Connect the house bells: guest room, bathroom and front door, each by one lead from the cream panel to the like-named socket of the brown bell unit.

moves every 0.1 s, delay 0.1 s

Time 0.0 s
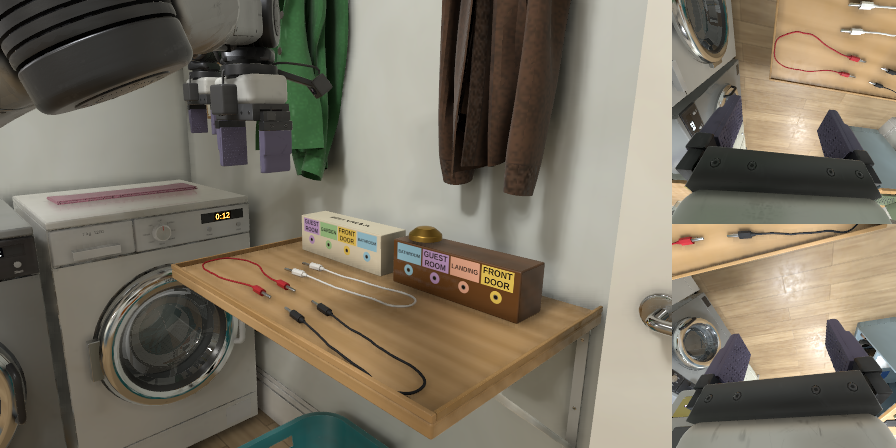C513 R472517408500600500565500424094e461485328 L429511518500600500565500424094e352477539

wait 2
R498500503501500501500
R496500506503501503500
R493500510505502505500
R490500515506504507500
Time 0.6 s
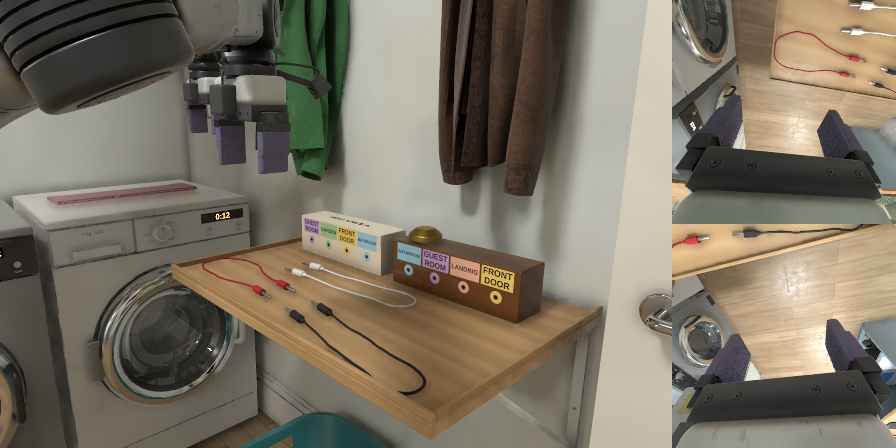C513 R471517409497600503564504423094e462485328 L429511518500600500565500424094e352477539

R486500519508505509500e502497505
R484499523510506511500e501495504
R481496526511507513500e502496505
R479493529512509515500e503497507
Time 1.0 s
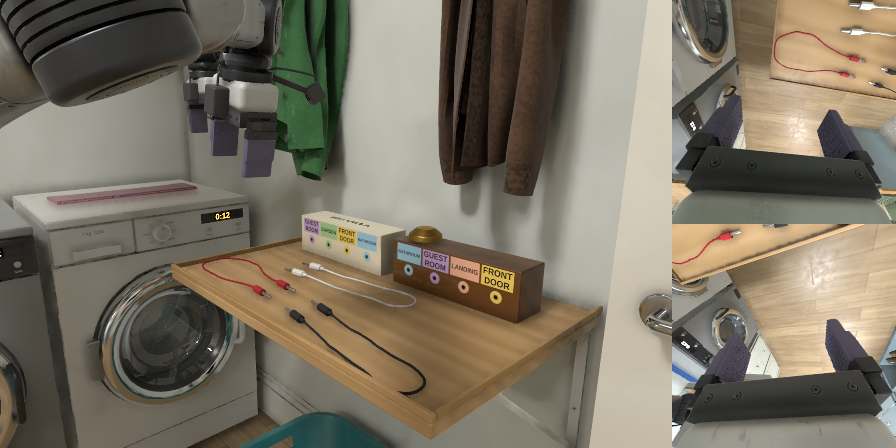C513 R464517418483597516556523420094e462484330 L429511518500600500565500424094e352477539

R477490532512511518500e503496508
R476487535513513521500e503496509
R476483538513516524500e504498509
R478478539512518527500e504497509
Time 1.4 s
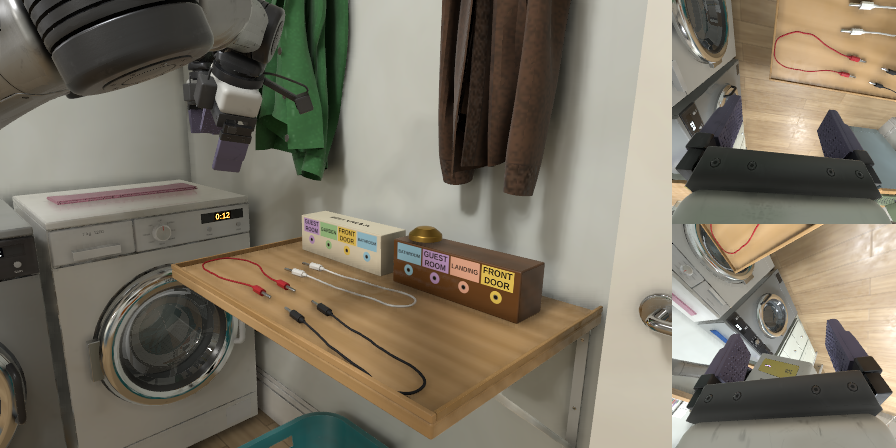C513 R454512432462585537531549419094e464482334 L429511518500600500565500424094e352477539

R481474541512520530500e504497511
R485471542510522532500e505498512
R490468542508524535500e505497513
R497467542507525537500e504495513
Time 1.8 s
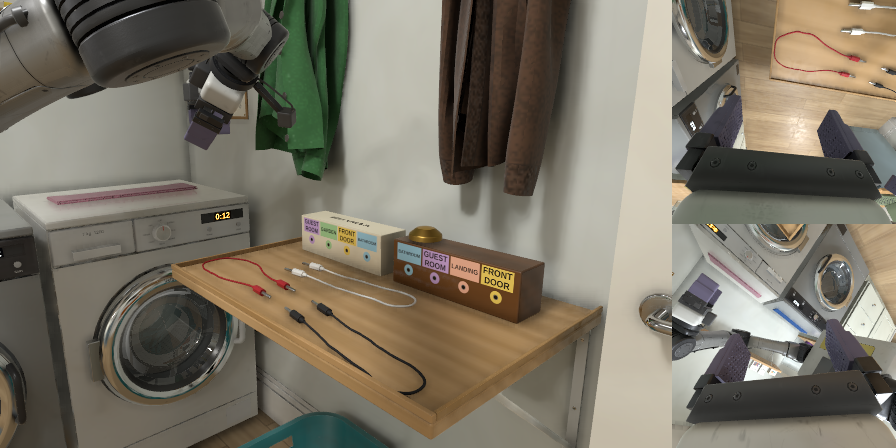C513 R446501450445556562480563425094e466480339 L429511518500600500565500424094e352477539

R506468541505527539500e504496514
R514471540503528541500e505499515
R522475538501529543500e505499514
R529482536499531544500e505499516
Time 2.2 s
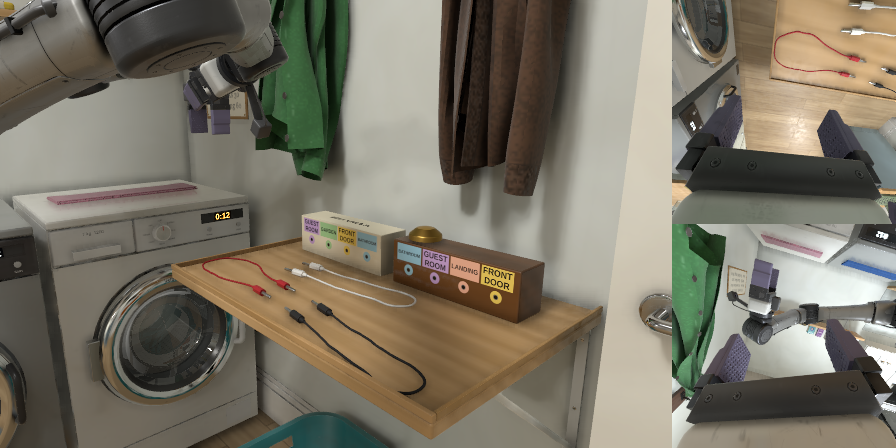C513 R449488467453521585423536448094e467478345 L429511518500600500565500424094e352477539

R536491533496532545500e505499517
R540501528495532546500e505501517
R540511524493531546500e505501518
R538523519491531545500
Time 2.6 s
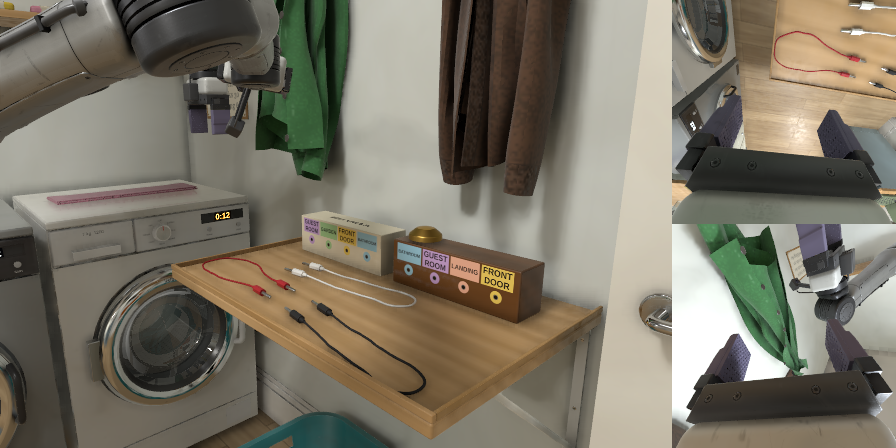C513 R464485481488508599404472491094e469478353 L429511518500600500565500424094e352477539

R534530514489531543500
R528537509488529542500e505503520
R520541504487528540500e506508520
R511547501485526538500e505507520
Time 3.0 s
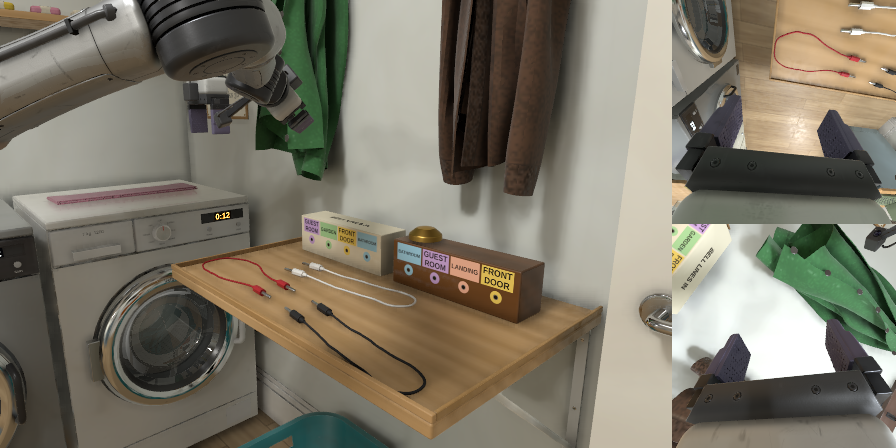C513 R477499487520529594446424535094e471478361 L429511518500600500565500424094e352477539

R502546498484524536500e504505520
R495545494483522533500e504507518
R488543492483520531500e503507519
R483540490482518528500e503508517
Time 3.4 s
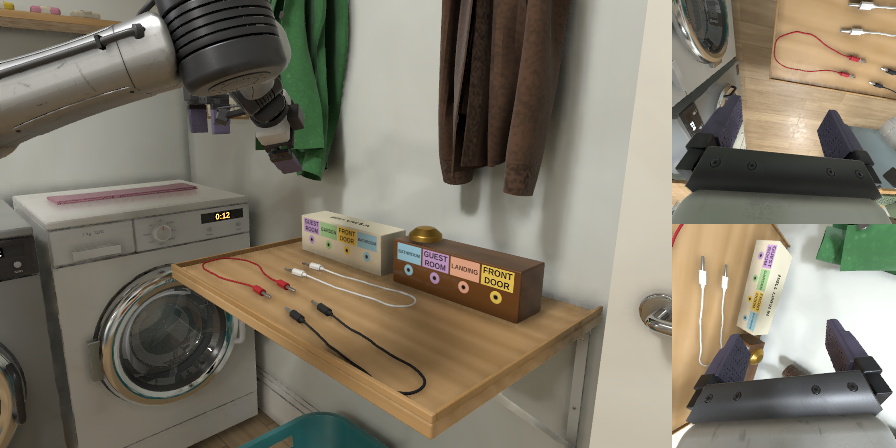C513 R477519485526563573505424564094e473481369 L429511518500600500565500424094e352477539

R479534489482516526500e502506518
R476530487482514524500e502507516
R475526486482512521500e502508514
R475521487483510519500
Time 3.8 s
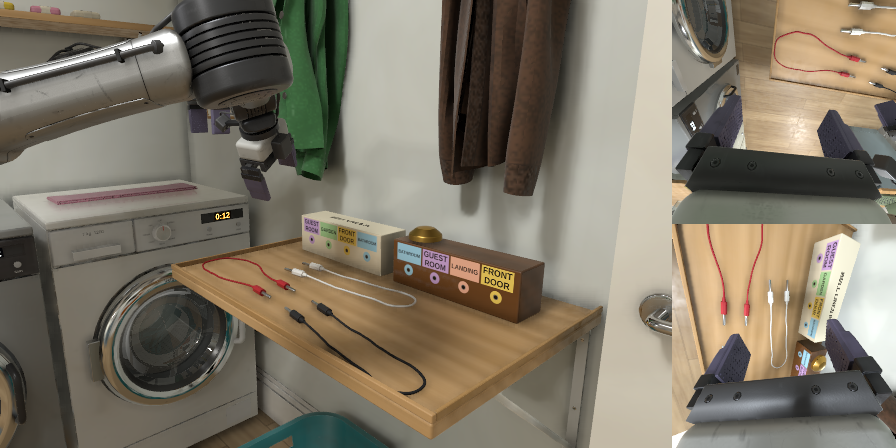C513 R468533480512587547546453576094e474484377 L429511518500600500565500424094e352477539

R476516488485508517500
R478512488486507514500
R481509489487506512500
R484507491490504510500e501507507
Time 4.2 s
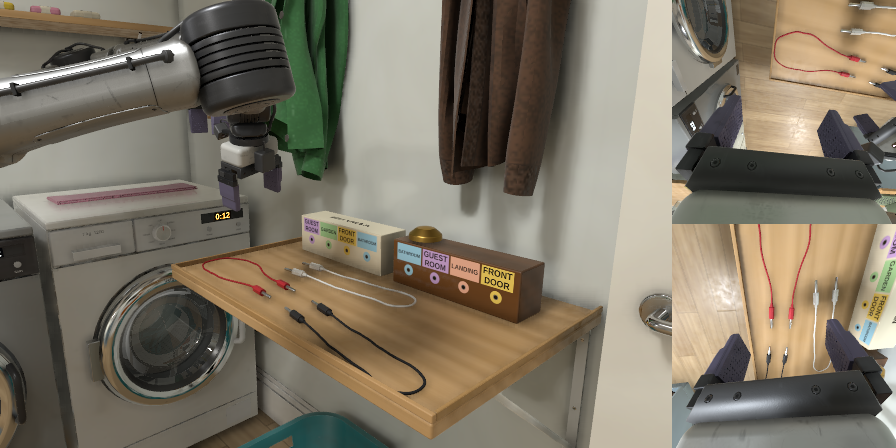C513 R458540474495597525563483576094e474487382 L429511518500600500565500424094e352477539

R487504493492503508500
R490503495494502506500
R494502497496501503500
R497501498498500501500
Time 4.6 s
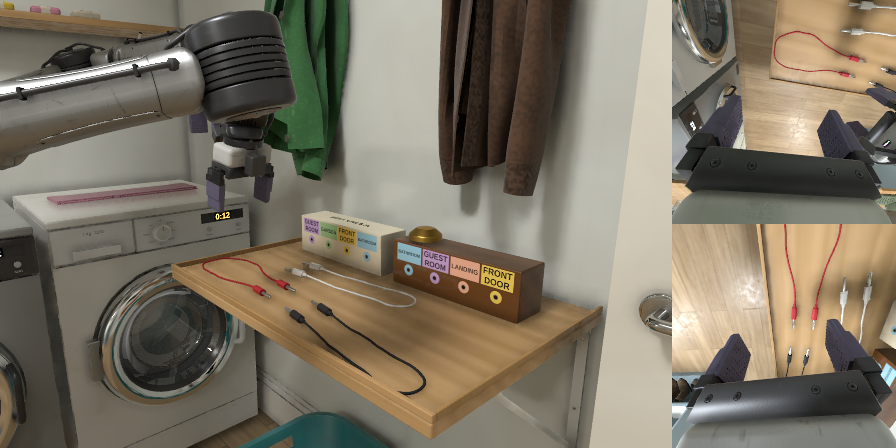C513 R453542471485598515567499574094e474489384 L429511518500600500565500424094e352477539

hold
hold
hold
B505500500
B519500500
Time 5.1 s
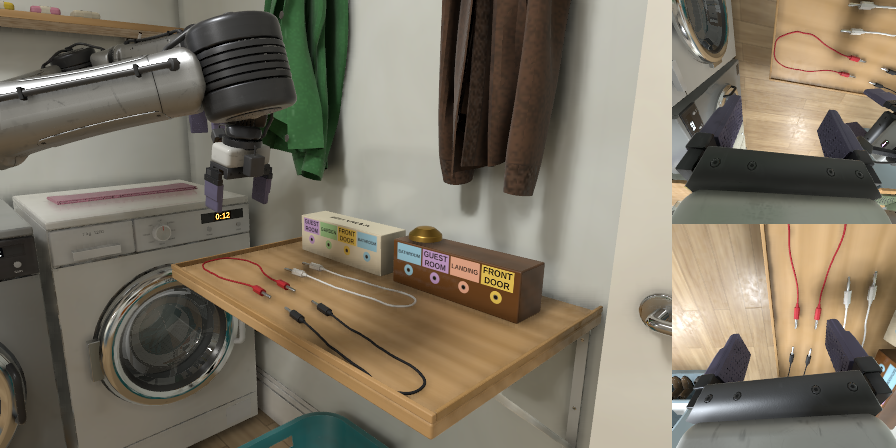C513 R453542471485598514567500574094e474489385 L429511518500600500565500424094e352477539

B534500500
B545500500
B547501500
B540501500
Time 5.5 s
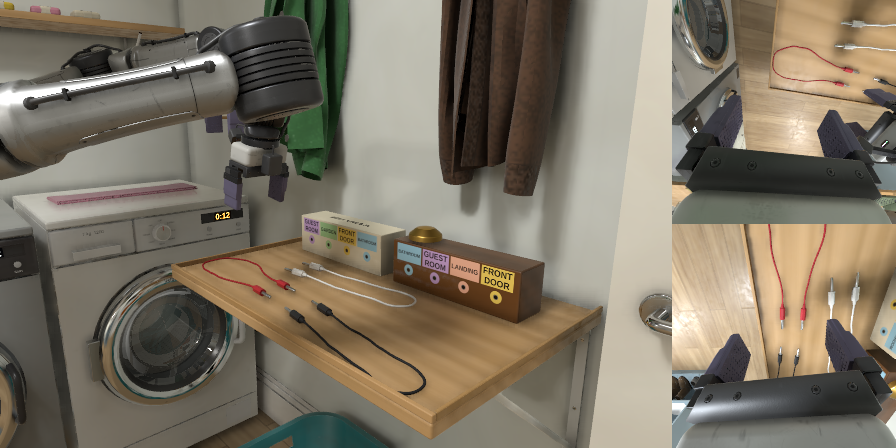C513 R462542479485598514567500574094e484489393 L439511526500600500565500424094e361477547

B524500500
hold
hold
hold
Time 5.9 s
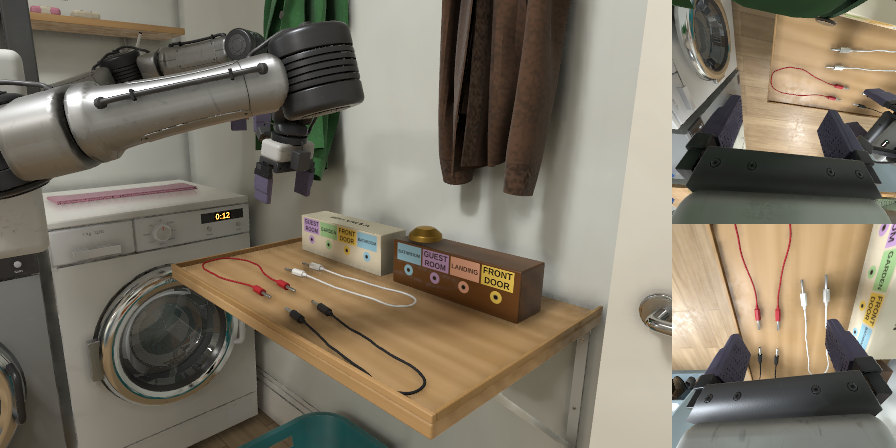C513 R472541488485598514567500575094e493489401 L449511535500600500565500424094e370477555

hold
hold
hold
hold
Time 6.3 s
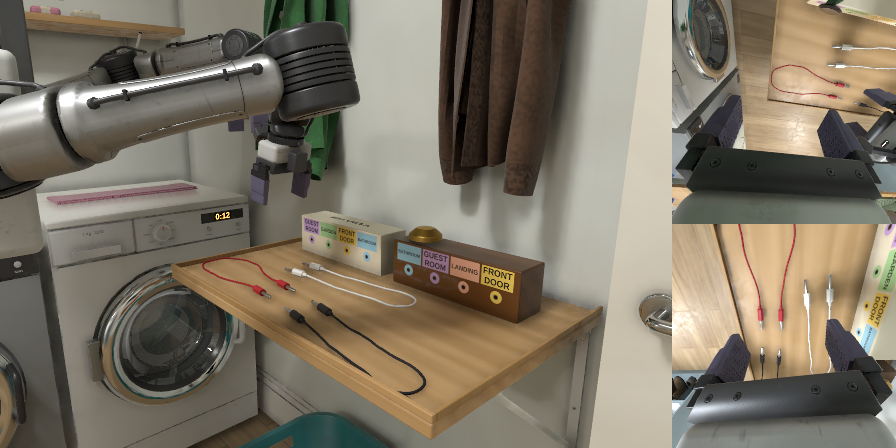C513 R471542487485598514567500574094e492489400 L447511534500600500565500424094e369477555

hold
hold
R503509503500500500460
R507520506500500500460
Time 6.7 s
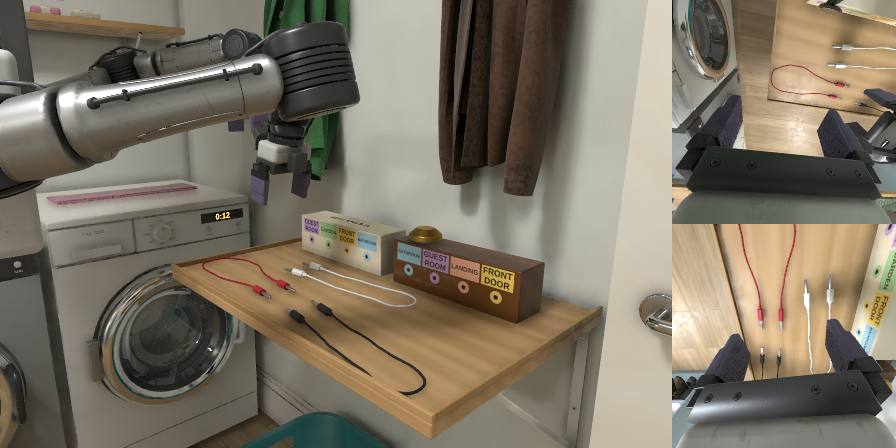C513 R471542487485598514567500574094e492489400 L447511534500600500565500424094e369477555

R513537510500500500460
R518549514e502525515
R518550515e501526516
R515543513500500500460e500524514
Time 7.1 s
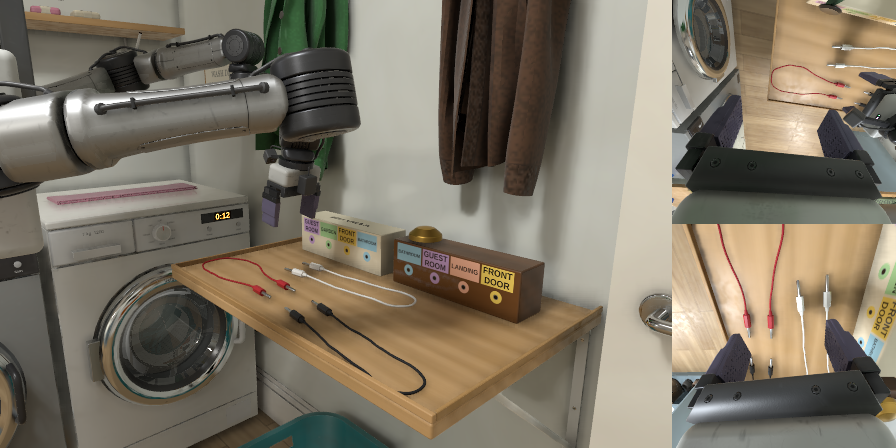C513 R476556491484598514567500575088e493496405 L447511534500600500565500424094e369477555

R511531509500500500460e499517512
R507519505501501499460
R503508502501501499466
hold
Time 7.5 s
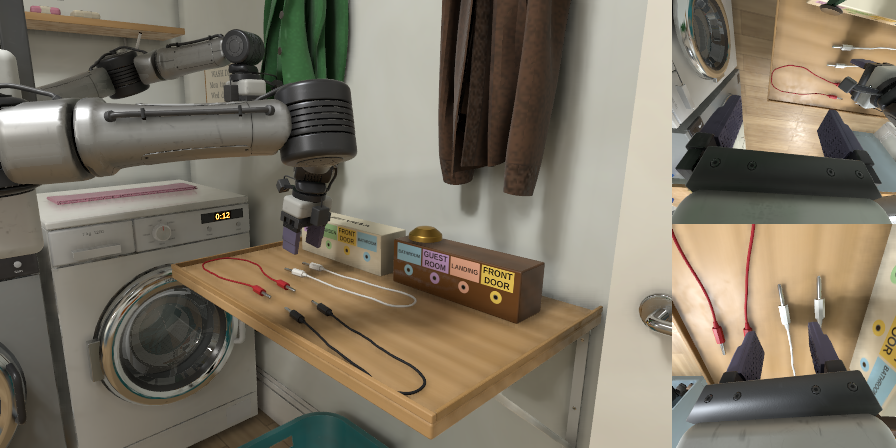C513 R480570495484598514567500574052e493504410 L447511534500600500565500424094e369477555

hold
R500500501
hold
R500505500
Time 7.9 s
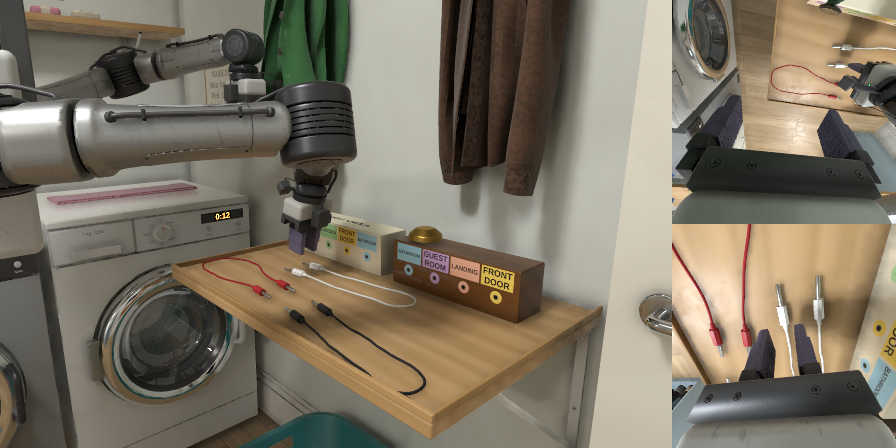C513 R481571495485598514567500574027e492505410 L447511534500600500565500424094e369477555

R500510500
R500518500
R500524500500499500500
R500524499
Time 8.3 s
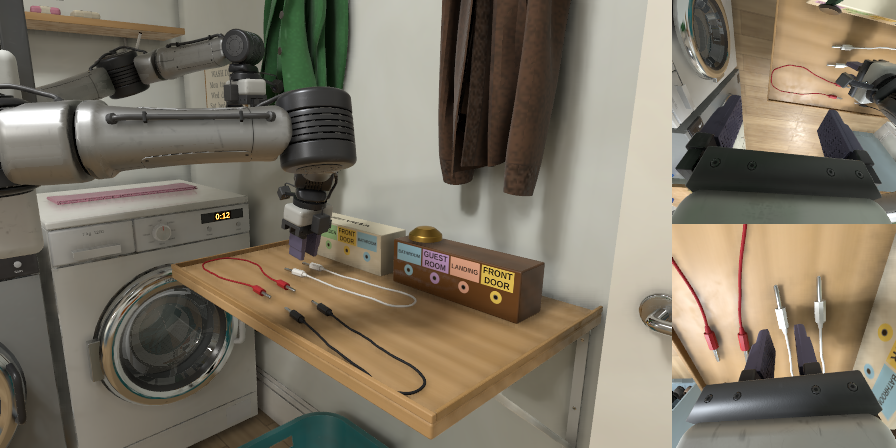C513 R481575495485598514567500574027e492507410 L447511534500600500565500424094e369477555

R500520499
R500513500
R500508500500500500473e499501504
hold
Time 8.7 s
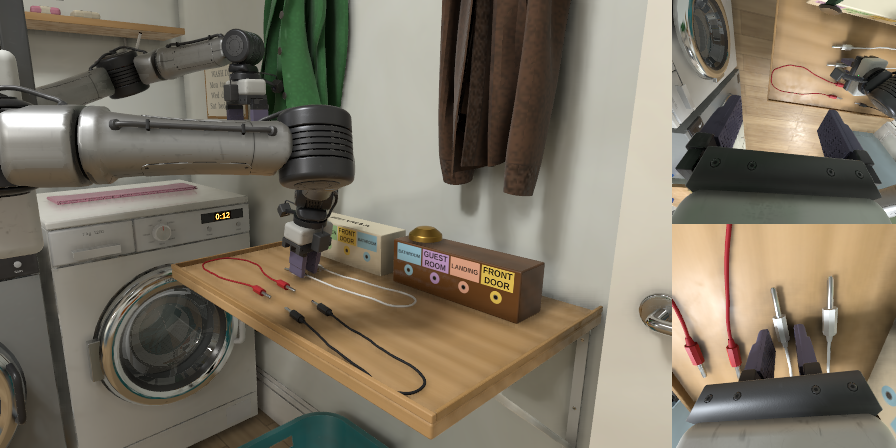C513 R481584495485598514566500575027e492512411 L447511534500600500565500424094e369477555

hold
hold
hold
R500500500
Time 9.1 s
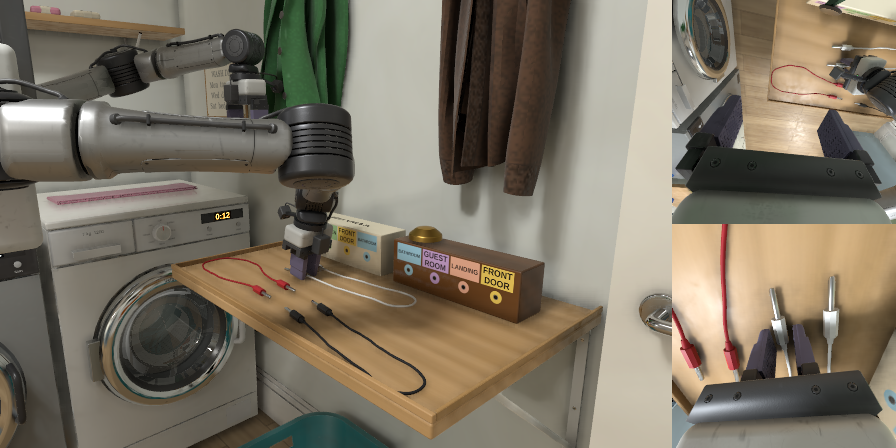C513 R481585495485598514566500575024e492512412 L447511534500600500565500424094e369476555

hold
hold
R500499500
R500492500
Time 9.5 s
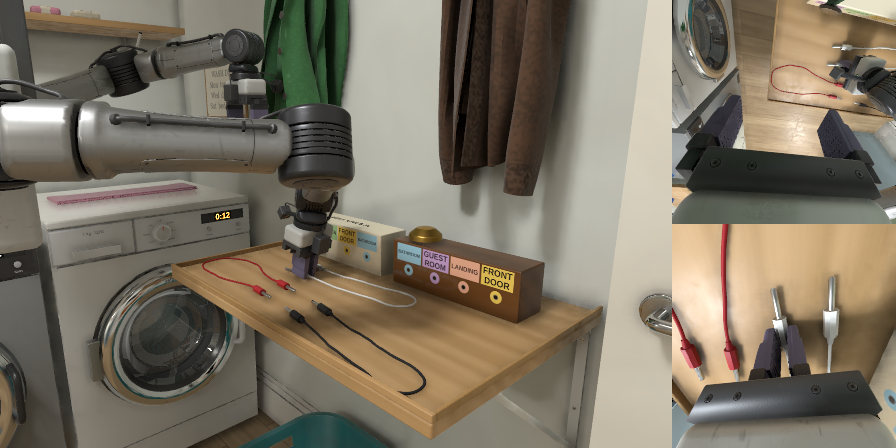C513 R481585495485598514566500575012e492512412 L447511534500600500565500424094e369476555

R501482499500503500500
R508471494500513500500
R516466487499524500500
R526474478499532500500e504481470
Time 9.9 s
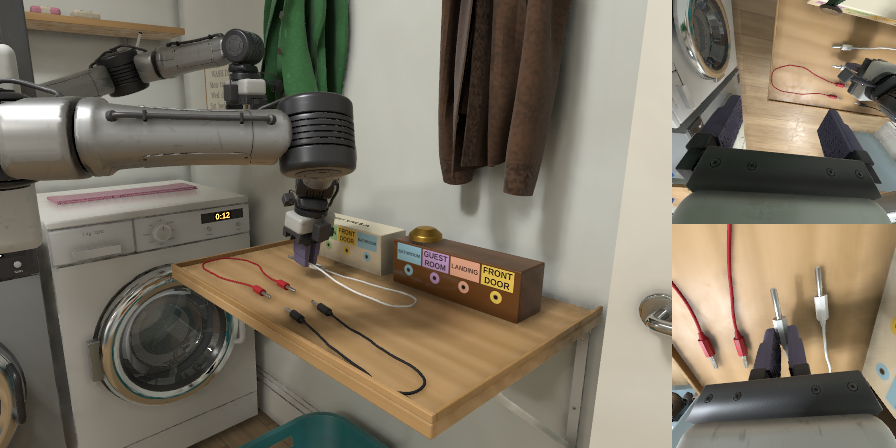C513 R483576494487598516576500565012e493508409 L447511534500600500565500424094e369476555

R532486471500535500500e503485467
R535495468500535500500
R536498468500536500500
R537500468500536500500
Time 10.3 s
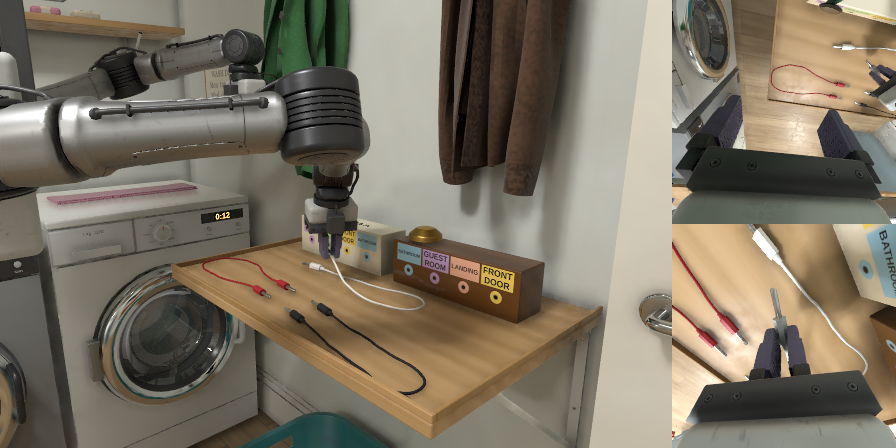C513 R497570481496598520598500519012e494502396 L447511534500600500565500424094e369478555

R537501468499536500500e499495473
R537500467499536500500
R537500468500536500500
R537502468500535500500
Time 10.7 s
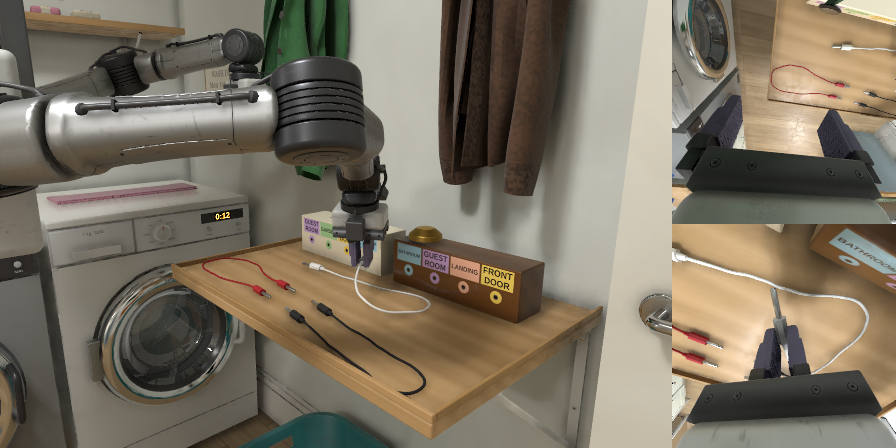C513 R511570470506598519596500472012e494500384 L447511534500600500565500424094e369477555

R536503470500534500500
R533509477499528500500e499501494
R529515486499520500500
R520515495500510500500
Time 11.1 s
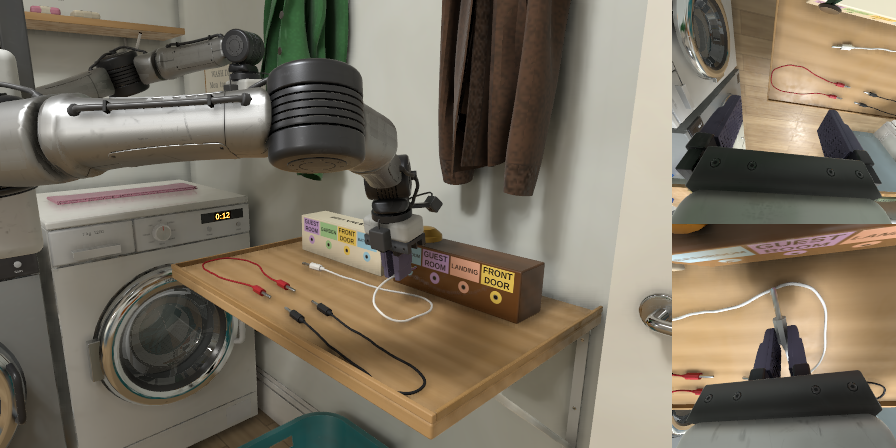C513 R528573457514598513569500428012e494502378 L447511534500600500565500424094e369477555

R510512501
R504506502
hold
hold
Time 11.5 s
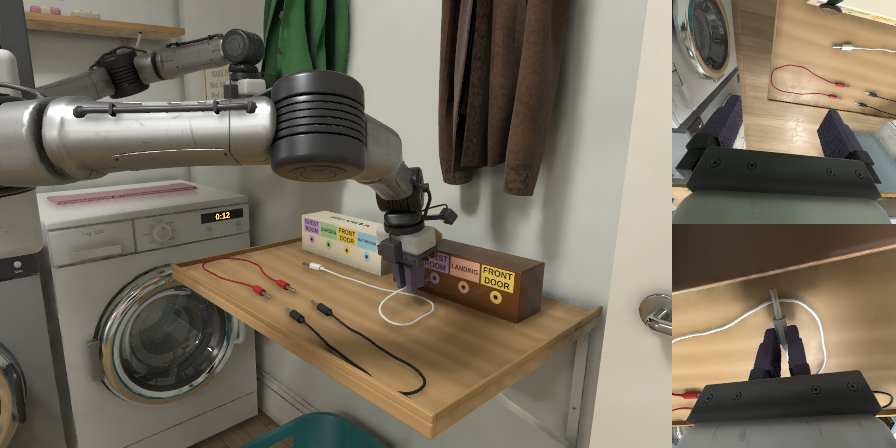C513 R532577456514598513565500424012e494504380 L447511534500600500565500424094e369477555

hold
R503500503500500499500
R506500506
R509500508
R511500509
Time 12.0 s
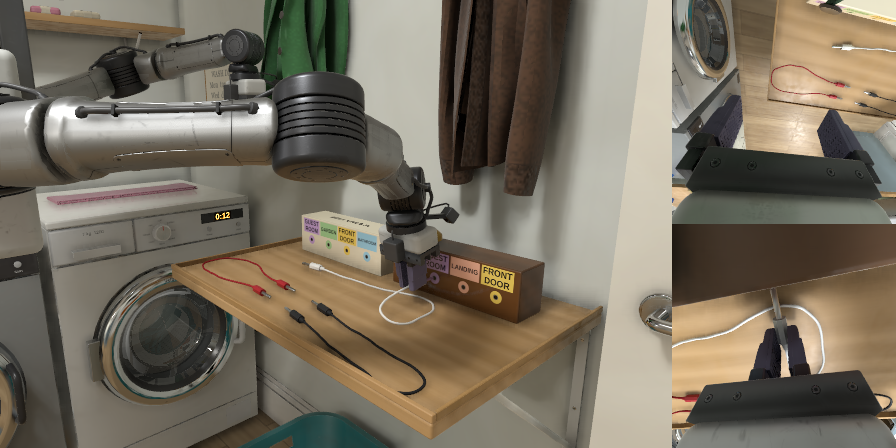C513 R534577458515598513565500424012e495504382 L447511534500600500565500424094e369477555

R512500510
R512499510
R513499511501500499500
R514498512
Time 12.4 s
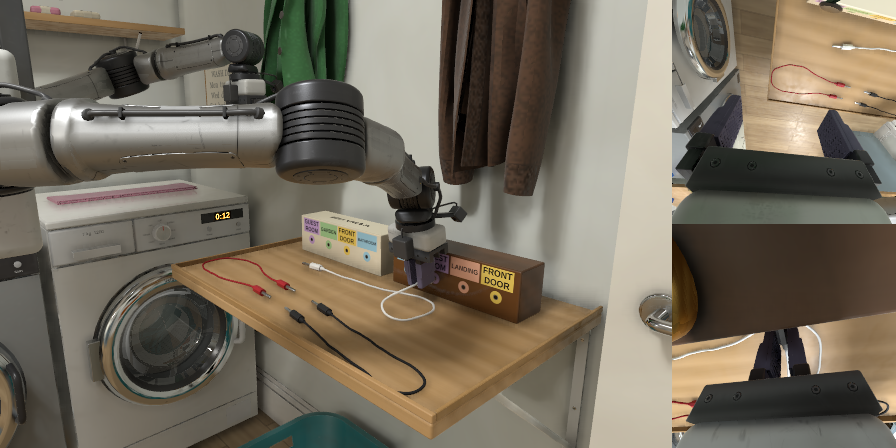C513 R538577462515598512565500424012e495506387 L447511533500600500565500424094e369477555

R515498512
R513498511
hold
hold
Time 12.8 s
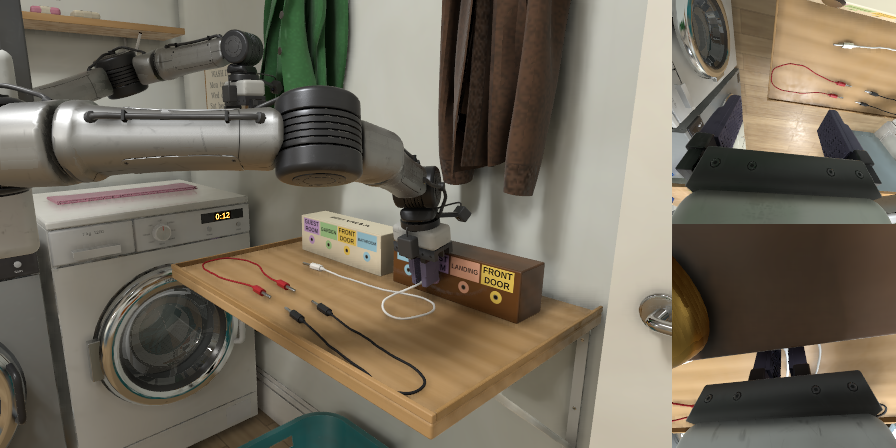C513 R540577463514598512565500424012e495507391 L446512533499600500565500424094e369477555

R507498505
R503498503e500496497
R501498502
R500499501
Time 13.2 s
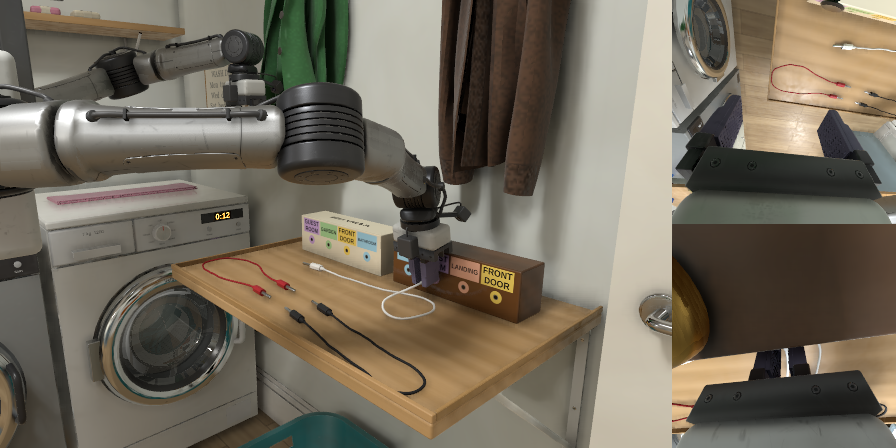C513 R540577463514598512565500424012e495506391 L447511534500600500565500424094e369477555

R500498501
R500498501
hold
hold
R500498501501500499514
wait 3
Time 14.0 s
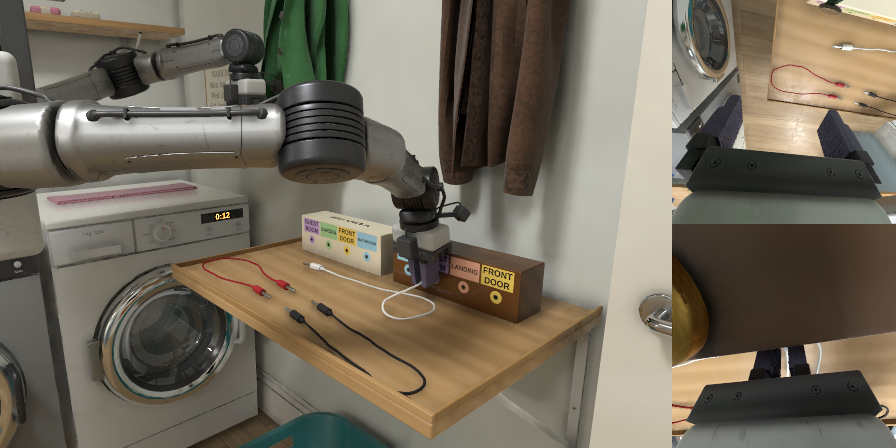C513 R540577463515598513565500424012e495506390 L447511534500600500565500424094e369477555

hold
R500501499500500500500
R498496498
R494488498
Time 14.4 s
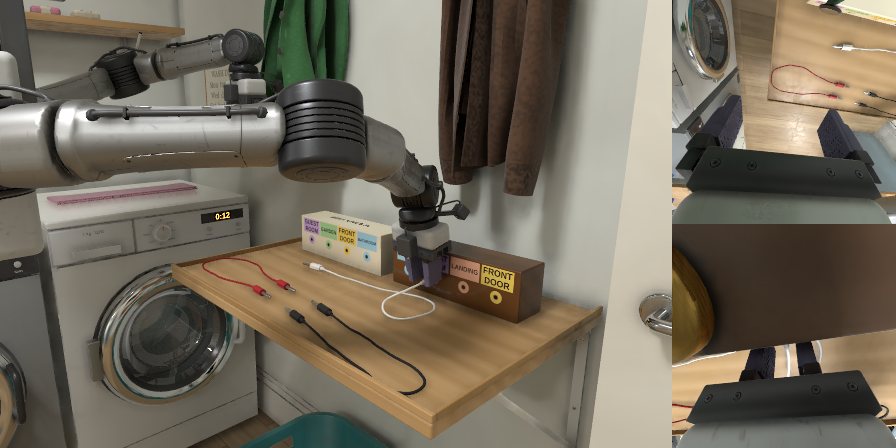C513 R540577463516598513565500424026e495506390 L447511534500600500565500424094e369477555

R484482504500493500500
R471481515500480500500
R464486526500469500500
R463495532500463500500e500497512
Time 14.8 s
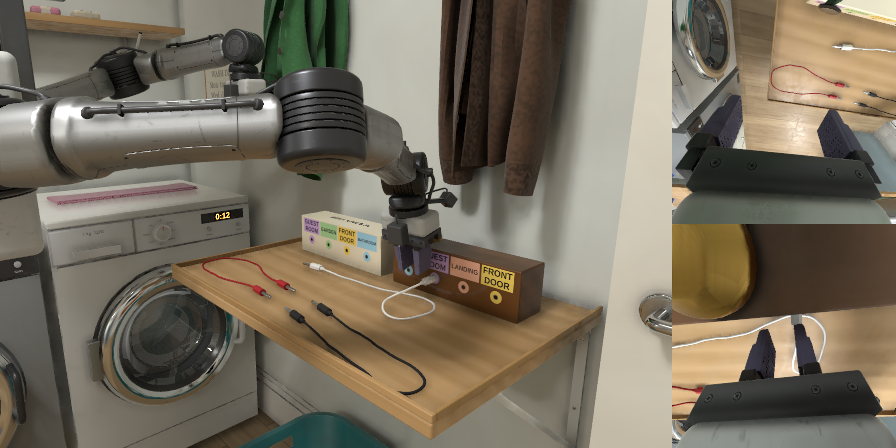C513 R533570466514598515575500434026e495503387 L447511534500600500565500424094e369477555

R463501535500461500500e500499519
R464502536500460500500e500503524
R463503535500459501500e499505525
R463503535500459501500
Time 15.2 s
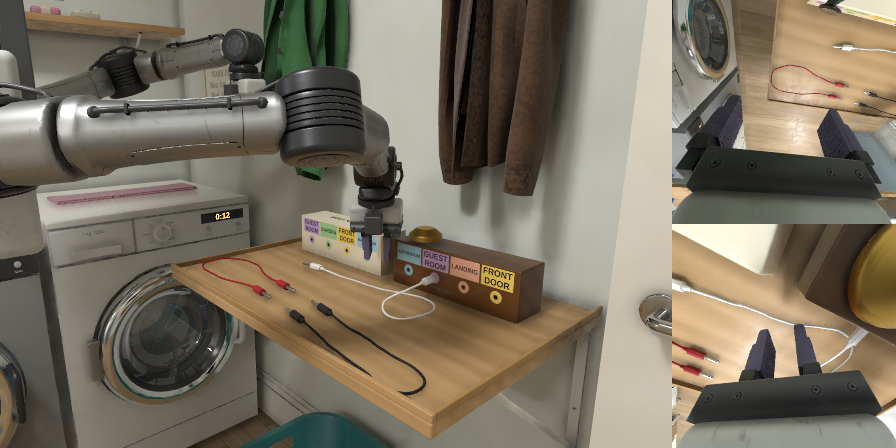C513 R517569480504598520599499485026e495502394 L447511534500600500565500424094e369477555

R464502534500460500500
R464502534500460500500
R467502531500463500500
R471502528500468500500e493503530
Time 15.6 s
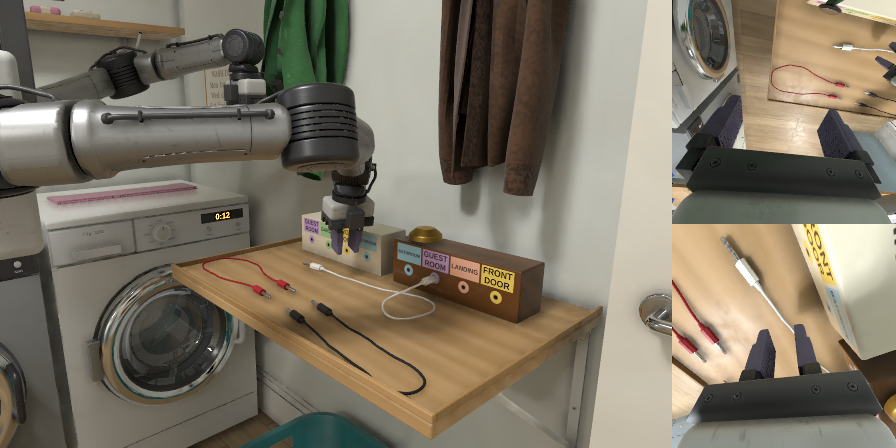C513 R503570493493598519593500537026e493506407 L447511534500600500565500424094e369477555

R477502522500477500500
R484500516500488500500
R491500509500496500500
R496500504501499500500
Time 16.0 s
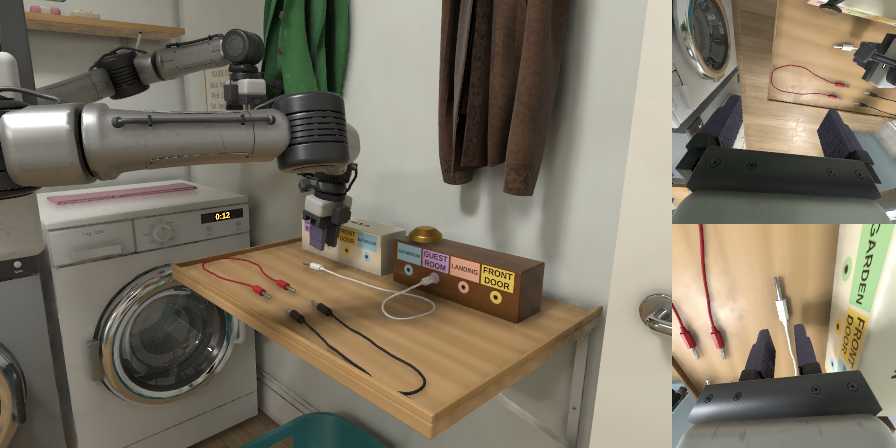C513 R491571504485598514569500572026e490507418 L447511534500600500565500424094e369477555

hold
hold
R501505499
R500511499
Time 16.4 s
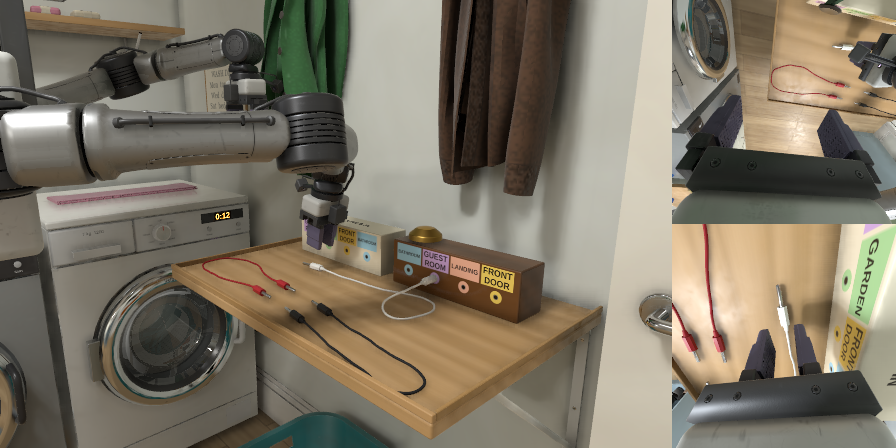C513 R489571505485598515569499573026e490507419 L447511534500600500565500424094e369477555

R500518500
R500523500
R500523500
R500520500
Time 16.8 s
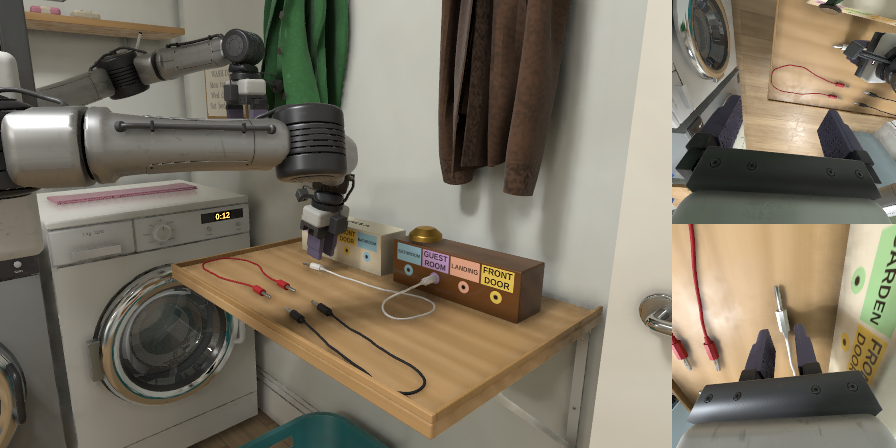C513 R490578505485598514569500573026e490512420 L447511534500600500565500424094e369477555

R501514500
R501509500500500500473e499502503
R500503500
hold
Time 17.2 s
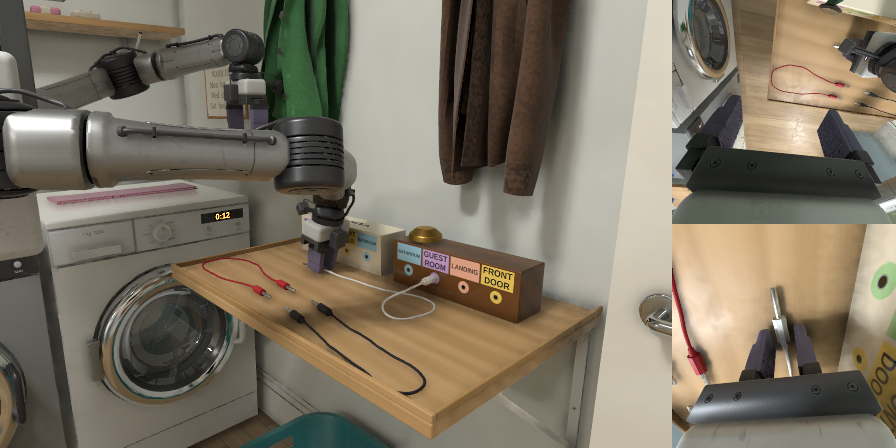C513 R490585505485598514569500573026e489515420 L447511534500600500565500424094e369477555

hold
hold
hold
hold
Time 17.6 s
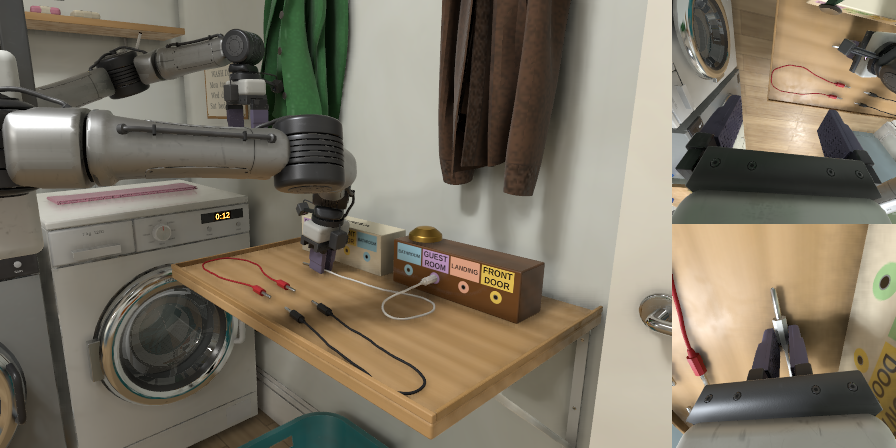C513 R490585505485598514569500573013e489515421 L447511534500600500565500424094e369477555

hold
R500498500
R500491500500501500500
R499481501500504500500
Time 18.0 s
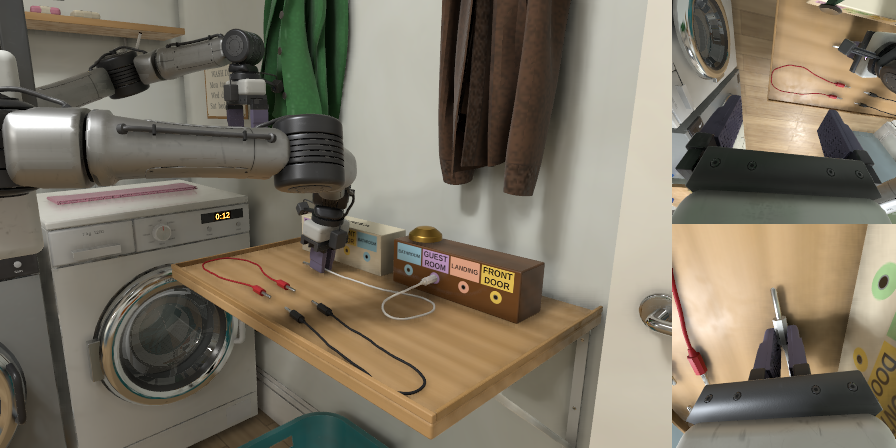C513 R490584505485598514569500573012e489515421 L447511534500600500565500424094e369477555

R497474504499516500500
R493473508499530500500
R488478513500537500500e498478505
R484485516500539500500e495478513
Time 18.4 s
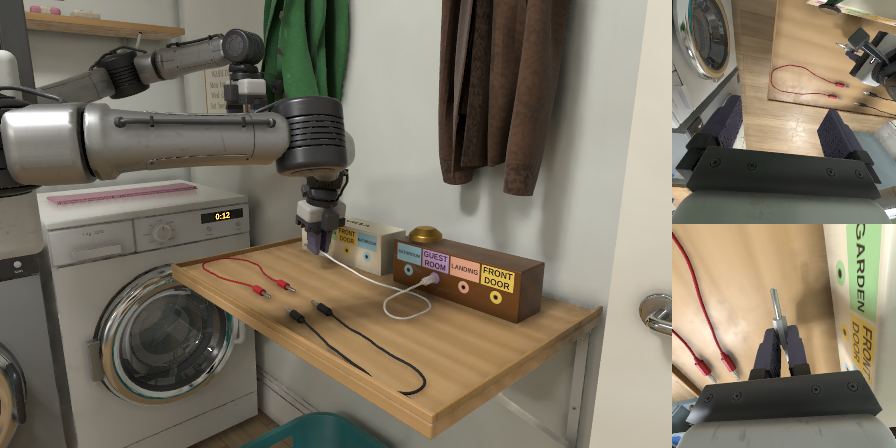C513 R487574507491598518588500548012e490509420 L447511534500600500565500424094e369477555

R482491518500540500500
R481496518500540500500
R480499518500541501500
R480500518500541501500e487489526
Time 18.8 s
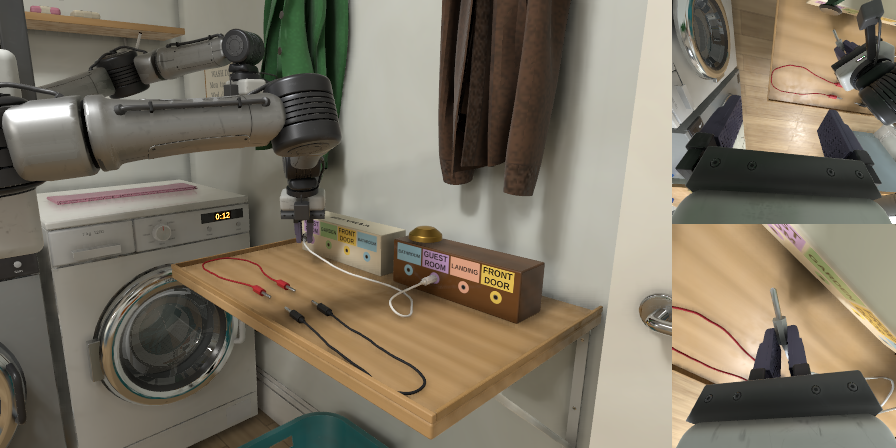C513 R480570515502598520600500491012e487501426 L447511534500600500565500424094e369477555

R481501519500540500500e485491528
R483503519500539500500e483495531
R486509520500534500500e483503529
R490513520500526500500
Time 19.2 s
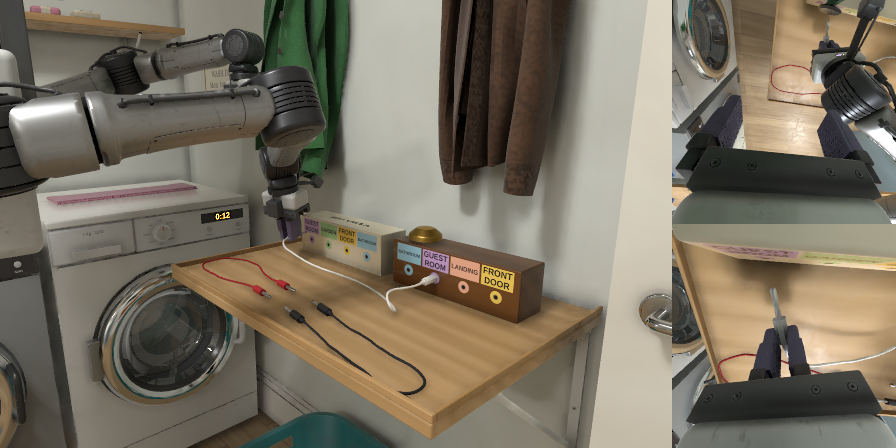C513 R472571523512598515578500438012e480498438 L447511534500600500565500424094e369477555

R496514515500515500500
R501513509
R503507503
hold
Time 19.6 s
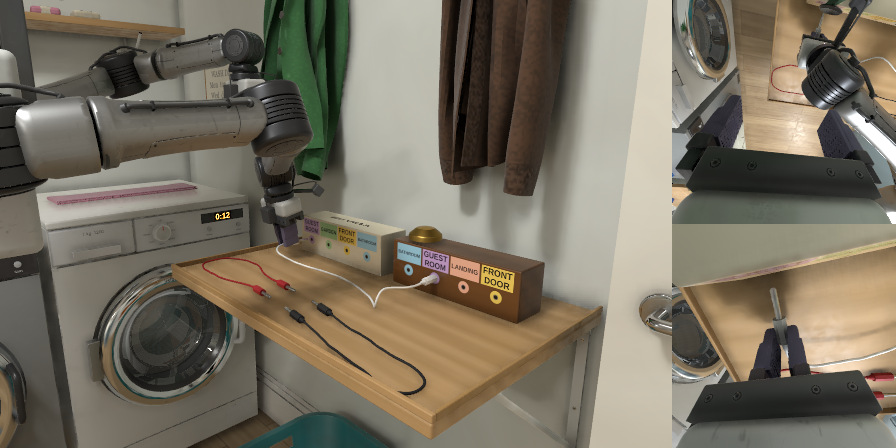C513 R470577528515598513565500424012e475503447 L447511534500600500565500424094e369477555

hold
hold
R503500503
R507501506
R509501508
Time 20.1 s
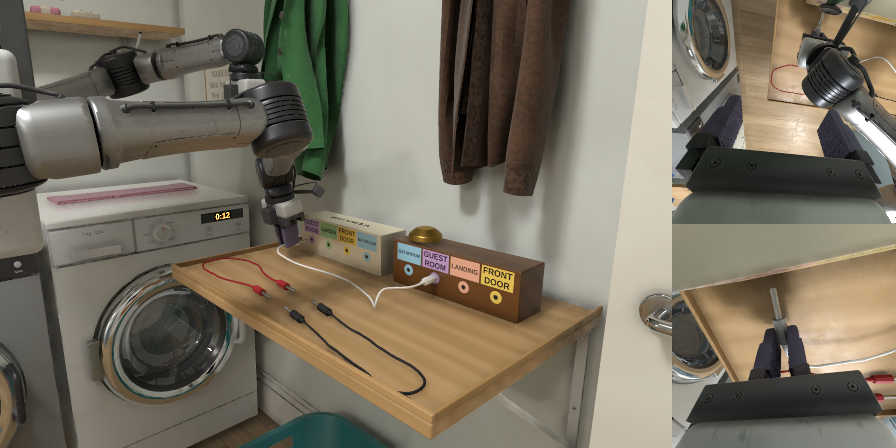C513 R471577529515598513566500424012e475503447 L447511534500600500565500424094e369477555

R510500508
R511499509
R512499510
R514499511
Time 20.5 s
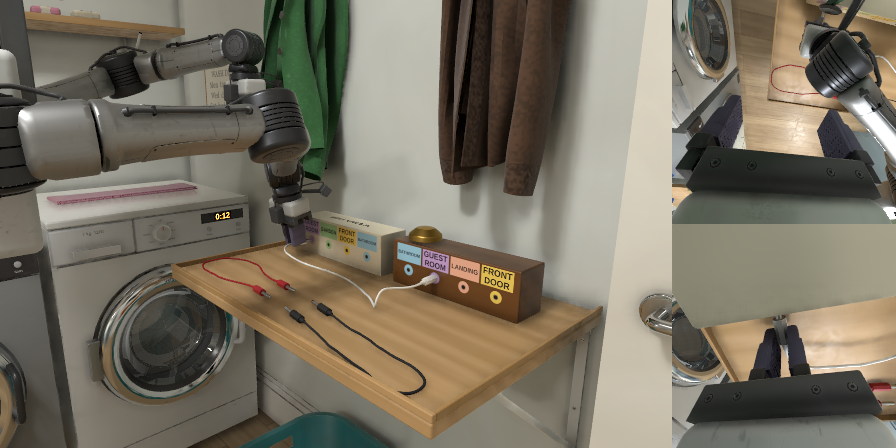C513 R474577532515598513566500425012e473506449 L447511534500600500565500424094e369477555

R515499512
R515499512
R513498511
R510498508501500499500
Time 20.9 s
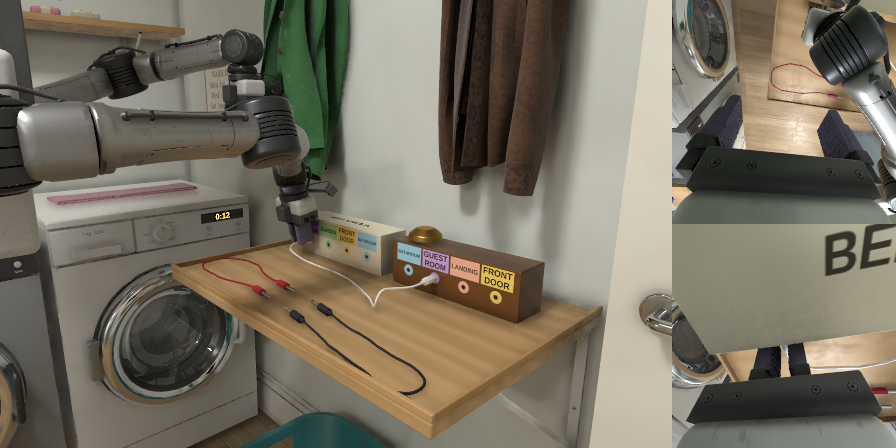C513 R478577535514598512565500424012e471508452 L447512533500600500565500424094e369477555

hold
R507498505
R504499502e502496498 Le500500500
R502499501
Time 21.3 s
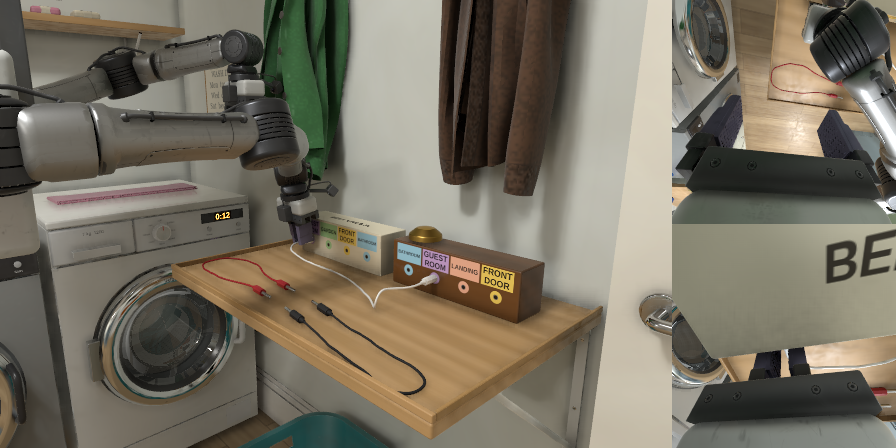C513 R478577535514598511565499424012e470509452 L447512533500600500565500424094e369477555

R500499500
R500499500
hold
hold
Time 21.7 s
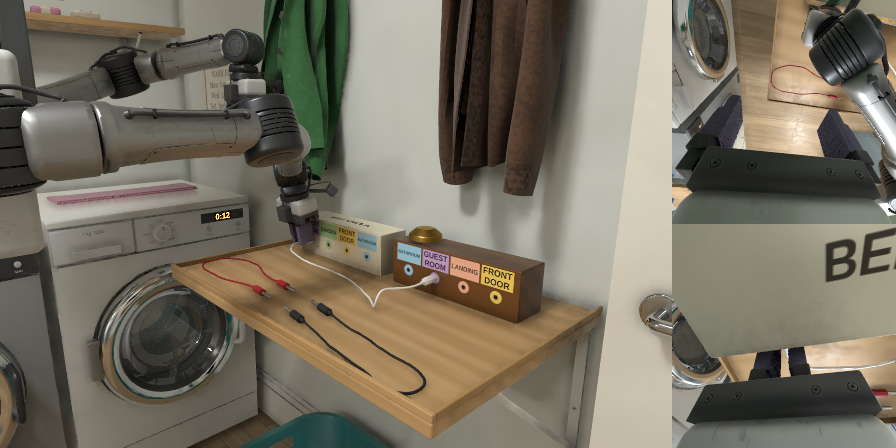C513 R478578535514598512565500424012e471508452 L447511534500600500565500424094e369477555

R500499500501500499514
hold
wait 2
R500499499500500500500
hold
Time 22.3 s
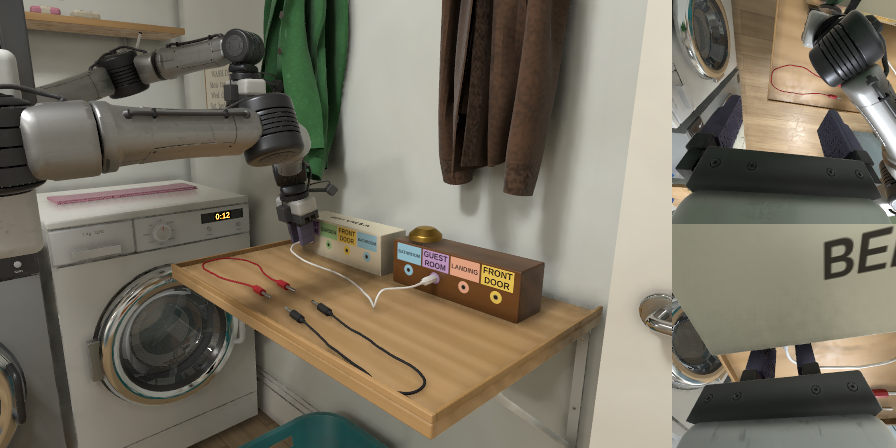C513 R478577535515598513566500424026e471507451 L447511534500600500565500424094e369477555

R498496498
R495489496
R493483487500506500500
R492481473500517500500
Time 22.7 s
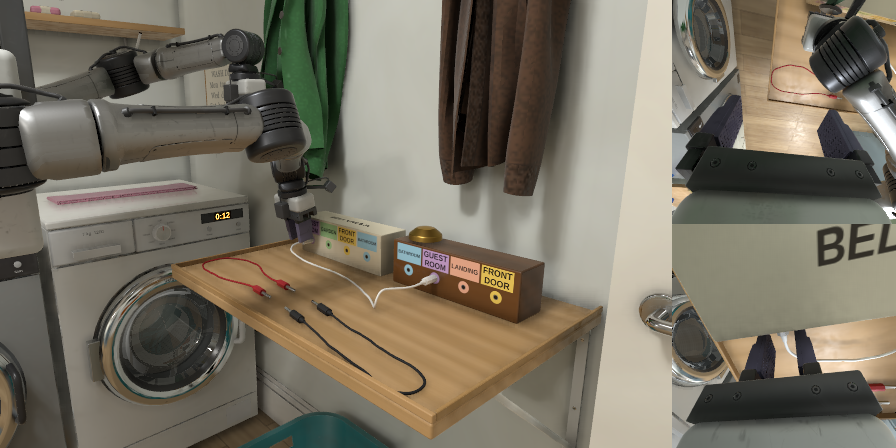C513 R477575534514598512566500424026e472505450 L447511534500600500565500424094e369477555

R492485463500526500500e514473477
R493493460500532500500e512477478
R494499460500536500504e510484481
R495502460499537500500e509488482
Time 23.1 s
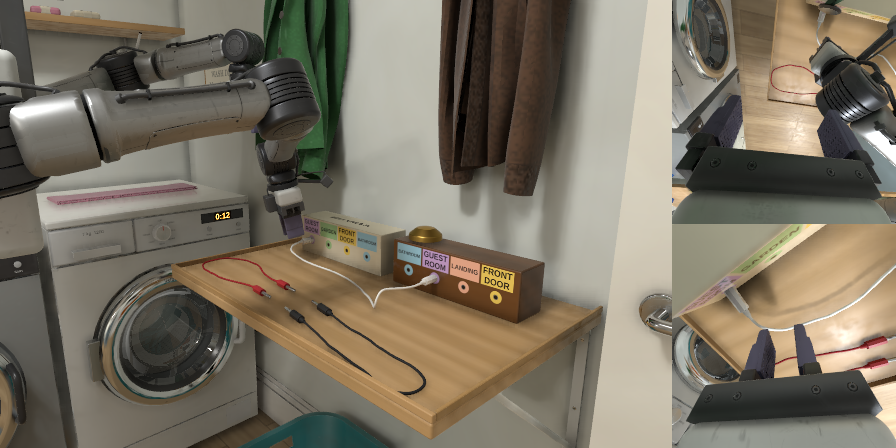C513 R474569518519598506530500405026e478495441 L447511534500600500565500424094e369477555

R496503460499536500500e509490481
R496502460500536499500e509491480
R495503460499536499500e508492480
R495502461499536500500e508493480
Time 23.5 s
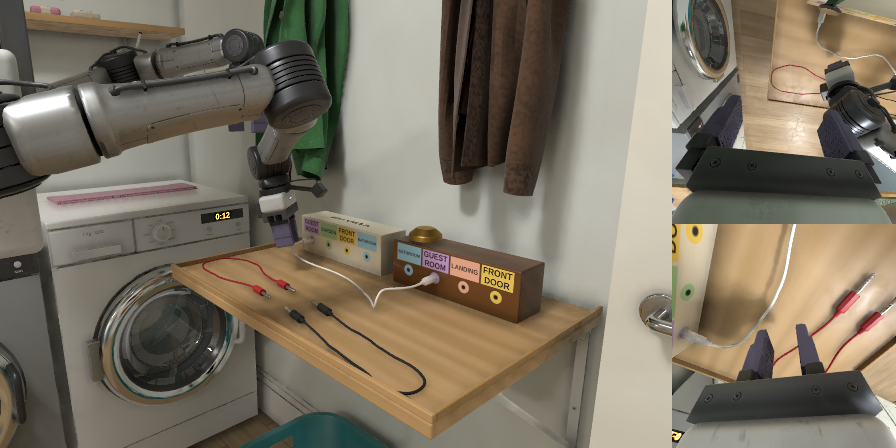C513 R472570501520598495476500403030e482491433 L447511534500600500565500424094e369477555

R495502463500533500500e508495479
R496502466500528500500e507495480
R496502473499521500500
R497501481499511500500
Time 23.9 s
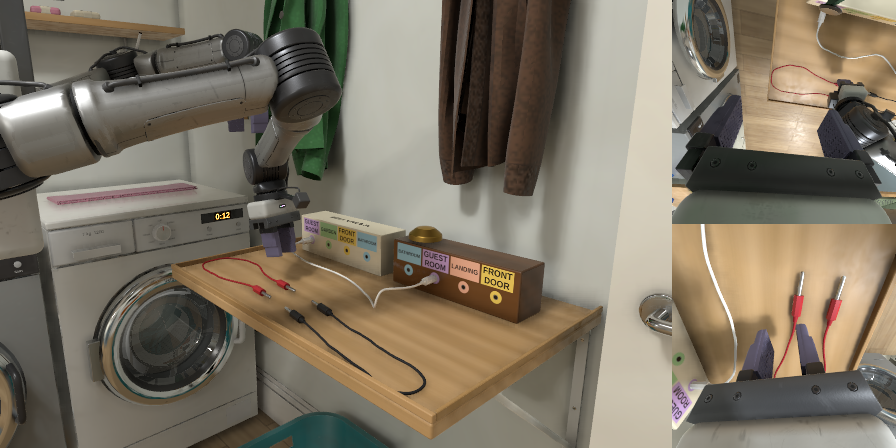C513 R470571485516598487436500423030e486488424 L447511534500600500565500424094e369477555

R498501489500504500500
hold
hold
hold
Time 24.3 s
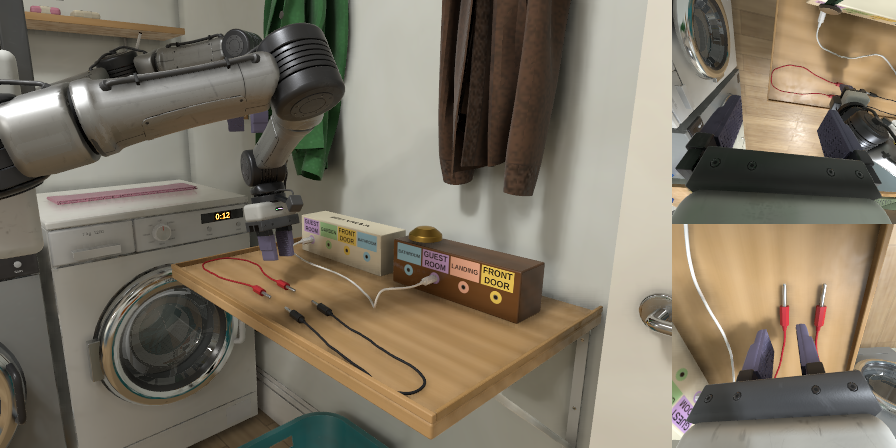C513 R470571481515598486431500427030e487487420 L447511534500600500565500424094e369477555

R500505500
R500511500
R500518500
R499523500
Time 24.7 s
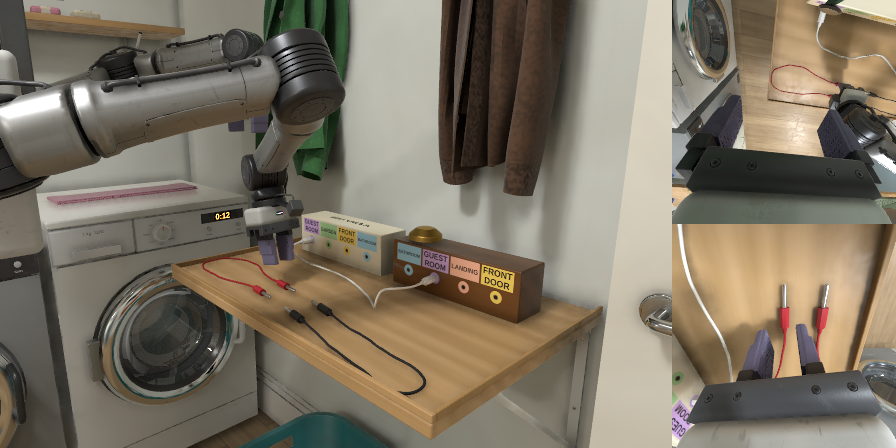C513 R470574481515598486431500427030e487489421 L447511534500600500565500424094e369477555

R499523500
R500520500
R500513500
R500508500500500501469
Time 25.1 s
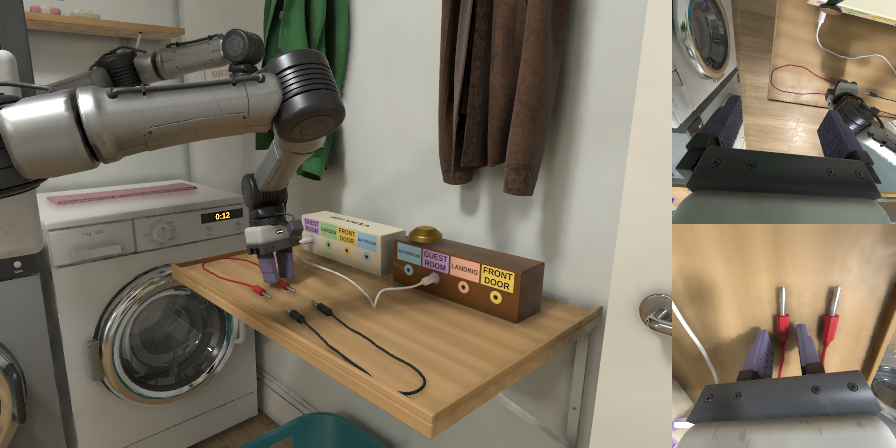C513 R470583481515598485431500427030e488495423 L447511534500600500565500424094e369477555

hold
R500501500500500500500
R500500500
hold
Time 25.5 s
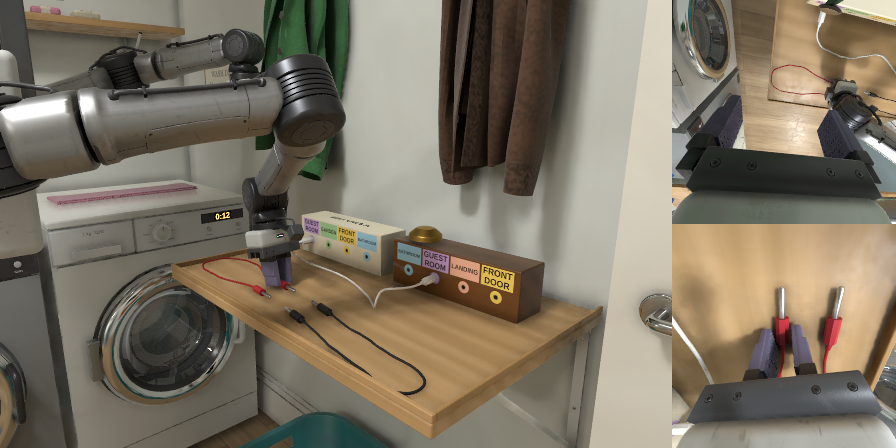C513 R470585481515598486431500427016e488496423 L447511534500600500565500424094e369477555

hold
R500499500
R500491500
R501483501500497500500e499486497
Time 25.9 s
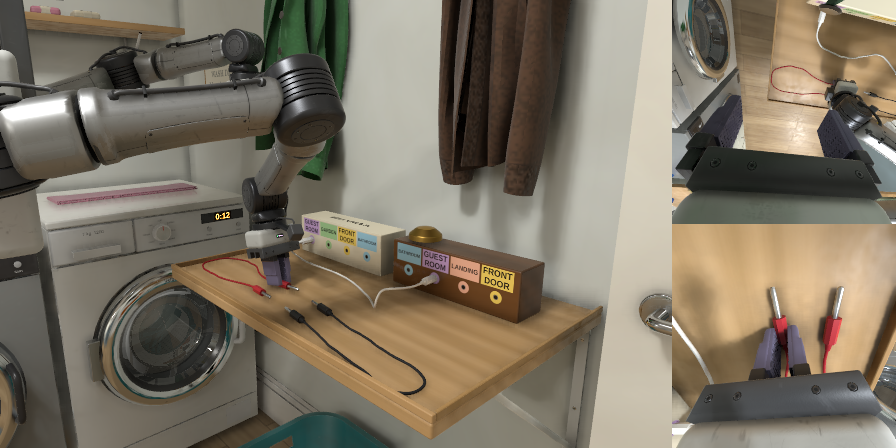C513 R470584481515598485431500427012e488496423 L447511534500600500565500424094e369477555

R506475502500486500500
R512472503500474500500
R518476503500467500500
R523484504500465501500e503491484
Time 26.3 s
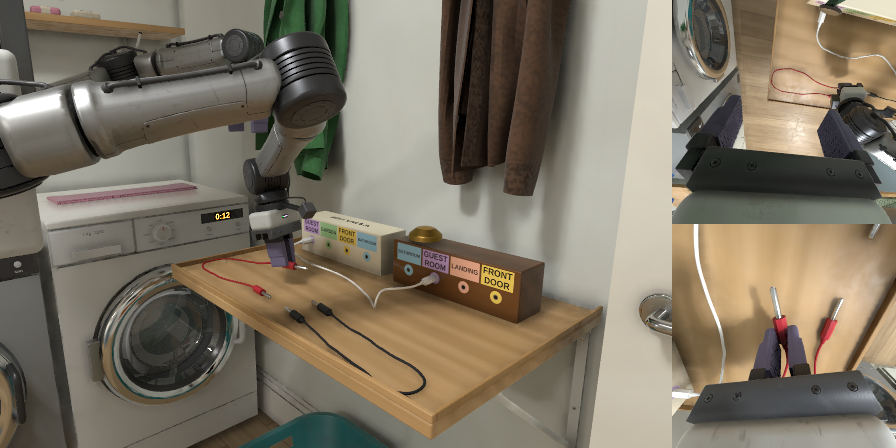C513 R473574482518598490453500412012e488490420 L447511534500600500565500424094e369477555

R526490506500464501500e503496486
R528495507500464500500e504501486
R528499506500464500500e504504488
R528501506500464500500e504505488
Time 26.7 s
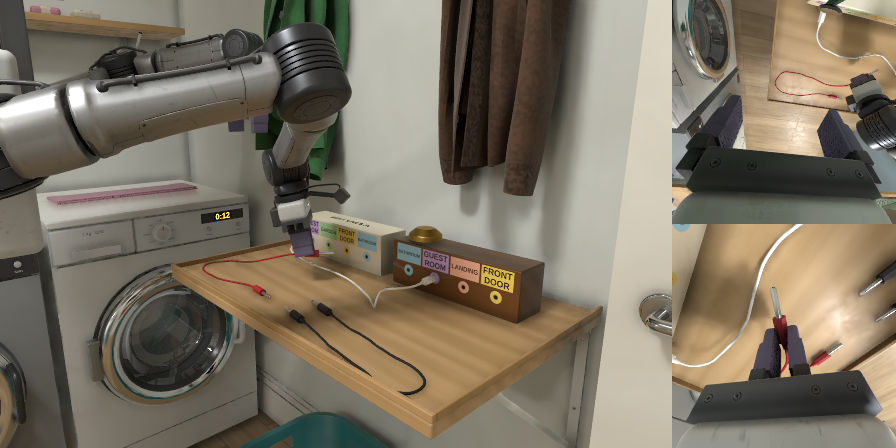C513 R484570485520598500504500400012e489488414 L447511534500600500565500424094e369477555

R527503507500464500500e504509490
R526505508500465500500e504512492
R525510508500471500500e503513497
R523514509500478500500
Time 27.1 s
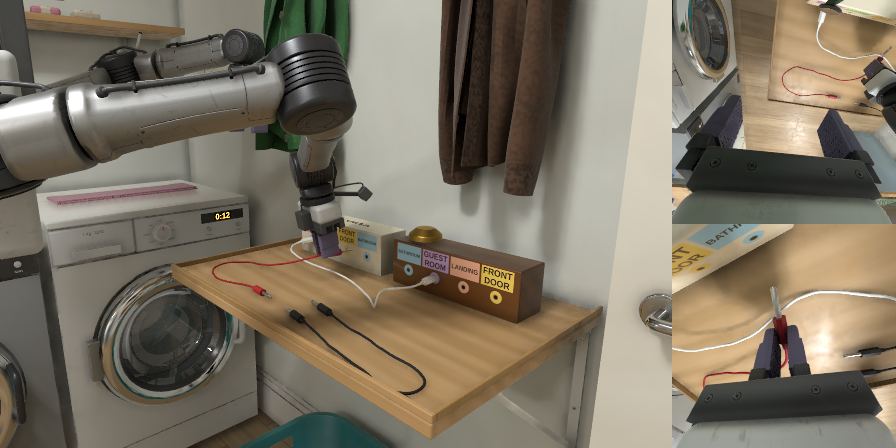C513 R494571488517598509548500413012e491492410 L447511534500600500565500424094e369477555

R517514508500488500500
R509511505
R504506503
hold
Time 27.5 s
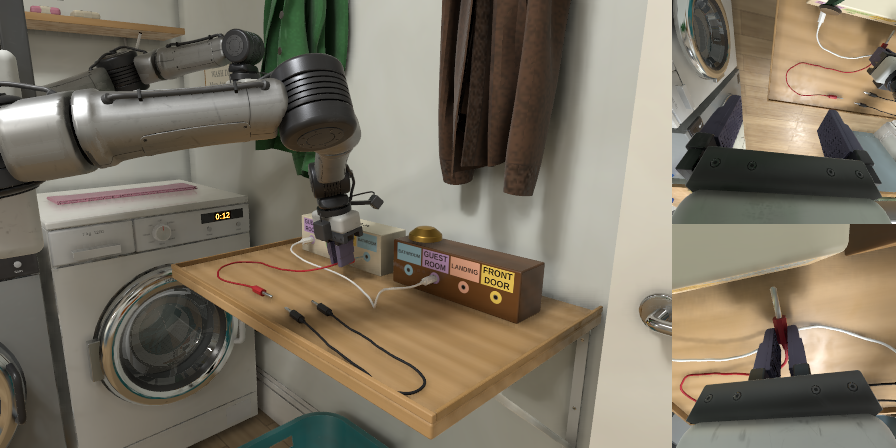C513 R502577491515598512565500424012e492497411 L447511534500600500565500424094e369477555

hold
hold
R503499502501500500500
R506499505
R508500507
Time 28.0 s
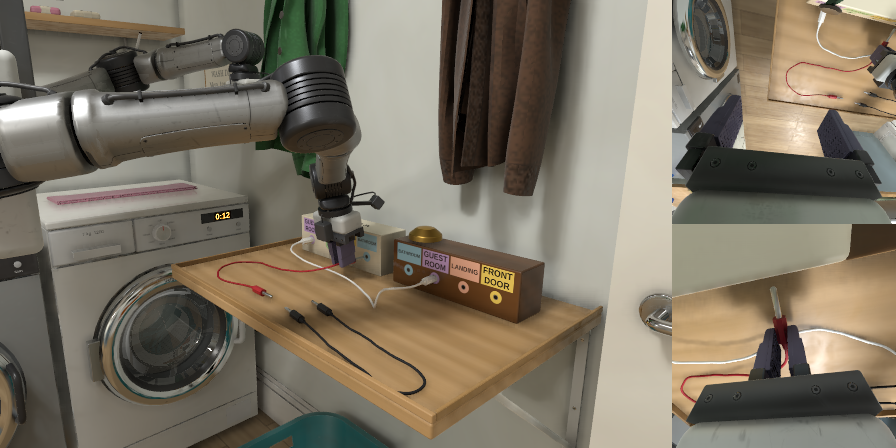C513 R503577492515598513565500424012e491498412 L447511534500600500565500424094e369477555

R509500508
R511500509
R513499510
R514499511
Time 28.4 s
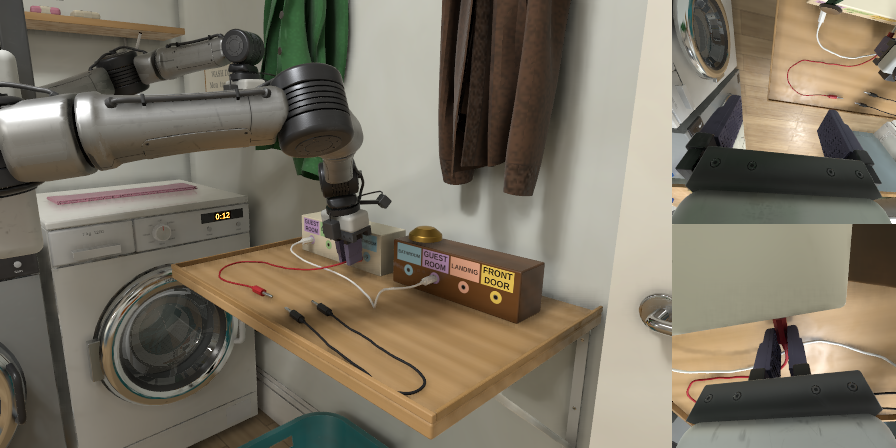C513 R507577496514598513565500424012e491500415 L447511534500600500565500424094e369477555

R514499511
R513498511
R511498509e497499508
R510498508e498499506
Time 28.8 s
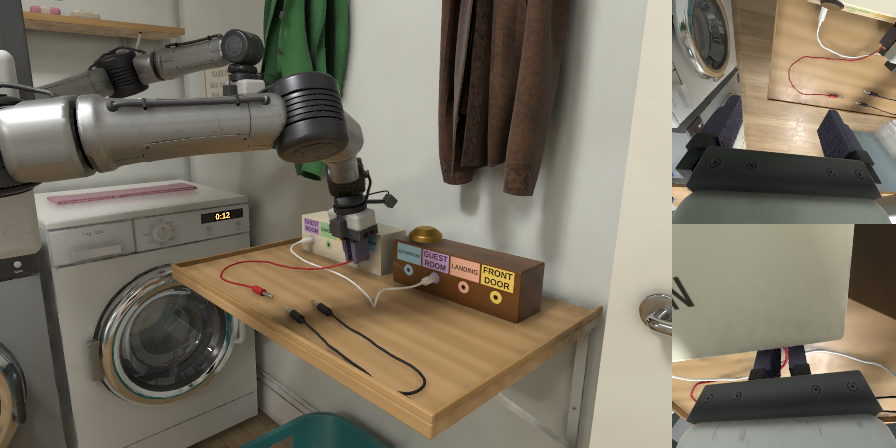C513 R510577498513598512565500424012e490502418 L447511533500600500565500424094e369477555

R509498507
R506498505
R503498502
R501498501
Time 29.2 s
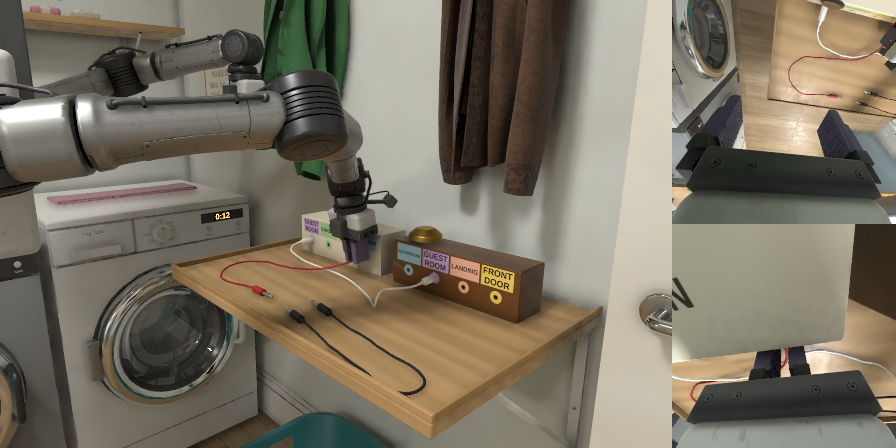C513 R510577498513598512565500424012e490501419 L447512533500600500565500424094e369477555

R499499500
hold
R499498500
hold
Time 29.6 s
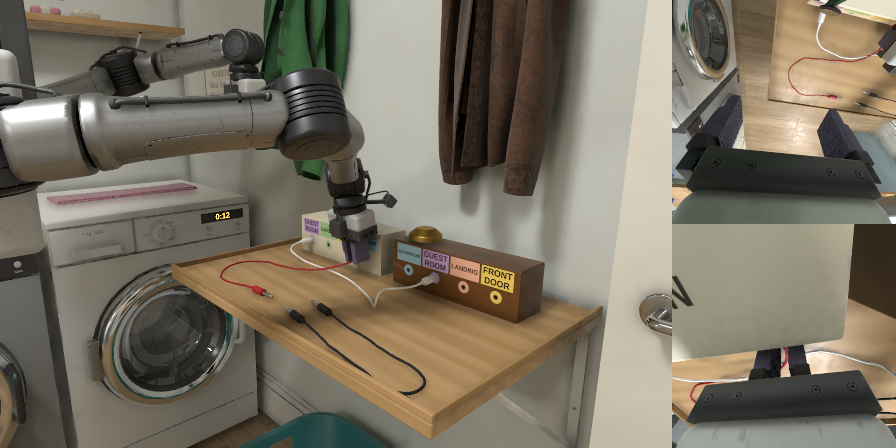C513 R510578498514598513565500424012e490501418 L447511534500600500565500424094e369477555

hold
R499498500500499499514
hold
hold
R499498499501500500500
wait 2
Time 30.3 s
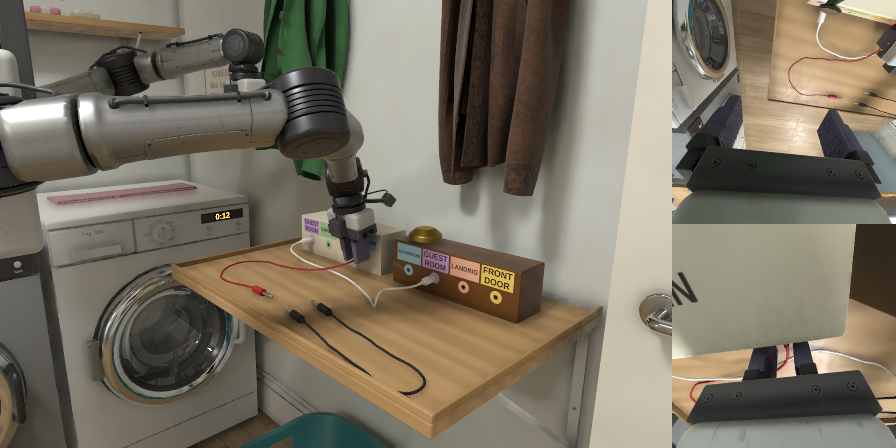C513 R510577498515598513566500425021e490501417 L447511534500600500565500424094e369477555

R498496499
R494489496
R484483491500506500500
R471480484500518500500e500475487
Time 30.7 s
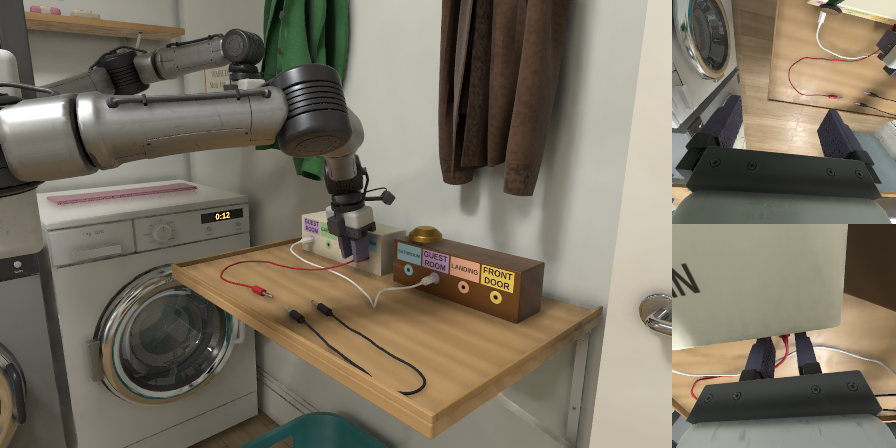C513 R508575497515598513566500424026e490499416 L447511534500600500565500424094e369477555

R460485479500528500500e498473490
R455494478500535500500
R454501478499538500507
R453503479499539500500
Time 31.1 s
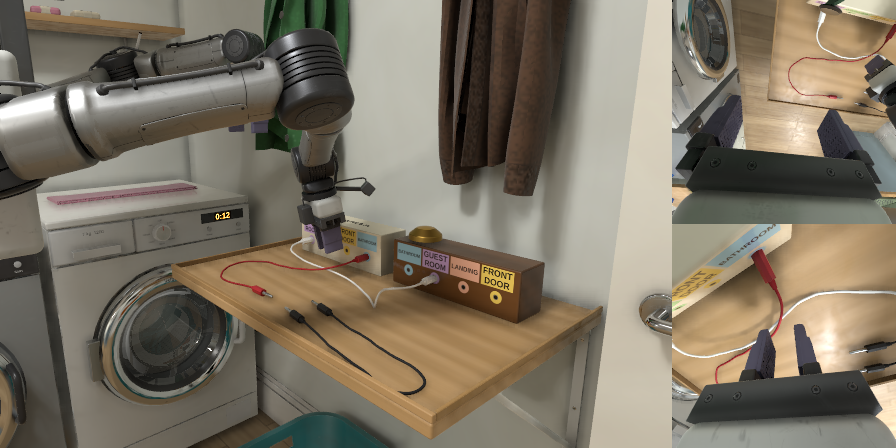C513 R493569489519598507534501406026e490489411 L447511534500600500565500424094e369477555

R453503479500539500500e496490508
R453503479500539500500e495491511
R456503480499536500500
R461503483499530500500
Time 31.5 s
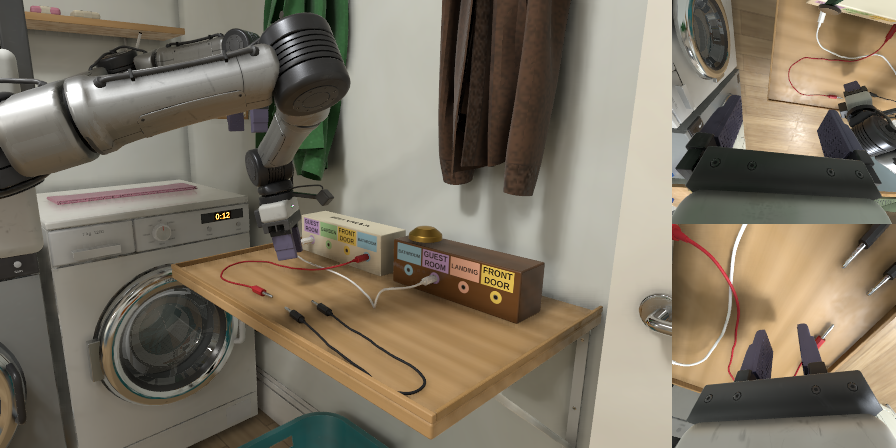C513 R473570479520598496477501403033e488485414 L447511534500600500565500424094e369477555

R469502487500522500500
R479502491500512501500
R488501495
R495500498
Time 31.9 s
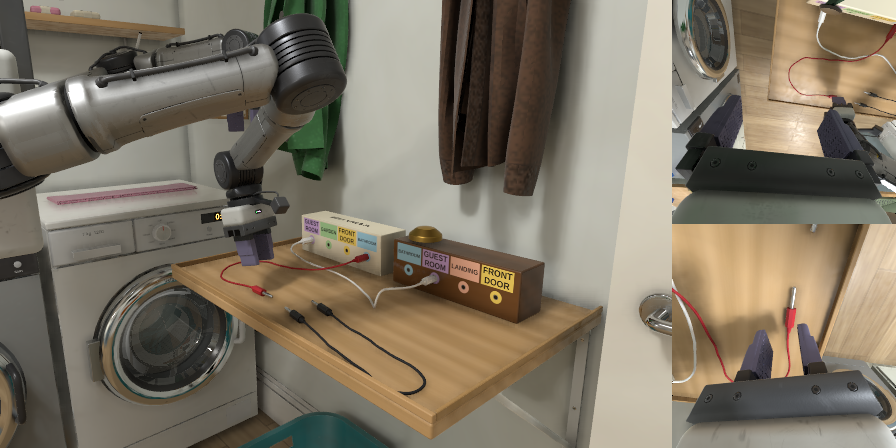C513 R460571473518598489446500416033e488485417 L447511534500600500565500424094e369477555

R499500500500500500500
hold
hold
R500505500
R500511500
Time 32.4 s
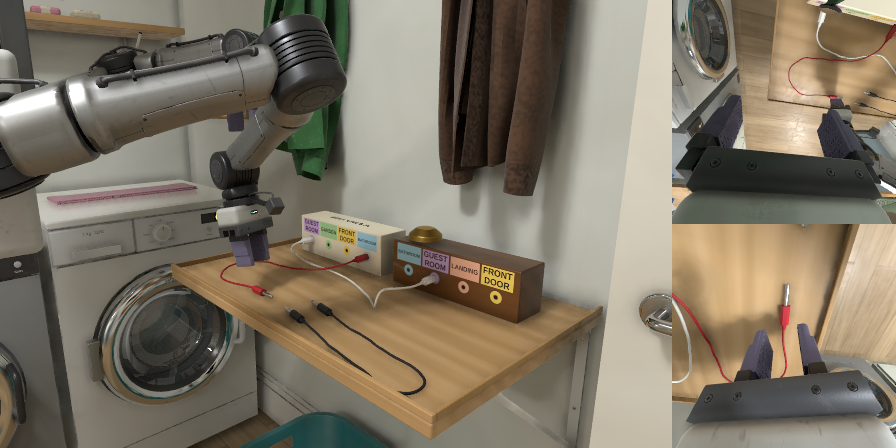C513 R459571473517598489446500416033e488485417 L447511534500600500565500424094e369477555

R500518500
R500523500
R499524500e505525501
R499519500e504524500
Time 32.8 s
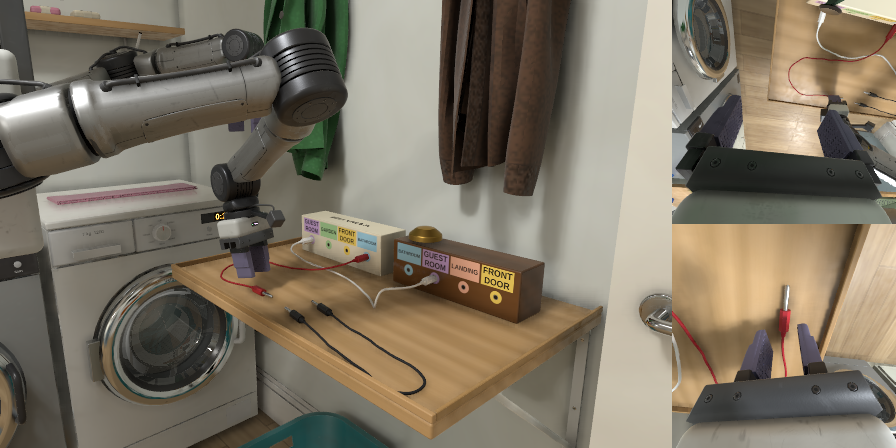C513 R459577473517598489446500416033e488490419 L447511534500600500565500424094e369477555

R500513499e502517500
R500508500500500500466e501512500
Re501508499
R500501500
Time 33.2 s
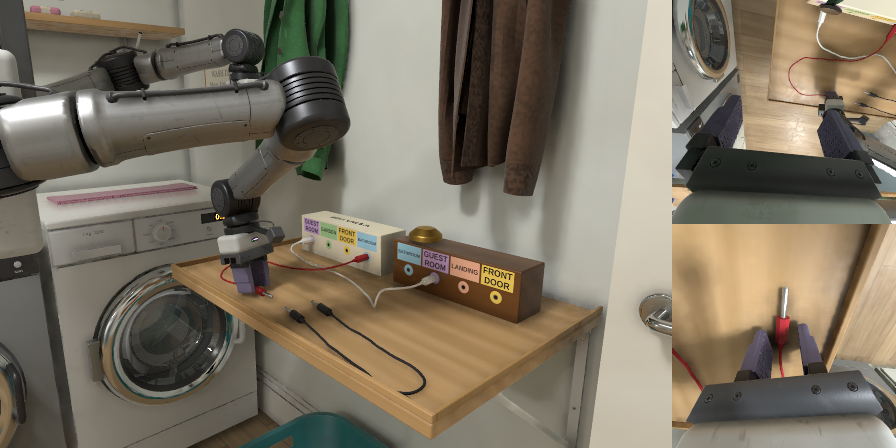C513 R458584472517598489446500416033e489498419 L447511534500600500565500424094e369477555

hold
hold
hold
R500498500
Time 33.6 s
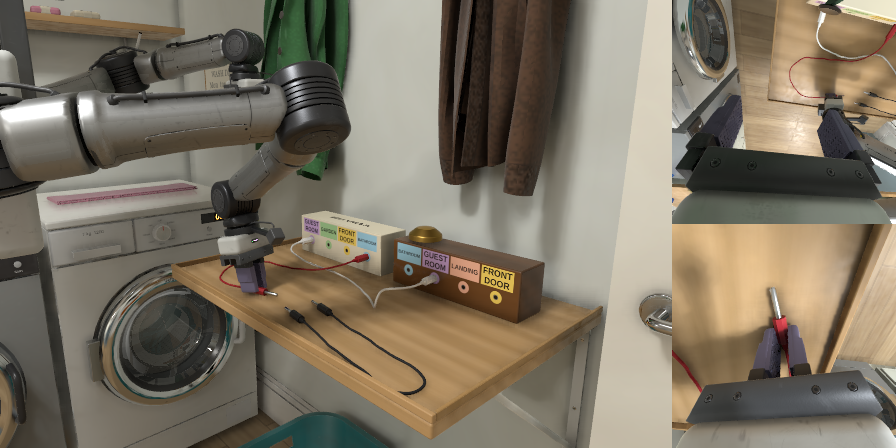C513 R458585473517598489446500416013e490499419 L447511534500600500565500424094e369477555

R501490500500499500500
R504480500500497500500
R518469498500486500500
R534464496500473500500
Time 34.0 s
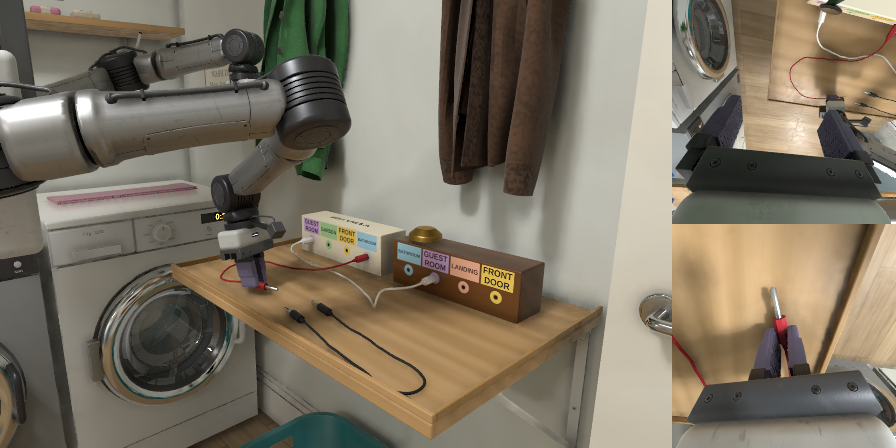C513 R459582473517598489447500415012e490496417 L447511534500600500565500424094e369477555

R551474493500465500500e505482459
R563490491500462500500e505493458
R568499491500461500500e505502458
R568500491500460500500e503506465
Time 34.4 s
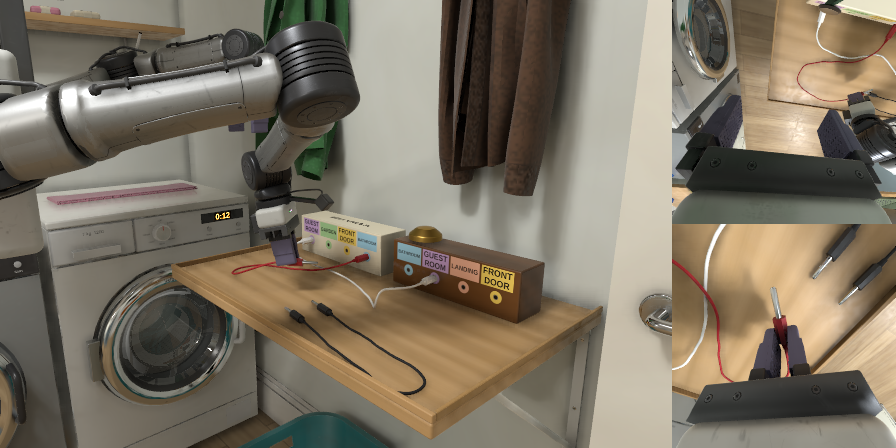C513 R476570471520598497485500401012e492489401 L447511534500600500565500424094e369477555

R566501491500461500500
R563502492500463500500
R555508496500469500500
R544515501500477499500
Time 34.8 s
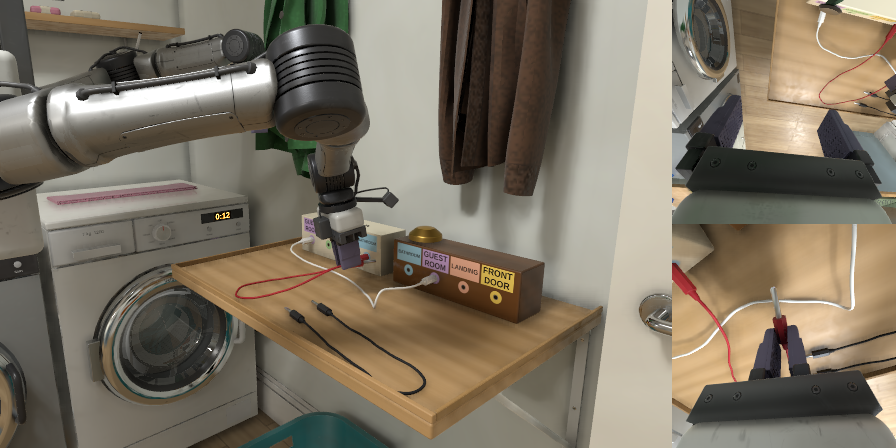C513 R508570467517598509547500412012e494493388 L447511534500600500565500424094e369477555

R528517504500487499500
R514514506
R505508504
hold
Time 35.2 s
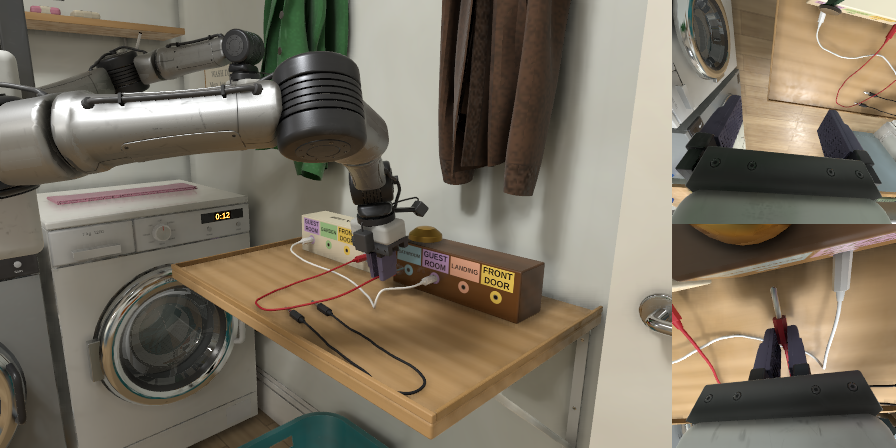C513 R522576468515598513565500424012e494500390 L447511534500600500565500424094e369477555

hold
R502500503e500498505
R505500506e500498509
R508499509
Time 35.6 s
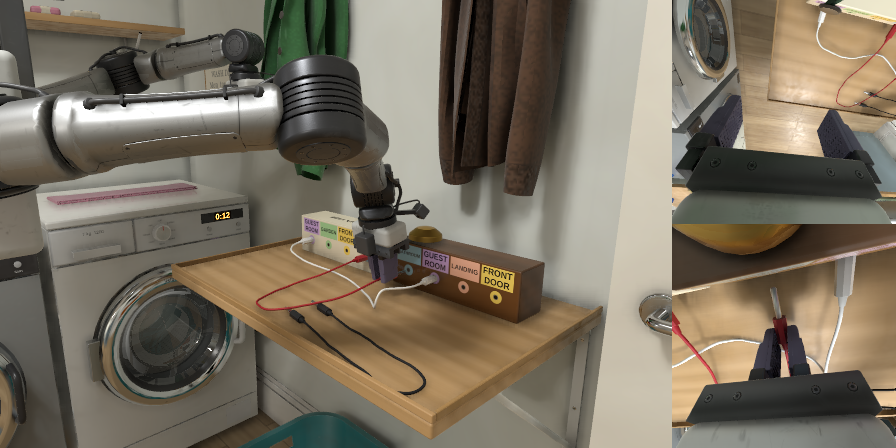C513 R522577468515598513565500424012e494500391 L447511534500600500565500424094e369477555

R510500509
R511500509
R512499510
R513499511
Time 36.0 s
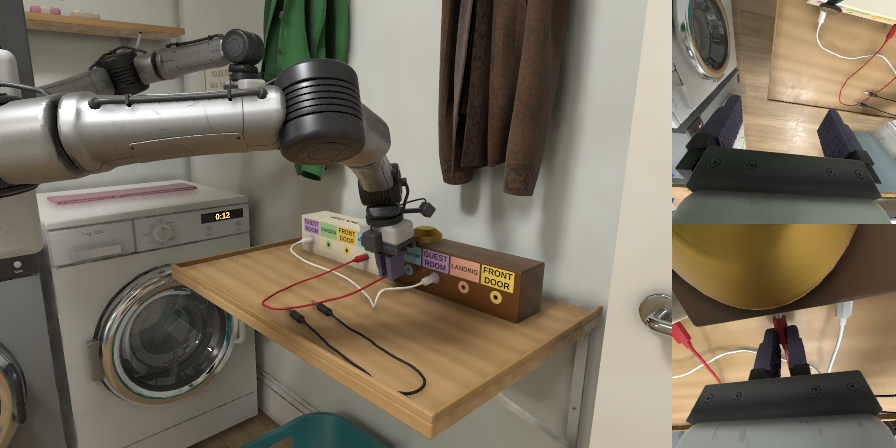C513 R526577473515598512565500424012e494501396 L447511534500600500565500424094e369477555

R514499512
R514498511
R511498509
R510498508
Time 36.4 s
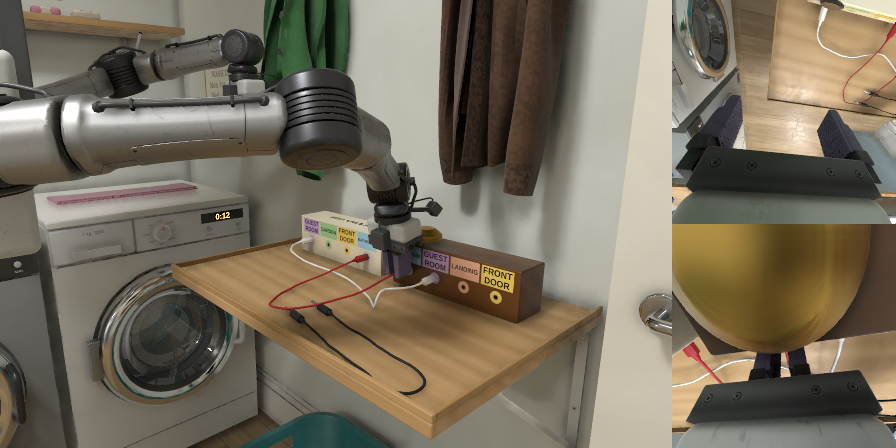C513 R529577475514598512565500424012e494503400 L447511533500600500565500424094e369477555

R509498507
R506498505
R503498502
R501499501
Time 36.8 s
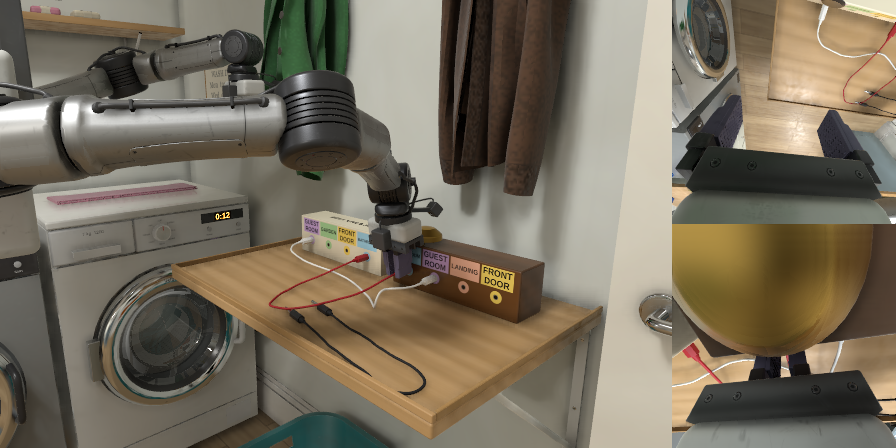C513 R530577475513598511565500424012e494503400 L447512533500600500565500424094e369477555

R499499500
hold
hold
hold
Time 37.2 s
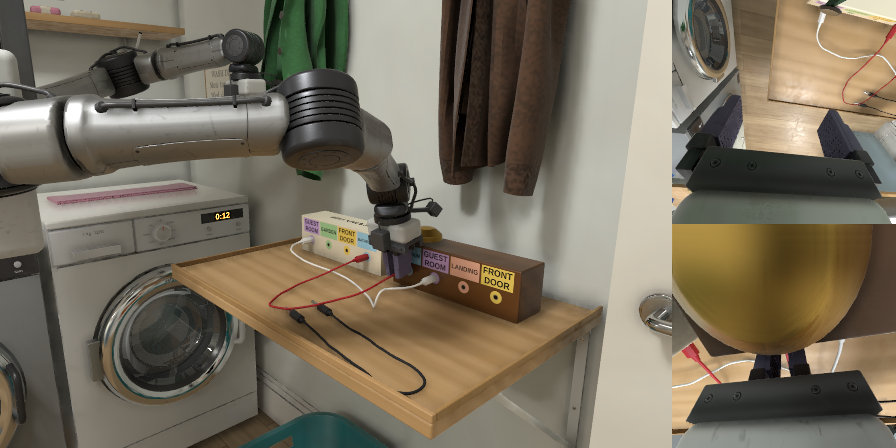C513 R530578475515598512565500424012e494503399 L447511534500600500565500424094e369477555

R499498500501500500514
hold
hold
hold
hold
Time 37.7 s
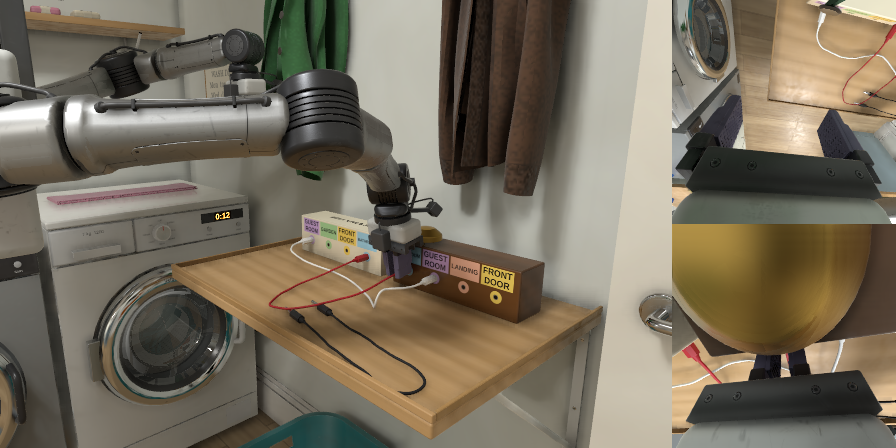C513 R529577475514598512565500424014e494503399 L447511534500600500565500424094e369477555

hold
hold
hold
R498496498
R494488494e500489493
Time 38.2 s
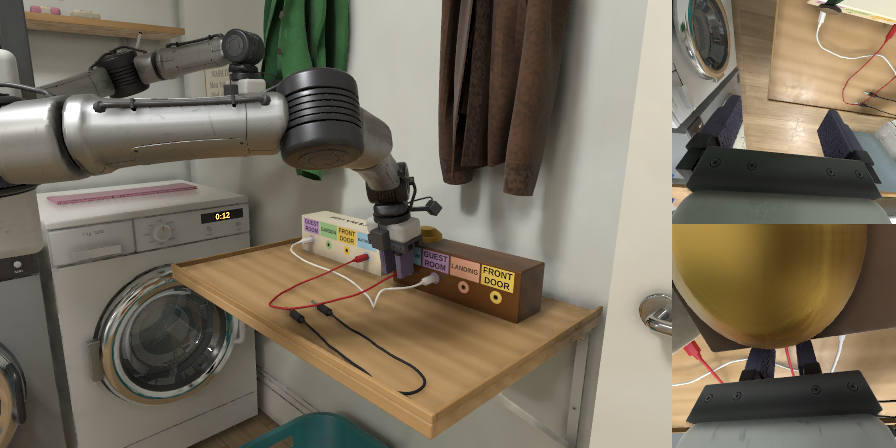C513 R529577475515598513565500424026e494502398 L447511534500600500565500424094e369477555

R487483488500492500500e499483481
R477481481500479500500
R471486476500468500500
R470494475500461500500
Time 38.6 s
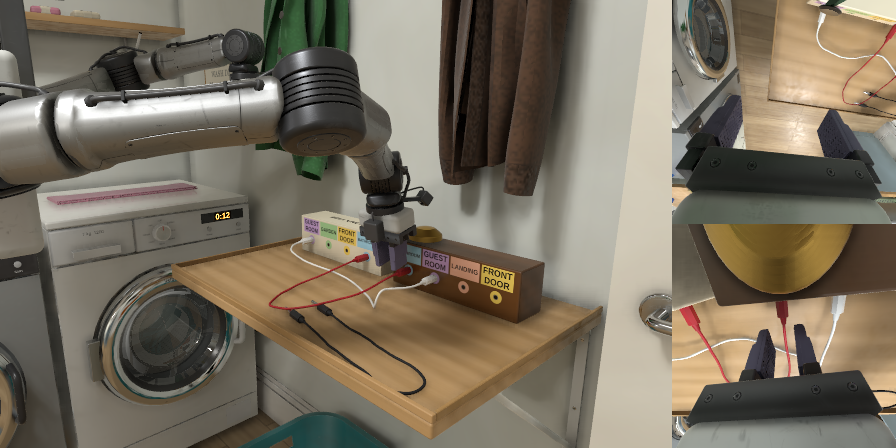C513 R524571470513598515575500434026e494497390 L447511534500600500565500424094e369477555

R471501476500459500500
R471502477501458500500e496503469
R470503476501458500500
R471503475500459500500
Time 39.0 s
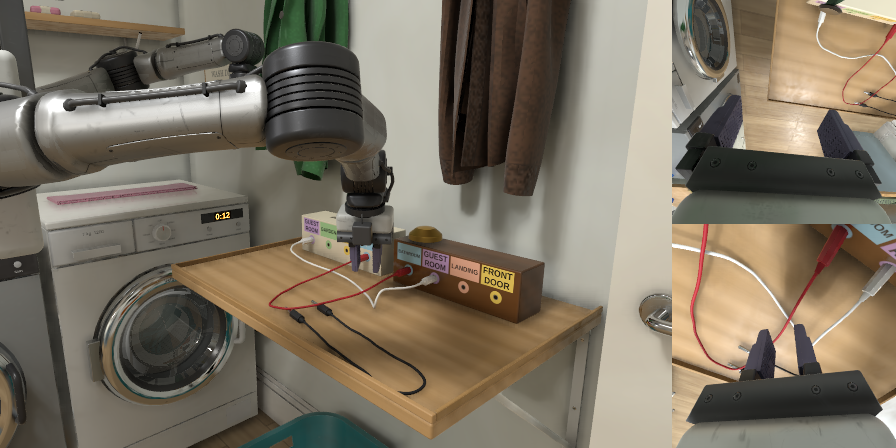C513 R511569460503598520599500488026e493498375 L447511534500600500565500424094e369477555

R472503476500462501500
R475502479500467501500
R480502483500476500500e495500484
R485502487500487500500
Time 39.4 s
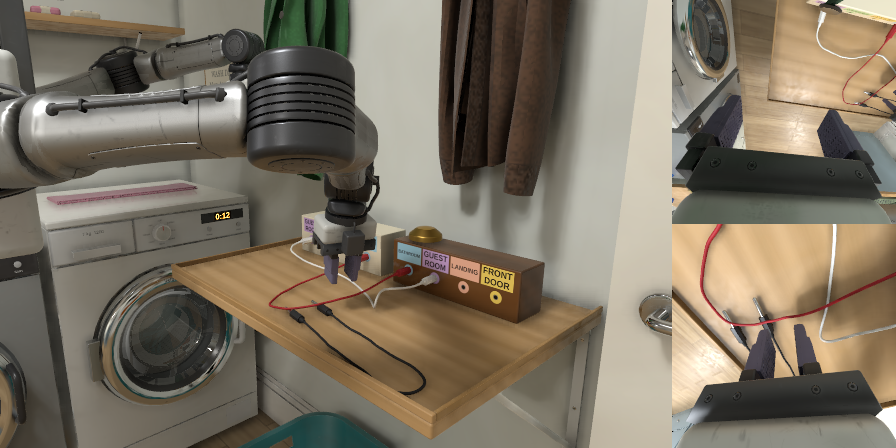C513 R499571449491598519591500542026e491500364 L447511534500600500565500424094e369477555

R491501492500495500500
R496500496
hold
hold
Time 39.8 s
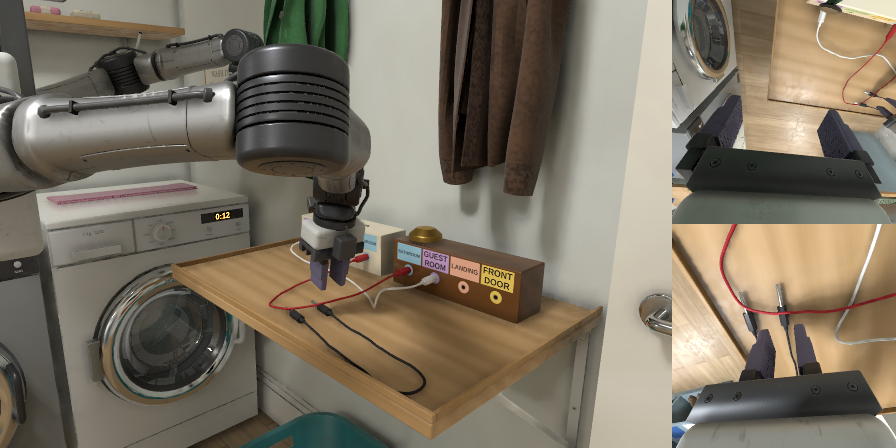C513 R495571445489598518585499553026e490500360 L447511534500600500565500424094e369478555

R501505499
R502512497
R503519495
R504523494
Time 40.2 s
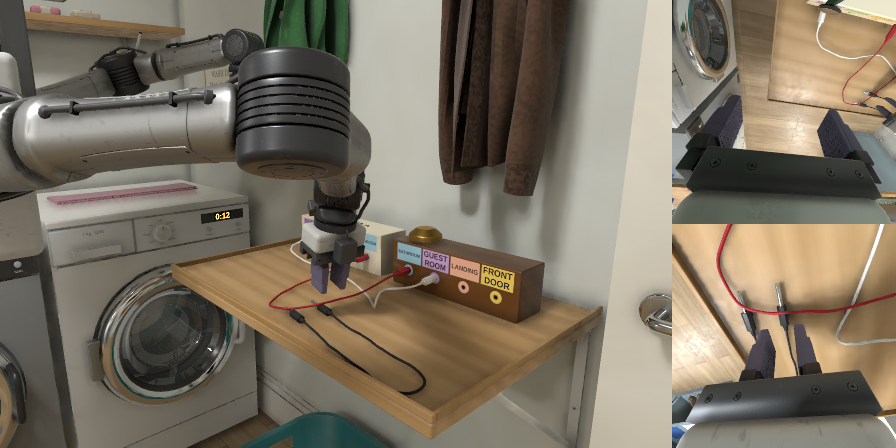C513 R495573445489598518585500553026e490501360 L447511534500600500565500424094e369478555

R503522496
R501518499
R499513502
R498508504
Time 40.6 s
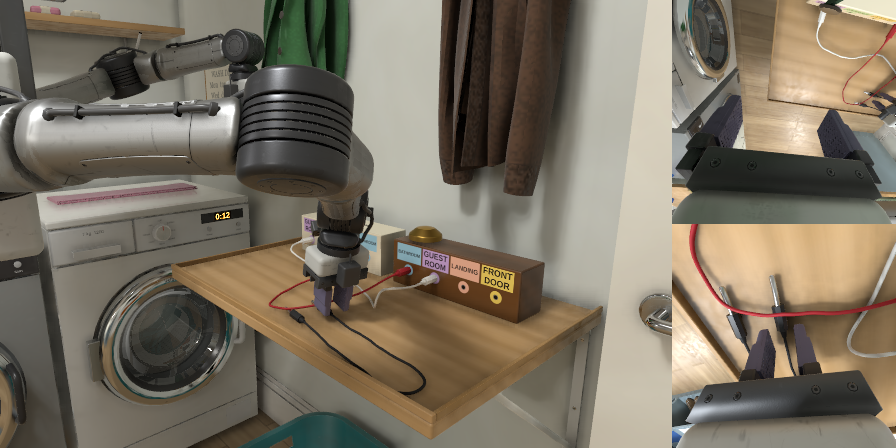C513 R496582443489598518585500553026e490505360 L447511534500600500565500424094e369478555

R497504505
R497501505500500500473
R497500504
hold
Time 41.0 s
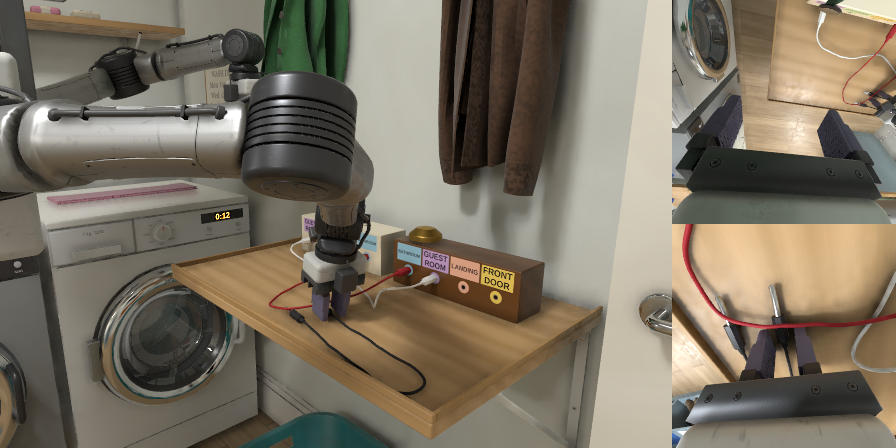C513 R495585445489598518585500553026e491506363 L447511534500600500565500424094e369478555

R500500500
hold
hold
R501500499
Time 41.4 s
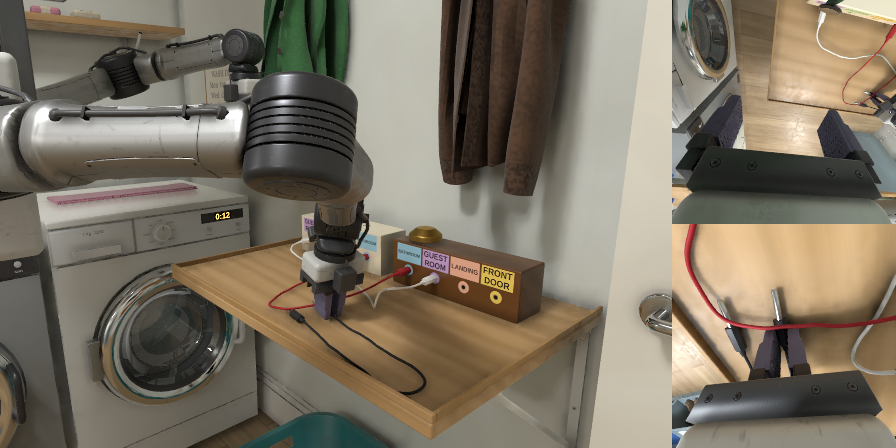C513 R495585445489598518585500553013e491506363 L447511534500600500565500424094e369478555

R505498492e498497494
R510495483e495495485
R516483474500505500500
R521471470499512500500
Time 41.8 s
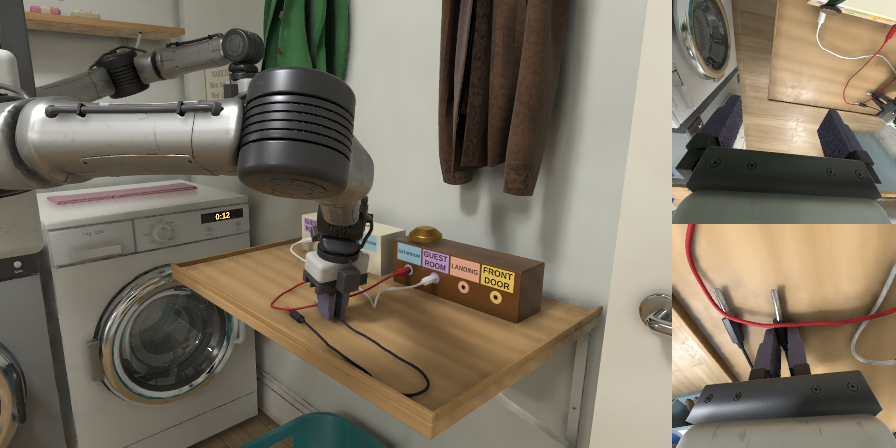C513 R497584442489598518585500553012e490505360 L447511534500600500565500424094e369477555

R529468478499523500500
R537473490500533500500
R545484496500538500500
R550494495499540500500e504494510
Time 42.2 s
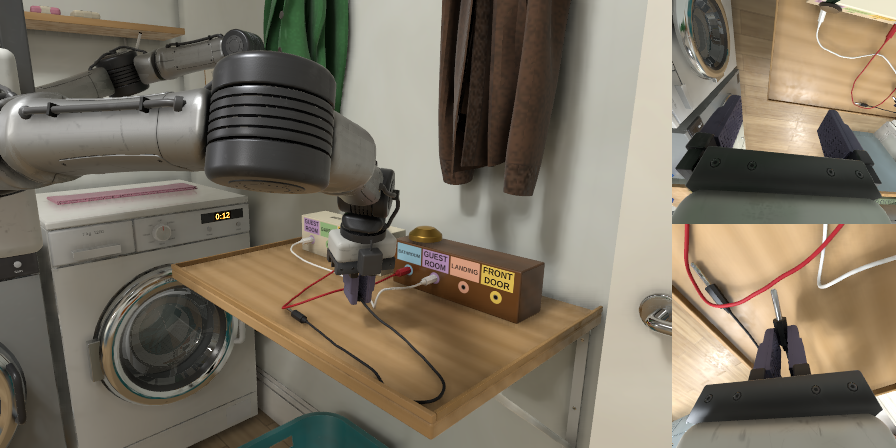C513 R509572433495598520597500523012e486503350 L447511534500600500565500424094e369477555

R552499494499540500500
R552500494499539499500
R551502495500539499500
R550504496500538500500
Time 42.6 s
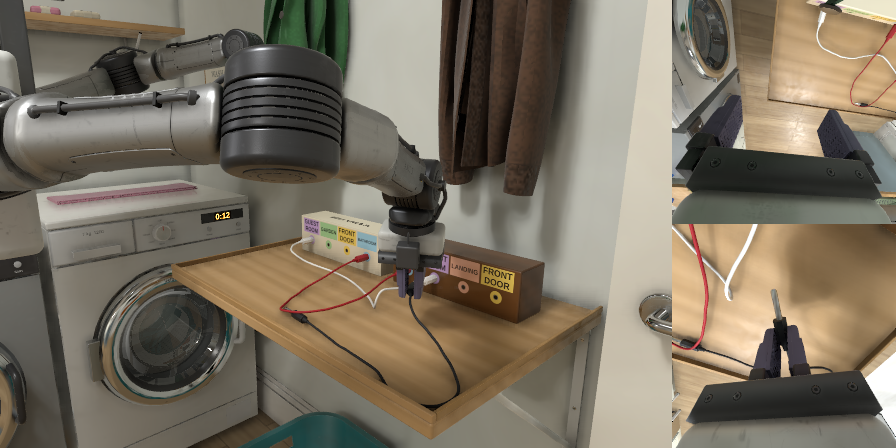C513 R531570431506598518594501465012e488501355 L447511534500600500565500424094e369477555

R545510499500531500500e509501528
R536515502499522499500
R523515505499512499500
R512514505
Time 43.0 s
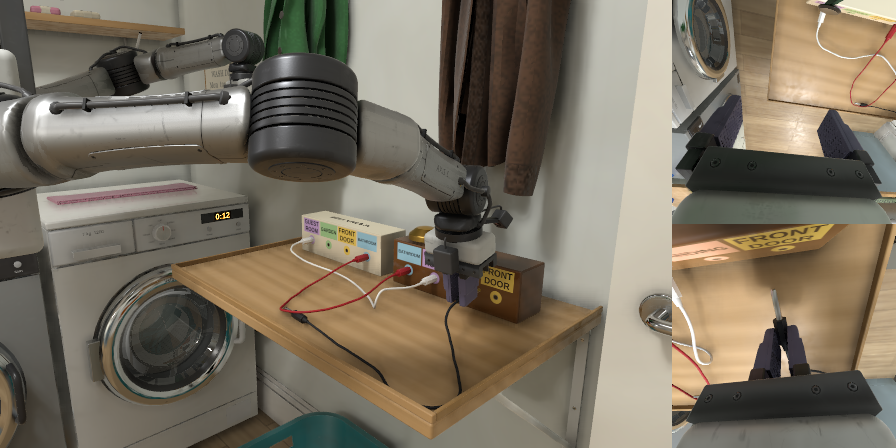C513 R551574431514598513568500427012e492502367 L447511534500600500565500424094e369477555

hold
R501503500
hold
hold
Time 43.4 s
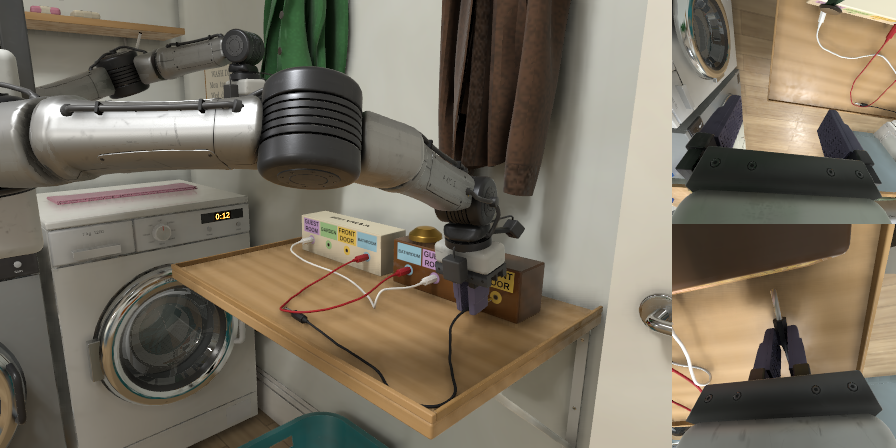C513 R554577432515598513565500424012e493504371 L447511534500600500565500424094e369477555

R503500504
R507500507
R510500509
R511500509
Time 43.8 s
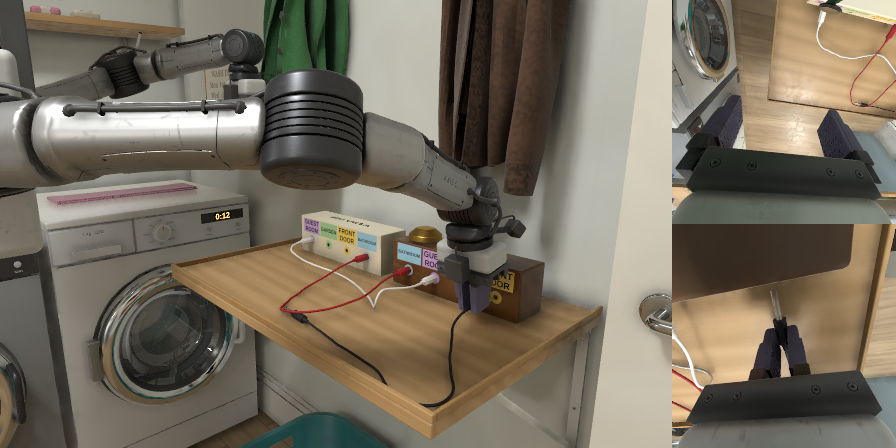C513 R555577433515598513566500425012e493505373 L447511534500600500565500424094e369477555

R511500509
R512500510
R513499512
R514499512
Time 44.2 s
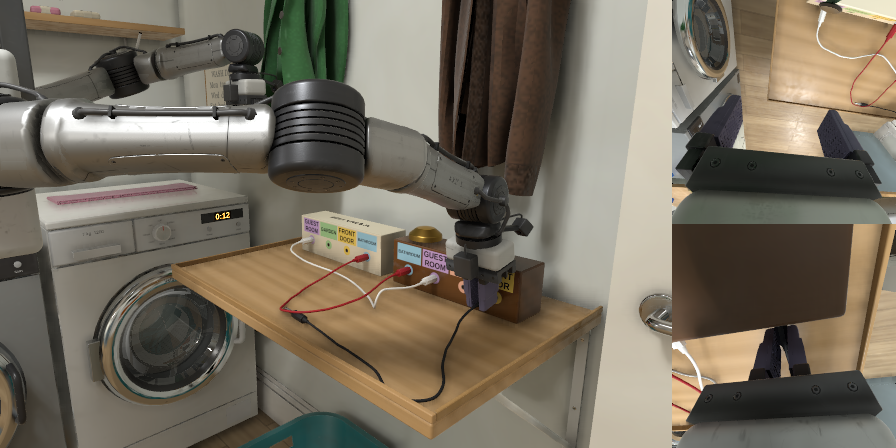C513 R559577436514598512566500425012e494507380 L447511534500600500565500424094e369477555

R514499512
R512499510
R509498508
hold
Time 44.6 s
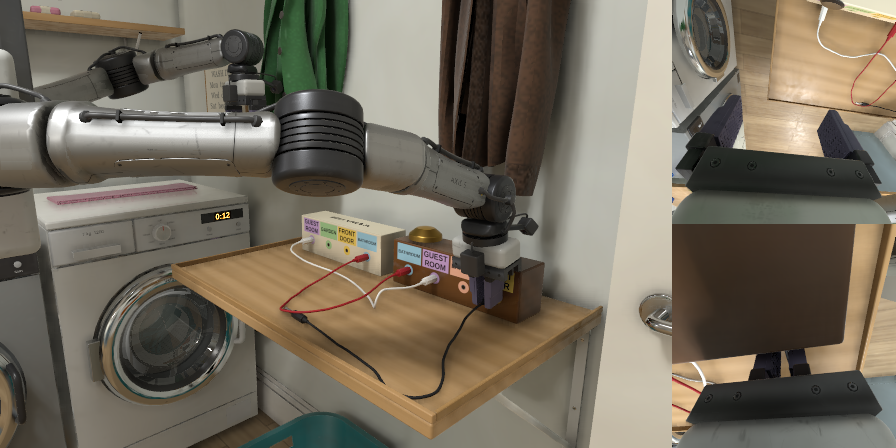C513 R562577439513598512566500425012e495509386 L447512533500600500565500424094e370477555

R506499505
R503499503
R501499501e500496495 Le500500500
R499499500
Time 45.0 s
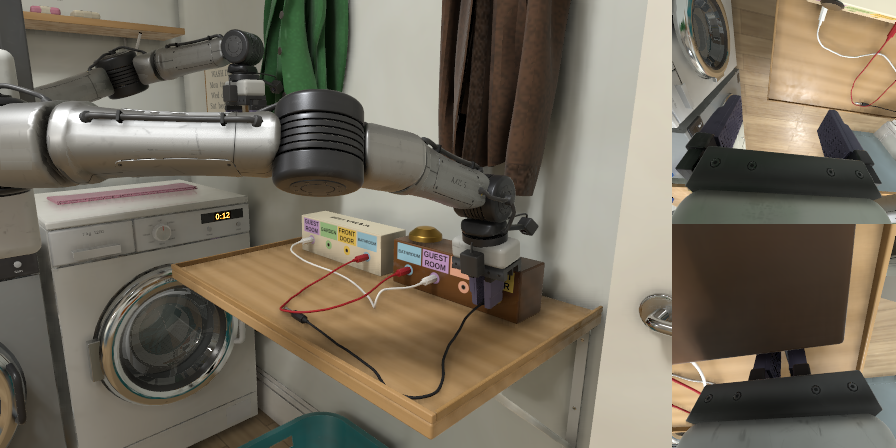C513 R562577439513598511566500425012e495509385 L447511534500600500565500424094e369477555

hold
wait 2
R499499501501500500514
hold
hold
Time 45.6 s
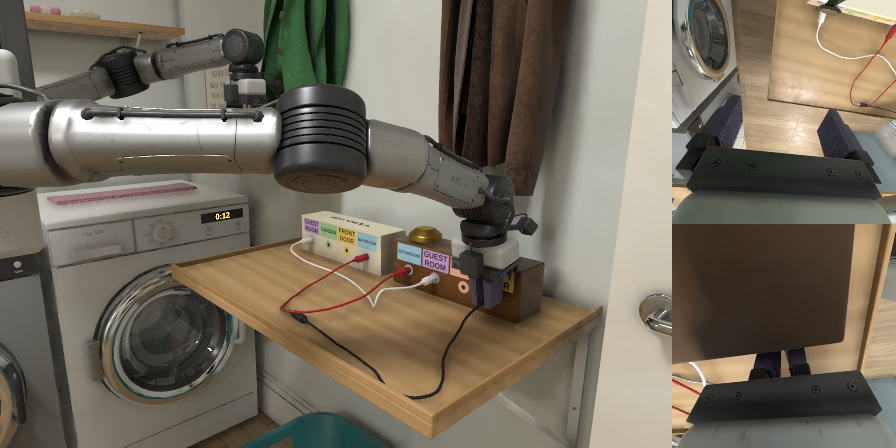C513 R562578439514598512565500424012e495508384 L447511534500600500565500424094e369477555

hold
hold
hold
hold
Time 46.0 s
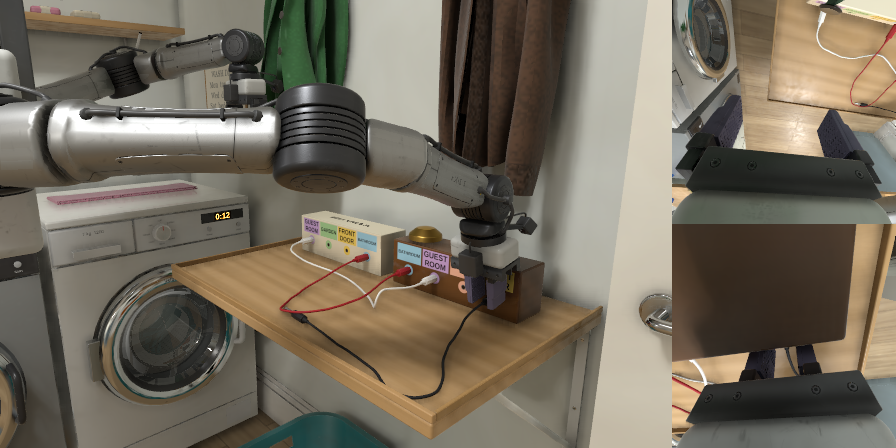C513 R561577439514598512565500424026e495507384 L447511534500600500565500424094e369477555

hold
R498496499
R494489497
R483482495500494500500
R466479495500484500500
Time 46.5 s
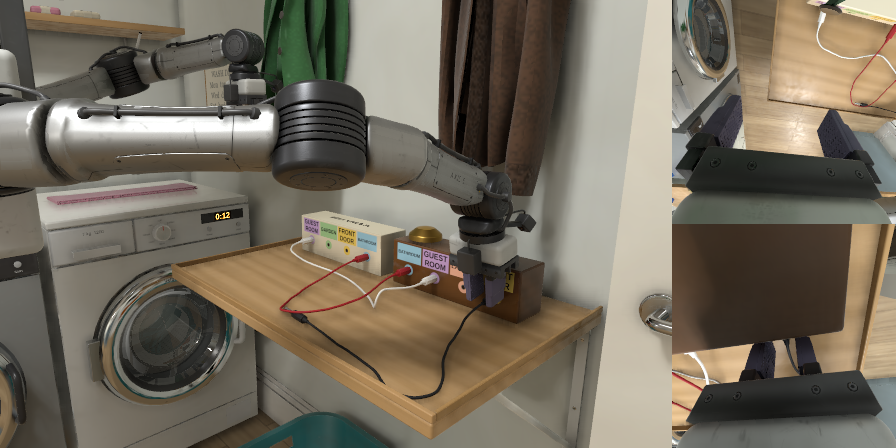C513 R560575438514598513565500424026e495506381 L447511534500600500565500424094e369477555

R451484497500474500500e491486459
R442494500501467500500e490490462
R439501502501463500500
R439502503500462500500
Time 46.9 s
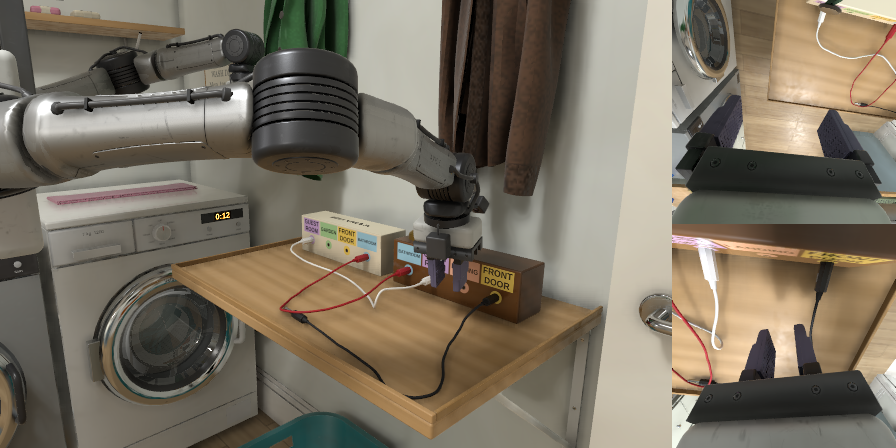C513 R545569437511598516584500445026e491500365 L447511534500600500565500424094e369477555

R439502503500462501500
R439503503500461501500
R439503503500462501500e495502487
R439503502500462501500e496500490
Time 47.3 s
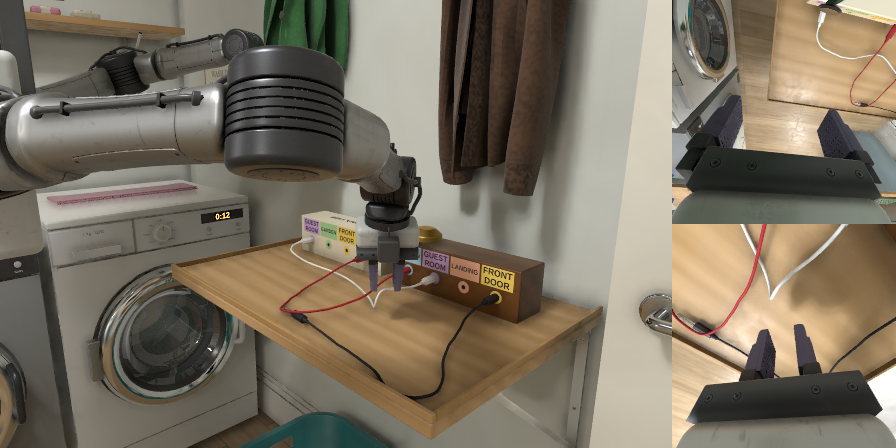C513 R515570437499598520600500505026e488501355 L447511534500600500565500424094e369477555

R444503502501465501500e498499496
R451503501501471501500
R462502501500479501500
R475501501500489501500
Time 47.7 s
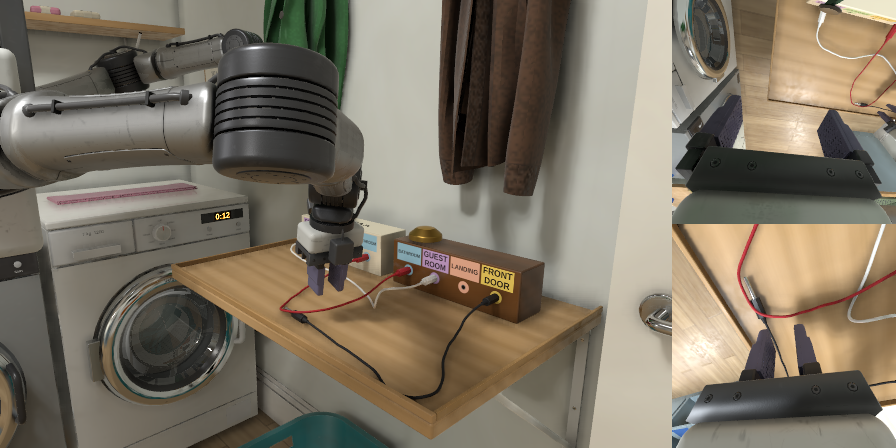C513 R492571438489598518585500552026e487501352 L447511534500600500565500424094e369477555

R487500501
hold
hold
hold
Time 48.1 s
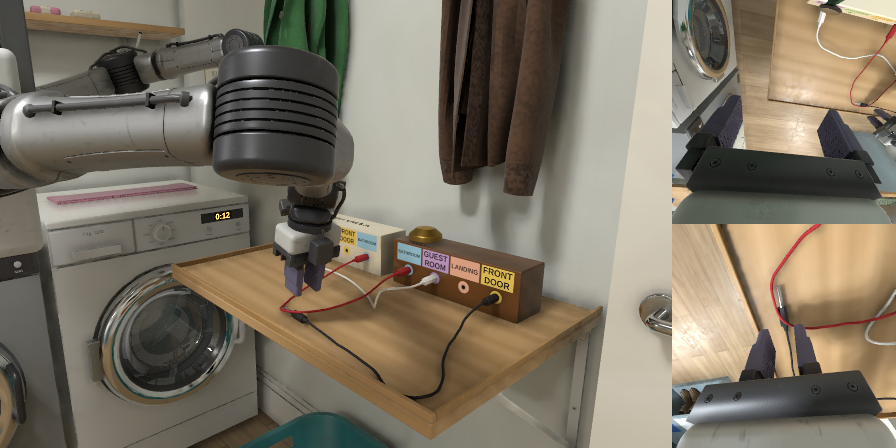C513 R485571438487598517580500560026e487502352 L447511534500600500565500424094e369477555

R503503495
R507507490499499500500
R511513485
R512518484
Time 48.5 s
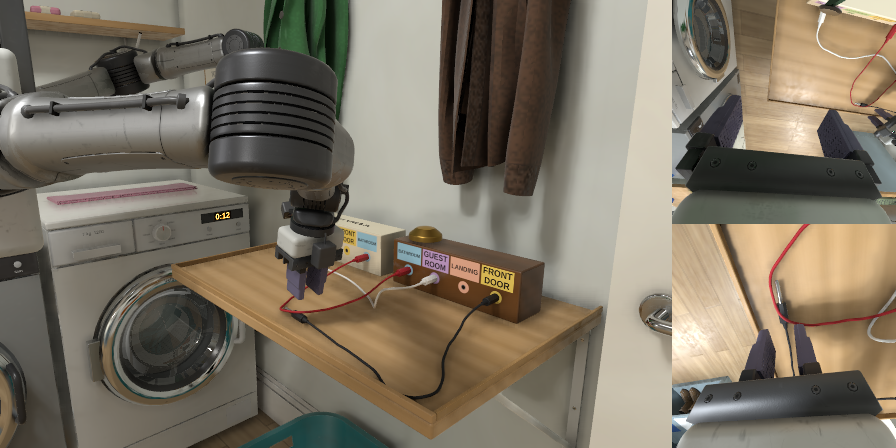C513 R486572436487598516579501561026e486502350 L447511534500600500565500424094e369477555

R509522488
R504523494
R501519499
R497513503
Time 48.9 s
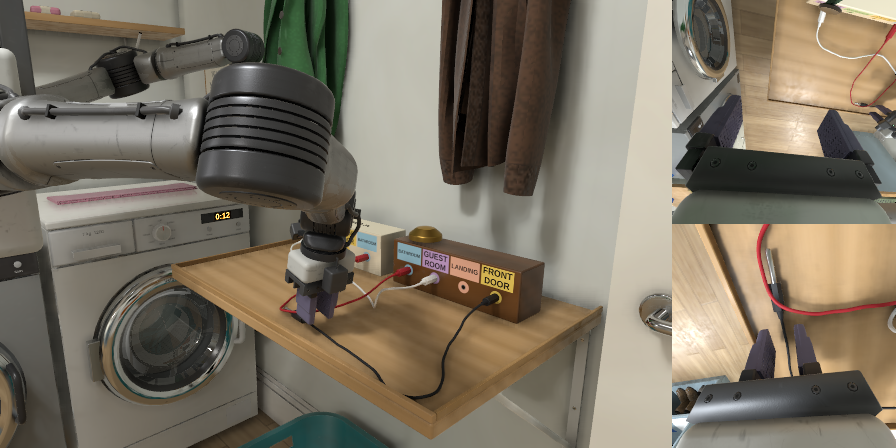C513 R490581431487598516579501561026e485506348 L447511534500600500565500424094e369477555

R494507509
R491503512e506497512 Le500500499
R491501513
R492499512
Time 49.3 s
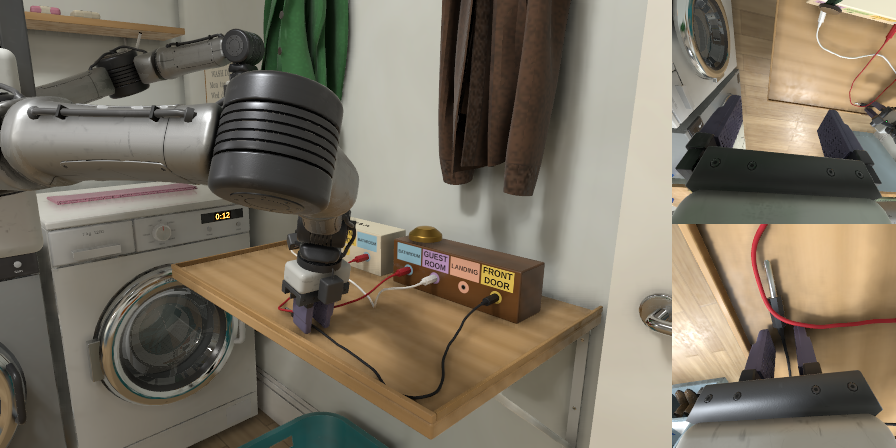C513 R488585433487598516579501561026e487506352 L447511534500600500565500424094e369477555

R494499508
R496500505500500500473
hold
hold
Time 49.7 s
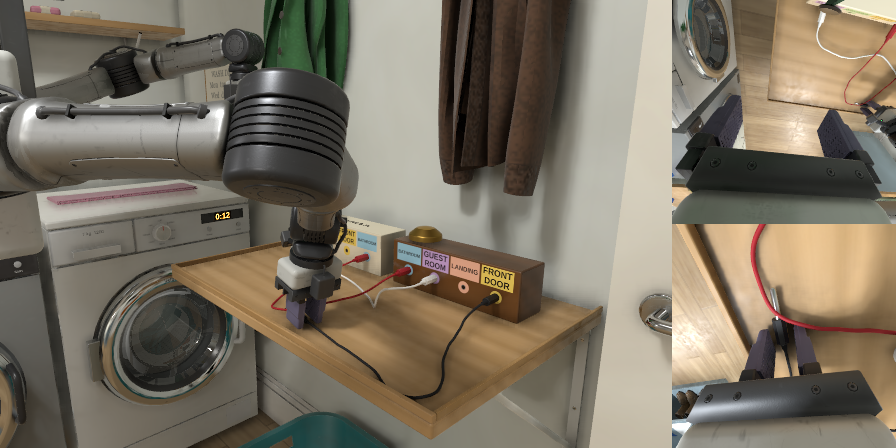C513 R485585438487598516579501561026e489506356 L447511534500600500565500424094e369477555

hold
hold
hold
hold
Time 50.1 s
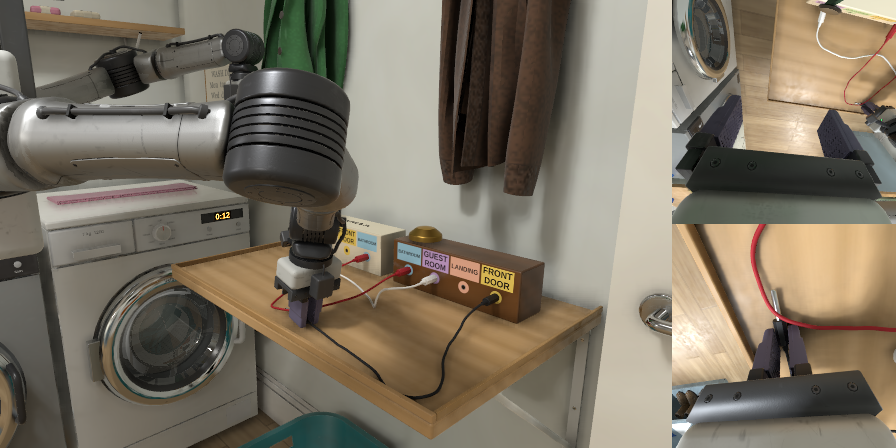C513 R485585438487598516579501561013e489506356 L447511534500600500565500424094e369477555

hold
R500500499
R502499493
R505499486
R508499477
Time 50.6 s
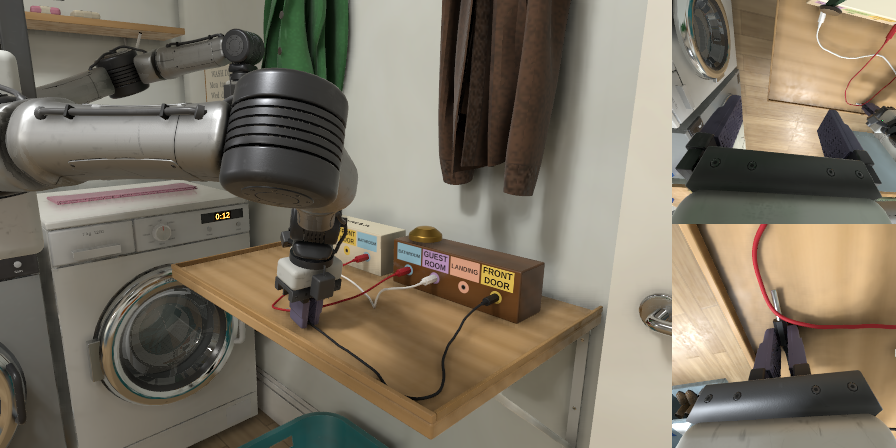C513 R485585436487598516579501561012e488506355 L447511534500600500565500424094e369477555

R510497473
R510492476
R509486483
R505478494
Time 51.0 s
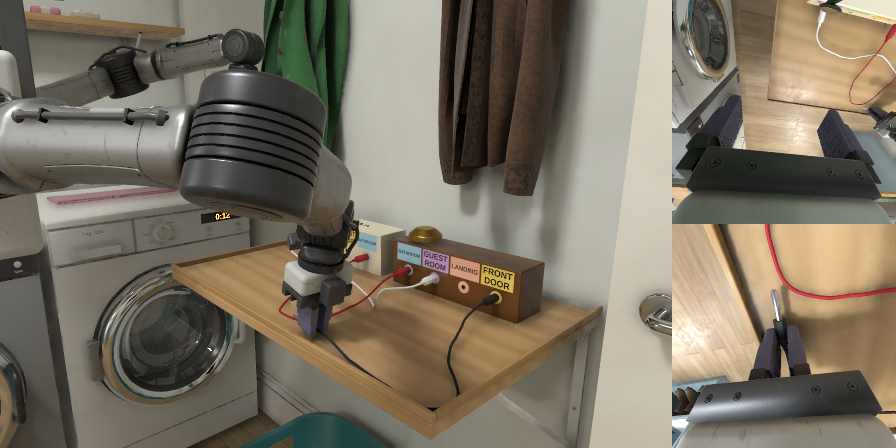C513 R490582426487598516579501561012e484507344 L447511534500600500565500424094e369477555

R501472506500502500500e499490499
R500475524500509500500
R500483542500519500500
R499491557500529500500
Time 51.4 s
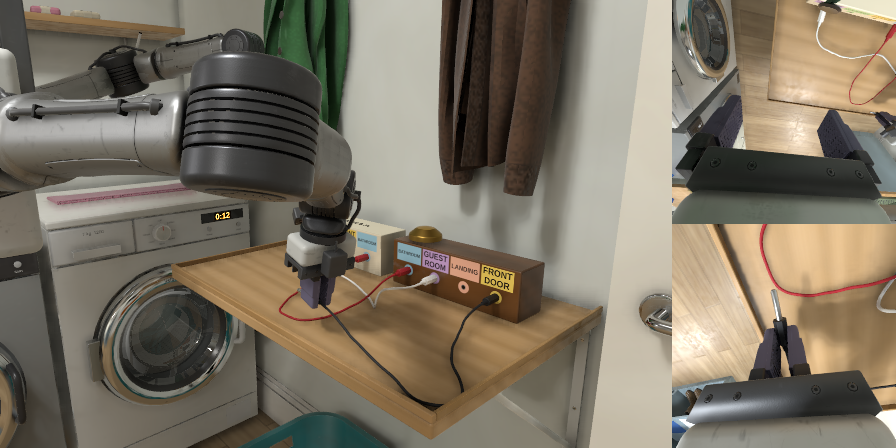C513 R490573429488598517583500556012e483504344 L447511534500600500565500424094e369477555

R499496566500536499500e523486560
R499499568500540499500
R500499568500541500500
R499500568500541500500
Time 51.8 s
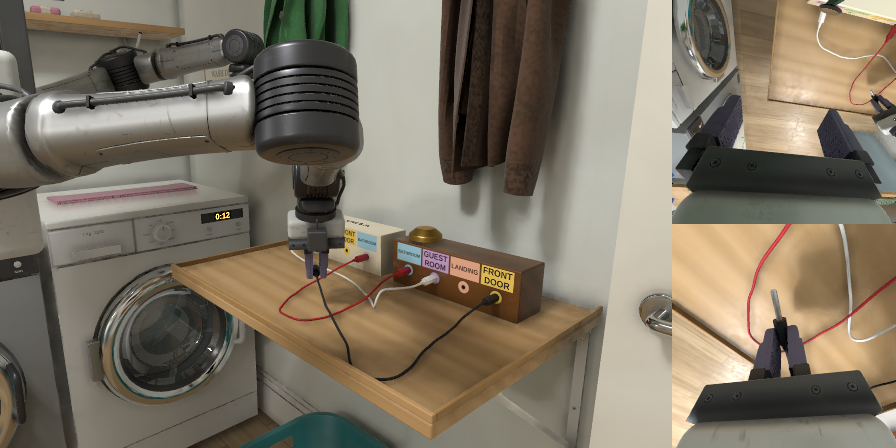C513 R490570455498598520600500510012e492498369 L447511534500600500565500424094e369477555

R499500567500541500500e504495572
R499500566500540500500e497495574
R501501564500539500500
R504509554500532499500
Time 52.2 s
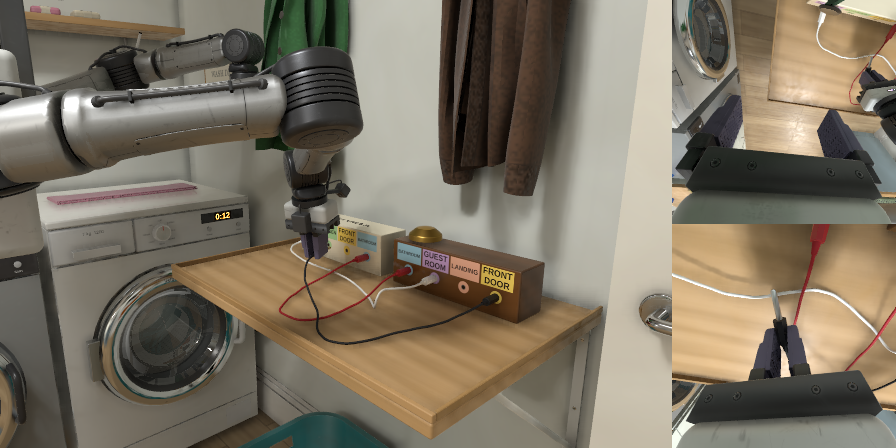C513 R489570488510598516584500446012e493496400 L447511534500600500565500424094e369477555

R507515541500522499500
R508517524500512500500
R507513511
R505507503
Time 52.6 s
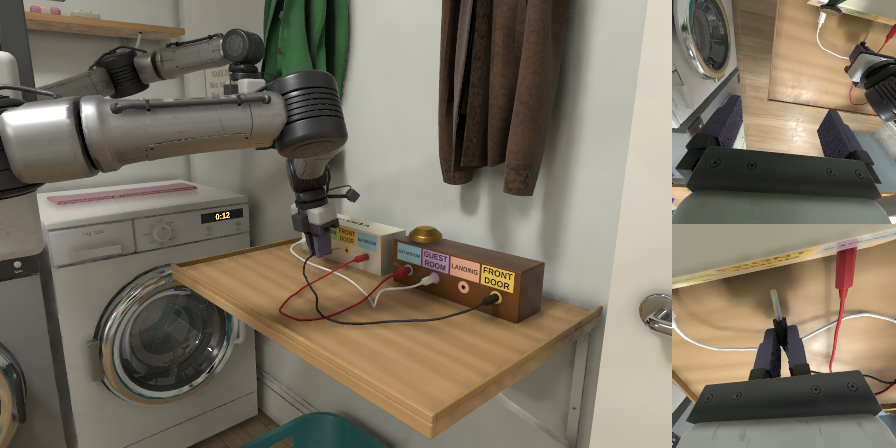C513 R490576503514598512565500424012e489501421 L447511534500600500565500424094e369477555

R503503500
hold
hold
hold
hold
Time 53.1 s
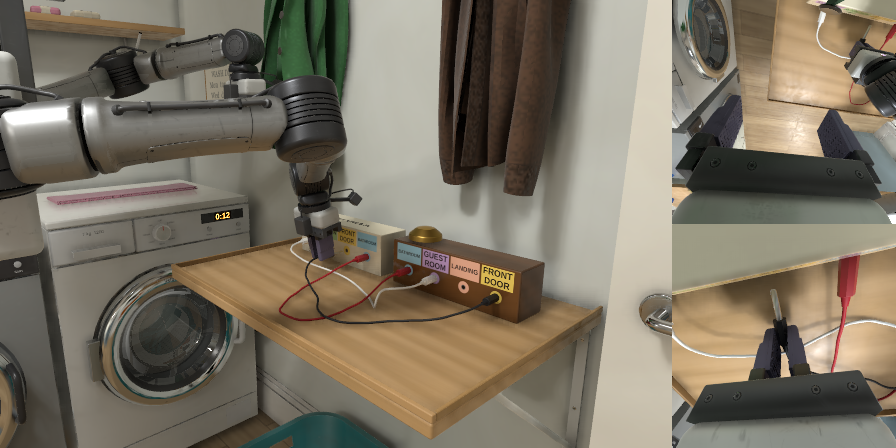C513 R491577504515598512565500424012e489503422 L447511534500600500565500424094e369477555

R504499503
R508499506
R509499508501500500500
R510500509
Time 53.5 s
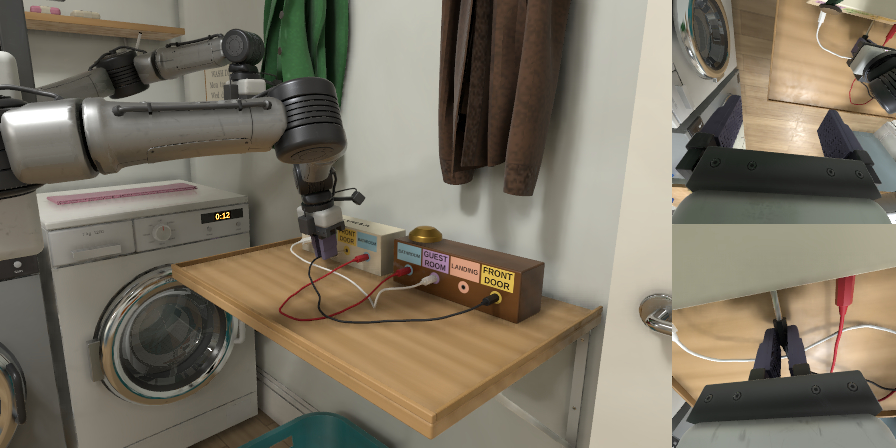C513 R494577505515598512565500424012e488503423 L447511534500600500565500424094e369477555

R511500510e496500511
R513499511e496500510
R514498511
R515498512
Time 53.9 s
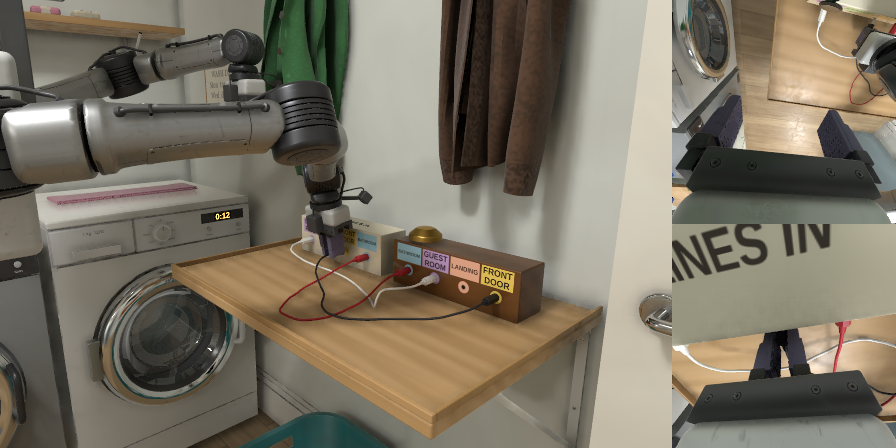C513 R498577509514598512565500424012e487504426 L447511533500600500565500424094e369477555

R515498512501500498500
R514498512
R512498509
R509498507
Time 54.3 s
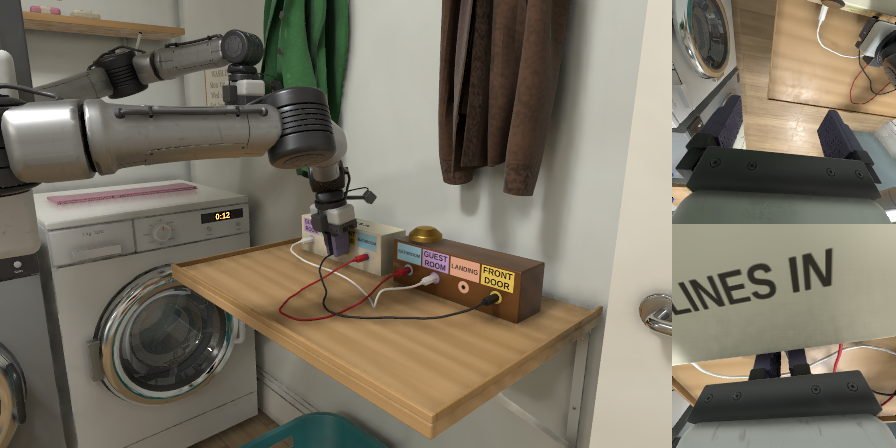C513 R500577511513598511565500424012e486506429 L447512533500600500565500424094e369477555

R507498505
R503498502
R501498501
R500498500
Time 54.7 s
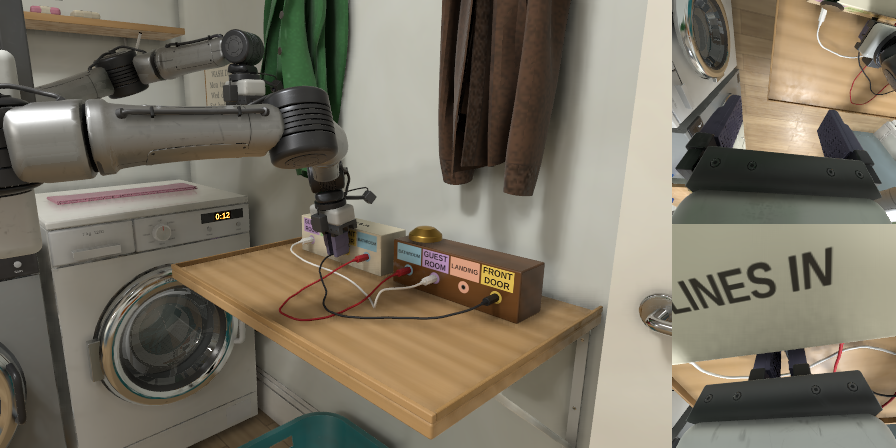C513 R500578511514598512565500424012e486506429 L447511534500600500565500424094e369477555

R499498500
hold
hold
R499498500501500499514
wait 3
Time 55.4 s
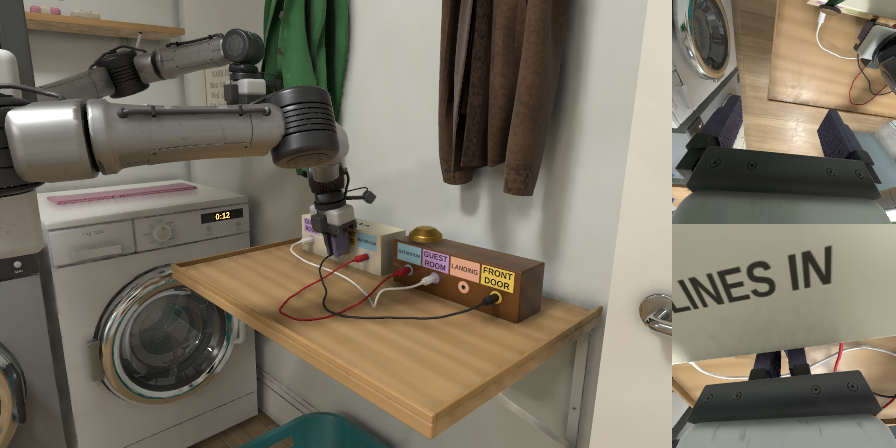C513 R500578511515598512565500424012e486506428 L447511534500600500565500424094e369477555

R500499499
R500501499500500500500
R498496498
R495488496
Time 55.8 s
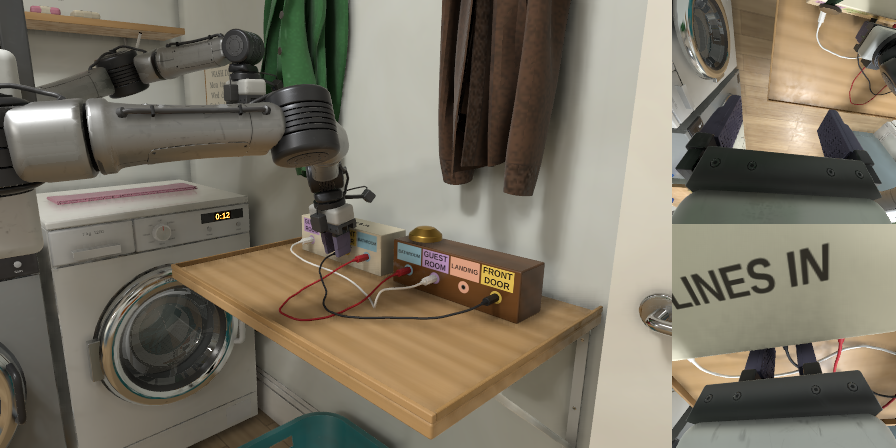C513 R499577511515598513565500424026e487505428 L447511534500600500565500424094e369477555

R489476490500500500540
R480463483500500500540e505471479
R471455476500500500540e504463475
R465454472500500500540
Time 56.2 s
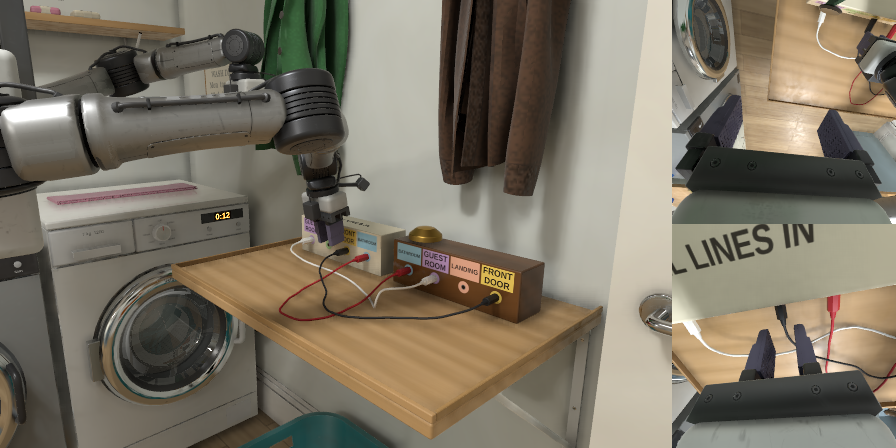C513 R495567506515598513565500424026e488498422 L447511534500600500565500424094e369477555

R466459471499500500540
R470465474499500501540
R477474481500500501540
R485483488500500500538
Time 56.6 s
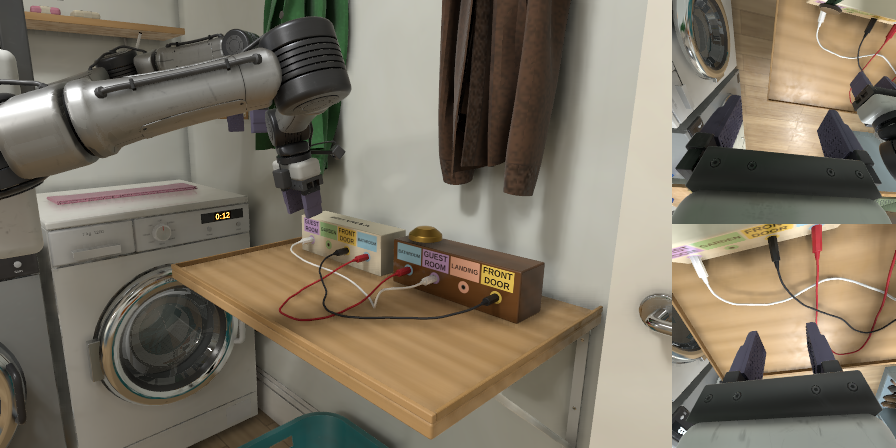C513 R481550494515598513566500424056e489485410 L447511534500600500565500424094e369477555

R492491494
R497496498
hold
R500500500
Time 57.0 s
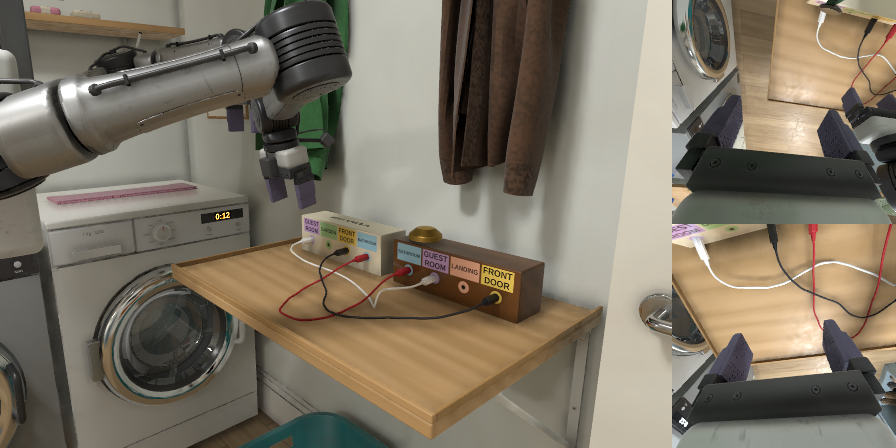C513 R477545491515598513565500424092e489482407 L447511534500600500565500424094e369477555

hold
hold
hold
hold
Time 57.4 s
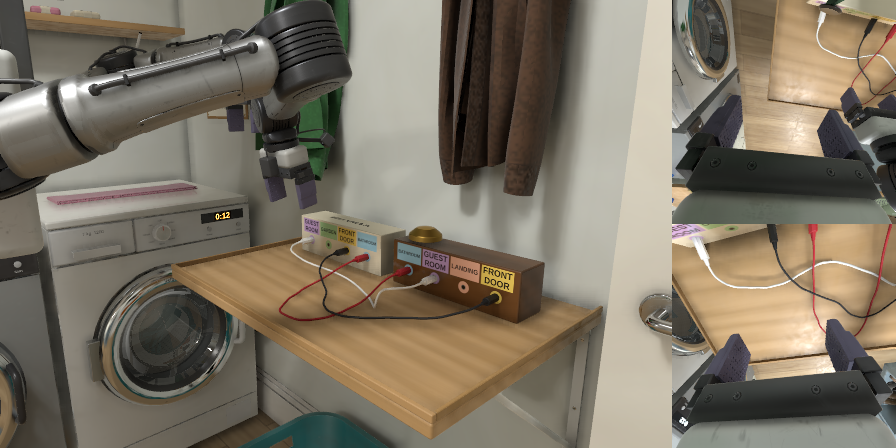C513 R477545491515598513565500424094e489482407 L447511534500600500565500424094e369477555

hold
hold
hold
hold
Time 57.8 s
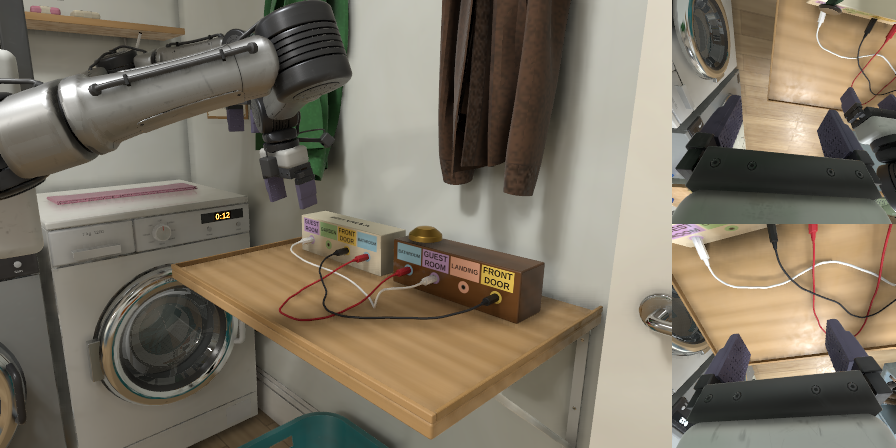C513 R477545491515598513565500424094e489482407 L447511534500600500565500424094e369477555

done
